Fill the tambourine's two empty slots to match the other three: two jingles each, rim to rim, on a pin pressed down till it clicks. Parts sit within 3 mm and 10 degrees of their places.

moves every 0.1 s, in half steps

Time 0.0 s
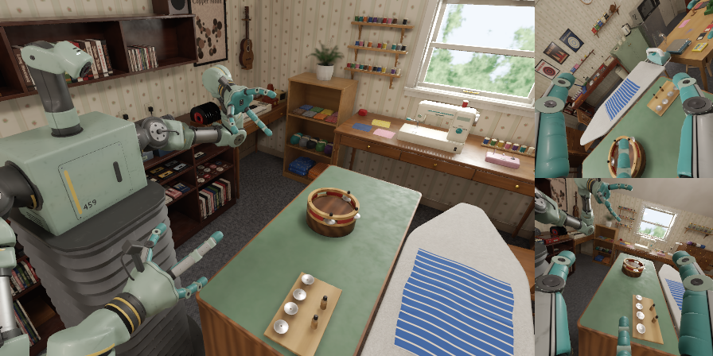C531 R466609360543507590586528457142t500418647i571541647m429541647e389652312 L495577459561529426421518442142t500582647i571459647m429459647e466620535

R496498500 L496498500
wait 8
R496498498t500501500i499500500m501500500
R491504489t500509500i492496500m508496500
R483510479t500512500i490494500m510494500
R478514473t500511500i491494500m509494500
R476514470t500508499i491495499m509495499
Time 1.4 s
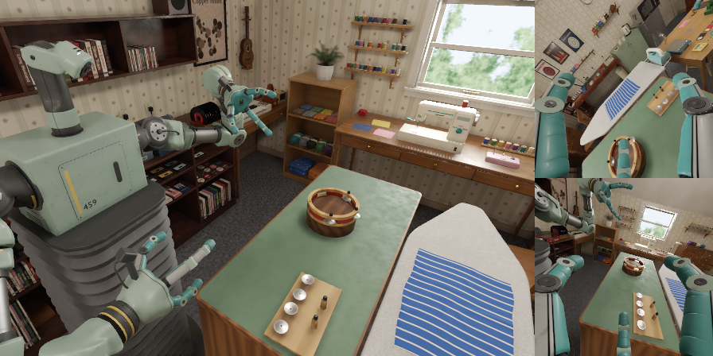C531 R463612356543507590586528457122t500431647i560534647m440534647e386653311 L495577459561529426421518442142t500582647i571459647m429459647e466620535

R483508479t500506500i491495500m509495500
R491504489t500505500i491495500m509495500
Rt500506500i490494500m510494500
Rt500507500i490494500m510494500
Rt500508500i490494500m510494500
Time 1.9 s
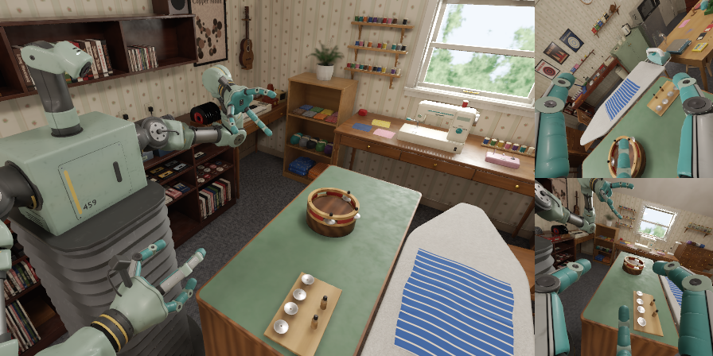C531 R462613355543507590586528457093t500441647i545526647m455526647e383653310 L496577459561529426421518442142t500582647i571459647m429459647e466620535

Rt500508500i490494497m510494497
Rt500508500i490494494m510494494
R494496500t500508500i490494490m510494490
R492496500t500509500i491495489m509495489
Rt500512493i496498494m504498494
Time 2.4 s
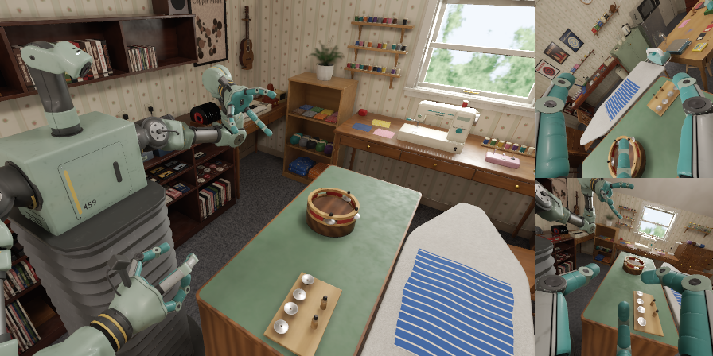C531 R462612355543507590586528457059t500455647i529517635m471517635e383653310 L495577459561529426421518442142t500582647i571459647m429459647e466620535

Rt500512490i497498496m503498496
Rt500511487i499499498m501499498
Rt500508497i495497497m505497497
Rt500498503i500500499m500500499
Rt500499500
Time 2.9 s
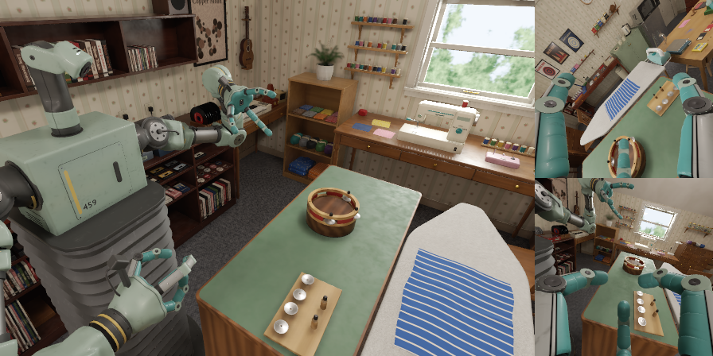C531 R462612355543507590586528457047t500466638i526515632m474515632e383653310 L495577459561529426421518442142t500582647i571459647m429459647e466620535

Rt500502496i499500499m501500499 B500501501
Rt500507496i492495496m508495496 B501506504
R498496500t500500499i501500501m499500501 B503514509
Rt500499499 B505523515
Rt500498498 B506531521
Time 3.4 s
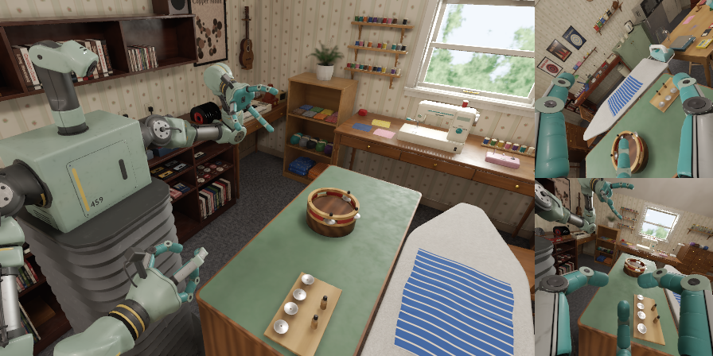C531 R466612359540506591587528459044t500469634i525514632m475514632e390653314 L497576464563529428422518440142t500582647i571459647m429459647e467620542

B507538526
B508545531
B509551535
B509556538
B510560540
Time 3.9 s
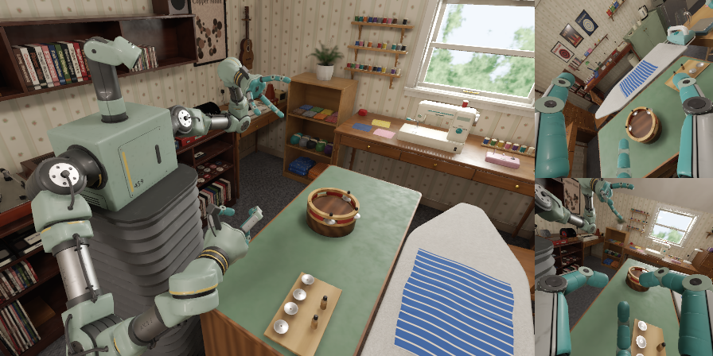C531 R489612391529507595591528470047t500468632i527515633m473515633e418653337 L508577499571529435430518431142t500582647i571459647m429459647e468620571

B510563542
B510565544
B510566544
B511565544
B511563543
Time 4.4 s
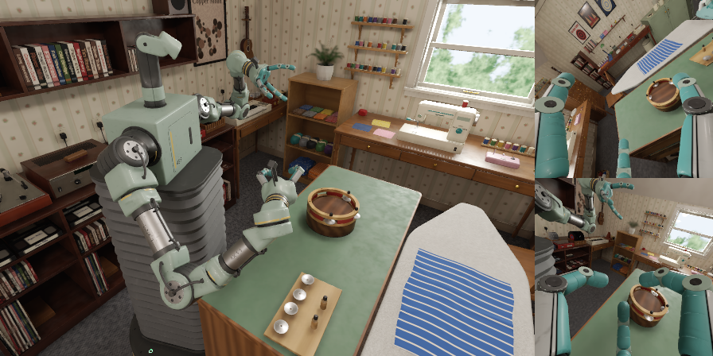C531 R516612444512507599595528486047t500468632i527515633m473515633e453653373 L516577554581529449443517420142t500582647i571459647m429459647e464620612

B510560541
B509556538
B509550534
B508544530
B507538526
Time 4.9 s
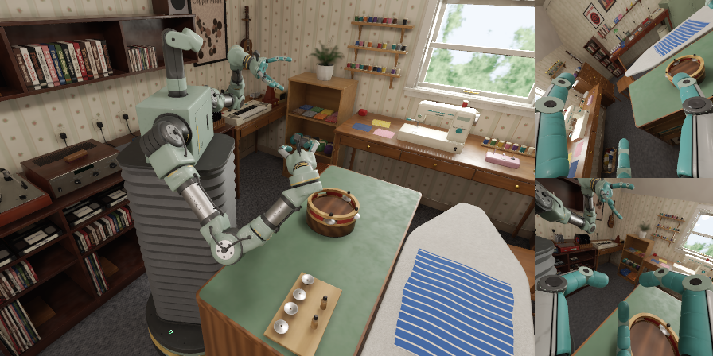C531 R530612484499507600596528499047t500468632i527515633m473515633e477653407 L515577593587529459453517413142t500582647i571459647m429459647e456620646

B505531521
B504523515
B503514509
hold
hold
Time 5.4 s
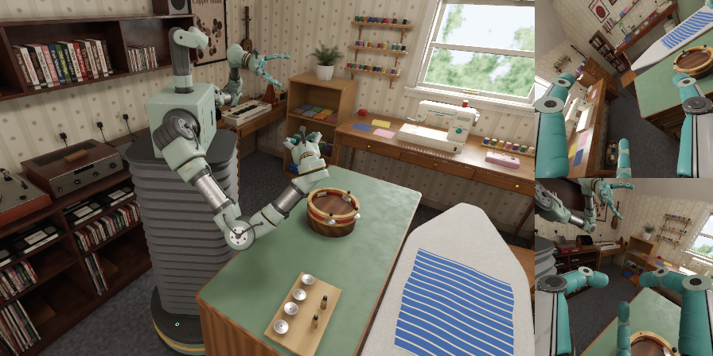C531 R533612497495507600596528502047t500468632i527515633m473515633e484653420 L514577605588529463457517411142t500582647i571459647m429459647e452620658

hold
hold
hold
hold
hold
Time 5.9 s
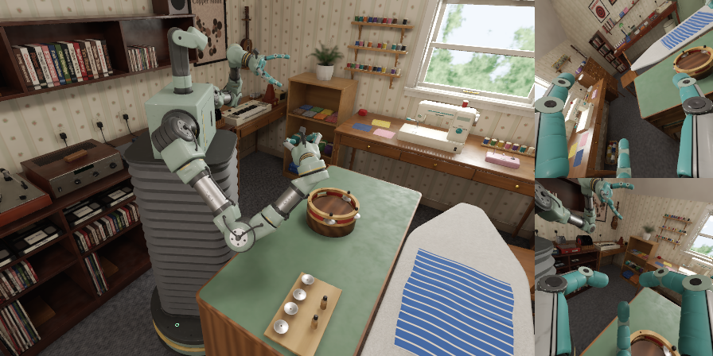C531 R533612497495507600596528502047t500468632i527515633m473515633e485653420 L514577605588529463457517411142t500582647i571459647m429459647e452620658

hold
hold
hold
hold
hold
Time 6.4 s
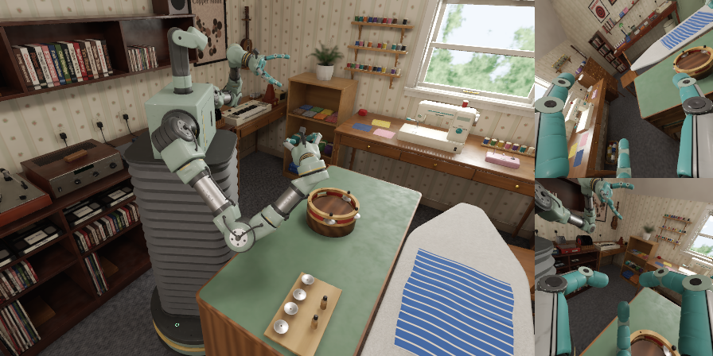C531 R533612496496507600596528502047t500468632i527515633m473515633e485653420 L514577604588529463457518411142t500582647i571459647m429459647e452620658

hold
E493501
E472504
E441509
E408514
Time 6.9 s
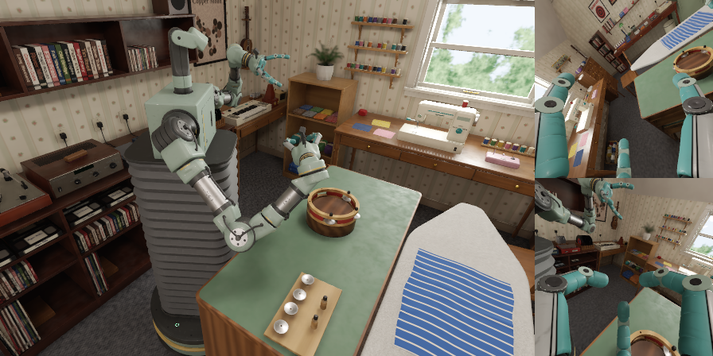C531 R533612496495507600596528502047t500468632i527515633m473515633e485653420 L514577604588529463457518411142t500582647i571459647m429459647e452620658

E379518
E360521
E353522
E359522
E377519
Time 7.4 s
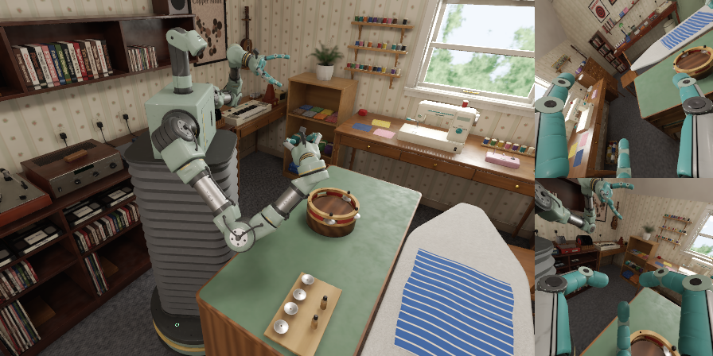C531 R533612496495507600596528502047t500468632i527515633m473515633e485653420 L514577604588529463457518411142t500582647i571459647m429459647e452620658

E406515
E442509
hold
hold
hold
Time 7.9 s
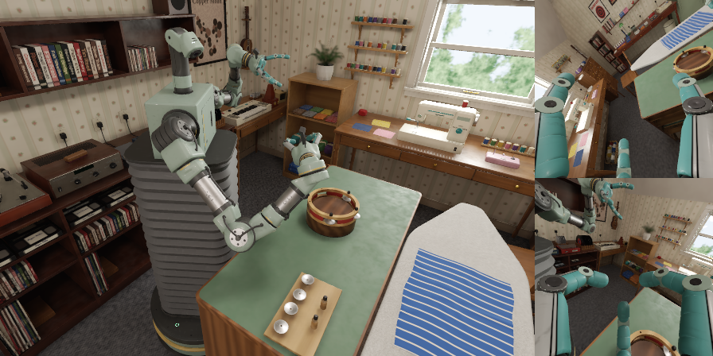C531 R533612496495507600596528502047t500468632i527515633m473515633e485653420 L514577604588529463457518411142t500582647i571459647m429459647e452620658

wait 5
R496492498503500501500
R497488499504500502500e502496496
R496480501507500503500e503492493
R496474501508502504500e502490489
R494466502512502507500e502488489
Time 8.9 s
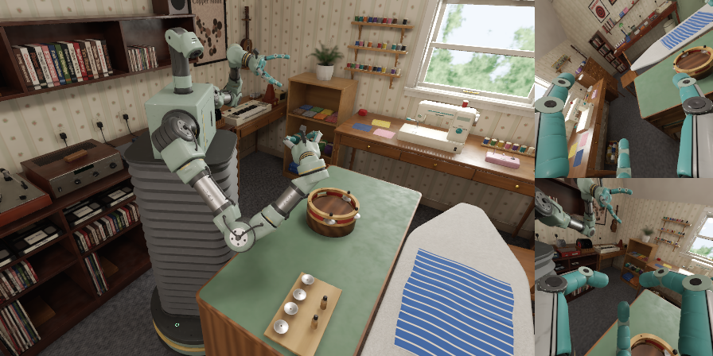C531 R533610497496504600595530503047t500468632i527515633m473515633e485652419 L514577604588529463457518411142t500582647i571459647m429459647e452620658

R494460502513502508500e503486486
R494454502517502511500e502484484
R494448502519502514500e502482482
R494442502521502517500e501480480
R494436499523502521500e502478477
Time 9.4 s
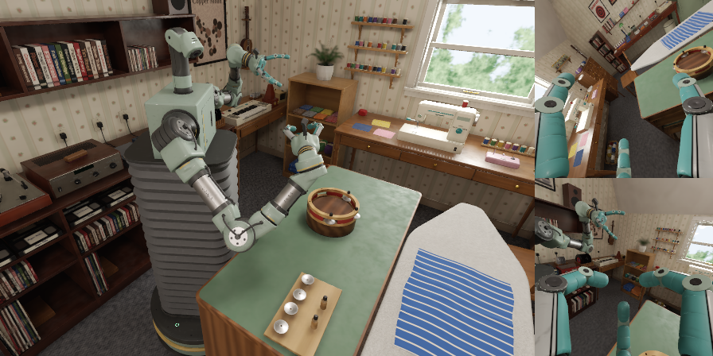C531 R532601497497493600593537505047t500468632i527515633m473515633e485649415 L514577604588529463457518411142t500582647i571459647m429459647e452620658

R495432496527502526500e499478477
R498430494529502529500e498476475
R501426490530502535500e497474473
R506426487532502541500e497472471
R511428483534502547500e495472470
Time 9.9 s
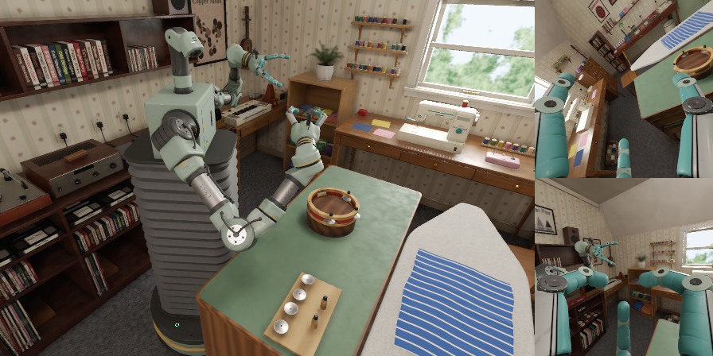C531 R533584496503471596581556514047t500468632i527515633m473515633e484643409 L514577604588529463457518411142t500582647i571459647m429459647e452620658

R519432478534502552500e495470470
R527436475535502556500e493468468
R535444470535504561500e491466468
R543454467537504567500e488468467
R552466463538506571500e488464467
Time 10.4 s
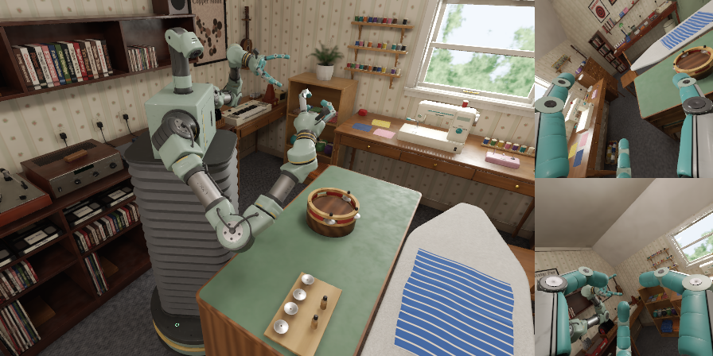C531 R540570491522452585552580531047t500468632i527515633m473515633e482635402 L514577604588529463457518411142t500582647i571459647m429459647e452620658

R559482459535508575500
R564500455535512578500
R568518450533514582500
R568538447532516584500
R566558444530520585500e479462468
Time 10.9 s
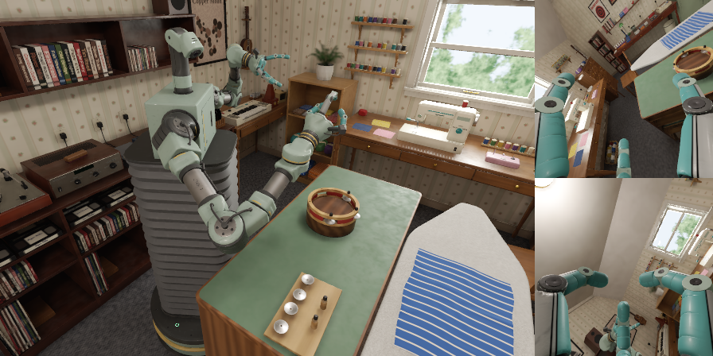C531 R556571481557455569504586552047t500468632i527515633m473515633e478627394 L514577604588529463457518411142t500582647i571459647m429459647e452620658

R559578441529524587500e480466473
R550594438526528586500e477468472
R537608432523530585500e474464472
R523618427522534584500e475462473
R508626425518536582500
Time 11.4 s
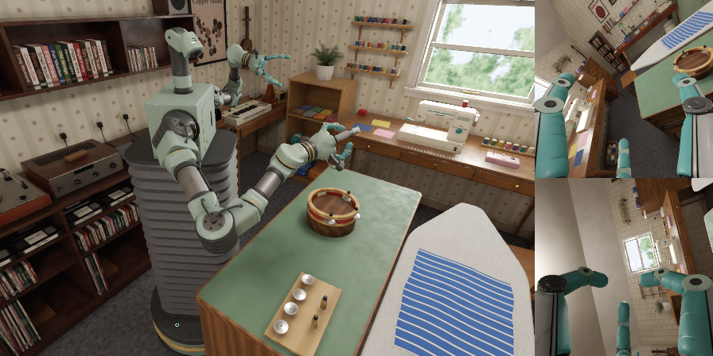C531 R567593466587491548467563571047t500468632i527515633m473515633e472620387 L514577604588529463457518411142t500582647i571459647m429459647e452620658

R491630422514538579500
R476628420509538575500
R460626418505538573500
R446620418502538568500
R435610421499538563500
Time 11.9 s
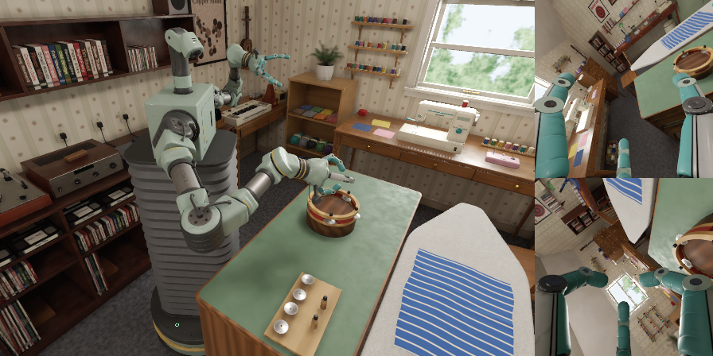C531 R562623448589539523462535586047t500468632i527515633m473515633e465613382 L514577604588529463457518411142t500582647i571459647m429459647e452620658

R426600424497538560500
R421590428493536555500
R417578430493534550500
R418566434491530544500
R419556439492526542500
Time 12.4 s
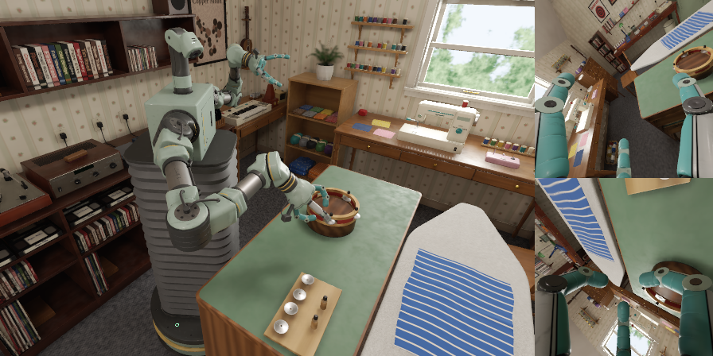C531 R545644432570572500474525593047t500468632i527515633m473515633e459609379 L514577604588529463457518411142t500582647i571459647m429459647e452620658

R423546445491524537500
R429536451491522533500
R436528458490518528500
R443522465489514524500
R452516472492512520500
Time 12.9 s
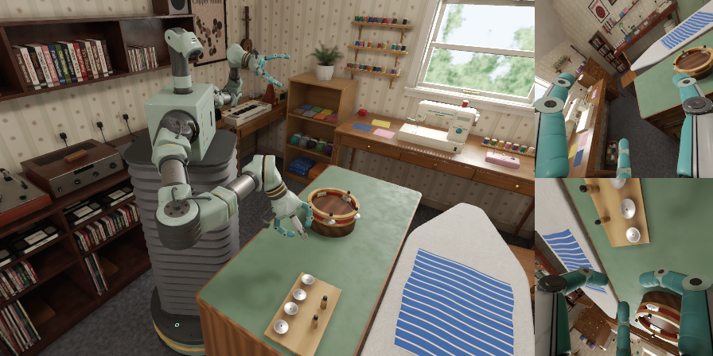C531 R530652422551585486482526595047t500468632i527515633m473515633e454606377 L514577604588529463457518411142t500582647i571459647m429459647e452620658

R463512477494510516500
R472506483495508511500
R481504489497504507500
hold
hold
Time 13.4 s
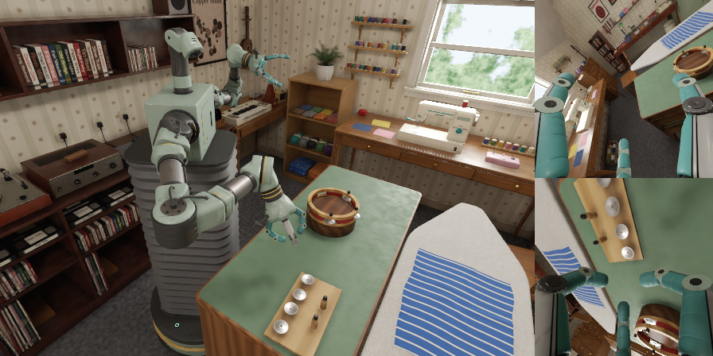C531 R524655418542589480485528595047t500468632i527515633m473515633e453605376 L514577604588529463457518411142t500582647i571459647m429459647e452620658

hold
R497498499
hold
R501502497501500502500
R508510494503500508500
R519524490507500514500
R534542482511500524500
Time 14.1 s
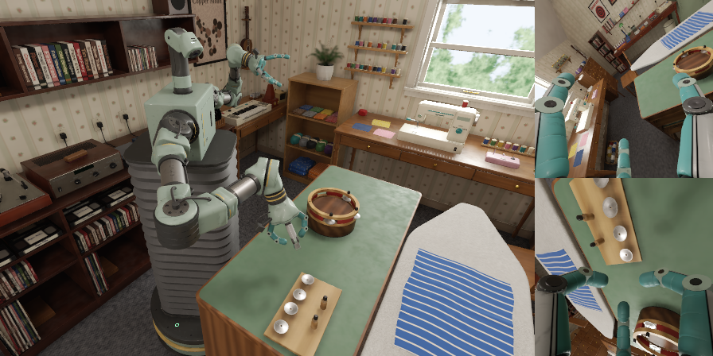C531 R525658417537591482484525595047t500468632i527515633m473515633e454606377 L514577604588529463457518411142t500582647i571459647m429459647e452620658

R547556476515500531500
R553566472517500537500
R552570473518500538500e566524531
R542572477517500537500
R532564483517500532500
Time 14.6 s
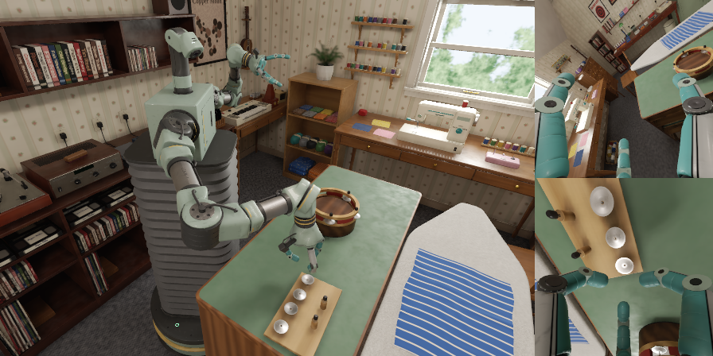C531 R536673411510599495479507598047t500468632i527515633m473515633e465611382 L514577604588529463457518411142t500582647i571459647m429459647e452620658

R518552491512500526500
R507536496508500516500
R499518498
R497506499
hold
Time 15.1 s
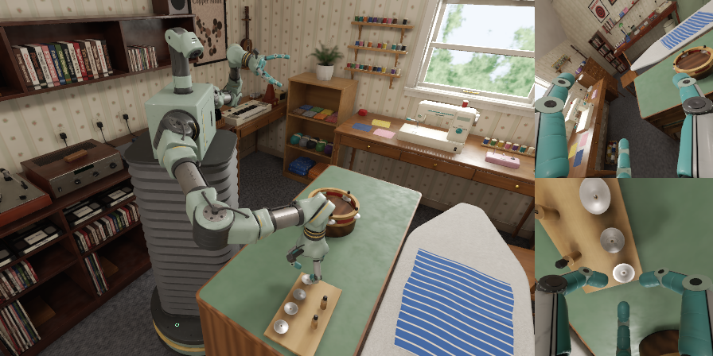C531 R537680411500600500479500598047t500468632i527515633m473515633e471614385 L514577604588529463457518411142t500582647i571459647m429459647e452620658

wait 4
R498498501
hold
R500496500
R500496500
hold
R498498501
hold
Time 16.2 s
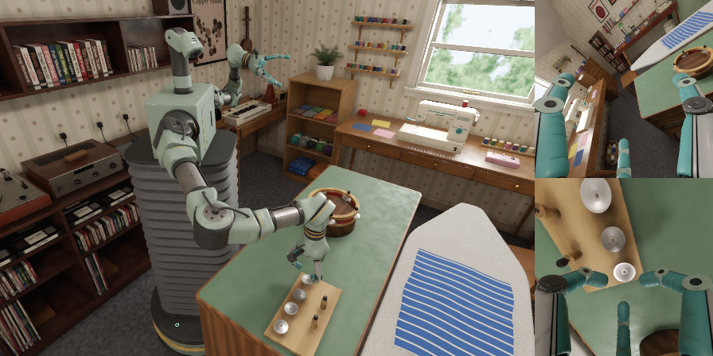C531 R537680411500600500479500598047t500468632i527515633m473515633e471614385 L514577604588529463457518411142t500582647i571459647m429459647e452620658

R498512501
R498530501
R499542503
R499544503501502502500
R498538501
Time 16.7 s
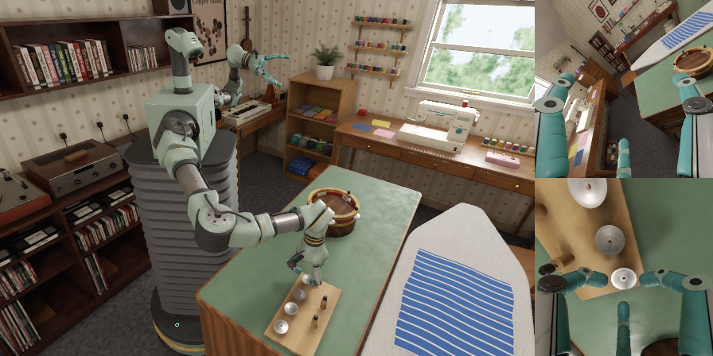C531 R538687411500600500479500598047t500468632i527515633m473515633e472617387 L514577604588529463457518411142t500582647i571459647m429459647e452620658

R497532499
R496520501
hold
hold
hold
Rt500502501i497499500m503499500
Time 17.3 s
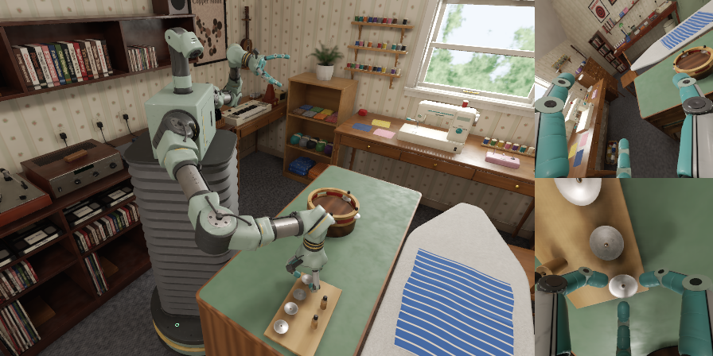C531 R537691411500600500480499598047t500468632i527515633m473515633e472620387 L514577604588529463457518411142t500582647i571459647m429459647e452620658

R500498500t500504501i495498500m505498500
Rt500504500
Rt500504500i495497500m505497500
Rt500506500i495497500m505497500
Ri495497500m505497500
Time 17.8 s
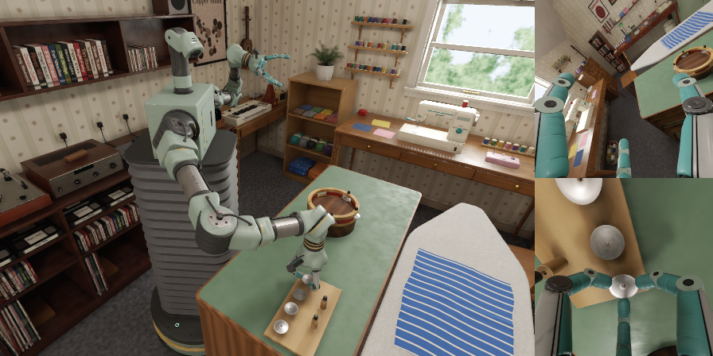C531 R537691411500600500480500598035t500474633i522513633m479512633e472620387 L514577604588529463457518411142t500582647i571459647m429459647e452620658

Rt500499499i500500499m505497499
Rt500500499i498498499m502499499
Rt500502498i496497497m504498497
hold
Ri494497497
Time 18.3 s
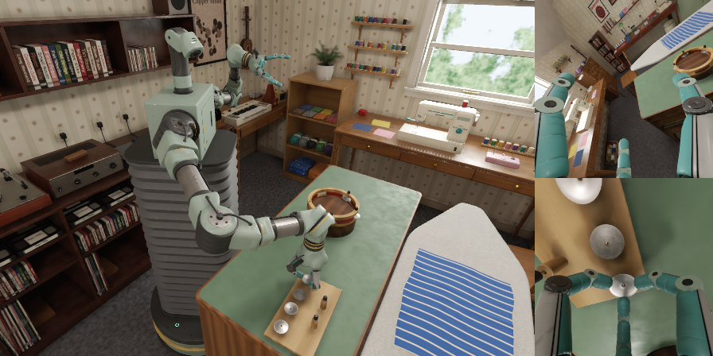C531 R538690412500600500480499598031t500475632i521512632m481510632e472620387 L514577604588529463457518411142t500582647i571459647m429459647e452620658

Rm504498498
Ri495498498m503499498
hold
hold
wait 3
Ri496498498m498501499
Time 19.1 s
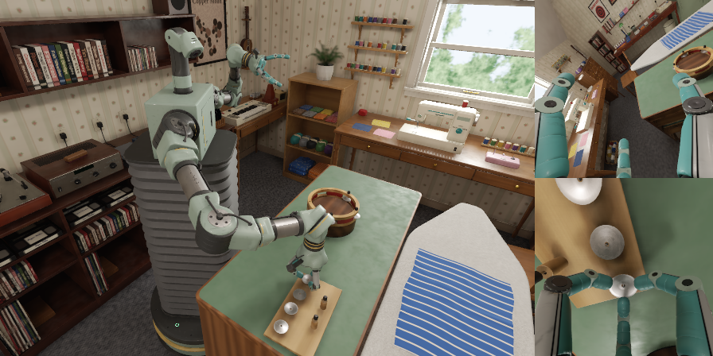C531 R537691411500600500480499598031t500475632i520512632m481510632e472620387 L514577604588529463457518411142t500582647i571459647m429459647e452620658

hold
Rm497502502
Ri497497499m497502502
Ri498497499m497502502
Rm497502502
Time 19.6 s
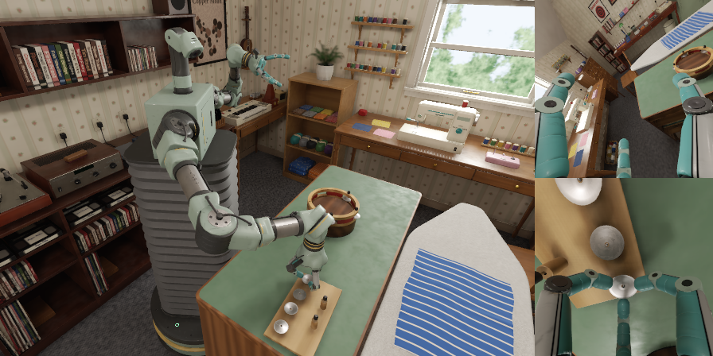C531 R537691411500600500480500598034t500475632i519513632m477513633e472620387 L514577604588529463457518411142t500582647i571459647m429459647e452620658

Rm497502502
Rm497502502
Rm497502501
Rm496502501
Ri498496499m496502501
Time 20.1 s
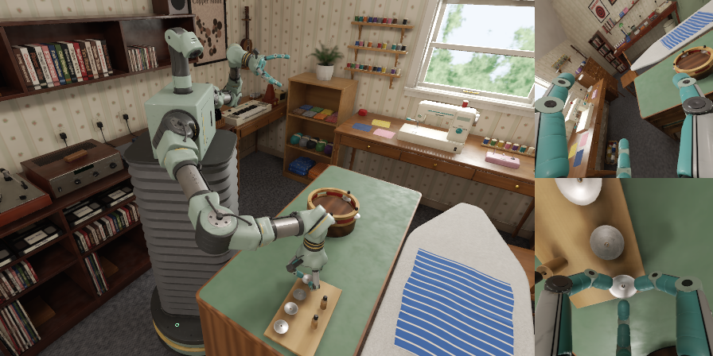C531 R537691411500600500480499598038t500475632i520513632m472516636e472620387 L514577604588529463457518411142t500582647i571459647m429459647e452620658

hold
hold
R499486498m488507503
R499470498
R497442499m488507502
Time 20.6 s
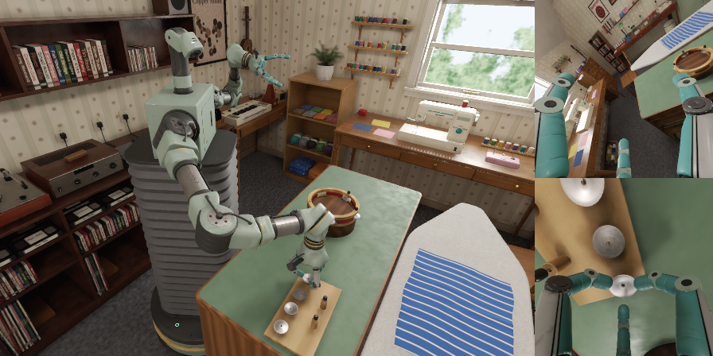C531 R538688411500600500480499598047t500475632i520512633m461522639e472619387 L514577604588529463457518411142t500582647i571459647m429459647e452620658

R498422504m488507501
R502414521499510498500m488507500
R505420540499520498500m488507500
R509440564500532500500
R511458579500538500500
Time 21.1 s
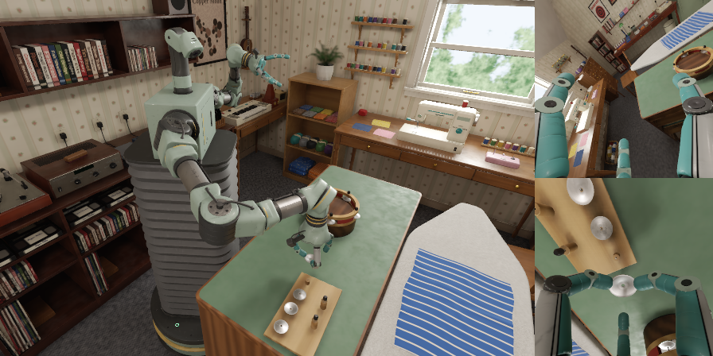C531 R539673417501600500489500599058t500475632i520512633m446531640e475612387 L514576604588529463457518411142t500582647i571459647m429459647e452620658

R513470588500544500500
R514474589499546498500
R514474589500546500500
R514476589500546500500
R514476589502546499500
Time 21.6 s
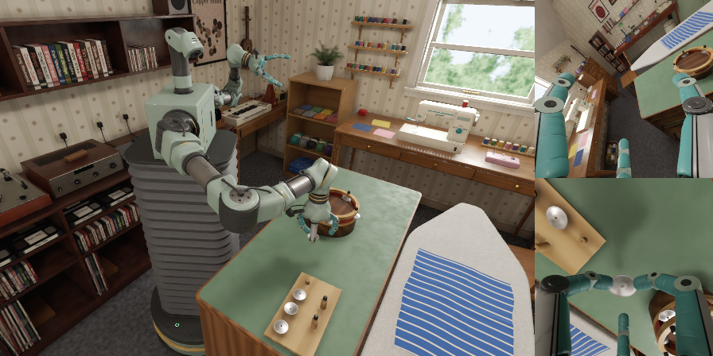C531 R542668436501600499523501597058t500475632i519511633m445531640e486608394 L514577604588529463457518411142t500582647i571459647m429459647e452620658

R512478590501546497500
R514480589501546497500
R514482589499546498500
R514486589502546499500
R514486589502546499500
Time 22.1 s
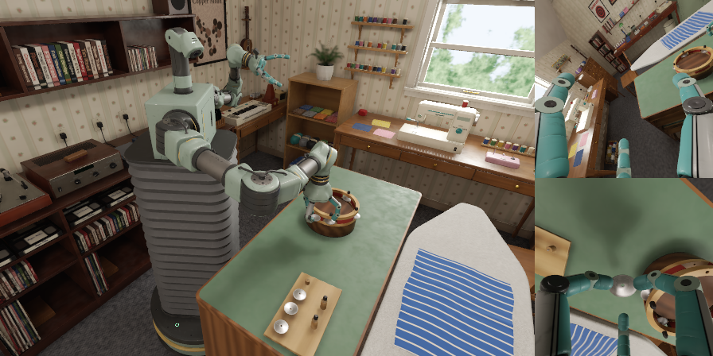C531 R546664456502600499555500584058t500475632i519511633m445531640e497604405 L514577604588529463457518411142t500582647i571459647m429459647e452620658

R514490589501546497500
R514490589499546498500
R512494590499546498500
R512496590502546499500
R512498590501544497500
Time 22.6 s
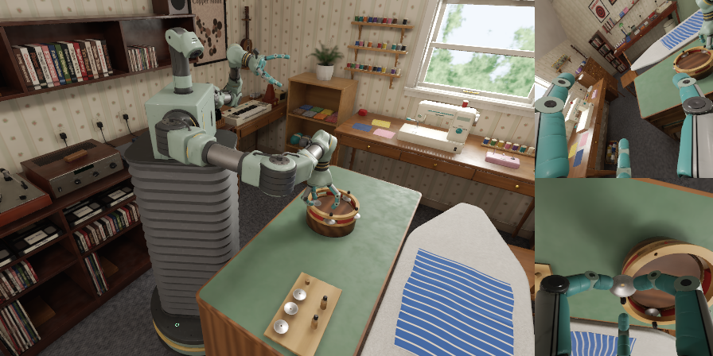C531 R549663476502600498580500560058t500475632i519511633m445531640e508600419 L514577604588529463457518411142t500582647i571459647m429459647e452620658

R514500589501544497500
R514500589501544497500e536496584
R514500589501546497500
R514502589501546497500
R515500591501546497500
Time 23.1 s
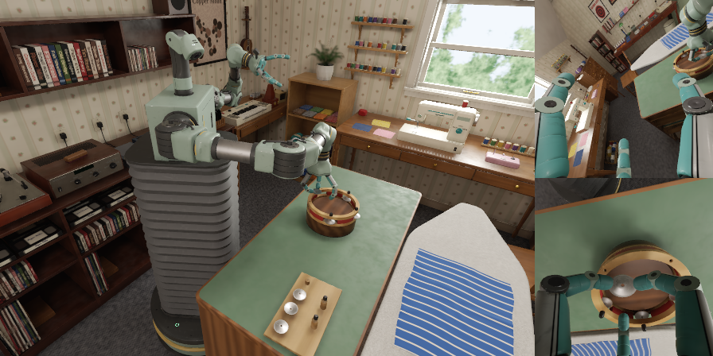C531 R553663498502600496597499526058t500475632i519511633m445531640e516597437 L514577604588529463457518411142t500582647i571459647m429459647e452620659

R515502591501546497500
R512504590502546499500
R513502588501544497500
R511502582501542497500
R509500568501534497500
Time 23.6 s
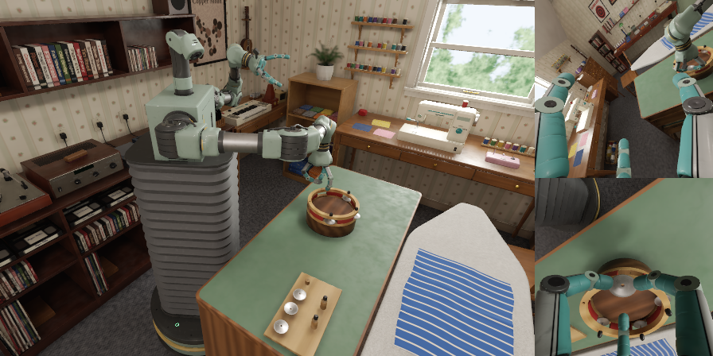C531 R557665518502600496600498492058t500475632i519511633m445531640e520595458 L514577604588529463457518411142t500582647i571459647m429459647e452620659

R507500550502526499500
R503498527
hold
hold
hold
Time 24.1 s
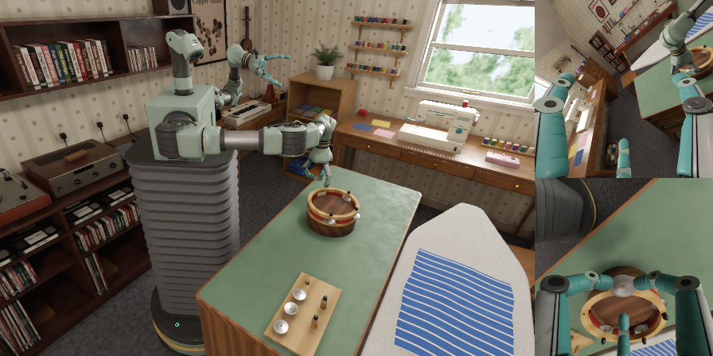C531 R558665523502600496599498484058t500475632i519511633m445531640e520595465 L514577604588529463457518411142t500582647i571459647m429459647e452620659

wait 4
R496498498
hold
hold
R498514497499502498500t500501499i499498499m497502499
R499532498
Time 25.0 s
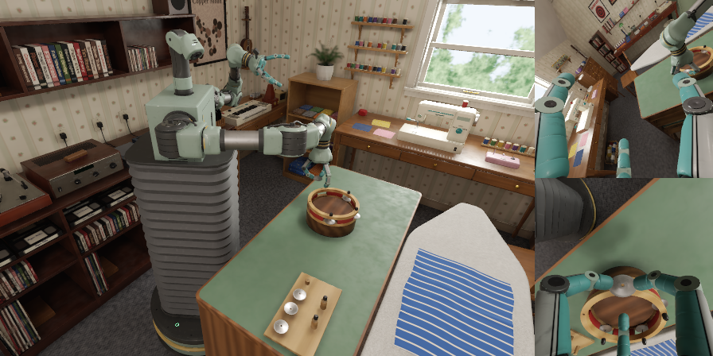C531 R558666523502600496599497484059t500475632i519511633m444532639e520596465 L514577604588529463457518411142t500582647i571459647m429459647e452620659

R497554499
R499564498m497502499
R503556483
R509540467t500501500m497502500
R513518455
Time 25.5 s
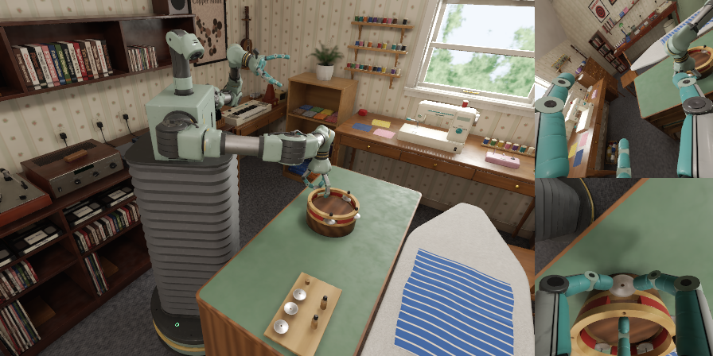C531 R559677521502600495599497483062t500475632i520511633m440534638e520604465 L514577605588529463457517411142t500582647i571459647m429459647e452620659

R512508453
R509502463
R507502474
R503500486
hold
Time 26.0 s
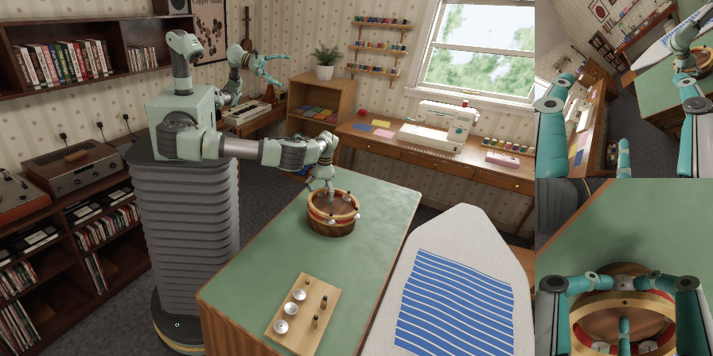C531 R561679514502600495599497483063t500475632i520511632m439535639e520605460 L514577604588529463457518411142t500582647i571459647m429459647e452620659

Rm498501500
R498498497
hold
Rm498501500
hold
R499498498
R501496502501502502500
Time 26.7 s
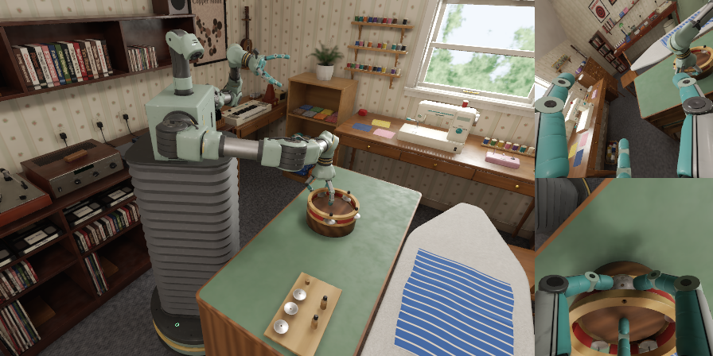C531 R561679514502600495599497483065t500475632i520511632m436537639e520605460 L514577604588529463457518411142t500582647i571459647m429459647e452620659

hold
R499496503501502502500
R497498499
hold
hold
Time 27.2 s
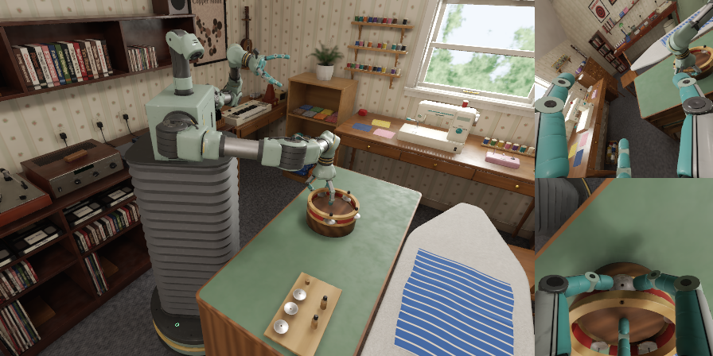C531 R562679514501600496598498482065t500475632i520511632m436537639e520605461 L514577604588529463457518411142t500582647i571459647m429459647e452620659

Rt500497501i501501500m498501500
hold
Rt500497501i502501501
Rt500497501i502501501m499501500
Rt500497501i503501501m499501500
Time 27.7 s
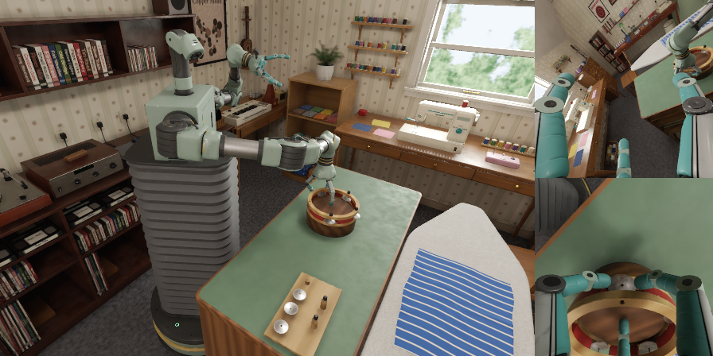C531 R562679514501600496598498482070t500471634i521512633m434538639e520605461 L514577604588529463457518411142t500582647i571459647m429459647e452620659

Rt500497501i502501501m499501500
Rt500497501i502502501m499501500
Rt500497501i502502501m499501500
Rt500496501i502502501m499501500
Ri503501501m498501500
Rt500496501i503501501
Rt500496501i503501501
Ri502502501m498501500
R497494499t500500502i501501498m515491507
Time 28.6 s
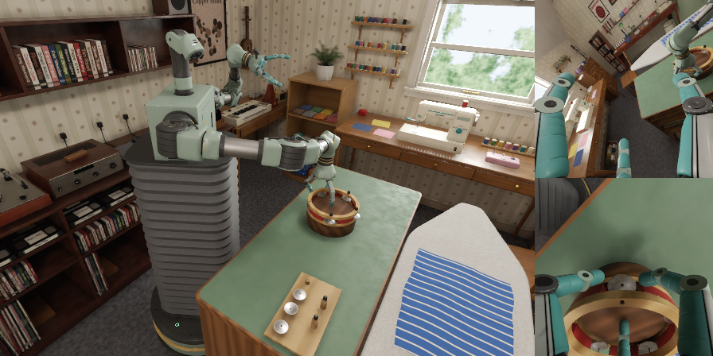C531 R562679514501600496598498482083t500462637i527515635m431540639e520605461 L514577604588529463457518411142t500582647i571459647m429459647e452620659

R497476499t500504499i500500497m525486508
R497454499m522487506
R498420497t500502499m515491502
R494398492m511493501
R491402475498490497500m511494497
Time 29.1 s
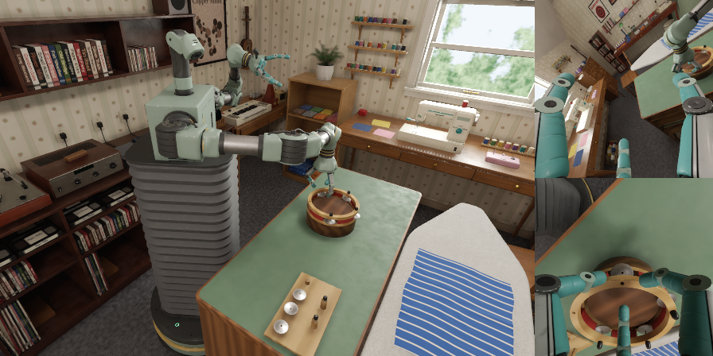C531 R562671514501600496598498482062t500465636i527515633m455526646e520598459 L514577604588529463457518411142t500582647i571459647m429459647e452620659

R483424456494480492500t500499502m510494493
R478454435492470488500t500496505m511494488
R476476425492464484500t500500502i498499499m503499501
R474488417490462485500t500508496i492495496m508496501
R472492415489460483500t500504495i501500500m503498494
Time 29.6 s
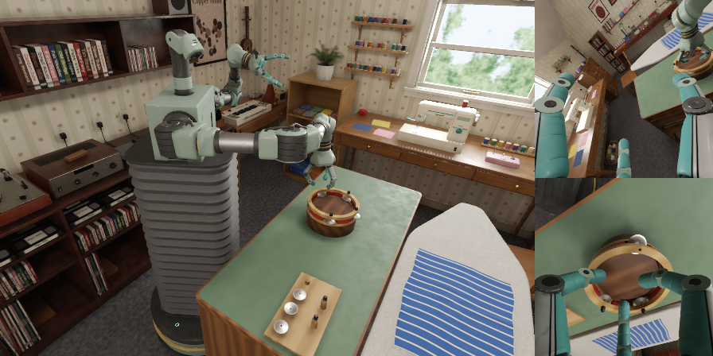C531 R558658501512599492599488504050t500466638i525514631m469518642e518590444 L514577604588529463457518411142t500582647i571459647m429459647e452620659

R472492415489460483500t500503494m500499494
R472494415489460483500m498501495
R472494415490462485500t500501500i498500500m500500501
R472494415490462485500t500505500i491495496m509495497
R472496415490460485500t500499500i500501500m500500499
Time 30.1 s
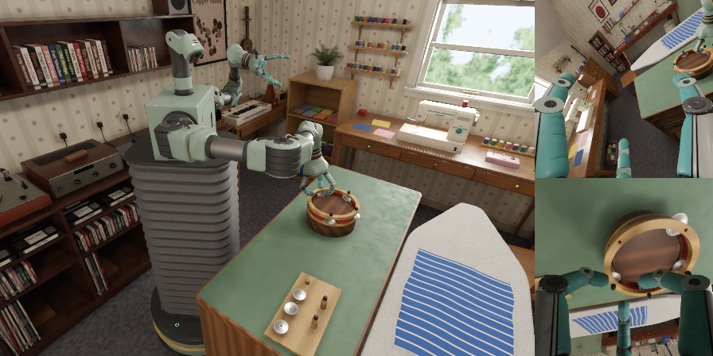C531 R553657483527596490591478534043t500470634i524514631m474515635e511591424 L514577604588529463457518411142t500582647i571459647m429459647e452620659

R472496415489460483500t500503498i497498499m504498497
R472498415489460483500t500497500i506503503m497502499
R474500417491462482500t500498500i504502502
R475504416491462482500e429540411 Le500500500
R474504414490460485500
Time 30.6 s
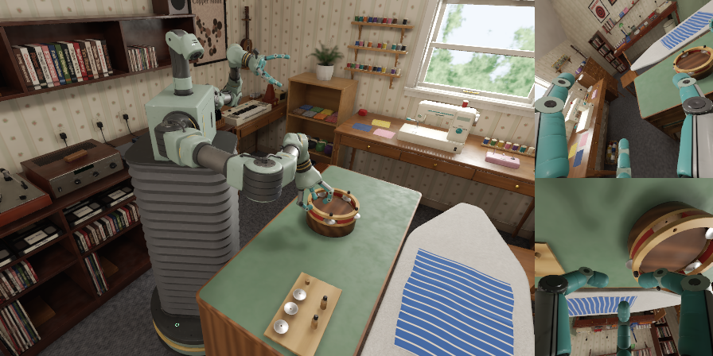C531 R548657465542591494574471561046t500469633i526515633m473516633e497596404 L514577604588529463457518411142t500582647i571459647m429459647e452620659

R473508412490460492500
R472508408491460501500
R474510407492462510500
R475512404491462516500
R476514406491460518500
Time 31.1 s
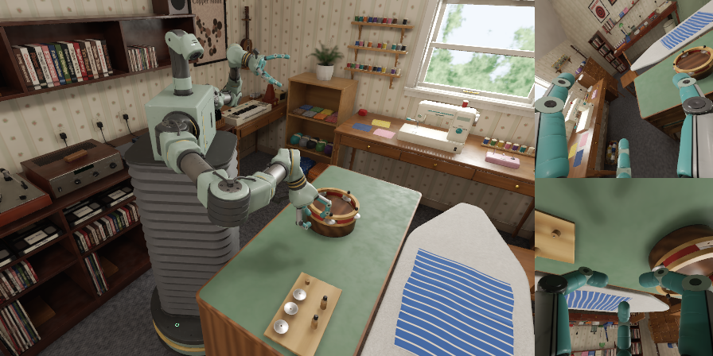C531 R543659446541591500553476582047t500468633i527515633m473516633e479600387 L514577604588529463457518411142t500582647i571459647m429459647e452620659

R476518406492460520500
R474520407492460520500
R474522407492460520500
R474522407491460518500
R475524408491460518500
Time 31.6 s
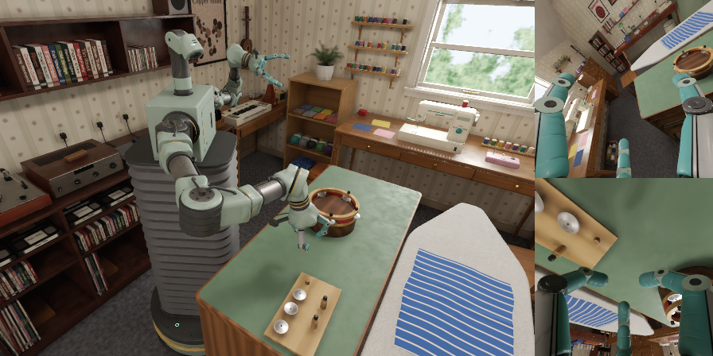C531 R537664425527596505529487595047t500468633i527515633m473516633e465601380 L514577604588529463457518411142t500582647i571459647m429459647e452620659

R475524408491460518500
R475526408491462518500
R475526408491462518500
R476530413492462520500
R480536427491462518500
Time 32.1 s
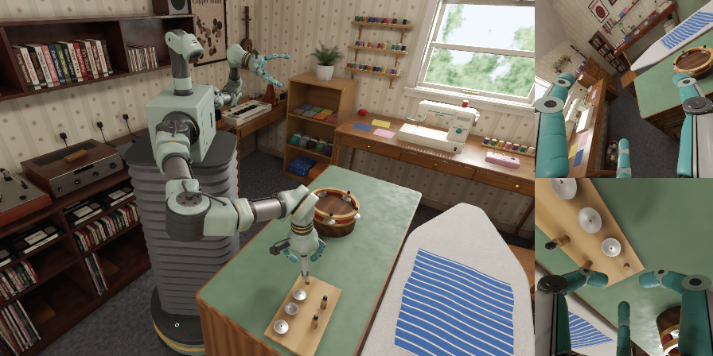C531 R531671405511599504501496600047t500468633i527515633m473516633e459602378 L514577604588529463457518411142t500582647i571459647m429459647e452620659

R485544445491464518500
R491546468493470514500
R494540484495476511500
R497524495496486505500
hold
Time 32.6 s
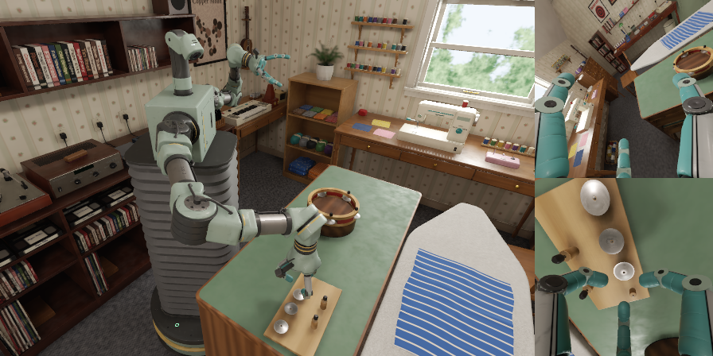C531 R529680398500600501480499598047t500468633i527515633m473516633e462605379 L514577604588529463457518411142t500582647i571459647m429459647e452620659

hold
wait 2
R498498501
hold
hold
R499498503
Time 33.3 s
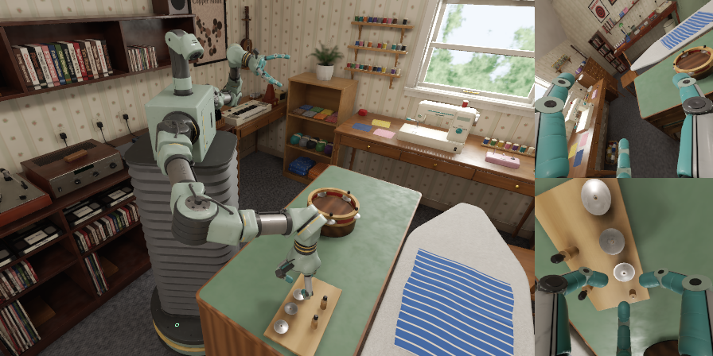C531 R529680398501600500479500598047t500468633i527515633m473516633e463605379 L514577604588529463457518411142t500582647i571459647m429459647e452620659

hold
hold
hold
R498510501
R499522503
R499536503
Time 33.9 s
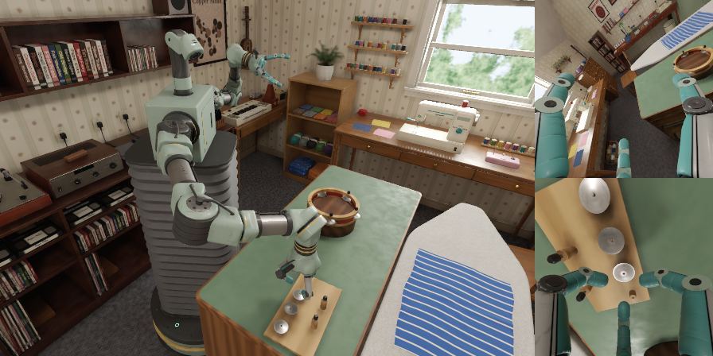C531 R530682398501600500479500598047t500468633i527515633m473516633e463606380 L514577604588529463457518411142t500582647i571459647m429459647e452620659

R499542503498500501500
R499540503
R499532503
R500524500500500500500
R499520498
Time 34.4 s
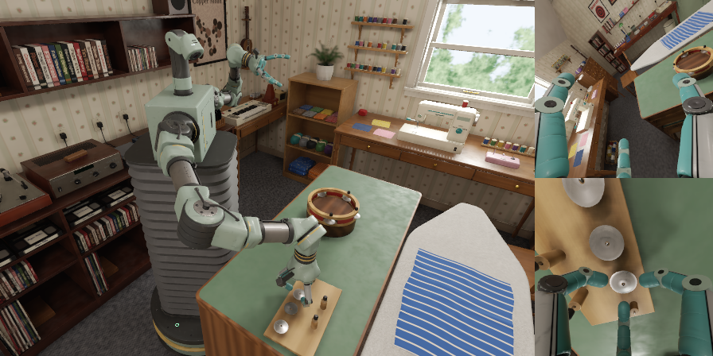C531 R530690398500600500479500598047t500468633i527515633m473516633e465609381 L514577604588529463457518411142t500582647i571459647m429459647e452620659

R498512501
hold
hold
hold
Rt500503500i496498500m504498500
Rt500504500m505497500
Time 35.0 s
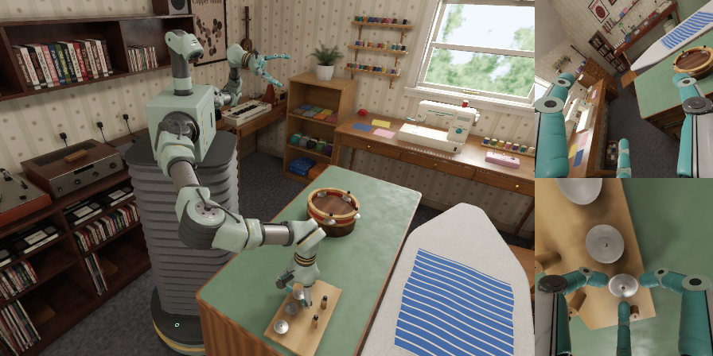C531 R530692399500600500479500598046t500469633i526515633m474515633e466610381 L514577604588529463457518411142t500582647i571459647m429459647e452620659

R499496498i495497500
Rt500506500i495497500m505497500
Rt500506500i495497500m505497500
Ri495497500m505497500
Rt500498500i500500499m505497500
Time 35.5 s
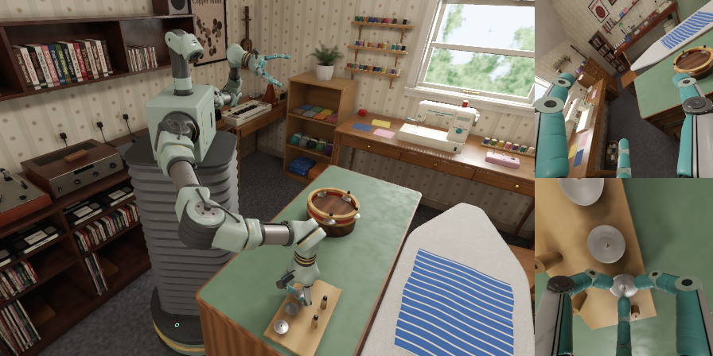C531 R530692398500600500479500598031t500476633i521512634m481511633e465610381 L514577604588529463457518411142t500582647i571459647m429459647e452620659

Rt500500499i498499499m501499499
Rt500502498i495497497m504498497
Rt500504498i494497497m505498496
Ri493496497m505497497
hold
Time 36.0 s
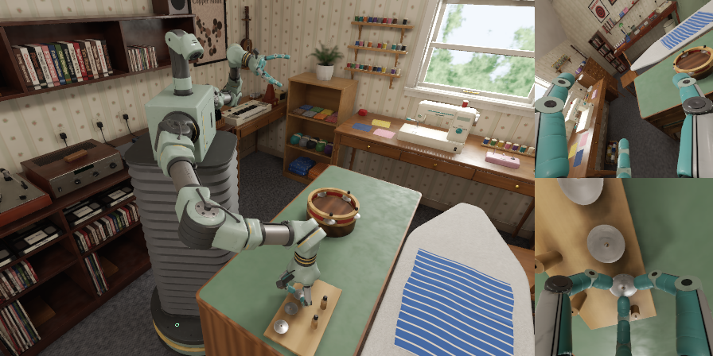C531 R530692398500600500479500598031t500475632i520512633m482510633e466610381 L514577604588529463457518411142t500582647i571459647m429459647e452620659

hold
Rt500504498
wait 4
Rt500503499i496498498m498501499
hold
Rm497502502
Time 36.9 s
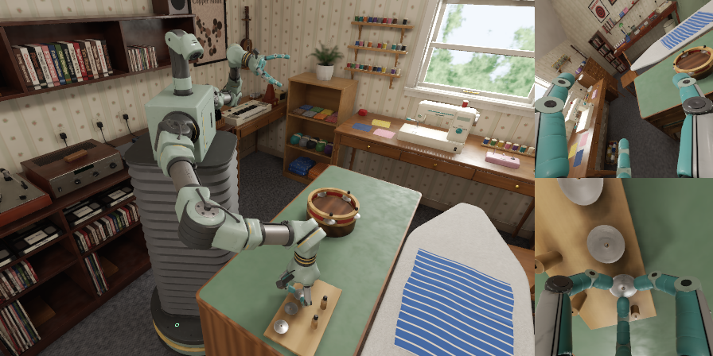C531 R530692398500600500479500598030t500475633i519512633m481510632e466610381 L514577604588529463457518411142t500582647i571459647m429459647e452620659

Rt500502499m497502502
Ri498496499m497502502
Rt500501499i499498499m497502501
Rm497502501
Rm497502501
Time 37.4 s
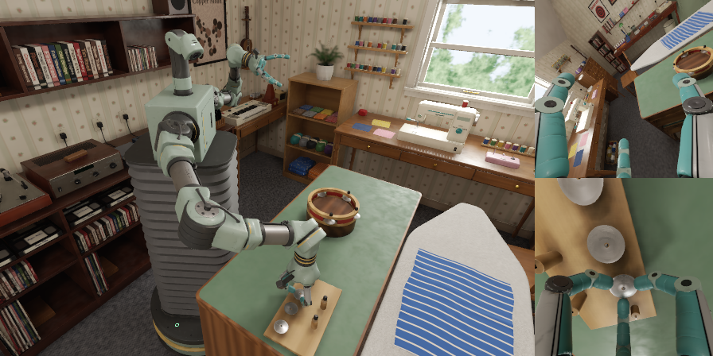C531 R530692398500600500479500598034t500475632i519512633m476513634e466610381 L514577604588529463457518411142t500582647i571459647m429459647e452620659

Rm497502501
Rt500501500m497502501
Ri499498500m497502502
hold
hold
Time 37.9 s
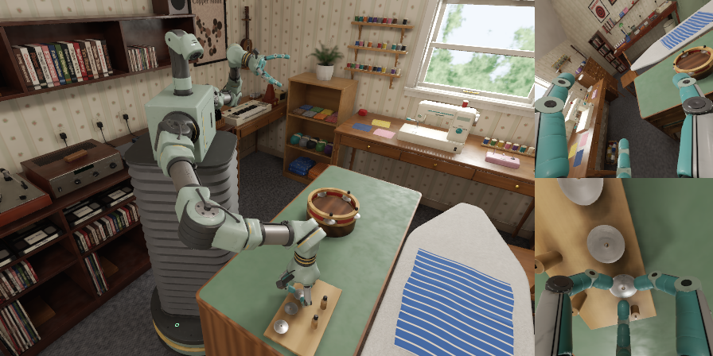C531 R530692398500600500479500598037t500475633i520512633m472515637e466610381 L514577604588529463457518411142t500582647i571459647m429459647e452620659

R497486499m488507503
R497472499
R497448499m488507502e497474495
R498430504m488507501
R501414516500506500500m488507500
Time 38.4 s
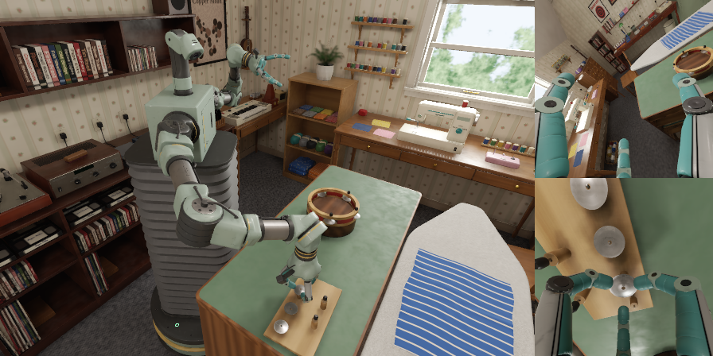C531 R530687398500600500479500598047t500475633i520512633m459523640e464606380 L514577604588529463457518411142t500582647i571459647m429459647e452620659

R504414536500514500500m488507500
R510428558500526500500
R515450577500534500500
R518468589500540500500
R519474593500544500500
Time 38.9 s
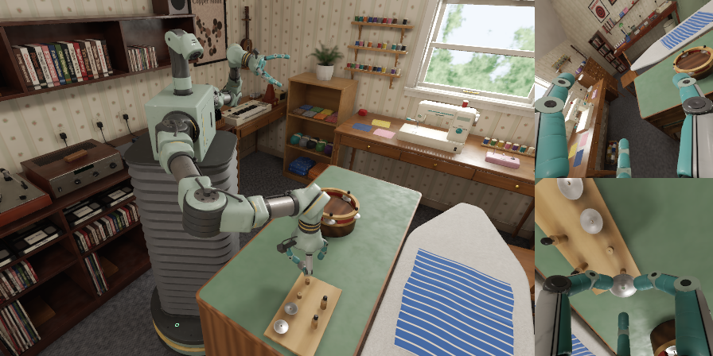C531 R533671411500600500498500600057t500476633i520512633m446530640e469601382 L514577604588529463457518411142t500582647i571459647m429459647e452620658

R520476595502544499500
R518476596502544499500
R518476596502544499500
R516476597500544500500
R518478596499544498500e565474548
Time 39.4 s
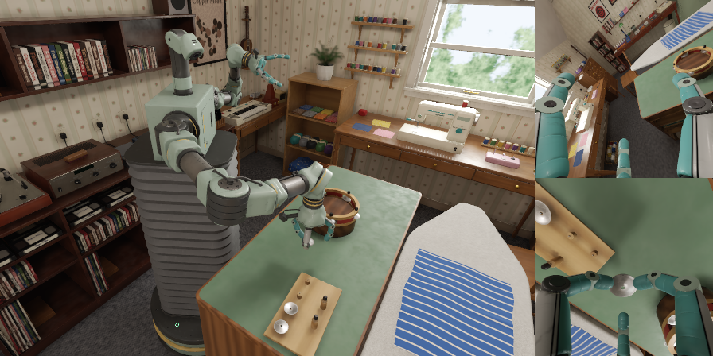C531 R537666431501600500531500595057t500476633i520512633m446530640e481598389 L514577604588529463457518411142t500582647i571459647m429459647e452620658

R518480596499544498500
R520480595501544497500
R518484596502544499500
R517488594502544499500
R518488596502544499500
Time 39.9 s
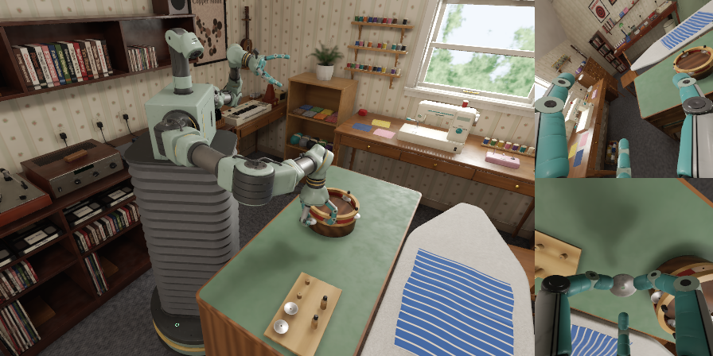C531 R542663453501600499560500580057t500476633i520512633m446530640e495593401 L514577604588529463457518411142t500582647i571459647m429459647e452620658

R518490596501544497500
R518492596499544498500
R518494596499544498500
R518498596501542497500
R518500596501542497500
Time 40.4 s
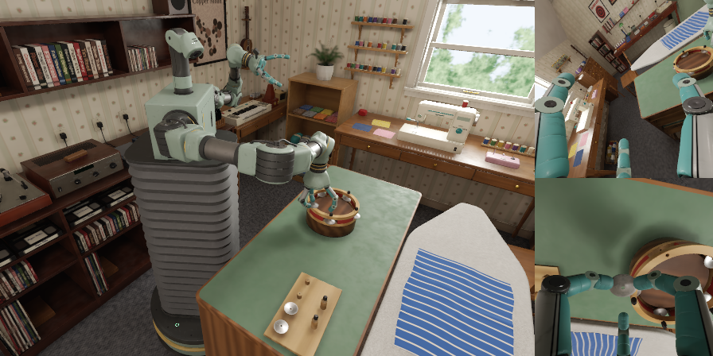C531 R547662474502600498583500556057t500476633i520512633m446530640e507588418 L514577604588529463457518411142t500582647i571459647m429459647e452620658

R518500596502544499500
R518500596502544499500
R518502596502544499500
R518502596501542497500
R520502595501544497500
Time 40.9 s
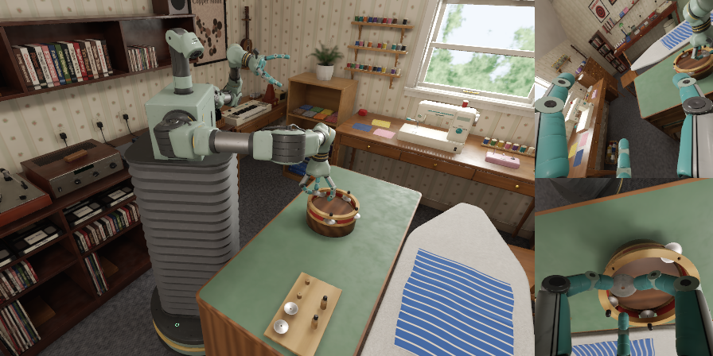C531 R552663495502600497597499526057t500476633i520512633m446530640e516586438 L514577604588529463457518411142t500582647i571459647m429459647e452620658

R518500596501544497500
R519502593501544497500
R518500592501542497500
R517500587501538497500
R512500572502532499500
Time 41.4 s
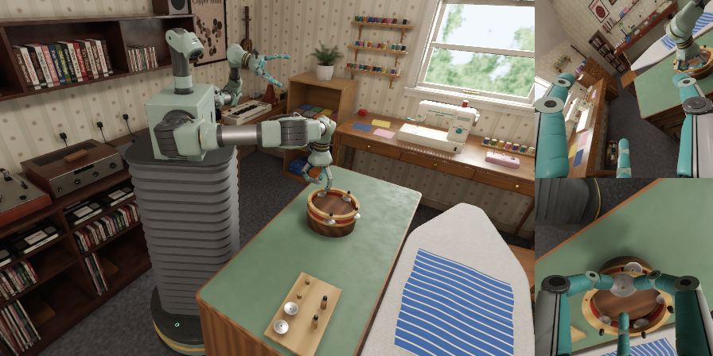C531 R556664516502600496600498493057t500476633i520512633m446530640e519586460 L514577604588529463457518411142t500582647i571459647m429459647e452620658

R508500552502524499500
R504500528
hold
R497498499
R496496498
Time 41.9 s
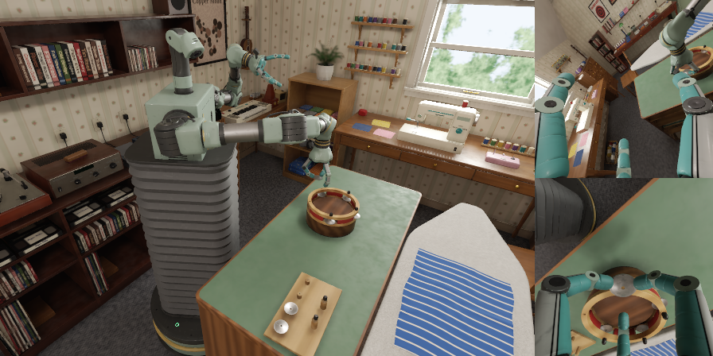C531 R558664523502600497598498483057t500476633i520512633m446530640e519586468 L514577604588529463457518411142t500582647i571459647m429459647e452620658

hold
hold
hold
R498496497500502500500
R497496495
hold
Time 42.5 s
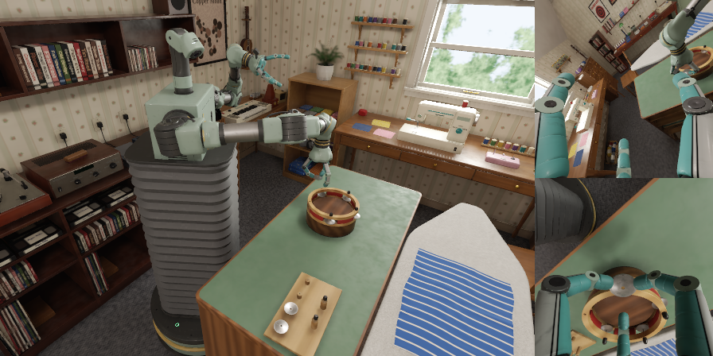C531 R558664523502600497598498482057t500476633i520512633m446530640e519586467 L514577604588529463457518411142t500582647i571459647m429459647e452620658

hold
hold
R498512497497498499500m497502500
R499528498497496499500
R499550498
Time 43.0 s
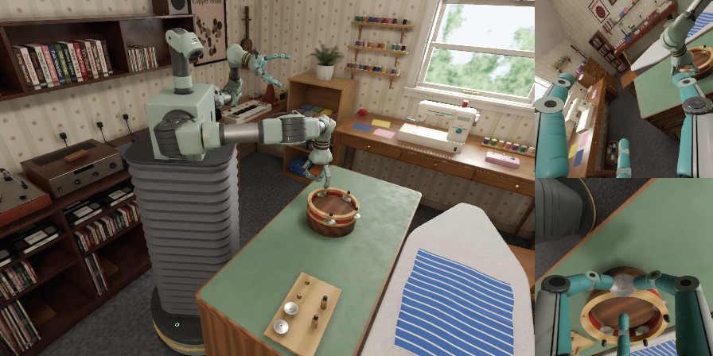C531 R558666523502600496598498483059t500476633i520512633m444532640e520588468 L514577604588529463457518411142t500582647i571459647m429459647e452620658

R501560497m497502500
R503558486
R507546474m497502500
R511528462
R512512453
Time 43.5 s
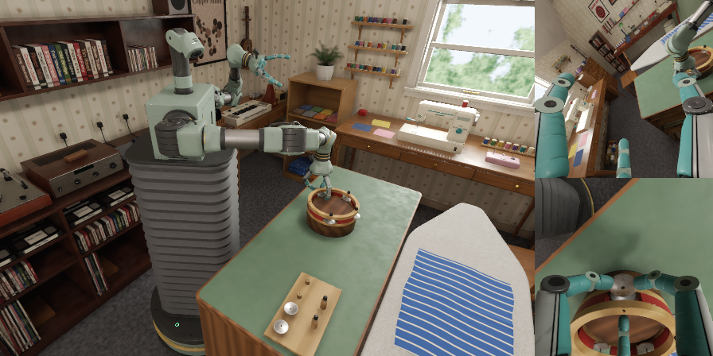C531 R560678519502600495599498484061t500476633i520512633m440534640e520596467 L514577604588529463457518411142t500582647i571459647m429459647e452620658

R511502459
R509500467
R503500483
hold
hold
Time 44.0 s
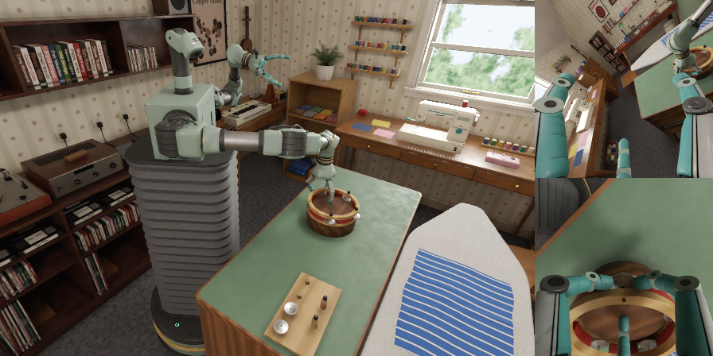C531 R561679514502600495599498484061t500476633i520511633m440534640e520597463 L514577604588529463457518411142t500582647i571459647m429459647e452620658

R498496497
hold
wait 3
R499496498502502499500
hold
hold
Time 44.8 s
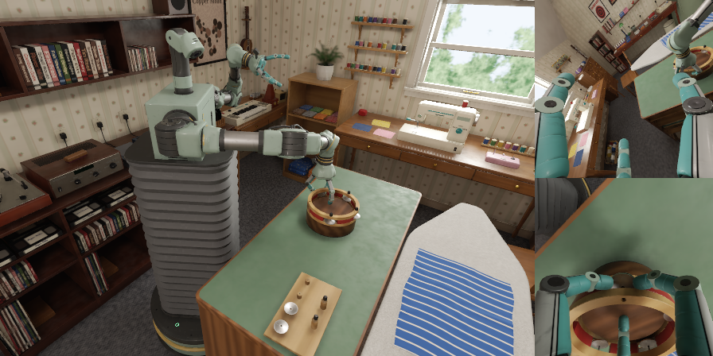C531 R562679514502600496598497483061t500476633i520511633m440534640e520596462 L514577604588529463457518411142t500582647i571459647m429459647e452620658

R499498498
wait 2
Rt500496501i501501499m497502499
hold
Ri502501501
Rt500497501i502501501m497502499
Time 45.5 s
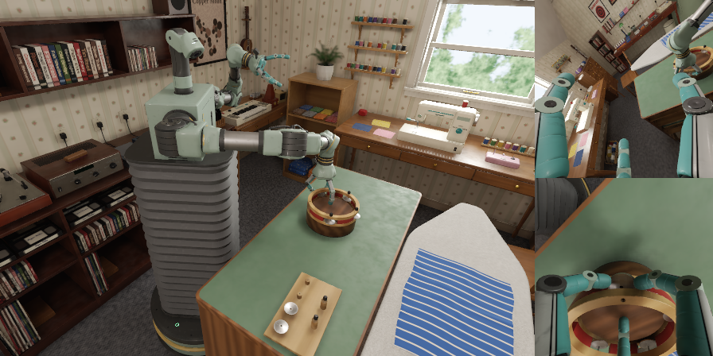C531 R562679514502600496598497483067t500472633i521512633m438536639e520597462 L514577604588529463457518411142t500582647i571459647m429459647e452620658

Rt500497501i502501501m497502499
Rt500497501i502502501
Rt500496501i502502501m498501500
Ri502502501
Rt500496501i503501501m499501500
Rt500496501i503501501m499501500
Ri503501501
Rt500496501i503502501m499501500
Rt500496501m499501500
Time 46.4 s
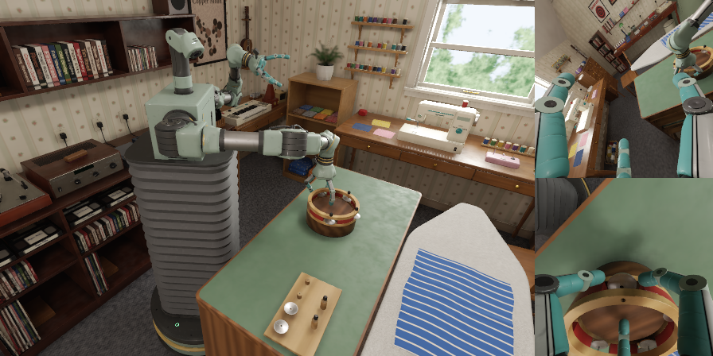C531 R562679514502600496598497483082t500462637i527516636m433539639e520597462 L514577604588529463457518411142t500582647i571459647m429459647e452620658

R498494497t500500501i500500497m514492507
R498480497t500505499m524486508
R496466498
R497456499m515491502
R496458498m511493499
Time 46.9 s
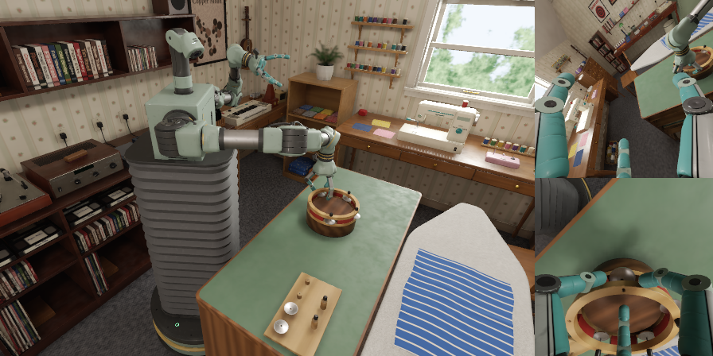C531 R562674514502600496598497483061t500466636i527515633m457525646e520594462 L514577604588529463457518411142t500582647i571459647m429459647e452620658

R498470497m510494495
Rt500498502m510494491
Rt500496504m509495492
Rt500503501i495497498m506497501
Rt500501499i501500500m502499497
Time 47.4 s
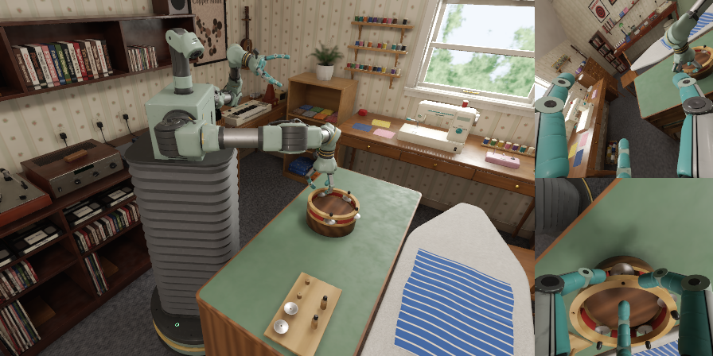C531 R562671514502600496598497483051t500464639i526515632m470517639e520592461 L514577604588529463457518411142t500582647i571459647m429459647e452620658

Rt500505494i501501500m502499494
Rm500500495
Rm500500499
Rt500504499i493496497m507496499
Rt500500501i499499500m501499499
Rt500504499i494496497m507496496
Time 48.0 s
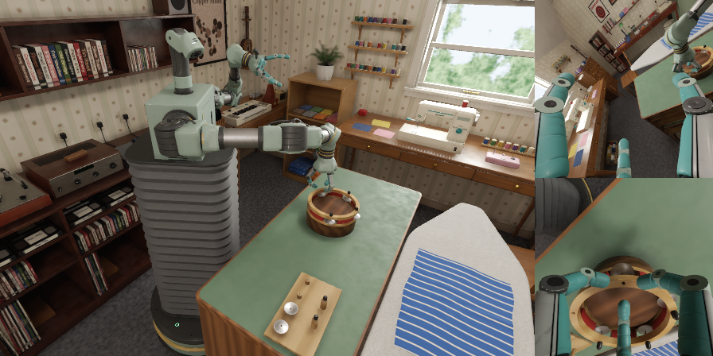C531 R562671514502600496598497483041t500470633i523513631m475514634e520592461 L514577604588529463457518411142t500582647i571459647m429459647e452620658

Rt500499500i504502502m498501499
hold
hold
Rt500499500
hold
hold
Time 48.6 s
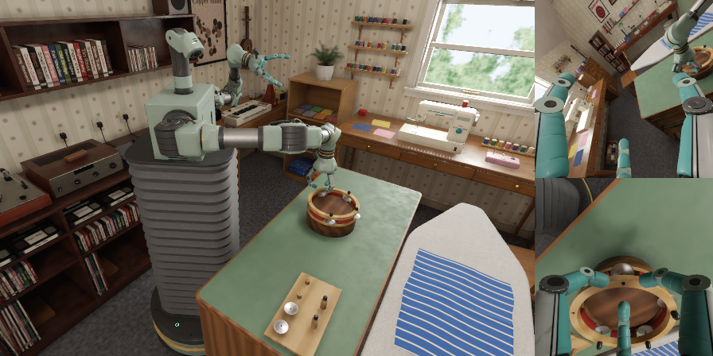C531 R562671514502600496598497483046t500469633i527515633m473515633e520592461 L514577604588529463457518411142t500582647i571459647m429459647e452620658

R497512499504502502500
R496526501507502503500
R497534499507502503500
R497530499506502501500
R498524497
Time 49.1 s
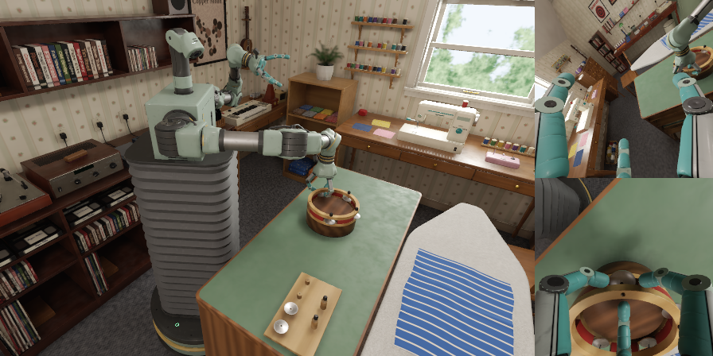C531 R562677514500600500598500481046t500469633i527515633m473515633e520596461 L514577604588529463457518411142t500582647i571459647m429459647e452620658

R496520498
R496512498
hold
hold
hold
Rt500502500i496498500m504498500
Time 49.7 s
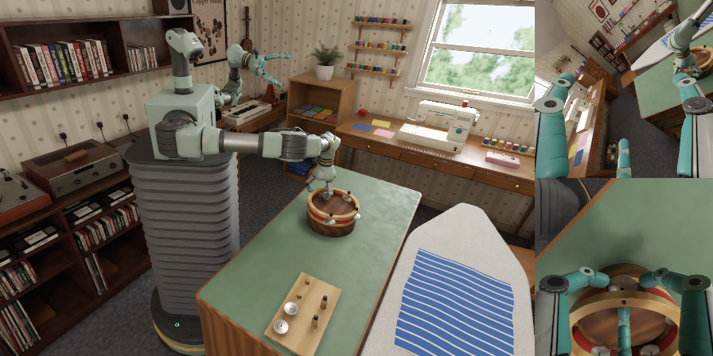C531 R561679514500600500598500481046t500469633i527515633m473515633e520598461 L514577604588529463457518411142t500582647i571459647m429459647e452620658

Rt500509500
Rt500506500i495497500m505497500
Rt500505500i495497500m504497500
Rt500499499i499499499m501499499
Rt500501498i498499498m503499498
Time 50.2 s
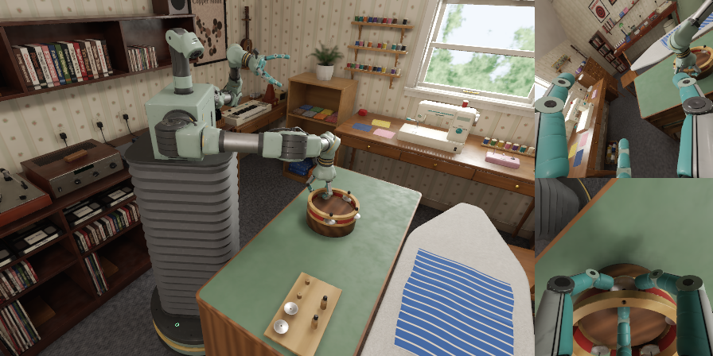C531 R561679514500600500598500481034t500476632i522512633m478512633e520598461 L514577604588529463457518411142t500582647i571459647m429459647e452620658

Rt500501499
Ri497499499m503499499
hold
hold
hold
R497496499m502498499
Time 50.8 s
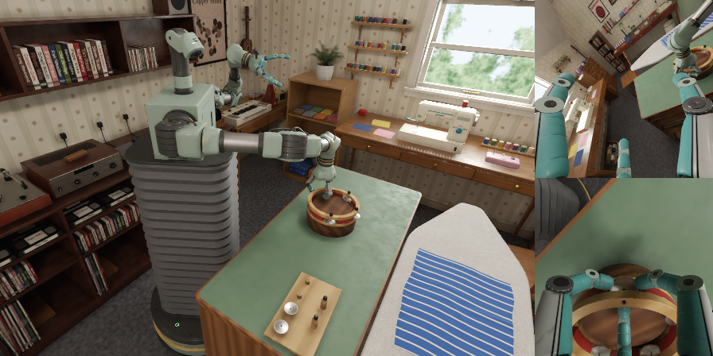C531 R561679514500600500598500481033t500476632i522512632m479512632e520598461 L514577604588529463457518411142t500582647i571459647m429459647e452620658

hold
hold
hold
Ri499499499m501499499
Rt500500499i501500500m501500500
Rt500498500i501501500m499501500
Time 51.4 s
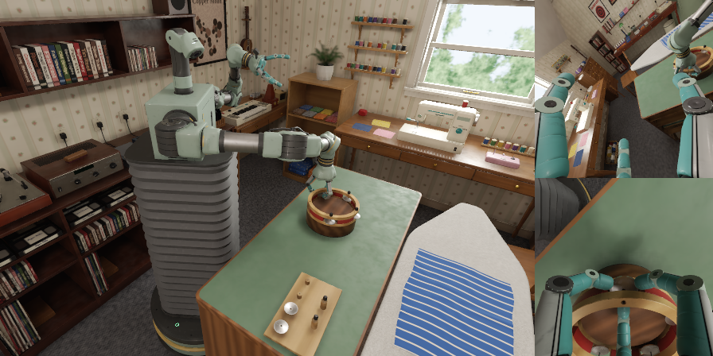C531 R561679514500600500598500481034t500476632i522512632m478512632e520598461 L514577604588529463457518411142t500582647i571459647m429459647e452620658

Rt500497500i503502500m497502500
Rt500494500i504503500m495503500
Rt500495500i504502500
hold
hold
Ri501501500
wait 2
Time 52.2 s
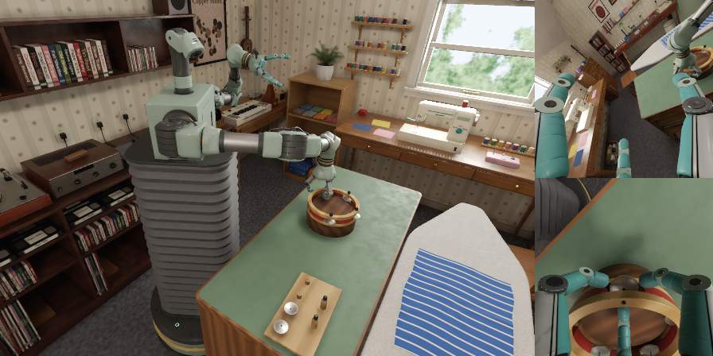C531 R561679514500600500598500481046t500469632i527516633m473515633e520598461 L514577604588529463457518411142t500582647i571459647m429459647e452620658

hold
R496478498t500499500m499501500
R496454498
R498418497
R498398489e495432489
R492402459500500493500e490424456
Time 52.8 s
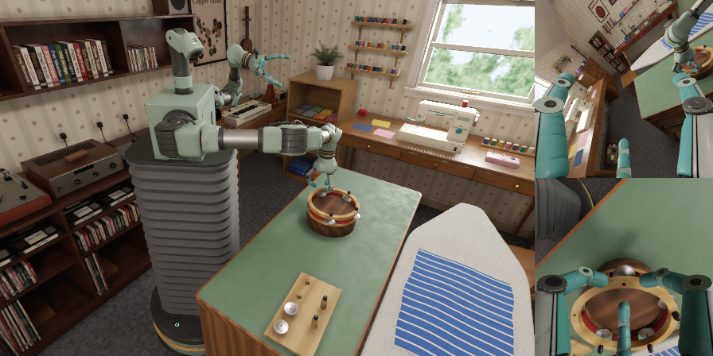C531 R561668514501600500598499481047t500468632i527516633m473516633e520590459 L514577604588529463457518411142t500582647i571459647m429459647e452620658

R487422422499500484500
R482452390498500475500
R480472372497500471500
R478486366497500471500
R479490363497500471500
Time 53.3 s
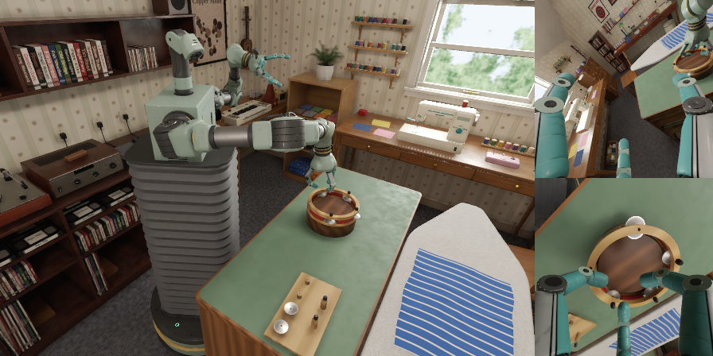C531 R559658495516599498597484481048t500468632i527516633m472516633e513578435 L514577604588529463457518411142t500582647i571459647m429459647e452620659

R480492365497500471500
R478496366496500469500
R478496366496500469500
R478500366497500471500
R480502365498498479500
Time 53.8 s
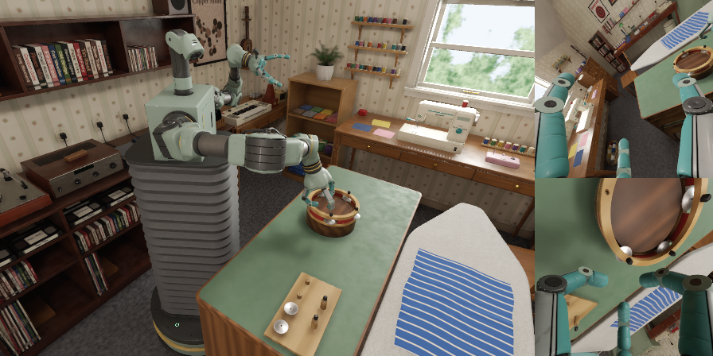C531 R555657463540591496590460482048t500468632i527516633m472516633e498579407 L514577604588529463457518411142t500582647i571459647m429459647e452620659

R481506364499498491500
R484510364500500507500
R484512364501500519500
R485514366502500525500
R485516366502500528500
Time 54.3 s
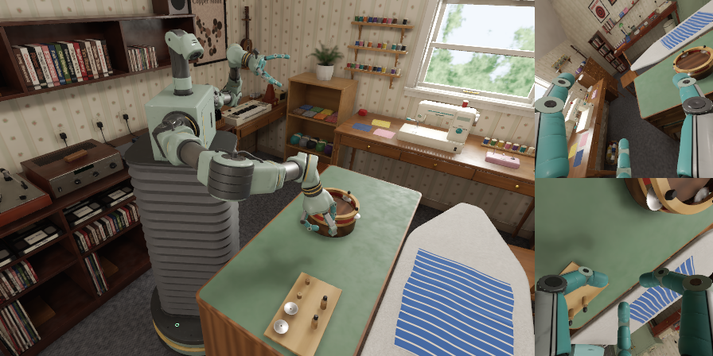C531 R552659433536593497592464483048t500468632i527516633m472516633e480585389 L514577604588529463457518411142t500582647i571459647m429459647e452620658

R486520367502500528500
R485522369502500528500
R485522369502500528500
R485524369502500528500
R486532377502500528500
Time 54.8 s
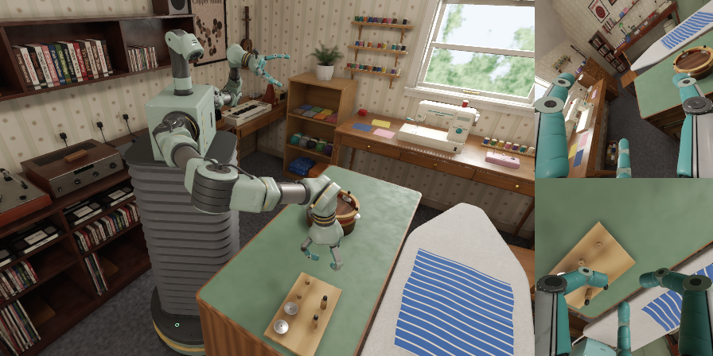C531 R548665405516599499597484482048t500468632i527516633m472516633e474588385 L514577604588529463457518411142t500582647i571459647m429459647e452620659

R489542392503498527500
R492548426503498522500
R495548460501500516500
R497532485499500510500
hold
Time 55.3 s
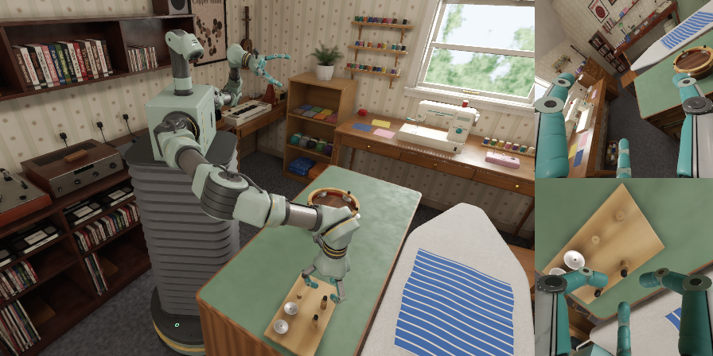C531 R546675389500600501598500482048t500468632i527516633m472516633e479594387 L514577604588529463457518411142t500582647i571459647m429459647e452620659

hold
R497498502
hold
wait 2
R498498501
hold
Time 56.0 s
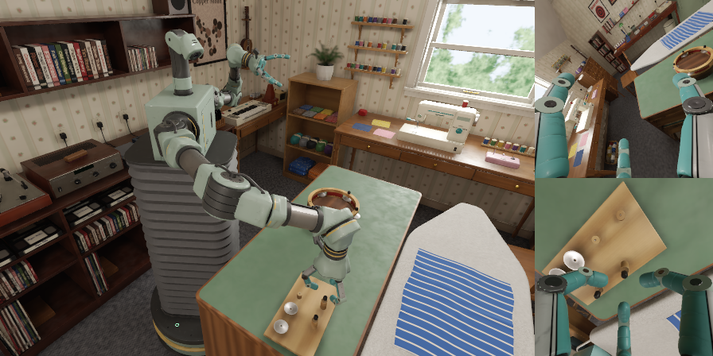C531 R546675389500600501598501483048t500468632i527516633m472516633e479594388 L514577604588529463457518411142t500582647i571459647m429459647e452620659

hold
R498512501499500498500t500508500i493496500m507496500
R499526503t500511500i490494500m510494500e510510508
R498536504i494496500e513514508
R499534503499500498500t500504500i496497500e513512508
R498528501t500499501i499500500m501500500
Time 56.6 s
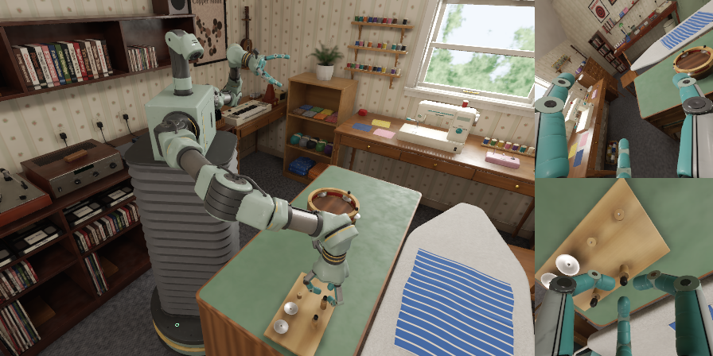C531 R547680390500600500598500483028t500478632i519511633m481511633e480596389 L514577604588529463457518411142t500582647i571459647m429459647e452620659

R497522499t500501498i495497497m504498497
R497514499t500501500i499499500m501500500
Rt500503499i495497498m505497498
Rt500507497i491495495m510494495
Rt500500501i501501501m499500501
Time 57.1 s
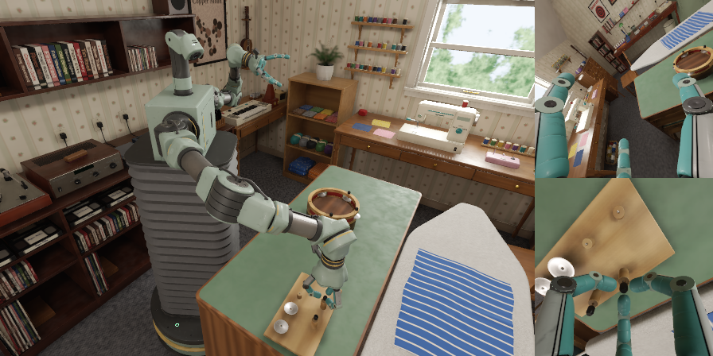C531 R547684390500600500598499483017t500482631i513507630m487508630e481598389 L514577604588529463457518411142t500582647i571459647m429459647e452620659

hold
hold
hold
R495498503
R496496505501500502500m499501500
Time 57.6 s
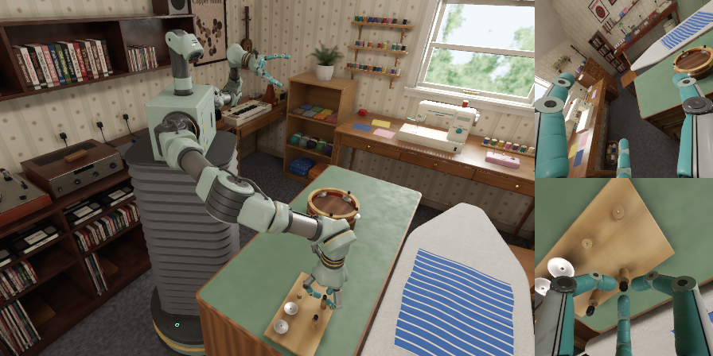C531 R547684390501600500598499483023t500480633i517510632m484509632e481598389 L514577604588529463457518411142t500582647i571459647m429459647e452620659

R495496503
R497496502
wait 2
Rt500505500i496498500m504498500
hold
Rt500505500i496498500m504497500
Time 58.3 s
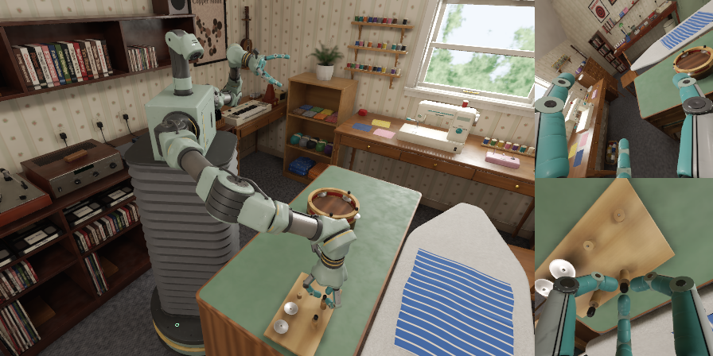C531 R546684390500600500598500483018t500483633i515509633m485509633e481598389 L514577604588529463457518411142t500582647i571459647m429459647e452620659

Rt500504500i496497500m504497500
Rt500504500i496497500m504497500
Rt500504500i496497500m504498500
Rt500505500i495498500m504498500
Rt500501498i497499498m503499498
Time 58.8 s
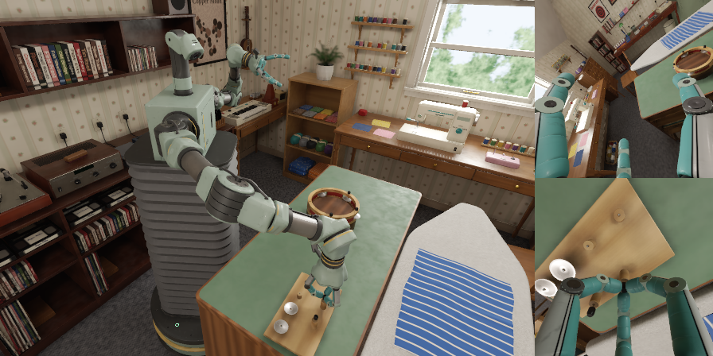C531 R546684390500600500598500483008t500489633i510506633m489506633e481598389 L514577604588529463457518411142t500582647i571459647m429459647e452620659

Rt500502497i495497496m505497496
hold
Ri496498497
Rt500503498
Ri495497496m506497496
Rt500504498i494497496
Ri493496495m507496495
Rt500505497i493496494m508496494
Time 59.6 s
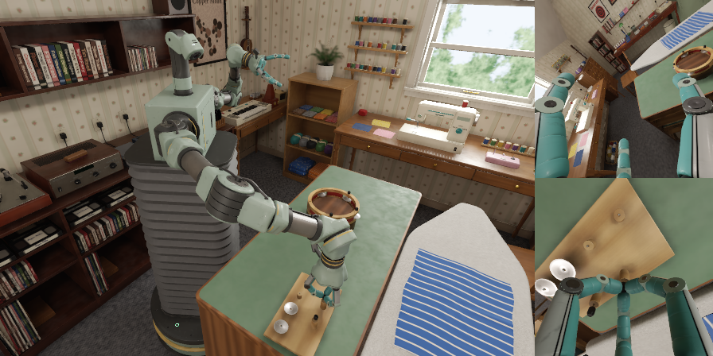C531 R546684390500600500598500483007t500489632i510505632m490505632e481598389 L514577604588529463457518411142t500582647i571459647m429459647e452620659

R498490501i492496494
R498474501t500506496i491495493m509495493
R498450501
R497428499t500507496i490494492m511494492
R498410511
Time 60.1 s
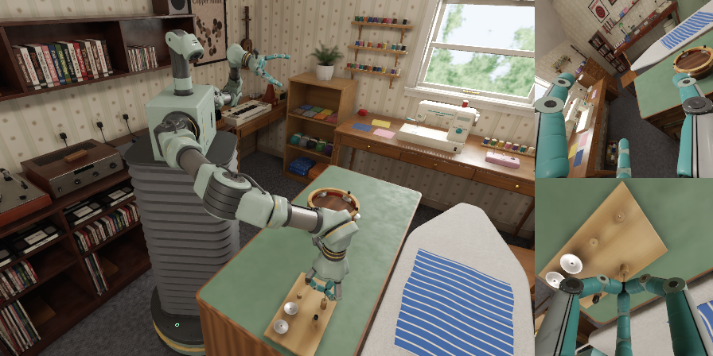C531 R546677390500600500598500483007t500489632i510505632m490505632e480594388 L514577604588529463457518411142t500582647i571459647m429459647e452620659

R500398529t500508495i489494491m512493490
R504406560i488493490
R508430591t500509494i487493489m513492489
R511454615e534462530
R513466628e542464537
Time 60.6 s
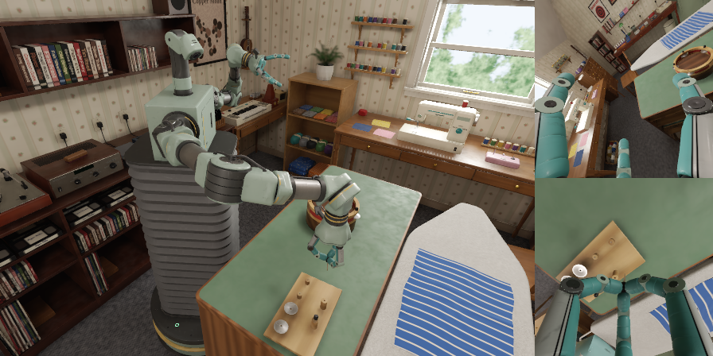C531 R548660404500600500598500483007t500489632i510505632m490505632e480585389 L514577604588529463457518411142t500582647i571459647m429459647e452620659

R514472630500500500500e549466544
R512474631
R511476629
R511478629
R514480630
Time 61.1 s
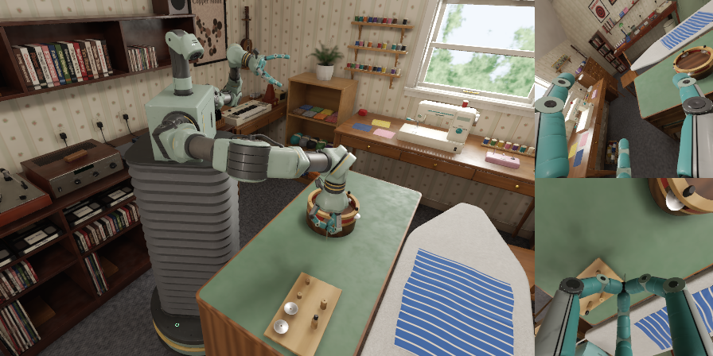C531 R552655435500600499598500483007t500489632i510505632m490505632e491578400 L514577604588529463457518411142t500582647i571459647m429459647e452620659

R514484630
R514488633
R512492631
R512496631
R512498631
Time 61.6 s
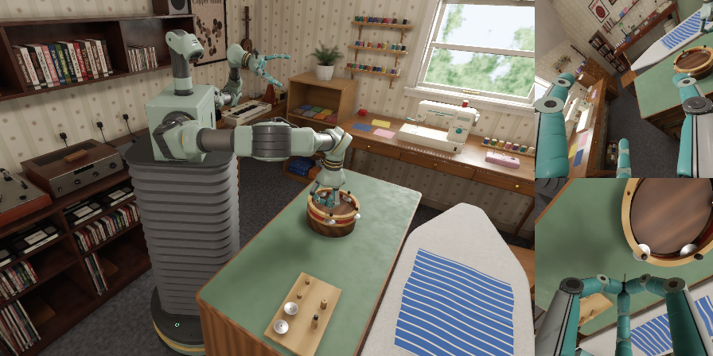C531 R556653464500600500598500483007t500489632i510505632m490505632e504574417 L514577604588529463457518411142t500582647i571459647m429459647e452620659

R512502631
R511502629
R513504628
R513502628
R512504626
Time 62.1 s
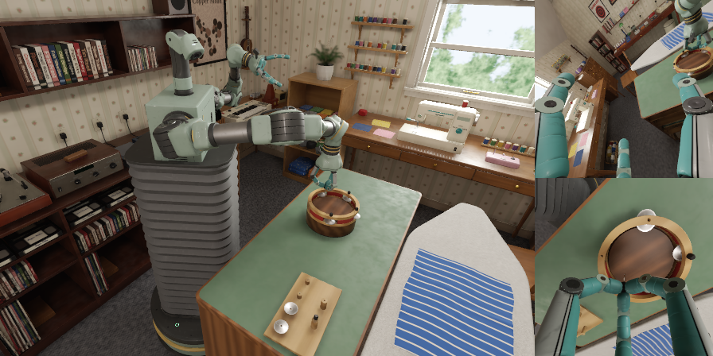C531 R559654493500600500598500483006t500489632i510505632m490505632e514574439 L514577604588529463457518411142t500582647i571459647m429459647e452620659

R511504622e525510618
R510502606e519512608
R508500584
R504500553
R499498524
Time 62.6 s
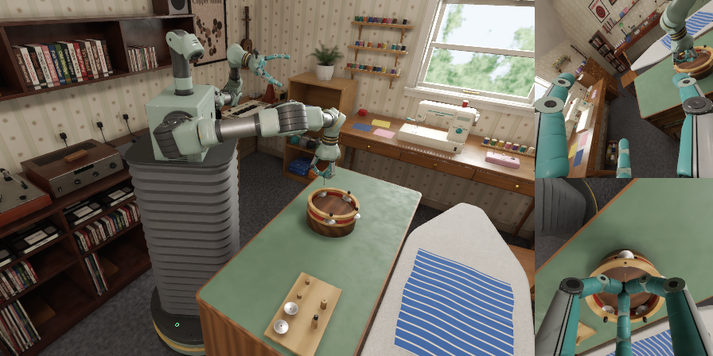C531 R561655512500600499598500483006t500489632i510505632m490505632e518576460 L514577605588529463457517411142t500582647i571459647m429459647e452620659

R499498506501500497500
Rm514492488
hold
hold
hold
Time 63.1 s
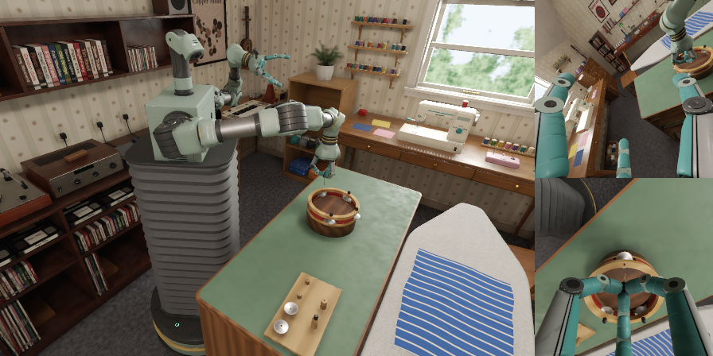C531 R562655513501600500598499483007t500489632i510505632m490505632e518576461 L514577604588529463457518411142t500582647i571459647m429459647e452620659

hold
R497496495
hold
hold
hold
hold
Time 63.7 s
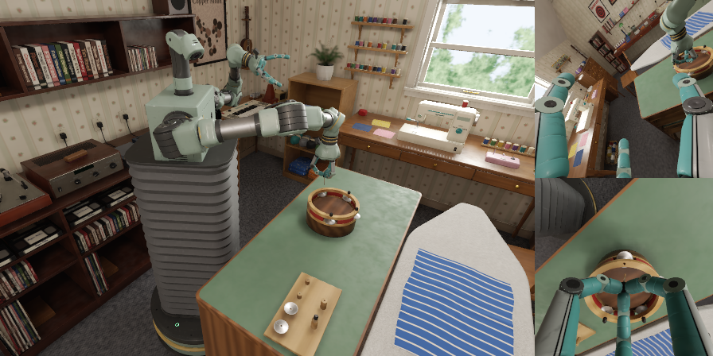C531 R562655513501600500598499483007t500489632i510505632m490505632e518576460 L514577604588529463457518411142t500582647i571459647m429459647e452620659

R495508503502500506500
R494518509504500509500
R494526509504500509500
R496524505
hold
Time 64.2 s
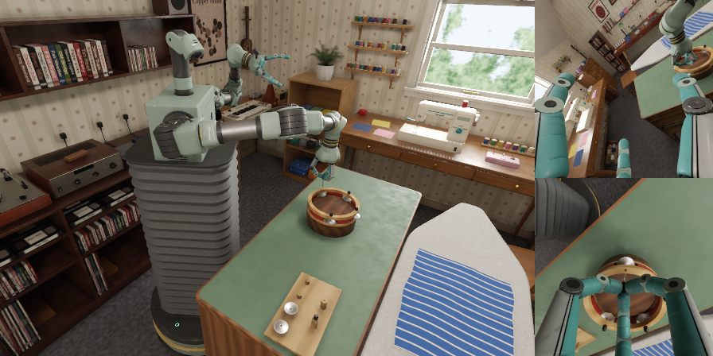C531 R561658514496600501598504483007t500489632i510505632m490505632e518580462 L514577604588529463457518411142t500582647i571459647m429459647e452620659

R497506499
R496500498500500500500
R496498498
hold
hold
R497502499
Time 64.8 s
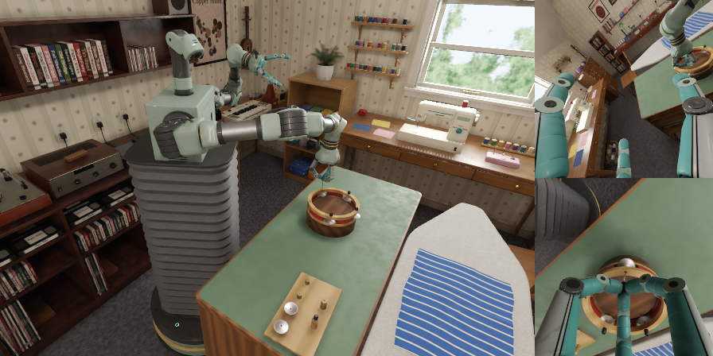C531 R561660514495600501598505483007t500489632i510505632m490505632e519581462 L514577604588529463457518411142t500582647i571459647m429459647e452620659

R496506498
R496510498
R496512498
R496512498
R496512498
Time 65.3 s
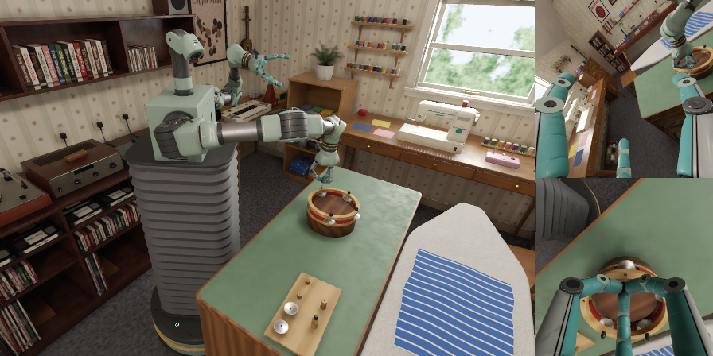C531 R561663514495600501598505483007t500489632i510505632m490505632e519583462 L514577604588529463457518411142t500582647i571459647m429459647e452620659

R498512497
R498512497
R499512498
R497512499
R496512498
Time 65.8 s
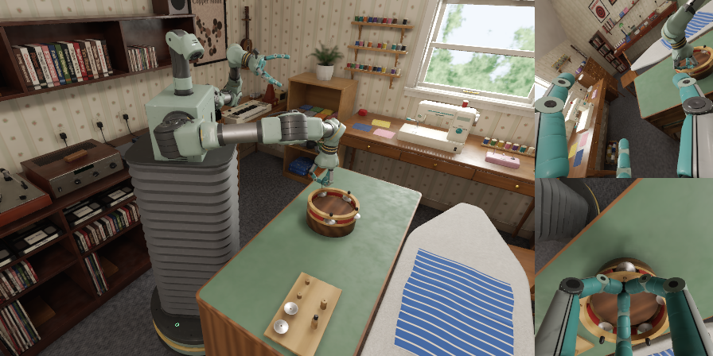C531 R561665515496600501598505483007t500489632i510505632m490505632e519585462 L514577604588529463457518411142t500582647i571459647m429459647e452620659

R498516497
R498516497
R498516497m514491487
R496518498
R496520498
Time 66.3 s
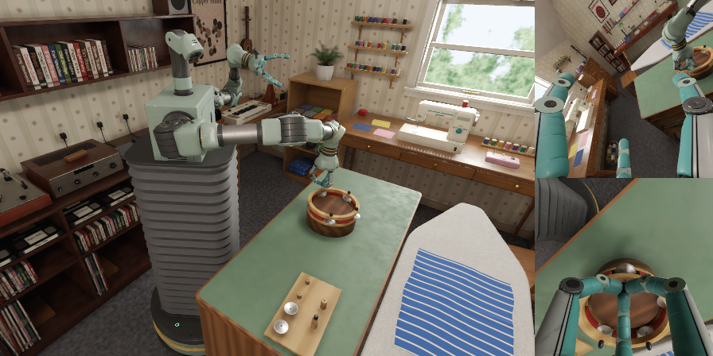C531 R561667514496600502598504483007t500489632i510505632m490505632e519586463 L514577604588529463457518411142t500582647i571459647m429459647e452620659

R496524498
R496524498
R496522498
R496522498
R493522497
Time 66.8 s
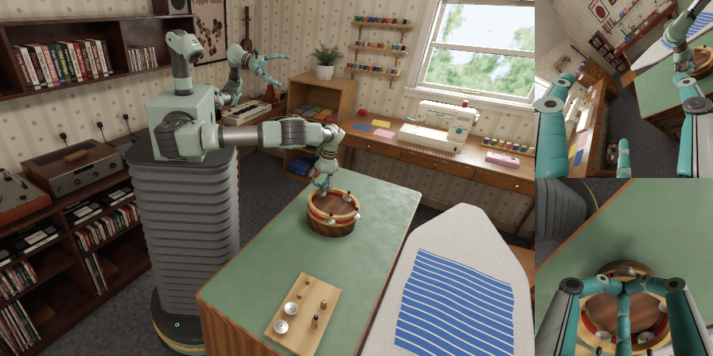C531 R561671514496600501598504483007t500489632i510505632m490505632e520589463 L514577604588529463457518411142t500582647i571459647m429459647e452620659

R493520497
hold
R496516498
hold
R499498498500500500500
R496498498t500510494m514493490
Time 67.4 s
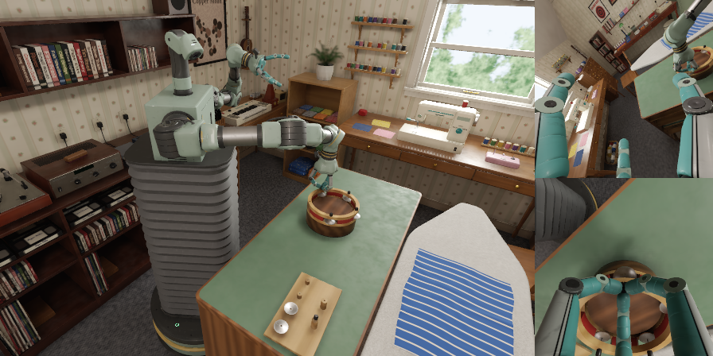C531 R561671514496600501598504483007t500489632i510505631m490505632e520589463 L514577604588529463457518411142t500582647i571459647m429459647e452620659

hold
hold
hold
hold
R496498498501500502500t500507495i490494492m511494492
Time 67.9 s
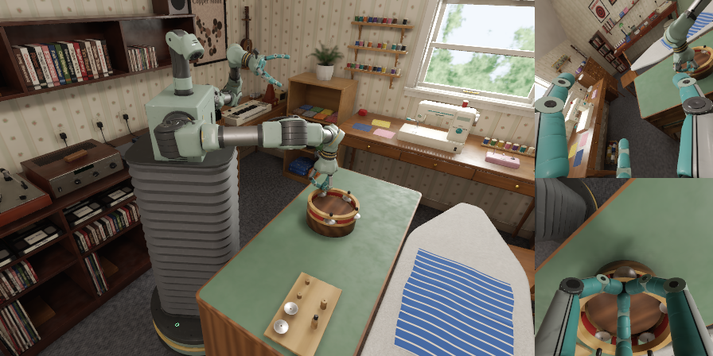C531 R561671514496600502598504482007t500489632i510506632m490506632e520589463 L514577604588529463457518411142t500582647i571459647m429459647e452620659

Rt500502499i496498498m504498498
R496496498t500499500i501500500m499500500
Rt500498500i502501500m498501500
R496494498t500496500i503502500m497502500
R496492498t500495500i504502500m496502500
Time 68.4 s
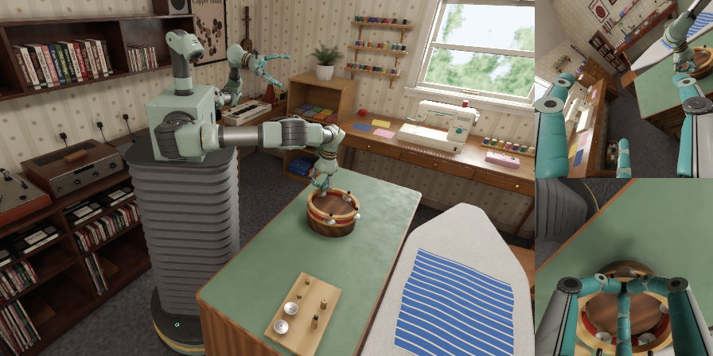C531 R561671515495600502598505483010t500487632i511506632m488506632e520589463 L514577604588529463457518411142t500582647i571459647m429459647e452620659

R496476498t500488500i511506500m490506500
R497460495499500498500t500484501i515509501m486509501
R493438483498494497500
R487430466496486493500t500493500
R478444442492476488500
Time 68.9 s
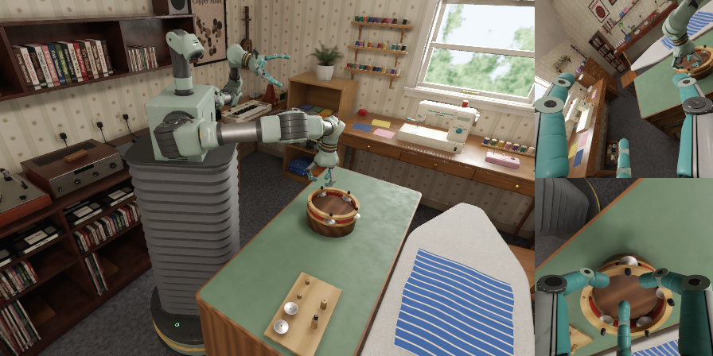C531 R560661511498600500599502487046t500469632i527516633m474516633e519582459 L514577605588529463457518411142t500582647i571459647m429459647e452620659

R474466424490468485500t500499500
R469484410489462483500
R469490406488460482500
R469492406488460482500
R467492407488462482500
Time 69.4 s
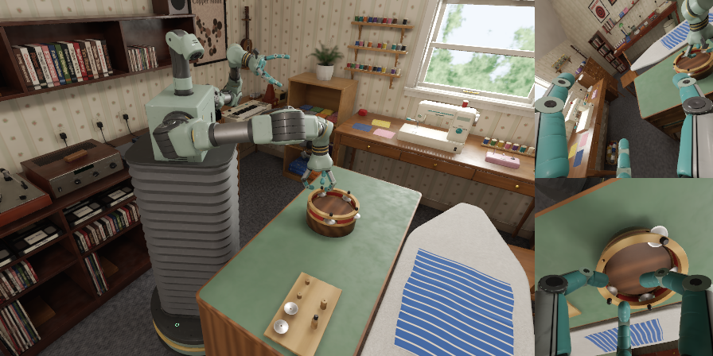C531 R554658492513599493598489516047t500469633i527516633m473516633e514575441 L514577604588529463457518411142t500582647i571459647m429459647e452620659

R467494407488462482500
R467494407488460482500
R469494406488460482500
R469494406488460482500
R469496406488462482500
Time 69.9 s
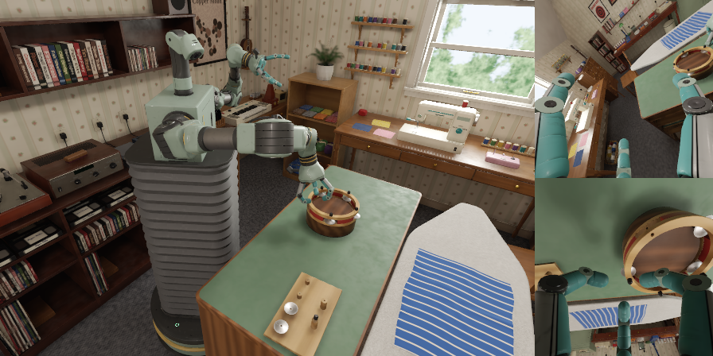C531 R549657474528596490588479543047t500469633i527516633m473516633e505574420 L514577604588529463457518411142t500582647i571459647m429459647e452620659

R467498407488462482500
R467500407488460482500
R467502404489460483500
R468506401489460488500
R467508400491460494500
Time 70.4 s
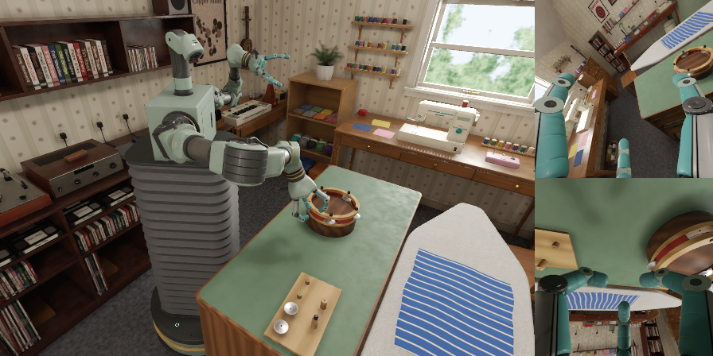C531 R542657451543590494566474571047t500469633i527516633m473516633e489579398 L514577604588529463457518411142t500582647i571459647m429459647e452620659

R467510397491460504500
R468512394492460513500
R470514393492460517500
R470518393492460520500
R468520394492460520500e428516464
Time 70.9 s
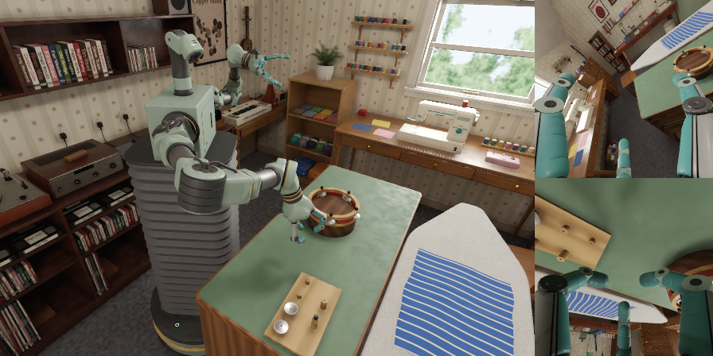C531 R535661428535594500543484589047t500469633i527516633m473516633e468586382 L514577604588529463457518411142t500582647i571459647m429459647e452620659

R468522394493460522500
R468522394492460520500
R468524394492458520500
R469526396492458520500
R469526396492458520500
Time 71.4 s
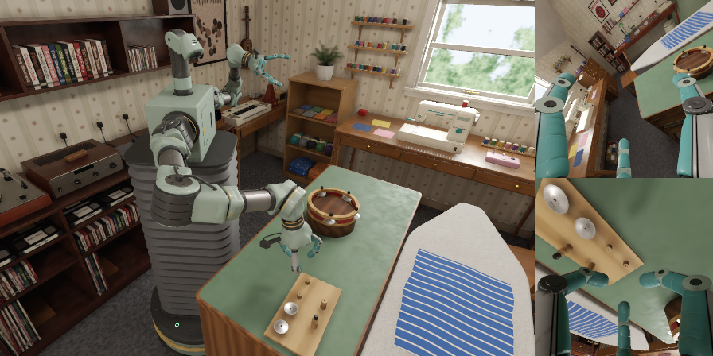C531 R528667406519598503516493598047t500469633i527516633m473516633e455590377 L514577604588529463457518411142t500582647i571459647m429459647e452620659

R469526396492460520500
R470526400492460520500
R473534412492460520500
R479544432493462519500
R486548457494468516500
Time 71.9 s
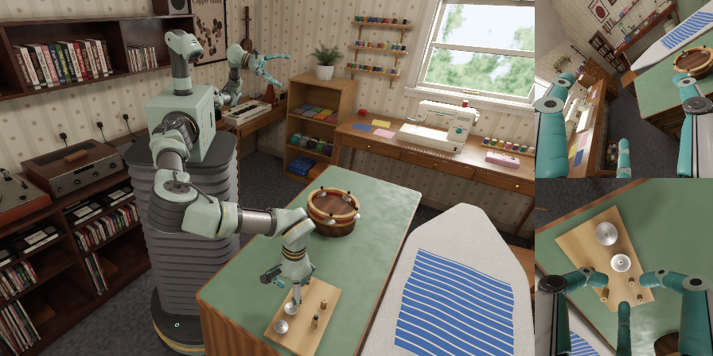C531 R522674387505600502490498599047t500469633i527516633m473516633e453593376 L514577604588529463457518411142t500582647i571459647m429459647e452620659

R493542478495476511500
R497526492496486505500
hold
hold
hold
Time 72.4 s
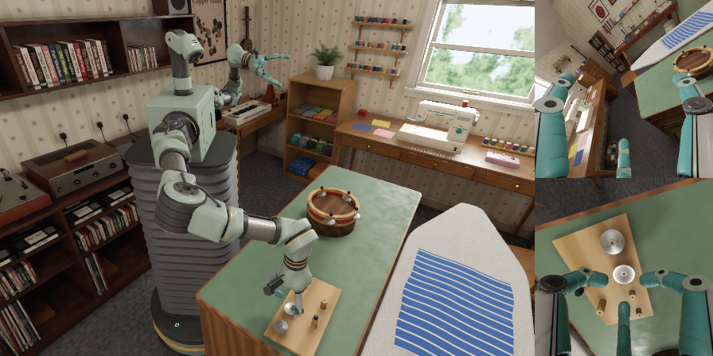C531 R522680384500600500479500598047t500469633i527516633m473516633e456595377 L514577604588529463457518411142t500582647i571459647m429459647e452620659

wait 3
R499498503
hold
hold
R498496501
hold
R498496501
hold
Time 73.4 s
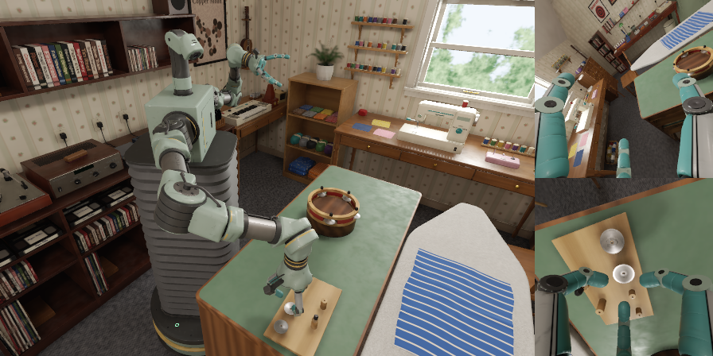C531 R522680385500600500479500598047t500469633i527516633m473516633e457595377 L514577604588529463457518411142t500582647i571459647m429459647e452620659

R499506503
R501524504
R502538503
R502542503
R502538503
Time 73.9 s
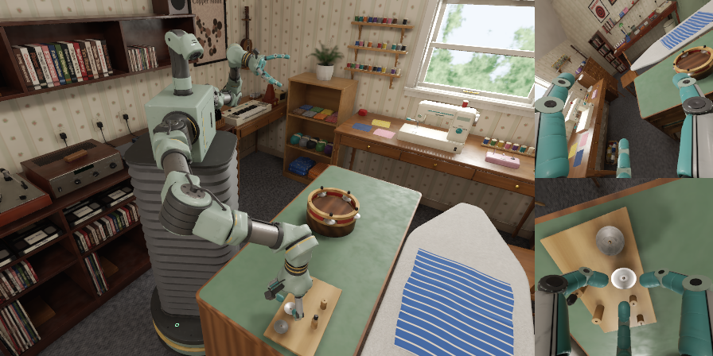C531 R522685385500600500479500598047t500469633i527516633m473516633e459596378 L514577604588529463457518411142t500582647i571459647m429459647e452620659

R499532503
R498524501
hold
hold
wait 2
Rt500504500i495497500m505497500
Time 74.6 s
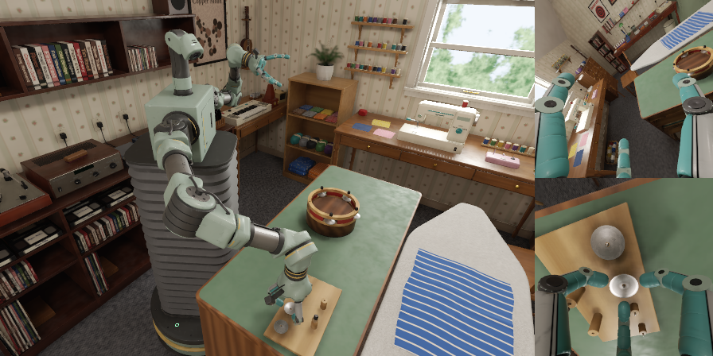C531 R523691385500600500479500598047t500469633i527516633m473516633e461598378 L514577604588529463457518411142t500582647i571459647m429459647e452620659

hold
hold
Rt500506500i495497500m505497500
Ri495497500m505497500
Rt500505500i495497500m505497500
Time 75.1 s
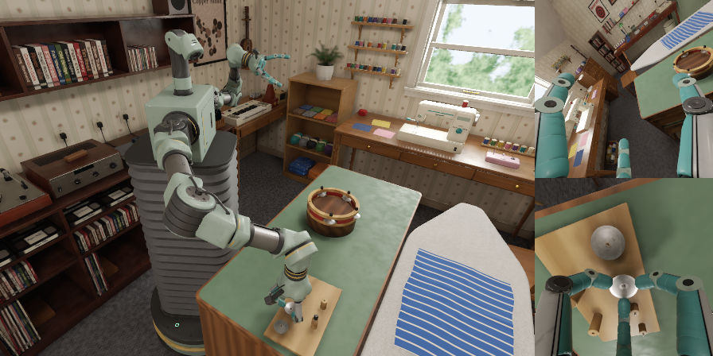C531 R523690385500600500479500598034t500475633i521513633m479512633e461598378 L514577604588529463457518411142t500582647i571459647m429459647e452620659

Rt500499499i499499499m501499499
Rt500501498i496497497m503498497
Rt500503497i495497496m504497496
Ri496497497m504498497
Rm504498498
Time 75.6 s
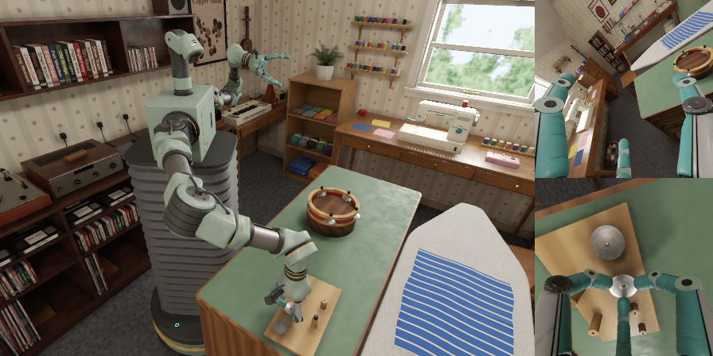C531 R523690385500600500479500598031t500475632i520512632m481511632e461598378 L514577604588529463457518411142t500582647i571459647m429459647e452620659

Rt500503499i496497498
hold
hold
Ri497498498m498501499
hold
R498498501m497502502
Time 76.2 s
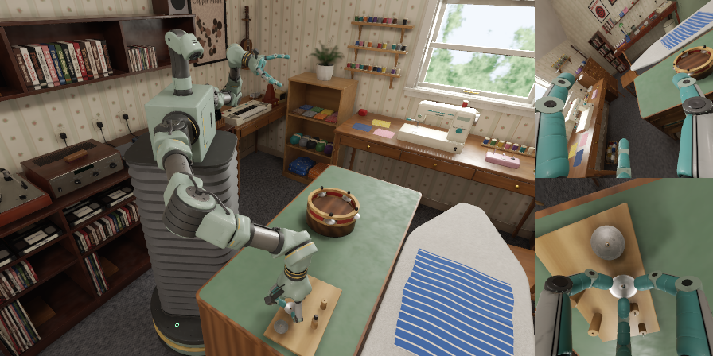C531 R523690385500600500479500598032t500475632i520512632m480511632e461598378 L514577604588529463457518411142t500582647i571459647m429459647e452620659

Rm497502502
Ri498497499m497502502
Rm497502502
Rm497502502
Rm497502502
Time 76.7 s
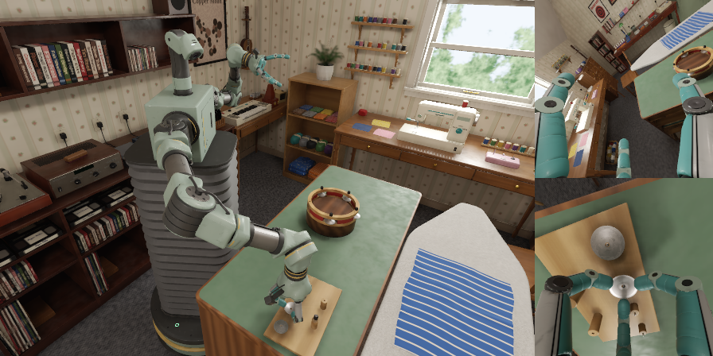C531 R523691385500600500479500598035t500475632i520512632m475514635e461598378 L514577604588529463457518411142t500582647i571459647m429459647e452620659

Rm496502502
hold
Rm496502501
hold
hold
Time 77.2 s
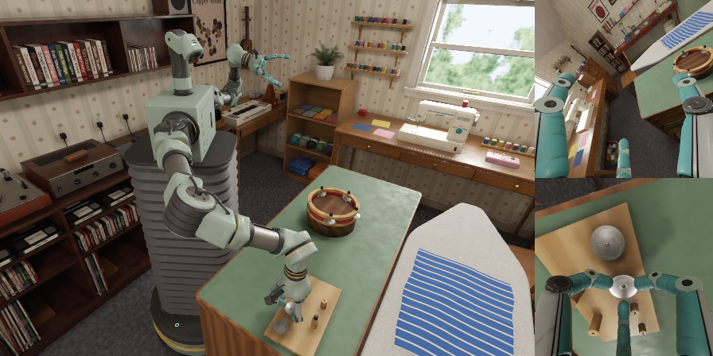C531 R523690385500600500479500598039t500475632i520512632m471517637e461598378 L514577604588529463457518411142t500582647i571459647m429459647e452620659

R498484501m488507503
R498470501
R498444501m488507502
R497426507m488507501
R501414531500506500500m488507500
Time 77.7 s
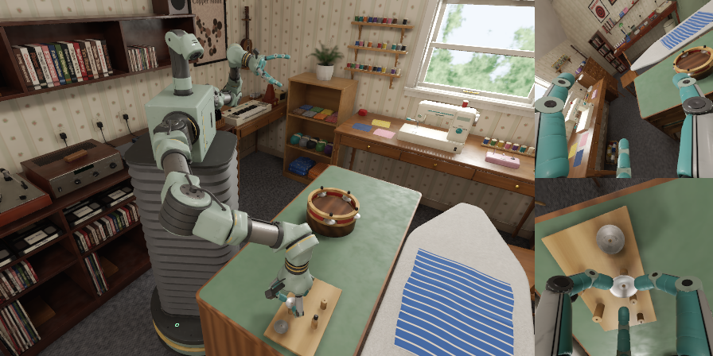C531 R523683386500600500479500598050t500475632i520513633m456525640e458596377 L514577604588529463457518411142t500582647i571459647m429459647e452620659

R505414562500512500500m487507500
R511428596500518500500
R514444618499522498500
R514458630500524500500e554466524
R515464634502526499500e567464532
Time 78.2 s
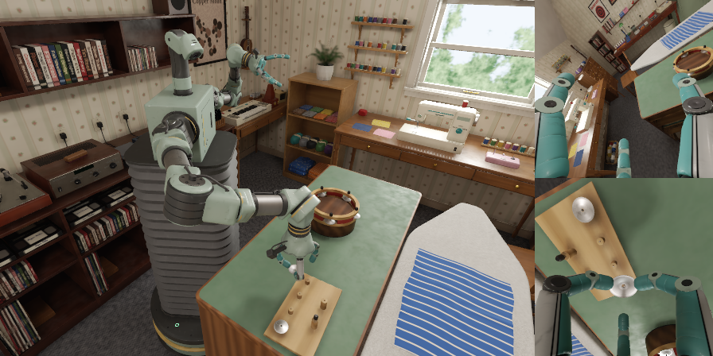C531 R525669402501600500490500600059t500476632i520512633m444532640e462590379 L514577604588529463457518411142t500582647i571459647m429459647e452620659

R515468634502526499500e574460540
R513472635502526499500
R513478635502526499500
R513482635502526499500
R516488636502526499500
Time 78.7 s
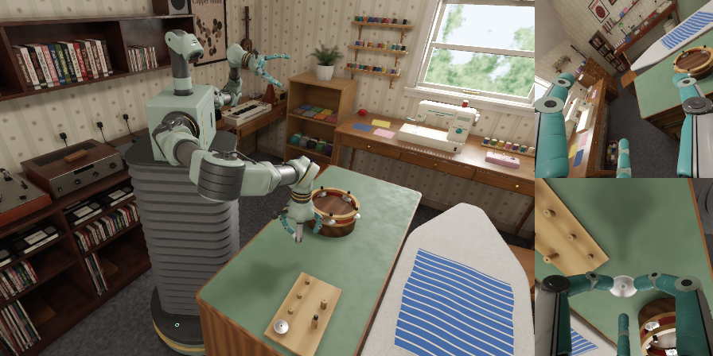C531 R529663435502600500511500599059t500476632i520512633m443532640e479582389 L514577604588529463457518411142t500582647i571459647m429459647e452620659

R516492636501526497500
R514498637502526496500
R514502637502526496500
R513504635503526498500
R515504634502526499500
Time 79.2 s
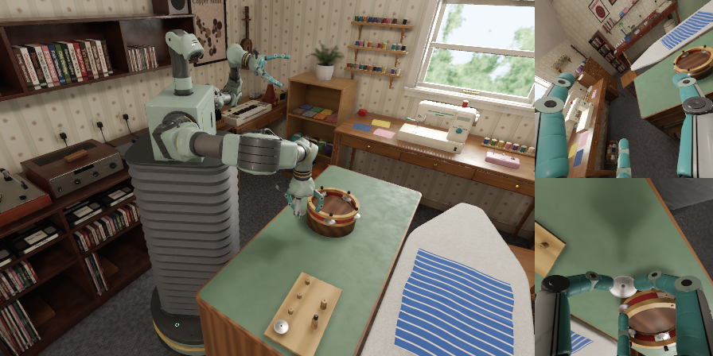C531 R533663462503600500529499596059t500476632i520512633m443532640e498577408 L514577604588529463457518411142t500582647i571459647m429459647e452620659

R514506630502524499500
R513506624502524499500
R509504600503518498500
R505500573502514496500e530492574
R504498538501508497500
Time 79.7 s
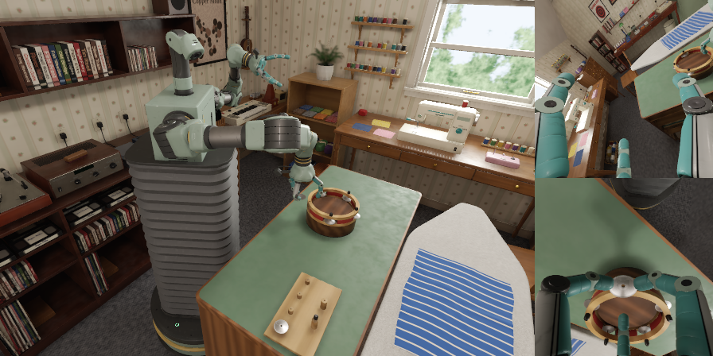C531 R536665488504600500545499589059t500476632i520512633m443532640e511575430 L514577605588529463457517411142t500582647i571459647m429459647e452620659

R500498514
R498498501
hold
hold
hold
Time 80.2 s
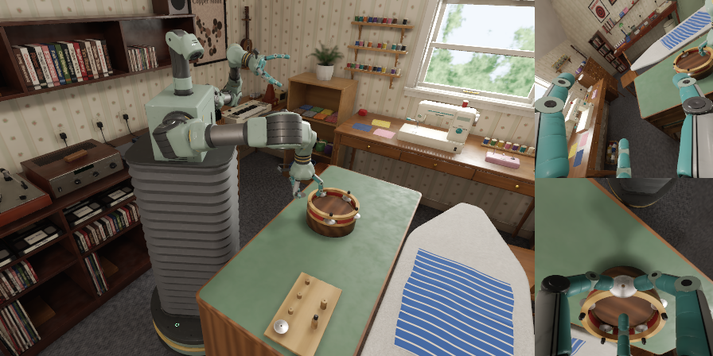C531 R537665492505600499547498588059t500476632i520512633m443532640e512574433 L514577604588529463457518411142t500582647i571459647m429459647e452620659

hold
R498498497
R497498495
hold
hold
hold
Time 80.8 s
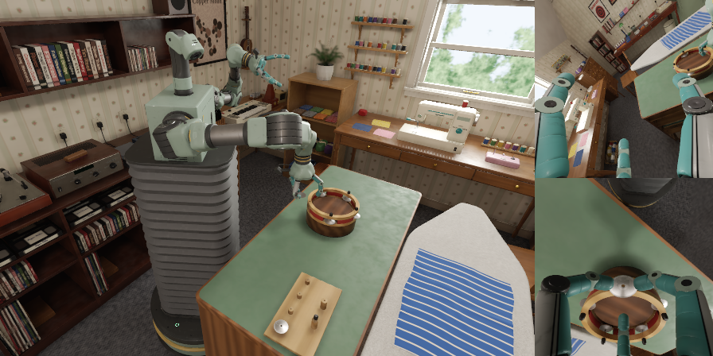C531 R537665491505600499547498588059t500476632i520512633m443532640e511574433 L514577604588529463457518411142t500582647i571459647m429459647e452620659

hold
R496514498i499498499m497502499
R495532496503498501500
R495556496
R498566497m497502499
R513558498
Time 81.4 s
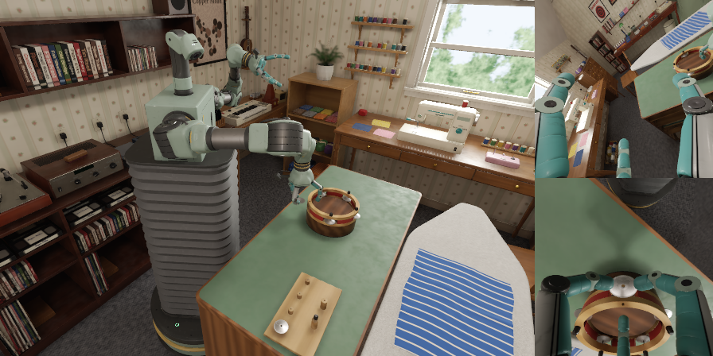C531 R536673491504600500546498589061t500476632i520512633m440534639e513580432 L514577604588529463457518411142t500582647i571459647m429459647e452620659

R529538500i499499499m497502499
R542518501
R542506501
R534502501
R523502499
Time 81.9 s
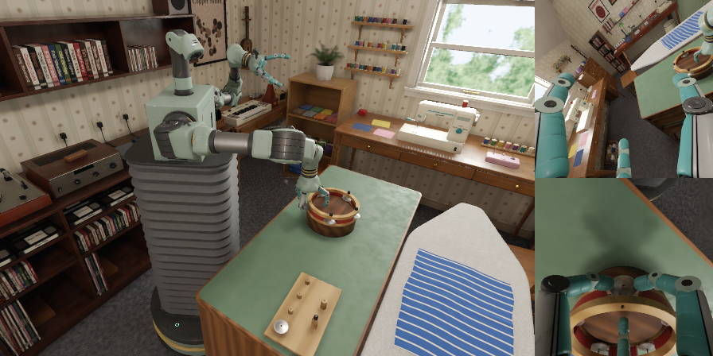C531 R544679492504600501546498589063t500477632i520512632m438536638e515586435 L514577604588529463457518411142t500582647i571459647m429459647e452620659

R512502497
hold
hold
hold
R497498499499502498500
R498498501
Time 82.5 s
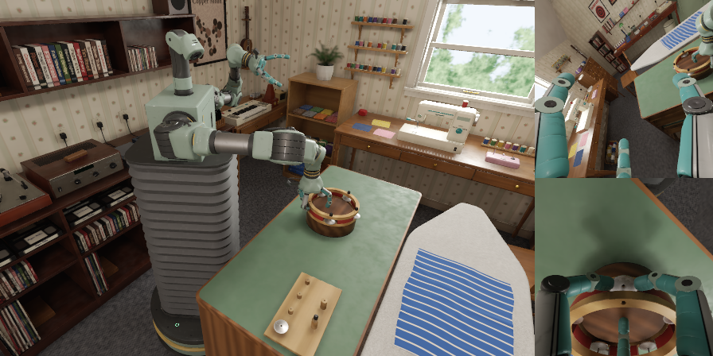C531 R546679491504600501546497589063t500477632i520512632m438536638e515587435 L514577604588529463457518411142t500582647i571459647m429459647e452620659

hold
hold
hold
Rt500496501i501501499m499501500
Rt500497501
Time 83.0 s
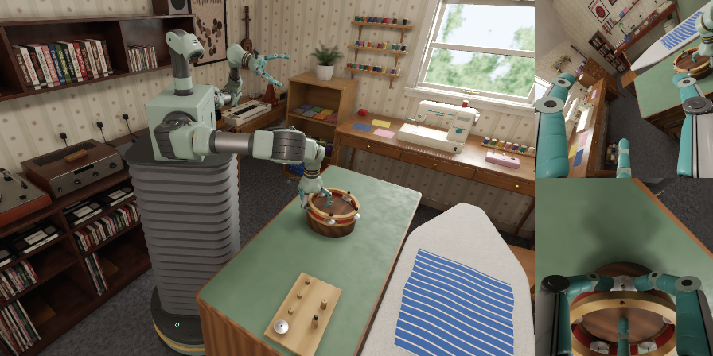C531 R546679492505600500547498588064t500476632i520512632m438536638e515587436 L514577604588529463457518411142t500582647i571459647m429459647e452620659

Rt500497501i502501501
Rt500497501i502501501m499501500
Rt500497501i502501501
Rt500497501i503501501
Rt500497501m499500500
Rt500497501i503501501
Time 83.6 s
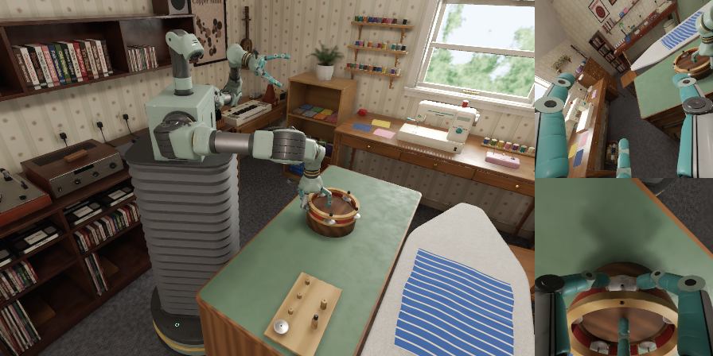C531 R546679492505600500547498588072t500470634i524514633m436537638e515587436 L514577604588529463457518411142t500582647i571459647m429459647e452620659

Rt500497501i503501501
Rt500496501m499501500
Ri503501501
Rt500496501i503501501
Rt500496501i503501501m499501500
R496494498t500499501i500500498m513493507
R496478498t500503498m524486508
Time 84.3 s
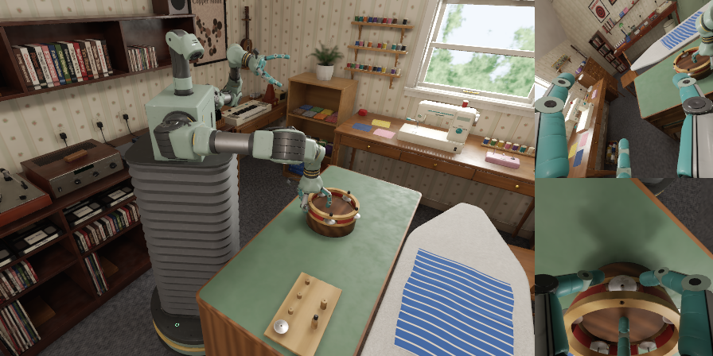C531 R546679492505600500547498588076t500463636i528515634m441535642e515587436 L514577604588529463457518411142t500582647i571459647m429459647e452620659

R498454497t500503498i499500498m521487506
R498420497t500502500m515491503
R494398492t500500501m511493497
R487402463496494493500m511494493
R479422428491488487500t500499502m511494488
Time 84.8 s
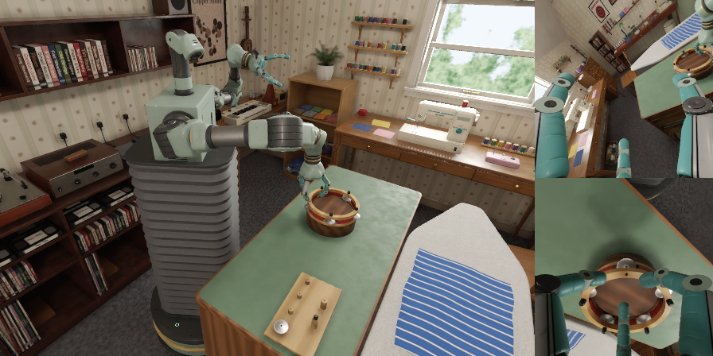C531 R546664490506600500546498589055t500466636i527516632m464520643e512576433 L514577605588529463457518411142t500582647i571459647m429459647e452620659

R468454394488484482500t500499503i498499499m503499500
R464474377487480477500t500506499i492495496m508496501
R461488370487480477500t500503497i501500500m503498495
R461490370485478477500t500502495m501499494
R461492370485480477500m499500495
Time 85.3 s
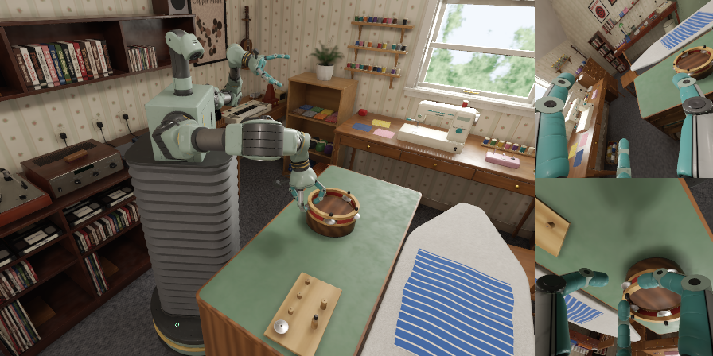C531 R538657462524597492531500595047t500468634i526515632m472516635e498571411 L514577604588529463457518412142t500582647i571459647m429459647e452620659

R461494370485480477500t500501500i498499500m501499501e408534386
R461500370485480477500t500506499i490495496m509495498e394552383
R460504368486480478500t500501500i499500500m501500499e380562388
R462508367488480486500t500498499i504502501m498501497e370564399
R463510368492480496500t500497500m496502499e361568410
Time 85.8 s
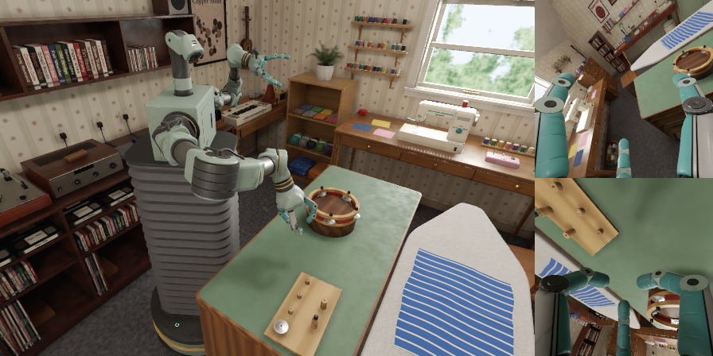C531 R531658433540591488517506598044t500469633i525514632m474515633e474581386 L514577604588529463457518411142t500582647i571459647m429459647e452620659

R466514369497480509500
R466520369501480519500i501501501
R467522371501482523500
R468526372502482525500
R469530374502480525500
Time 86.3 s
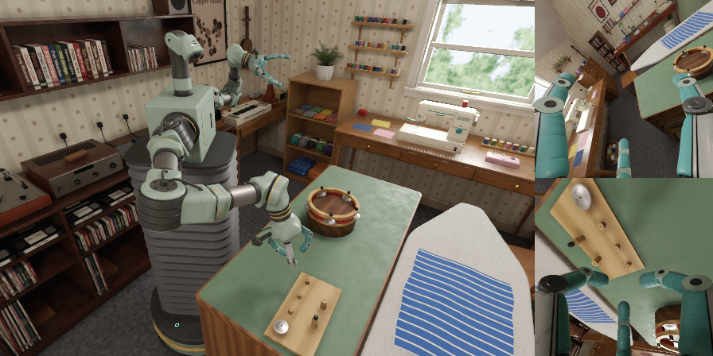C531 R523663405528596493501507600047t500469633i527516633m473515633e448592375 L514576604588529463457518411142t500582647i571459647m429459647e452620659

R469532374503480527500
R468532372503480527500
R468534375503482527500
R470542383502482525500
R474550400502482525500
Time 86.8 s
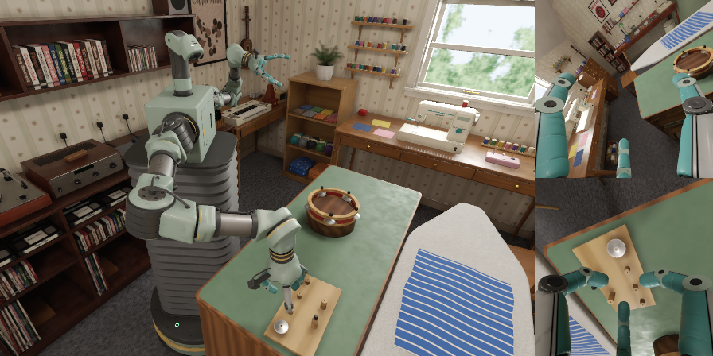C531 R516672378509600499486502599047t500469633i527516633m473515633e442596373 L514576604588529463457518411142t500582647i571459647m429459647e452620659

R482554430502484521500
R490550463501486516500
R496534486
hold
hold
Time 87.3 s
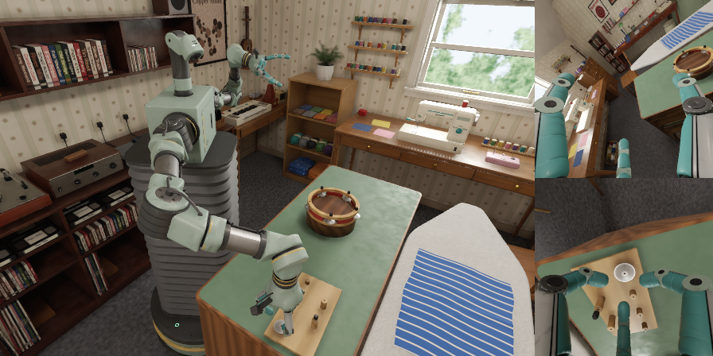C531 R515680371500600501479499598047t500469633i527516633m473515633e448597375 L514577604588529463457518411142t500582647i571459647m429459647e452620659

hold
hold
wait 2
R499496503
R499496506
hold
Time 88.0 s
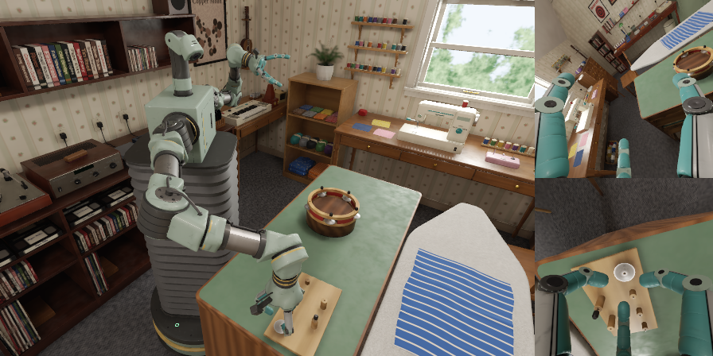C531 R515680372500600500479500598047t500469633i527516633m473515633e448597375 L514577604588529463457518411142t500582647i571459647m429459647e452620659

hold
hold
R498510501
R501522502
R501538502498500501500
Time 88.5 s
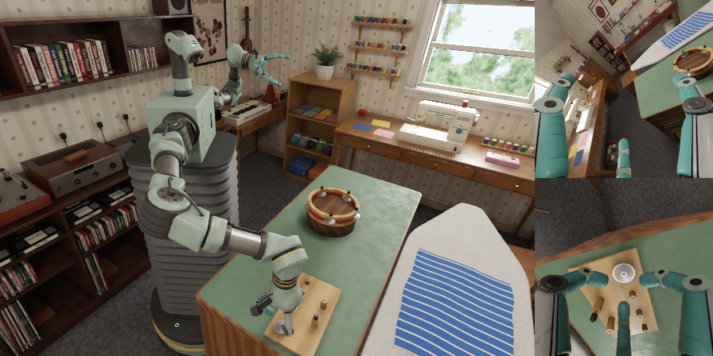C531 R515683372500600501479500598047t500469633i527516633m473515633e449597375 L514577604588529463457518411142t500582647i571459647m429459647e452620659

R502542503
R499540503
R499532503
R498524501
R498520501
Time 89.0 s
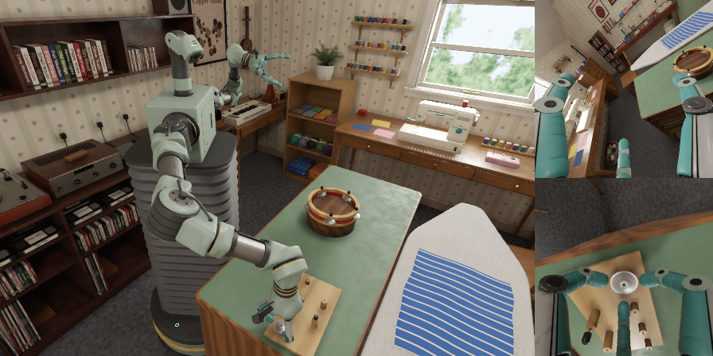C531 R515691372500600500479500598047t500469633i527516633m473515633e453599376 L514577604588529463457518411142t500582647i571459647m429459647e452620659

hold
hold
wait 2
R497498502t500504500i496497500m504498500
hold
Ri495497500m504498500
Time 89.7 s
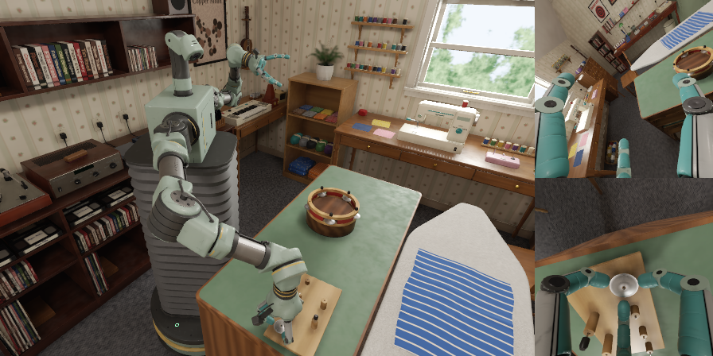C531 R515692372500600500479500598041t500471633i525514633m476514633e453599376 L514577604588529463457518411142t500582647i571459647m429459647e452620659

Rt500506500i495498500m504497500
Ri495498500m504497500
Rt500501500i498499500m504497500
Rt500498500i500499500m505498500
Rt500501498i497498498m502499498
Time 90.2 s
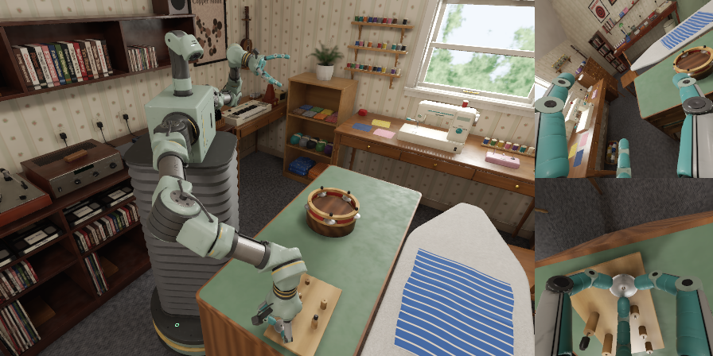C531 R515692372500600500479500598032t500474633i521512633m481511633e453599376 L514577604588529463457518411142t500582647i571459647m429459647e452620659

Rt500503498i495497497m503498497
hold
Rt500504499i495497498m504498498
hold
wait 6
Rt500502499i497498498m498501499
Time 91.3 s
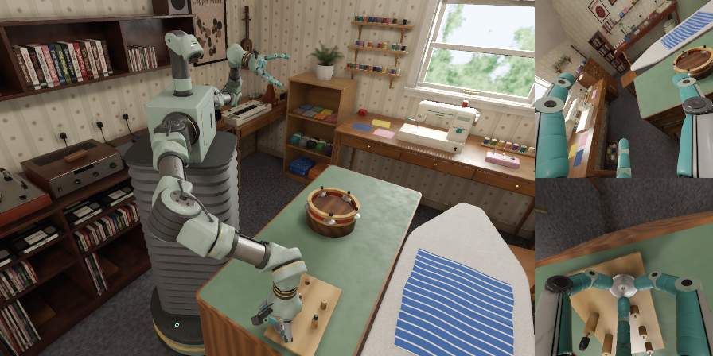C531 R515692372500600500479500598030t500475633i520512632m481510632e453599376 L514577604588529463457518411142t500582647i571459647m429459647e452620659

hold
Rm497502502
Ri497497499m497502502
Ri498497499m497502502
Rm497502501
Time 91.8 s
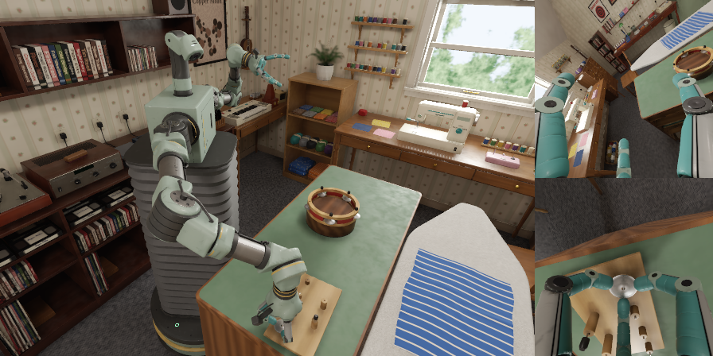C531 R515692372500600500479500598033t500475632i519513632m478512633e453599376 L514577604588529463457518411142t500582647i571459647m429459647e452620659

Rm497502501
Rm497502501
Rm497502501
Rm497502501
Ri499498499m496502501
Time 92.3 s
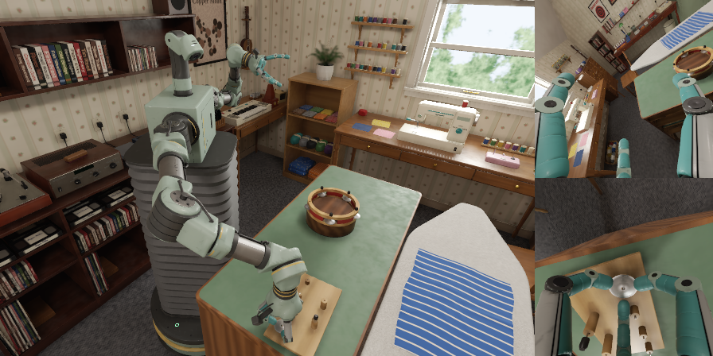C531 R515692372500600500479500598036t500475632i519512632m474515635e453599376 L514577604588529463457518411142t500582647i571459647m429459647e452620659

hold
hold
R498484501m488507503
R498468501
R498442501m488507502
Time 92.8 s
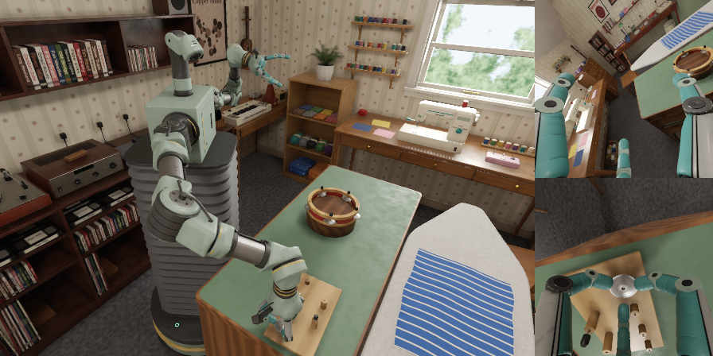C531 R515691372500600500479500598042t500475632i519513632m466519637e452599376 L514577604588529463457518411142t500582647i571459647m429459647e452620659

R499422506500502500500m488507501
R504408531500506500500m488507500
R508408562500510500500m488507500
R515424595500516500500e512474504
R518446618500520500500e533472509
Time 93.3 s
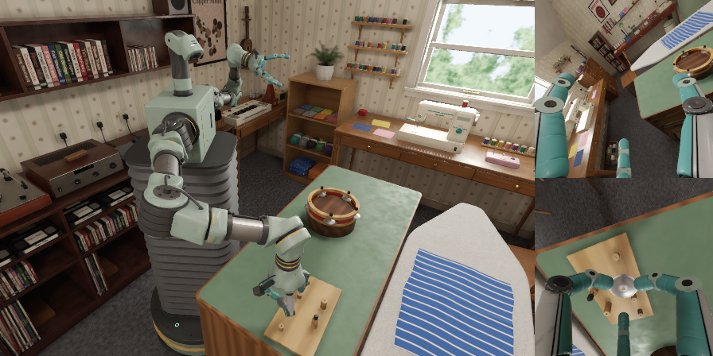C531 R516674379500600500483500599056t500476632i519513632m448530639e449595375 L514576604588529463457518411142t500582647i571459647m429459647e452620659

R522460632502522499500e548472514
R522466634502522499500e558472519
R520468635502522499500e563470523
R520470635502524499500
R520474635502524499500
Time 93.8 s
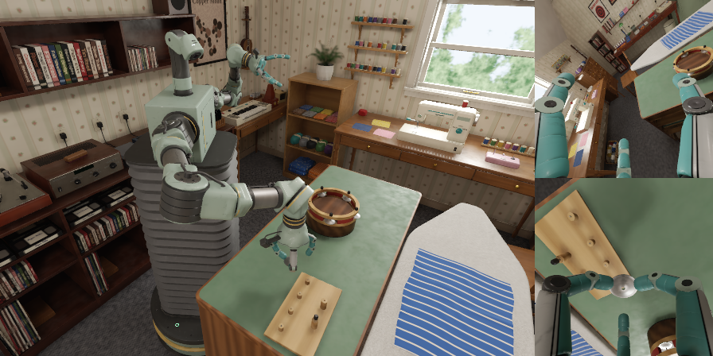C531 R522666407501600500499500600058t500476632i520512632m445531638e461589379 L514577604588529463457518411142t500582647i571459647m429459647e452620659

R521478637502524499500
R521484637503524498500
R521488637503524498500
R522492639503524498500
R521496637502522499500e602468586
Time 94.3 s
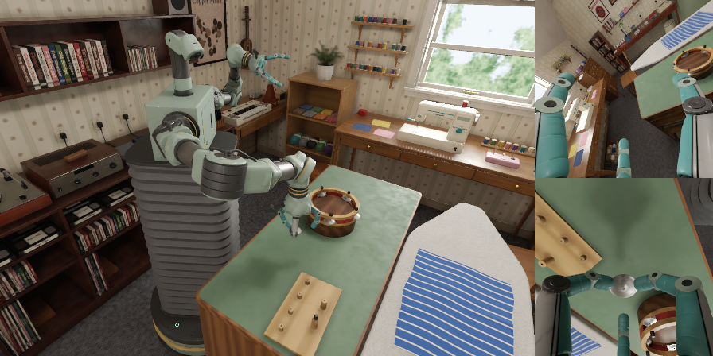C531 R528662440503600500519499598058t500476632i520512632m445531638e480582390 L514577604588529463457518411142t500582647i571459647m429459647e452620659

R521502637502522499500
R523504636502522499500
R523504636502524499500
R521504637502524496500
R521504633502522496500
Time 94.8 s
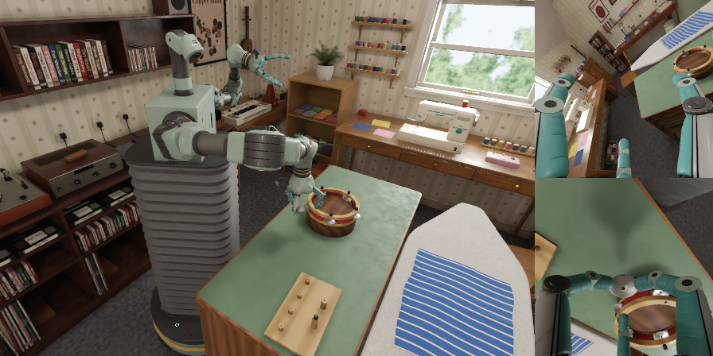C531 R533664470503600500536499593058t500476632i520512632m445531638e501577412 L514577604588529463457518411142t500582647i571459647m429459647e452620659

R518504625502520496500
R514502601502516499500
R511500574502512499500
R505498540502508499500
R501498516
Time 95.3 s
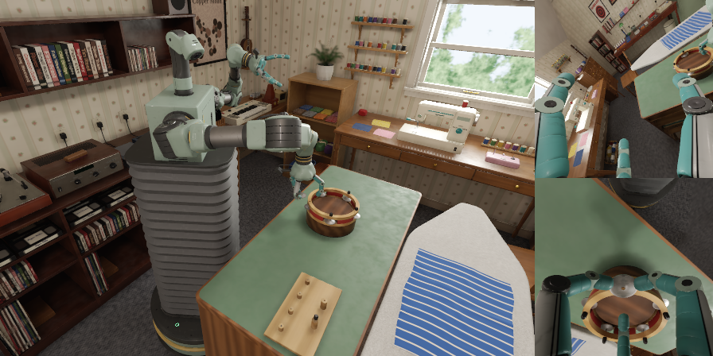C531 R537665491504600500547498588058t500476632i520512632m445531638e511575431 L514577605588529463457517411142t500582647i571459647m429459647e452620659

hold
hold
hold
hold
hold
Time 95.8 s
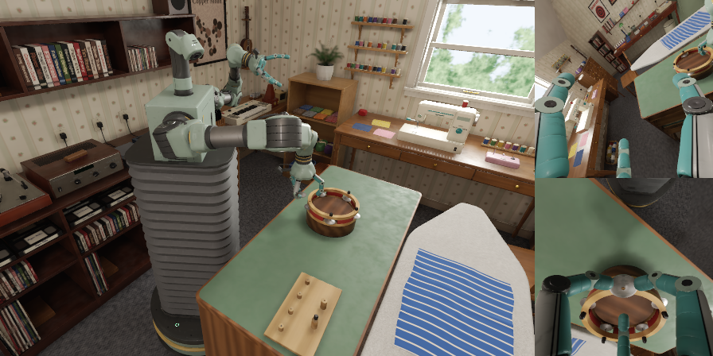C531 R537665491505600500547498588058t500476632i520512632m445531638e511576431 L514577604588529463457518411142t500582647i571459647m429459647e452620659

R498498497
R497498495
hold
R497498495
hold
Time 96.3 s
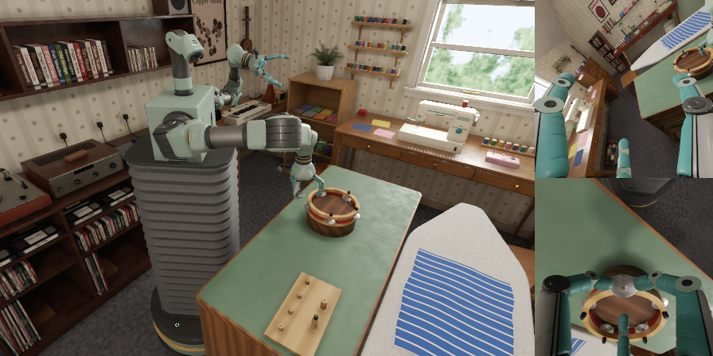C531 R537665491505600500547498588058t500476632i520512632m445531638e511576431 L514577604588529463457518411142t500582647i571459647m429459647e452620659

hold
hold
R496512501m497502500
R494528502
R492550503
R496560501m497502500
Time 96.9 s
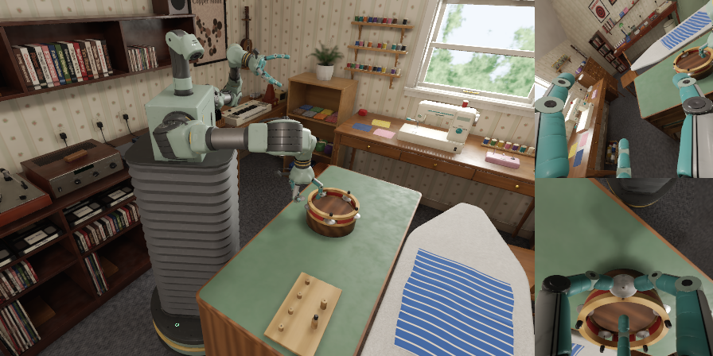C531 R537670491505600500547498588060t500476632i520512632m443533639e512579432 L514577604588529463457518411142t500582647i571459647m429459647e452620659

R509556499
R523544499i499499500m497502500
R536526500
R543512500
R539502501
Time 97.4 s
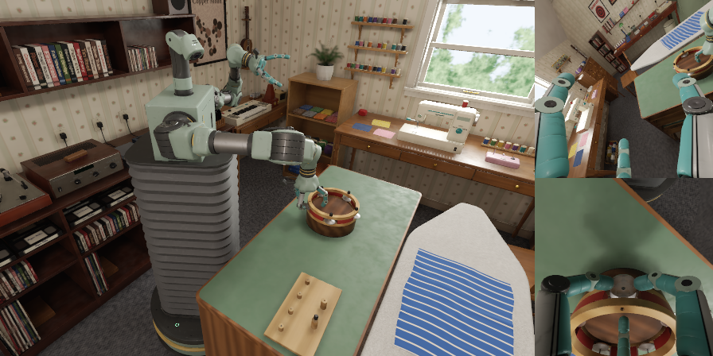C531 R543678492504600500547498588062t500476632i520512633m439535639e514586434 L514577604588529463457518411142t500582647i571459647m429459647e452620659

R529500500
R514500500
hold
hold
hold
R498498497500498500500
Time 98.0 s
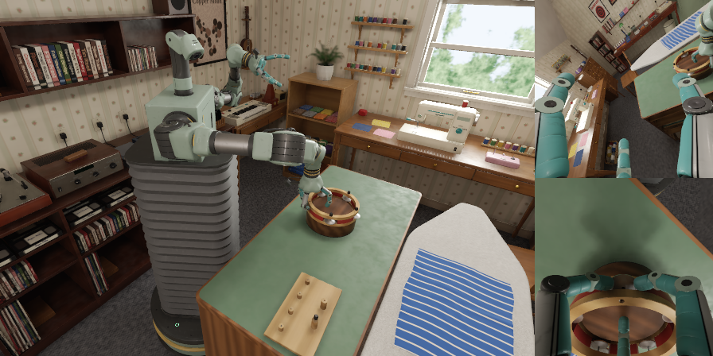C531 R546679492505600500547498588062t500476632i520512633m439535639e515588435 L514577604588529463457518411142t500582647i571459647m429459647e452620659

R499496496
hold
hold
hold
Rt500497501i501501500m498501500
hold
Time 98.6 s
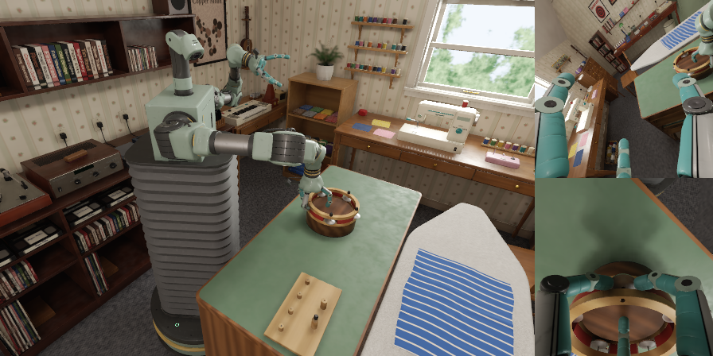C531 R546679492504600500546498589064t500475632i520512633m439535639e515588435 L514577604588529463457518411142t500582647i571459647m429459647e452620659

Rt500497501i502502501m498501500
Rt500497501i502501501m498501500
Rt500497501i502501501
Rt500497501i503501501m498501500
Rt500497501m498501500
Rt500497501i503501501
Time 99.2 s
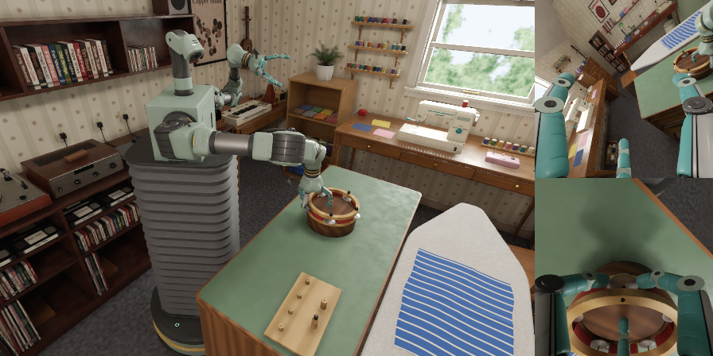C531 R546679492504600500546498589073t500470635i524514634m436537639e515588435 L514577604588529463457518411142t500582647i571459647m429459647e452620659

Rt500497501i503501501m498501500
Rt500496501
Ri503501501
Rt500496501i503502501m498501500
Rt500496501
R499496498t500499501i500500497m514492506
R497478499t500503499m524486508
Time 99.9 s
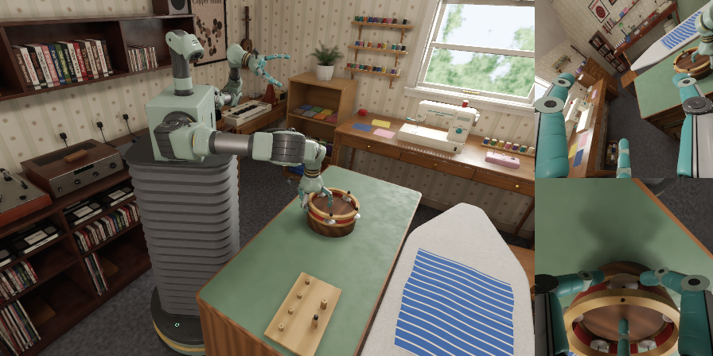C531 R546679492504600500546498589082t500463637i528516636m433538639e515588435 L514577604588529463457518411142t500582647i571459647m429459647e452620659

R496454498t500503499
R497418495m516491503
R496396486499500498500m511494499
R493404454498500489500m510494494
R490428416495500482500t500499502m510494490
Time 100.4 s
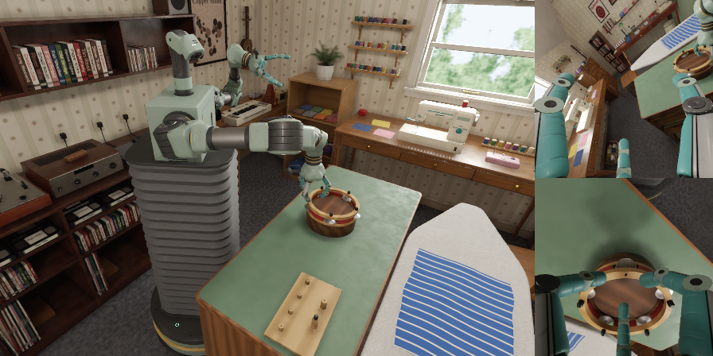C531 R546663489507600500546497589057t500466636i527516633m463521645e512577432 L514577605588529463457518411142t500582647i571459647m429459647e452620659

R486460382493500476500t500497504i499500500m507496494
R485478366491500472500t500503501i494497498m505497501
R485488361491500472500t500501499i500501500m502499497
R485490361490500471500t500504494i501501500m502499494
R486494363490502471500m501500494
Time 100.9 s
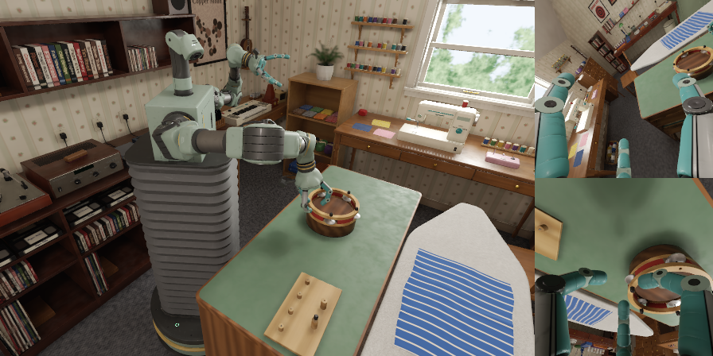C531 R544657462526596494545493589048t500467636i526515632m471516636e497573408 L514577604588529463457518412142t500582647i571459647m429459647e452620659

R486496363490502471500t500503498i500499500m500500501
R486502363491502472500t500505499i492495497m507496499
R486504363493500476500t500499500i501500500m501499498e394560405
R488508362497500492500t500501500i499499500m503498498
R490510358502500511500t500498500i505503502m498501499
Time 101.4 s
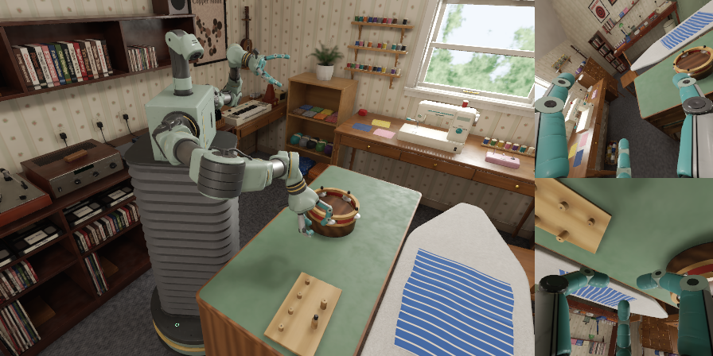C531 R542658432543590489544490589043t500469633i524514631m474515633e475583386 L514577604588529463457518412142t500582647i571459647m429459647e452620659

R493512359505500523500m498501499
R493514363506500527500
R493518366506500527500
R493520366507500529500
R491524364507500529500
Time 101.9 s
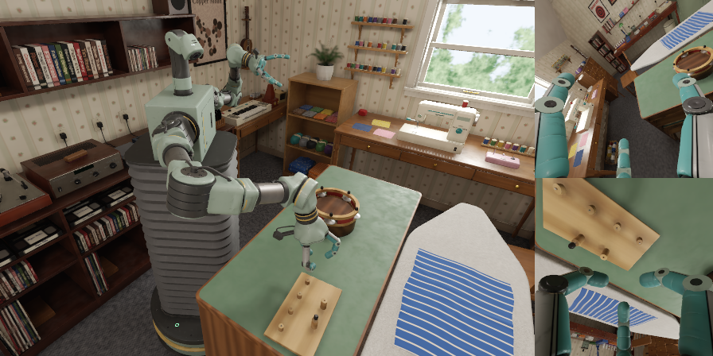C531 R540662402525597493546494589047t500469633i527516633m473516632e462588379 L514577604588529463457518411142t500582647i571459647m429459647e452620659

R491526367507500529500
R492534376508500526500
R494542389508500526500e549516520
R496548421506500523500e557520525
R498548458502500518500e553520525
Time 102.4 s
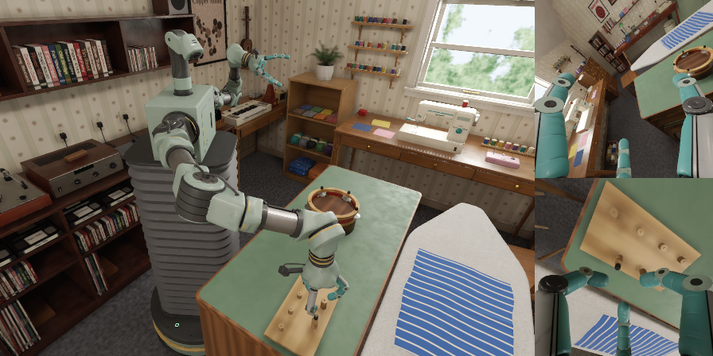C531 R538670376505600500547498588047t500469633i527516633m473516632e468591382 L514576604588529463457518411142t500582647i571459647m429459647e452620659

R497534485e535512517
Re517508508
hold
R496496501500500500500
hold
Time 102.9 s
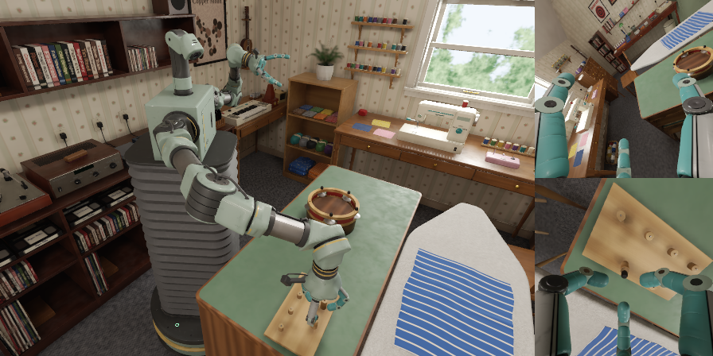C531 R538675374500600500547500588047t500469633i527516633m473516632e471593383 L514576604588529463457518411142t500582647i571459647m429459647e452620658

hold
R500512500t500503500i496498500m503498500
R499526503t500511500i490494500m510494500
R498534501
R499532503t500505500i495497500m504498500
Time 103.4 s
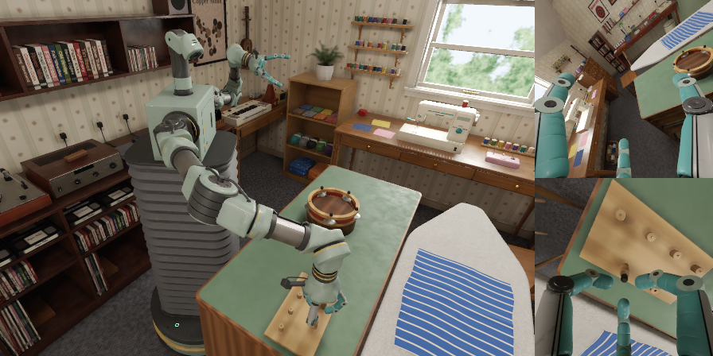C531 R538679374500600500547500588030t500477633i520512633m480511633e472595384 L514577604588529463457518411142t500582647i571459647m429459647e452620658

R498530501t500498500
R498524501t500502498i495497497m505498497
R497516502t500501500i499499500m502499500
Rt500503498i495497497m505497497
Rt500507496i490494494m510494494
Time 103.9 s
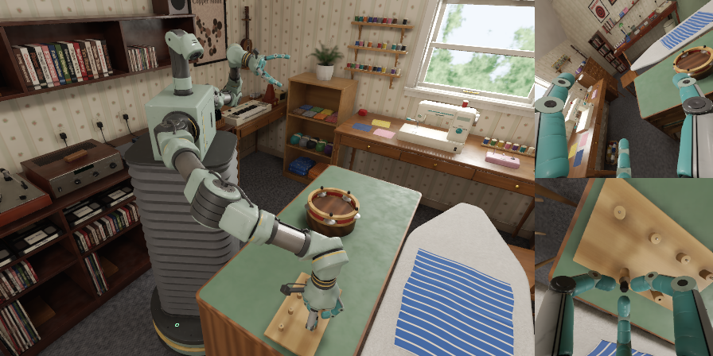C531 R538684374500600500547500588024t500479632i516509632m483510631e474597384 L514577604588529463457518411142t500582647i571459647m429459647e452620658

R497496499t500501500i498499500m501499500
Rt500499502i504503503m496502503
Rt500501503i501501504m499501504
Rt500504501i498499502m502499502
Rt500505500
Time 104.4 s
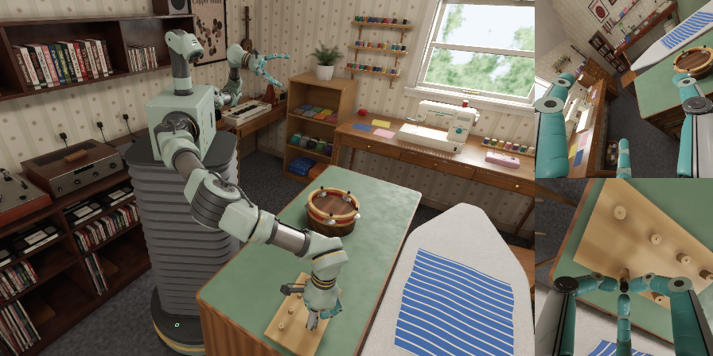C531 R538684374500600500547500589016t500483633i513508632m486508632e474597384 L514577604588529463457518411142t500582647i571459647m429459647e452620658

Rt500505500i496497500m504498500
Rt500505500i496497500m504498500
Rt500504500i500499500m504498500
Rt500499500i501500499m502499500
Rt500503497i494497495m504497496
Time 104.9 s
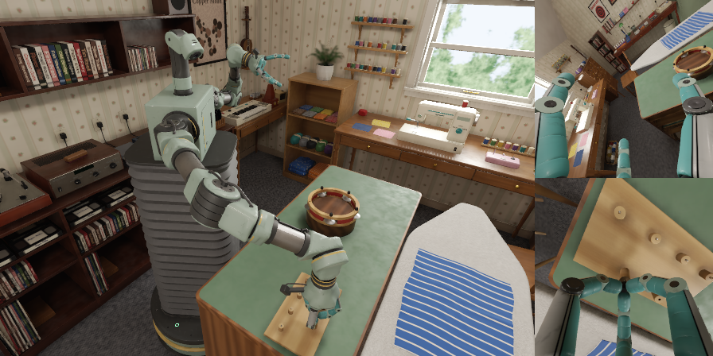C531 R538684374500600500547500588008t500488633i511506633m490506633e474597384 L514577604588529463457518411142t500582647i571459647m429459647e452620658

hold
Ri494497497m503498497
Rm504498497
Rt500504498i494496497m505498497
Ri493496496m506497496
Rt500505497
R498496501t500506496i492495495m507497495
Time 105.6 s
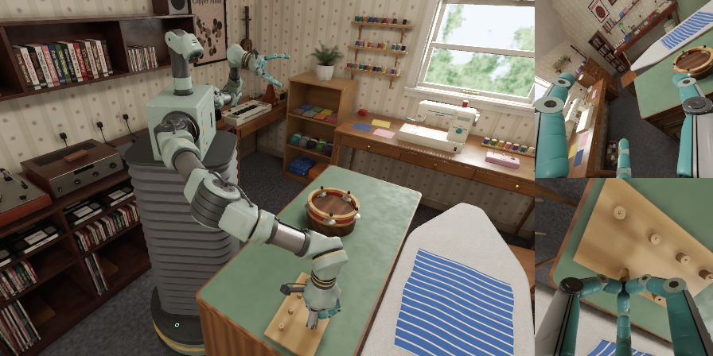C531 R538684374500600500547500589007t500488632i510506632m490505632e474597384 L514577604588529463457518411142t500582647i571459647m429459647e452620658

R498482501m508496494
R498462501t500507496i491494494m509496494
R498434501t500507495i490494493m509495493
R498414504e488458496
R499400524
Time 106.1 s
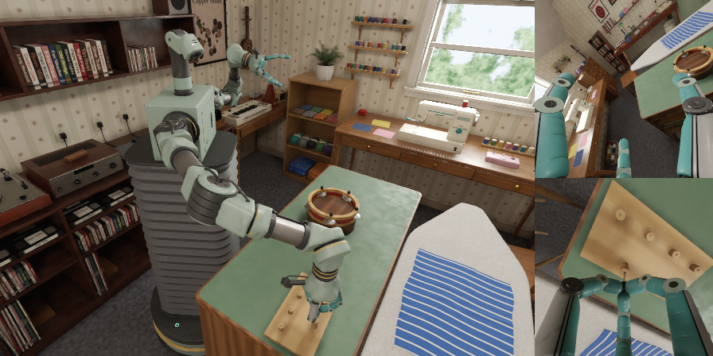C531 R538677374500600500547500589006t500489632i510506632m490505632e471593383 L514577604588529463457518411142t500582647i571459647m429459647e452620658

R500398550
R503418587i489493492m510495492
R506444614t500509494i488492491m512494491e511472509
R508462631t500510493i487491489m513494490e524484515
R510470635t500509494i488492491m512494491e534478523
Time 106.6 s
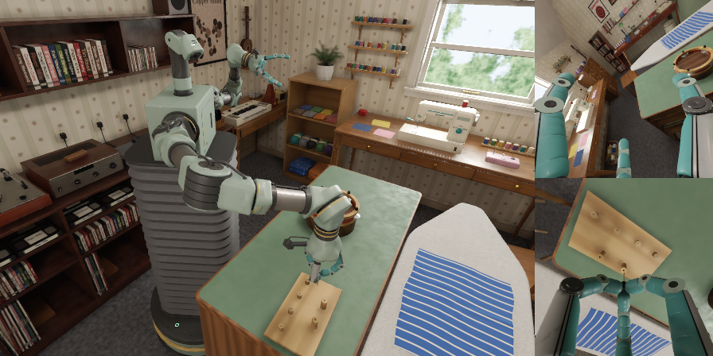C531 R539660390501600500547500589006t500489632i510506633m490505632e471585384 L514576604588529463457518411142t500582647i571459647m429459647e452620659

R509472636t500507495i490493492m510496493e543476529
R509474636e550470536
R507478637
R507480637
R507486637
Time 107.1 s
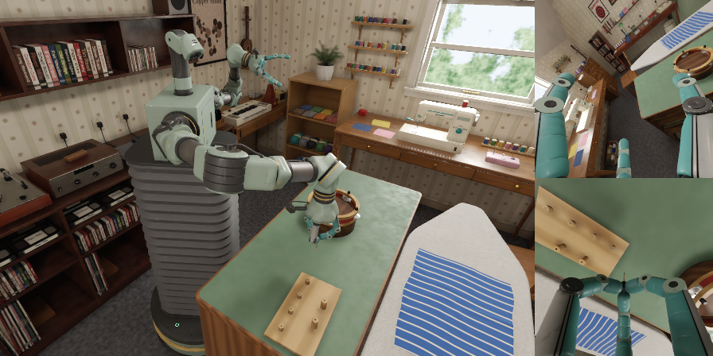C531 R542655419500600500547500589006t500489632i510506633m491506632e481579391 L514577604588529463457518411142t500582647i571459647m429459647e452620659

R507490637
R509494636500500500500
R509498636
R507500637
R507504637e568484592
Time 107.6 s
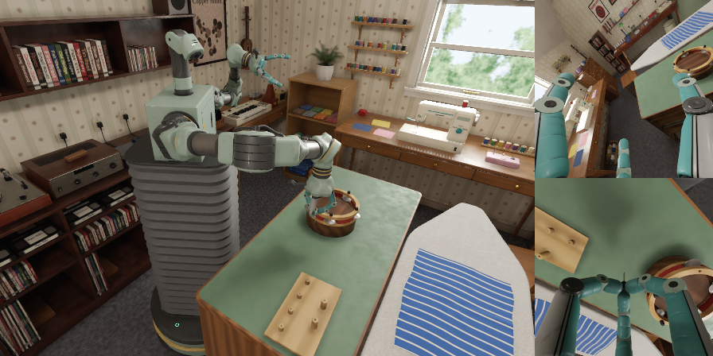C531 R544654449500600499547501588006t500489632i510506633m491506632e496574406 L514577604588529463457518411142t500582647i571459647m429459647e452620659

R507504637e565484598
R507504634
R508502631
R507504623
R504504600
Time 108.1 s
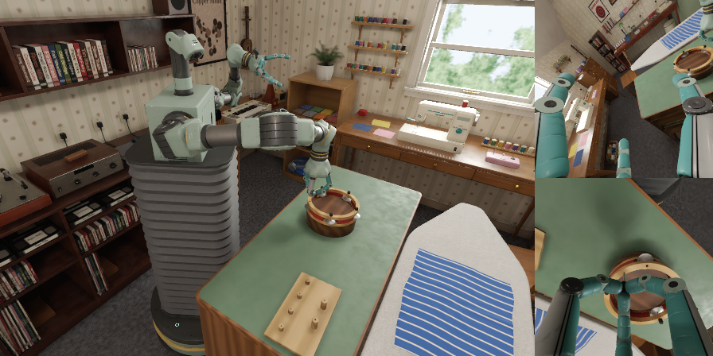C531 R547655479500600499547501588006t500489632i510506633m491506632e509572428 L514577604588529463457518411142t500582647i571459647m429459647e452620659

R503502573
R500500540
hold
hold
hold
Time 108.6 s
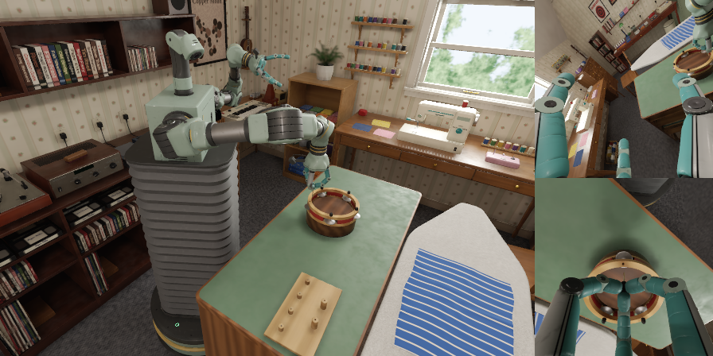C531 R548656492500600499547500588006t500489632i510506633m491506632e512572436 L514577604588529463457518411142t500582647i571459647m429459647e452620659

hold
R491506497
R485516496502500499500
R484522494
R489522495
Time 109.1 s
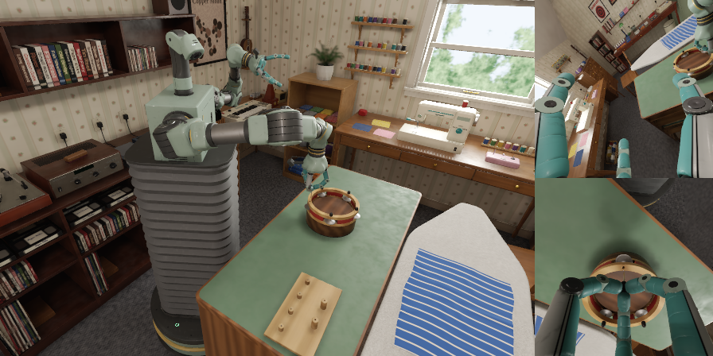C531 R546658491500600500547500589006t500489632i510506633m491506632e512573435 L514577605588529463457518411142t500582647i571459647m429459647e452620659

R495514496
R498506497499500498500
hold
hold
hold
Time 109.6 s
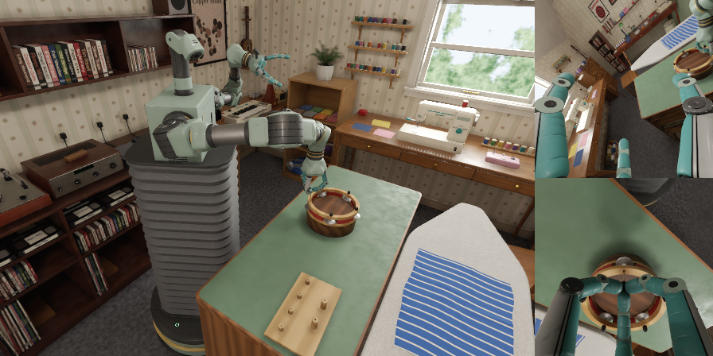C531 R546660491501600500547500588006t500489632i510506633m491506632e512574435 L514577604588529463457518411142t500582647i571459647m429459647e452620659

R496498498
R496502498
R496506498
R496510498
R496512498
R496512498
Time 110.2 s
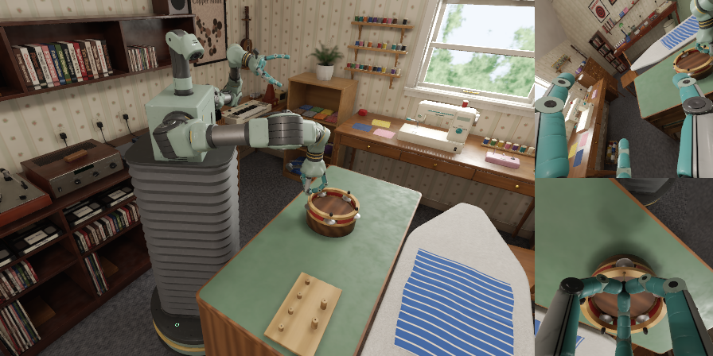C531 R546662491501600500547500588006t500489632i510506633m491506632e512575435 L514577604588529463457518411142t500582647i571459647m429459647e452620659

R498512497
R499510498
R499510498
R497510499
R496510498
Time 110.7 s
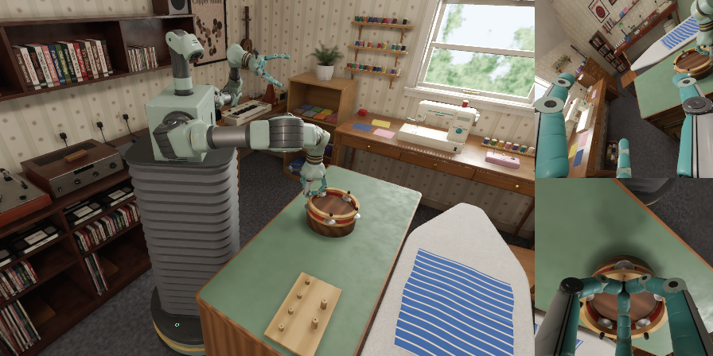C531 R546665491501600500547500588006t500489632i510506633m491506632e513577435 L514577604588529463457518411142t500582647i571459647m429459647e452620659

R496512498
R498514497t500508494i489491491m511495492
R498516497t500509493i488491490m512494491
R498516497t500510493i486490489m513494490
R496514498
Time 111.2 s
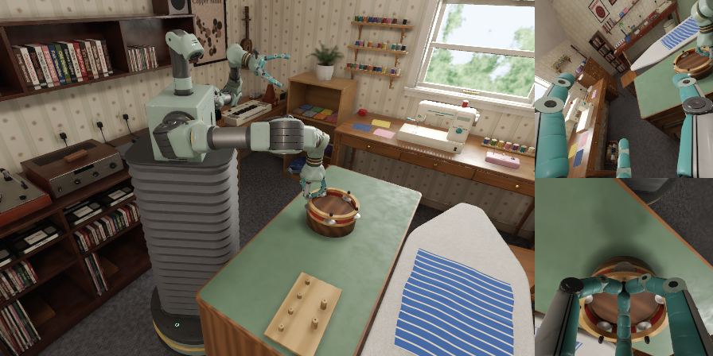C531 R546667491501600500547500588006t500489632i510505633m491506632e513579435 L514577604588529463457518411142t500582647i571459647m429459647e452620659

R496516498
R498520497
R498524497
R498524497
R496520498
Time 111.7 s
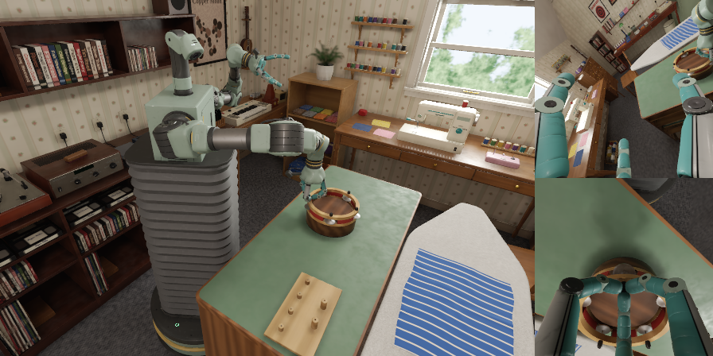C531 R546669491501600500547500588006t500489632i510506633m491506632e514581435 L514577604588529463457518411142t500582647i571459647m429459647e452620659

R496520498
R496518498
R496520498
R496520498
R499498498500500500500
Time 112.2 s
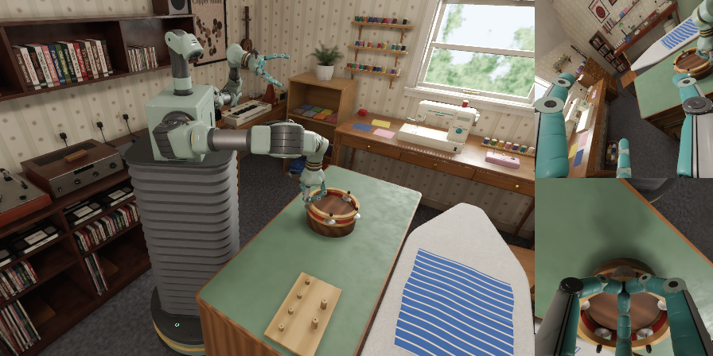C531 R546671491502600500547499588007t500489632i510505632m491506632e514582435 L514576604588529463457518411142t500582647i571459647m429459647e452620659

R498498497i485492489m513492490
hold
hold
hold
hold
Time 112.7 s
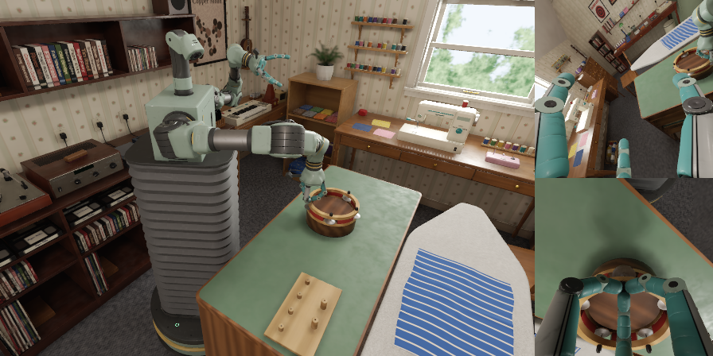C531 R546671491501600500547499588006t500489632i510505633m491506632e514582435 L514577604588529463457518411142t500582647i571459647m429459647e452620659

R495498496i487492489m512493490
Rt500504497i494496496m506497496
R496496498t500499500i501500500m499500500
R496494498t500498500i502501500m498501500
Rt500496500i503502500m497502500
R496492498t500495500i504502500m496502500
R499480498t500490500i509505500m491505500
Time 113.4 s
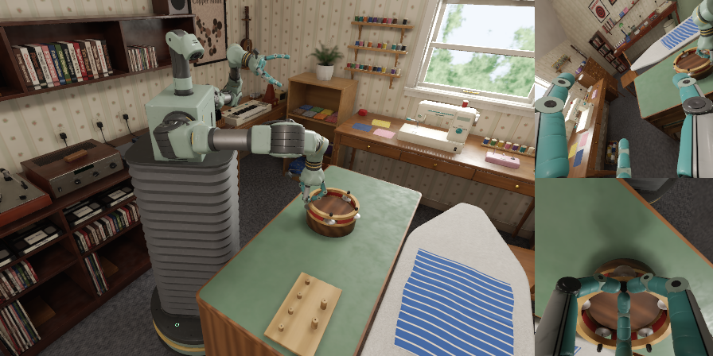C531 R546671491501600500547500588013t500485632i512507633m488507632e514581435 L514577604588529463457518411142t500582647i571459647m429459647e452620659

R497464495t500484501i515509500m485509500
R487440477499500496500t500486501
R473426453499500488500
R458428422497500478500
R445444399497500471500
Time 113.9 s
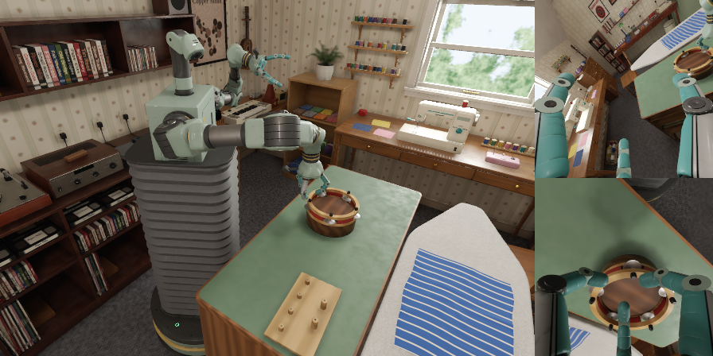C531 R543659485508600499547497588047t500468633i527516633m473516632e508572427 L514577605588529463457517411142t500582647i571459647m429459647e452620659

R439456387496500469500
R438460385496500469500
R441462390496500469500
R445466399497500471500
R456472419496500476500
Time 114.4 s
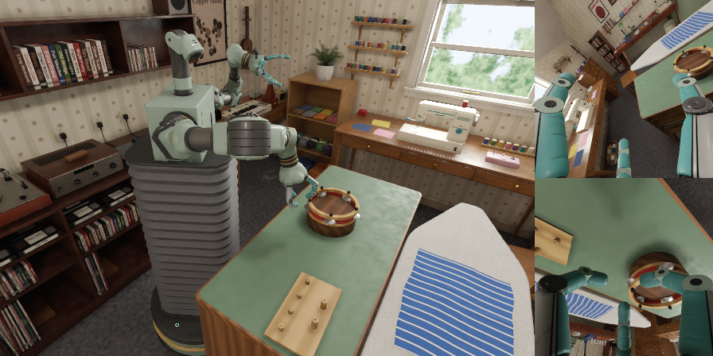C531 R532651463529596497545489589048t500468633i527516633m473516632e489567402 L514577604588529463457518412142t500582647i571459647m429459647e452620659

R467480440498500482500
R482488466
hold
hold
R497498499
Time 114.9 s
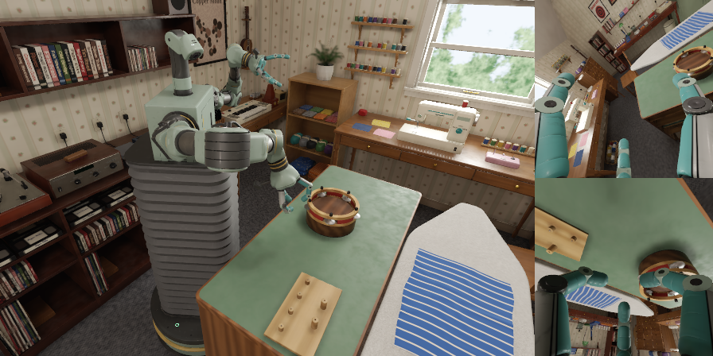C531 R527648453539592496544485589048t500468633i527516633m473516632e480569394 L514577604588529463457518411142t500582647i571459647m429459647e452620659

hold
hold
hold
hold
hold
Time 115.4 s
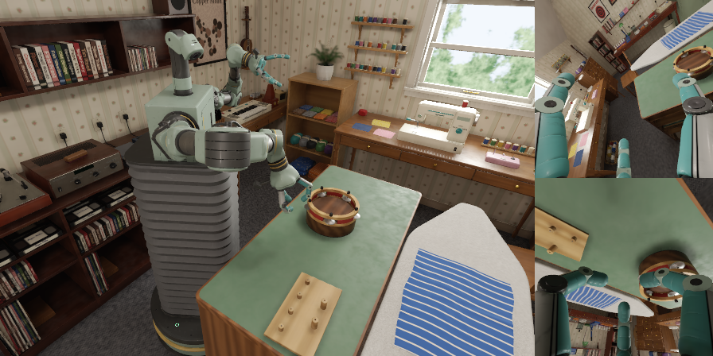C531 R527648453539592496544486589048t500468633i527516633m473516632e480569394 L514577604588529463457518411142t500582647i571459647m429459647e452620659

hold
hold
hold
hold
hold
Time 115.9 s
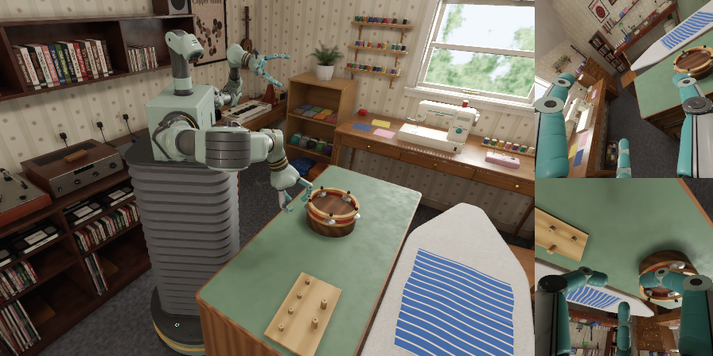C531 R527648453539592496544486589048t500468633i527516633m473516632e480569394 L514577604588529463457518411142t500582647i571459647m429459647e452620659

done
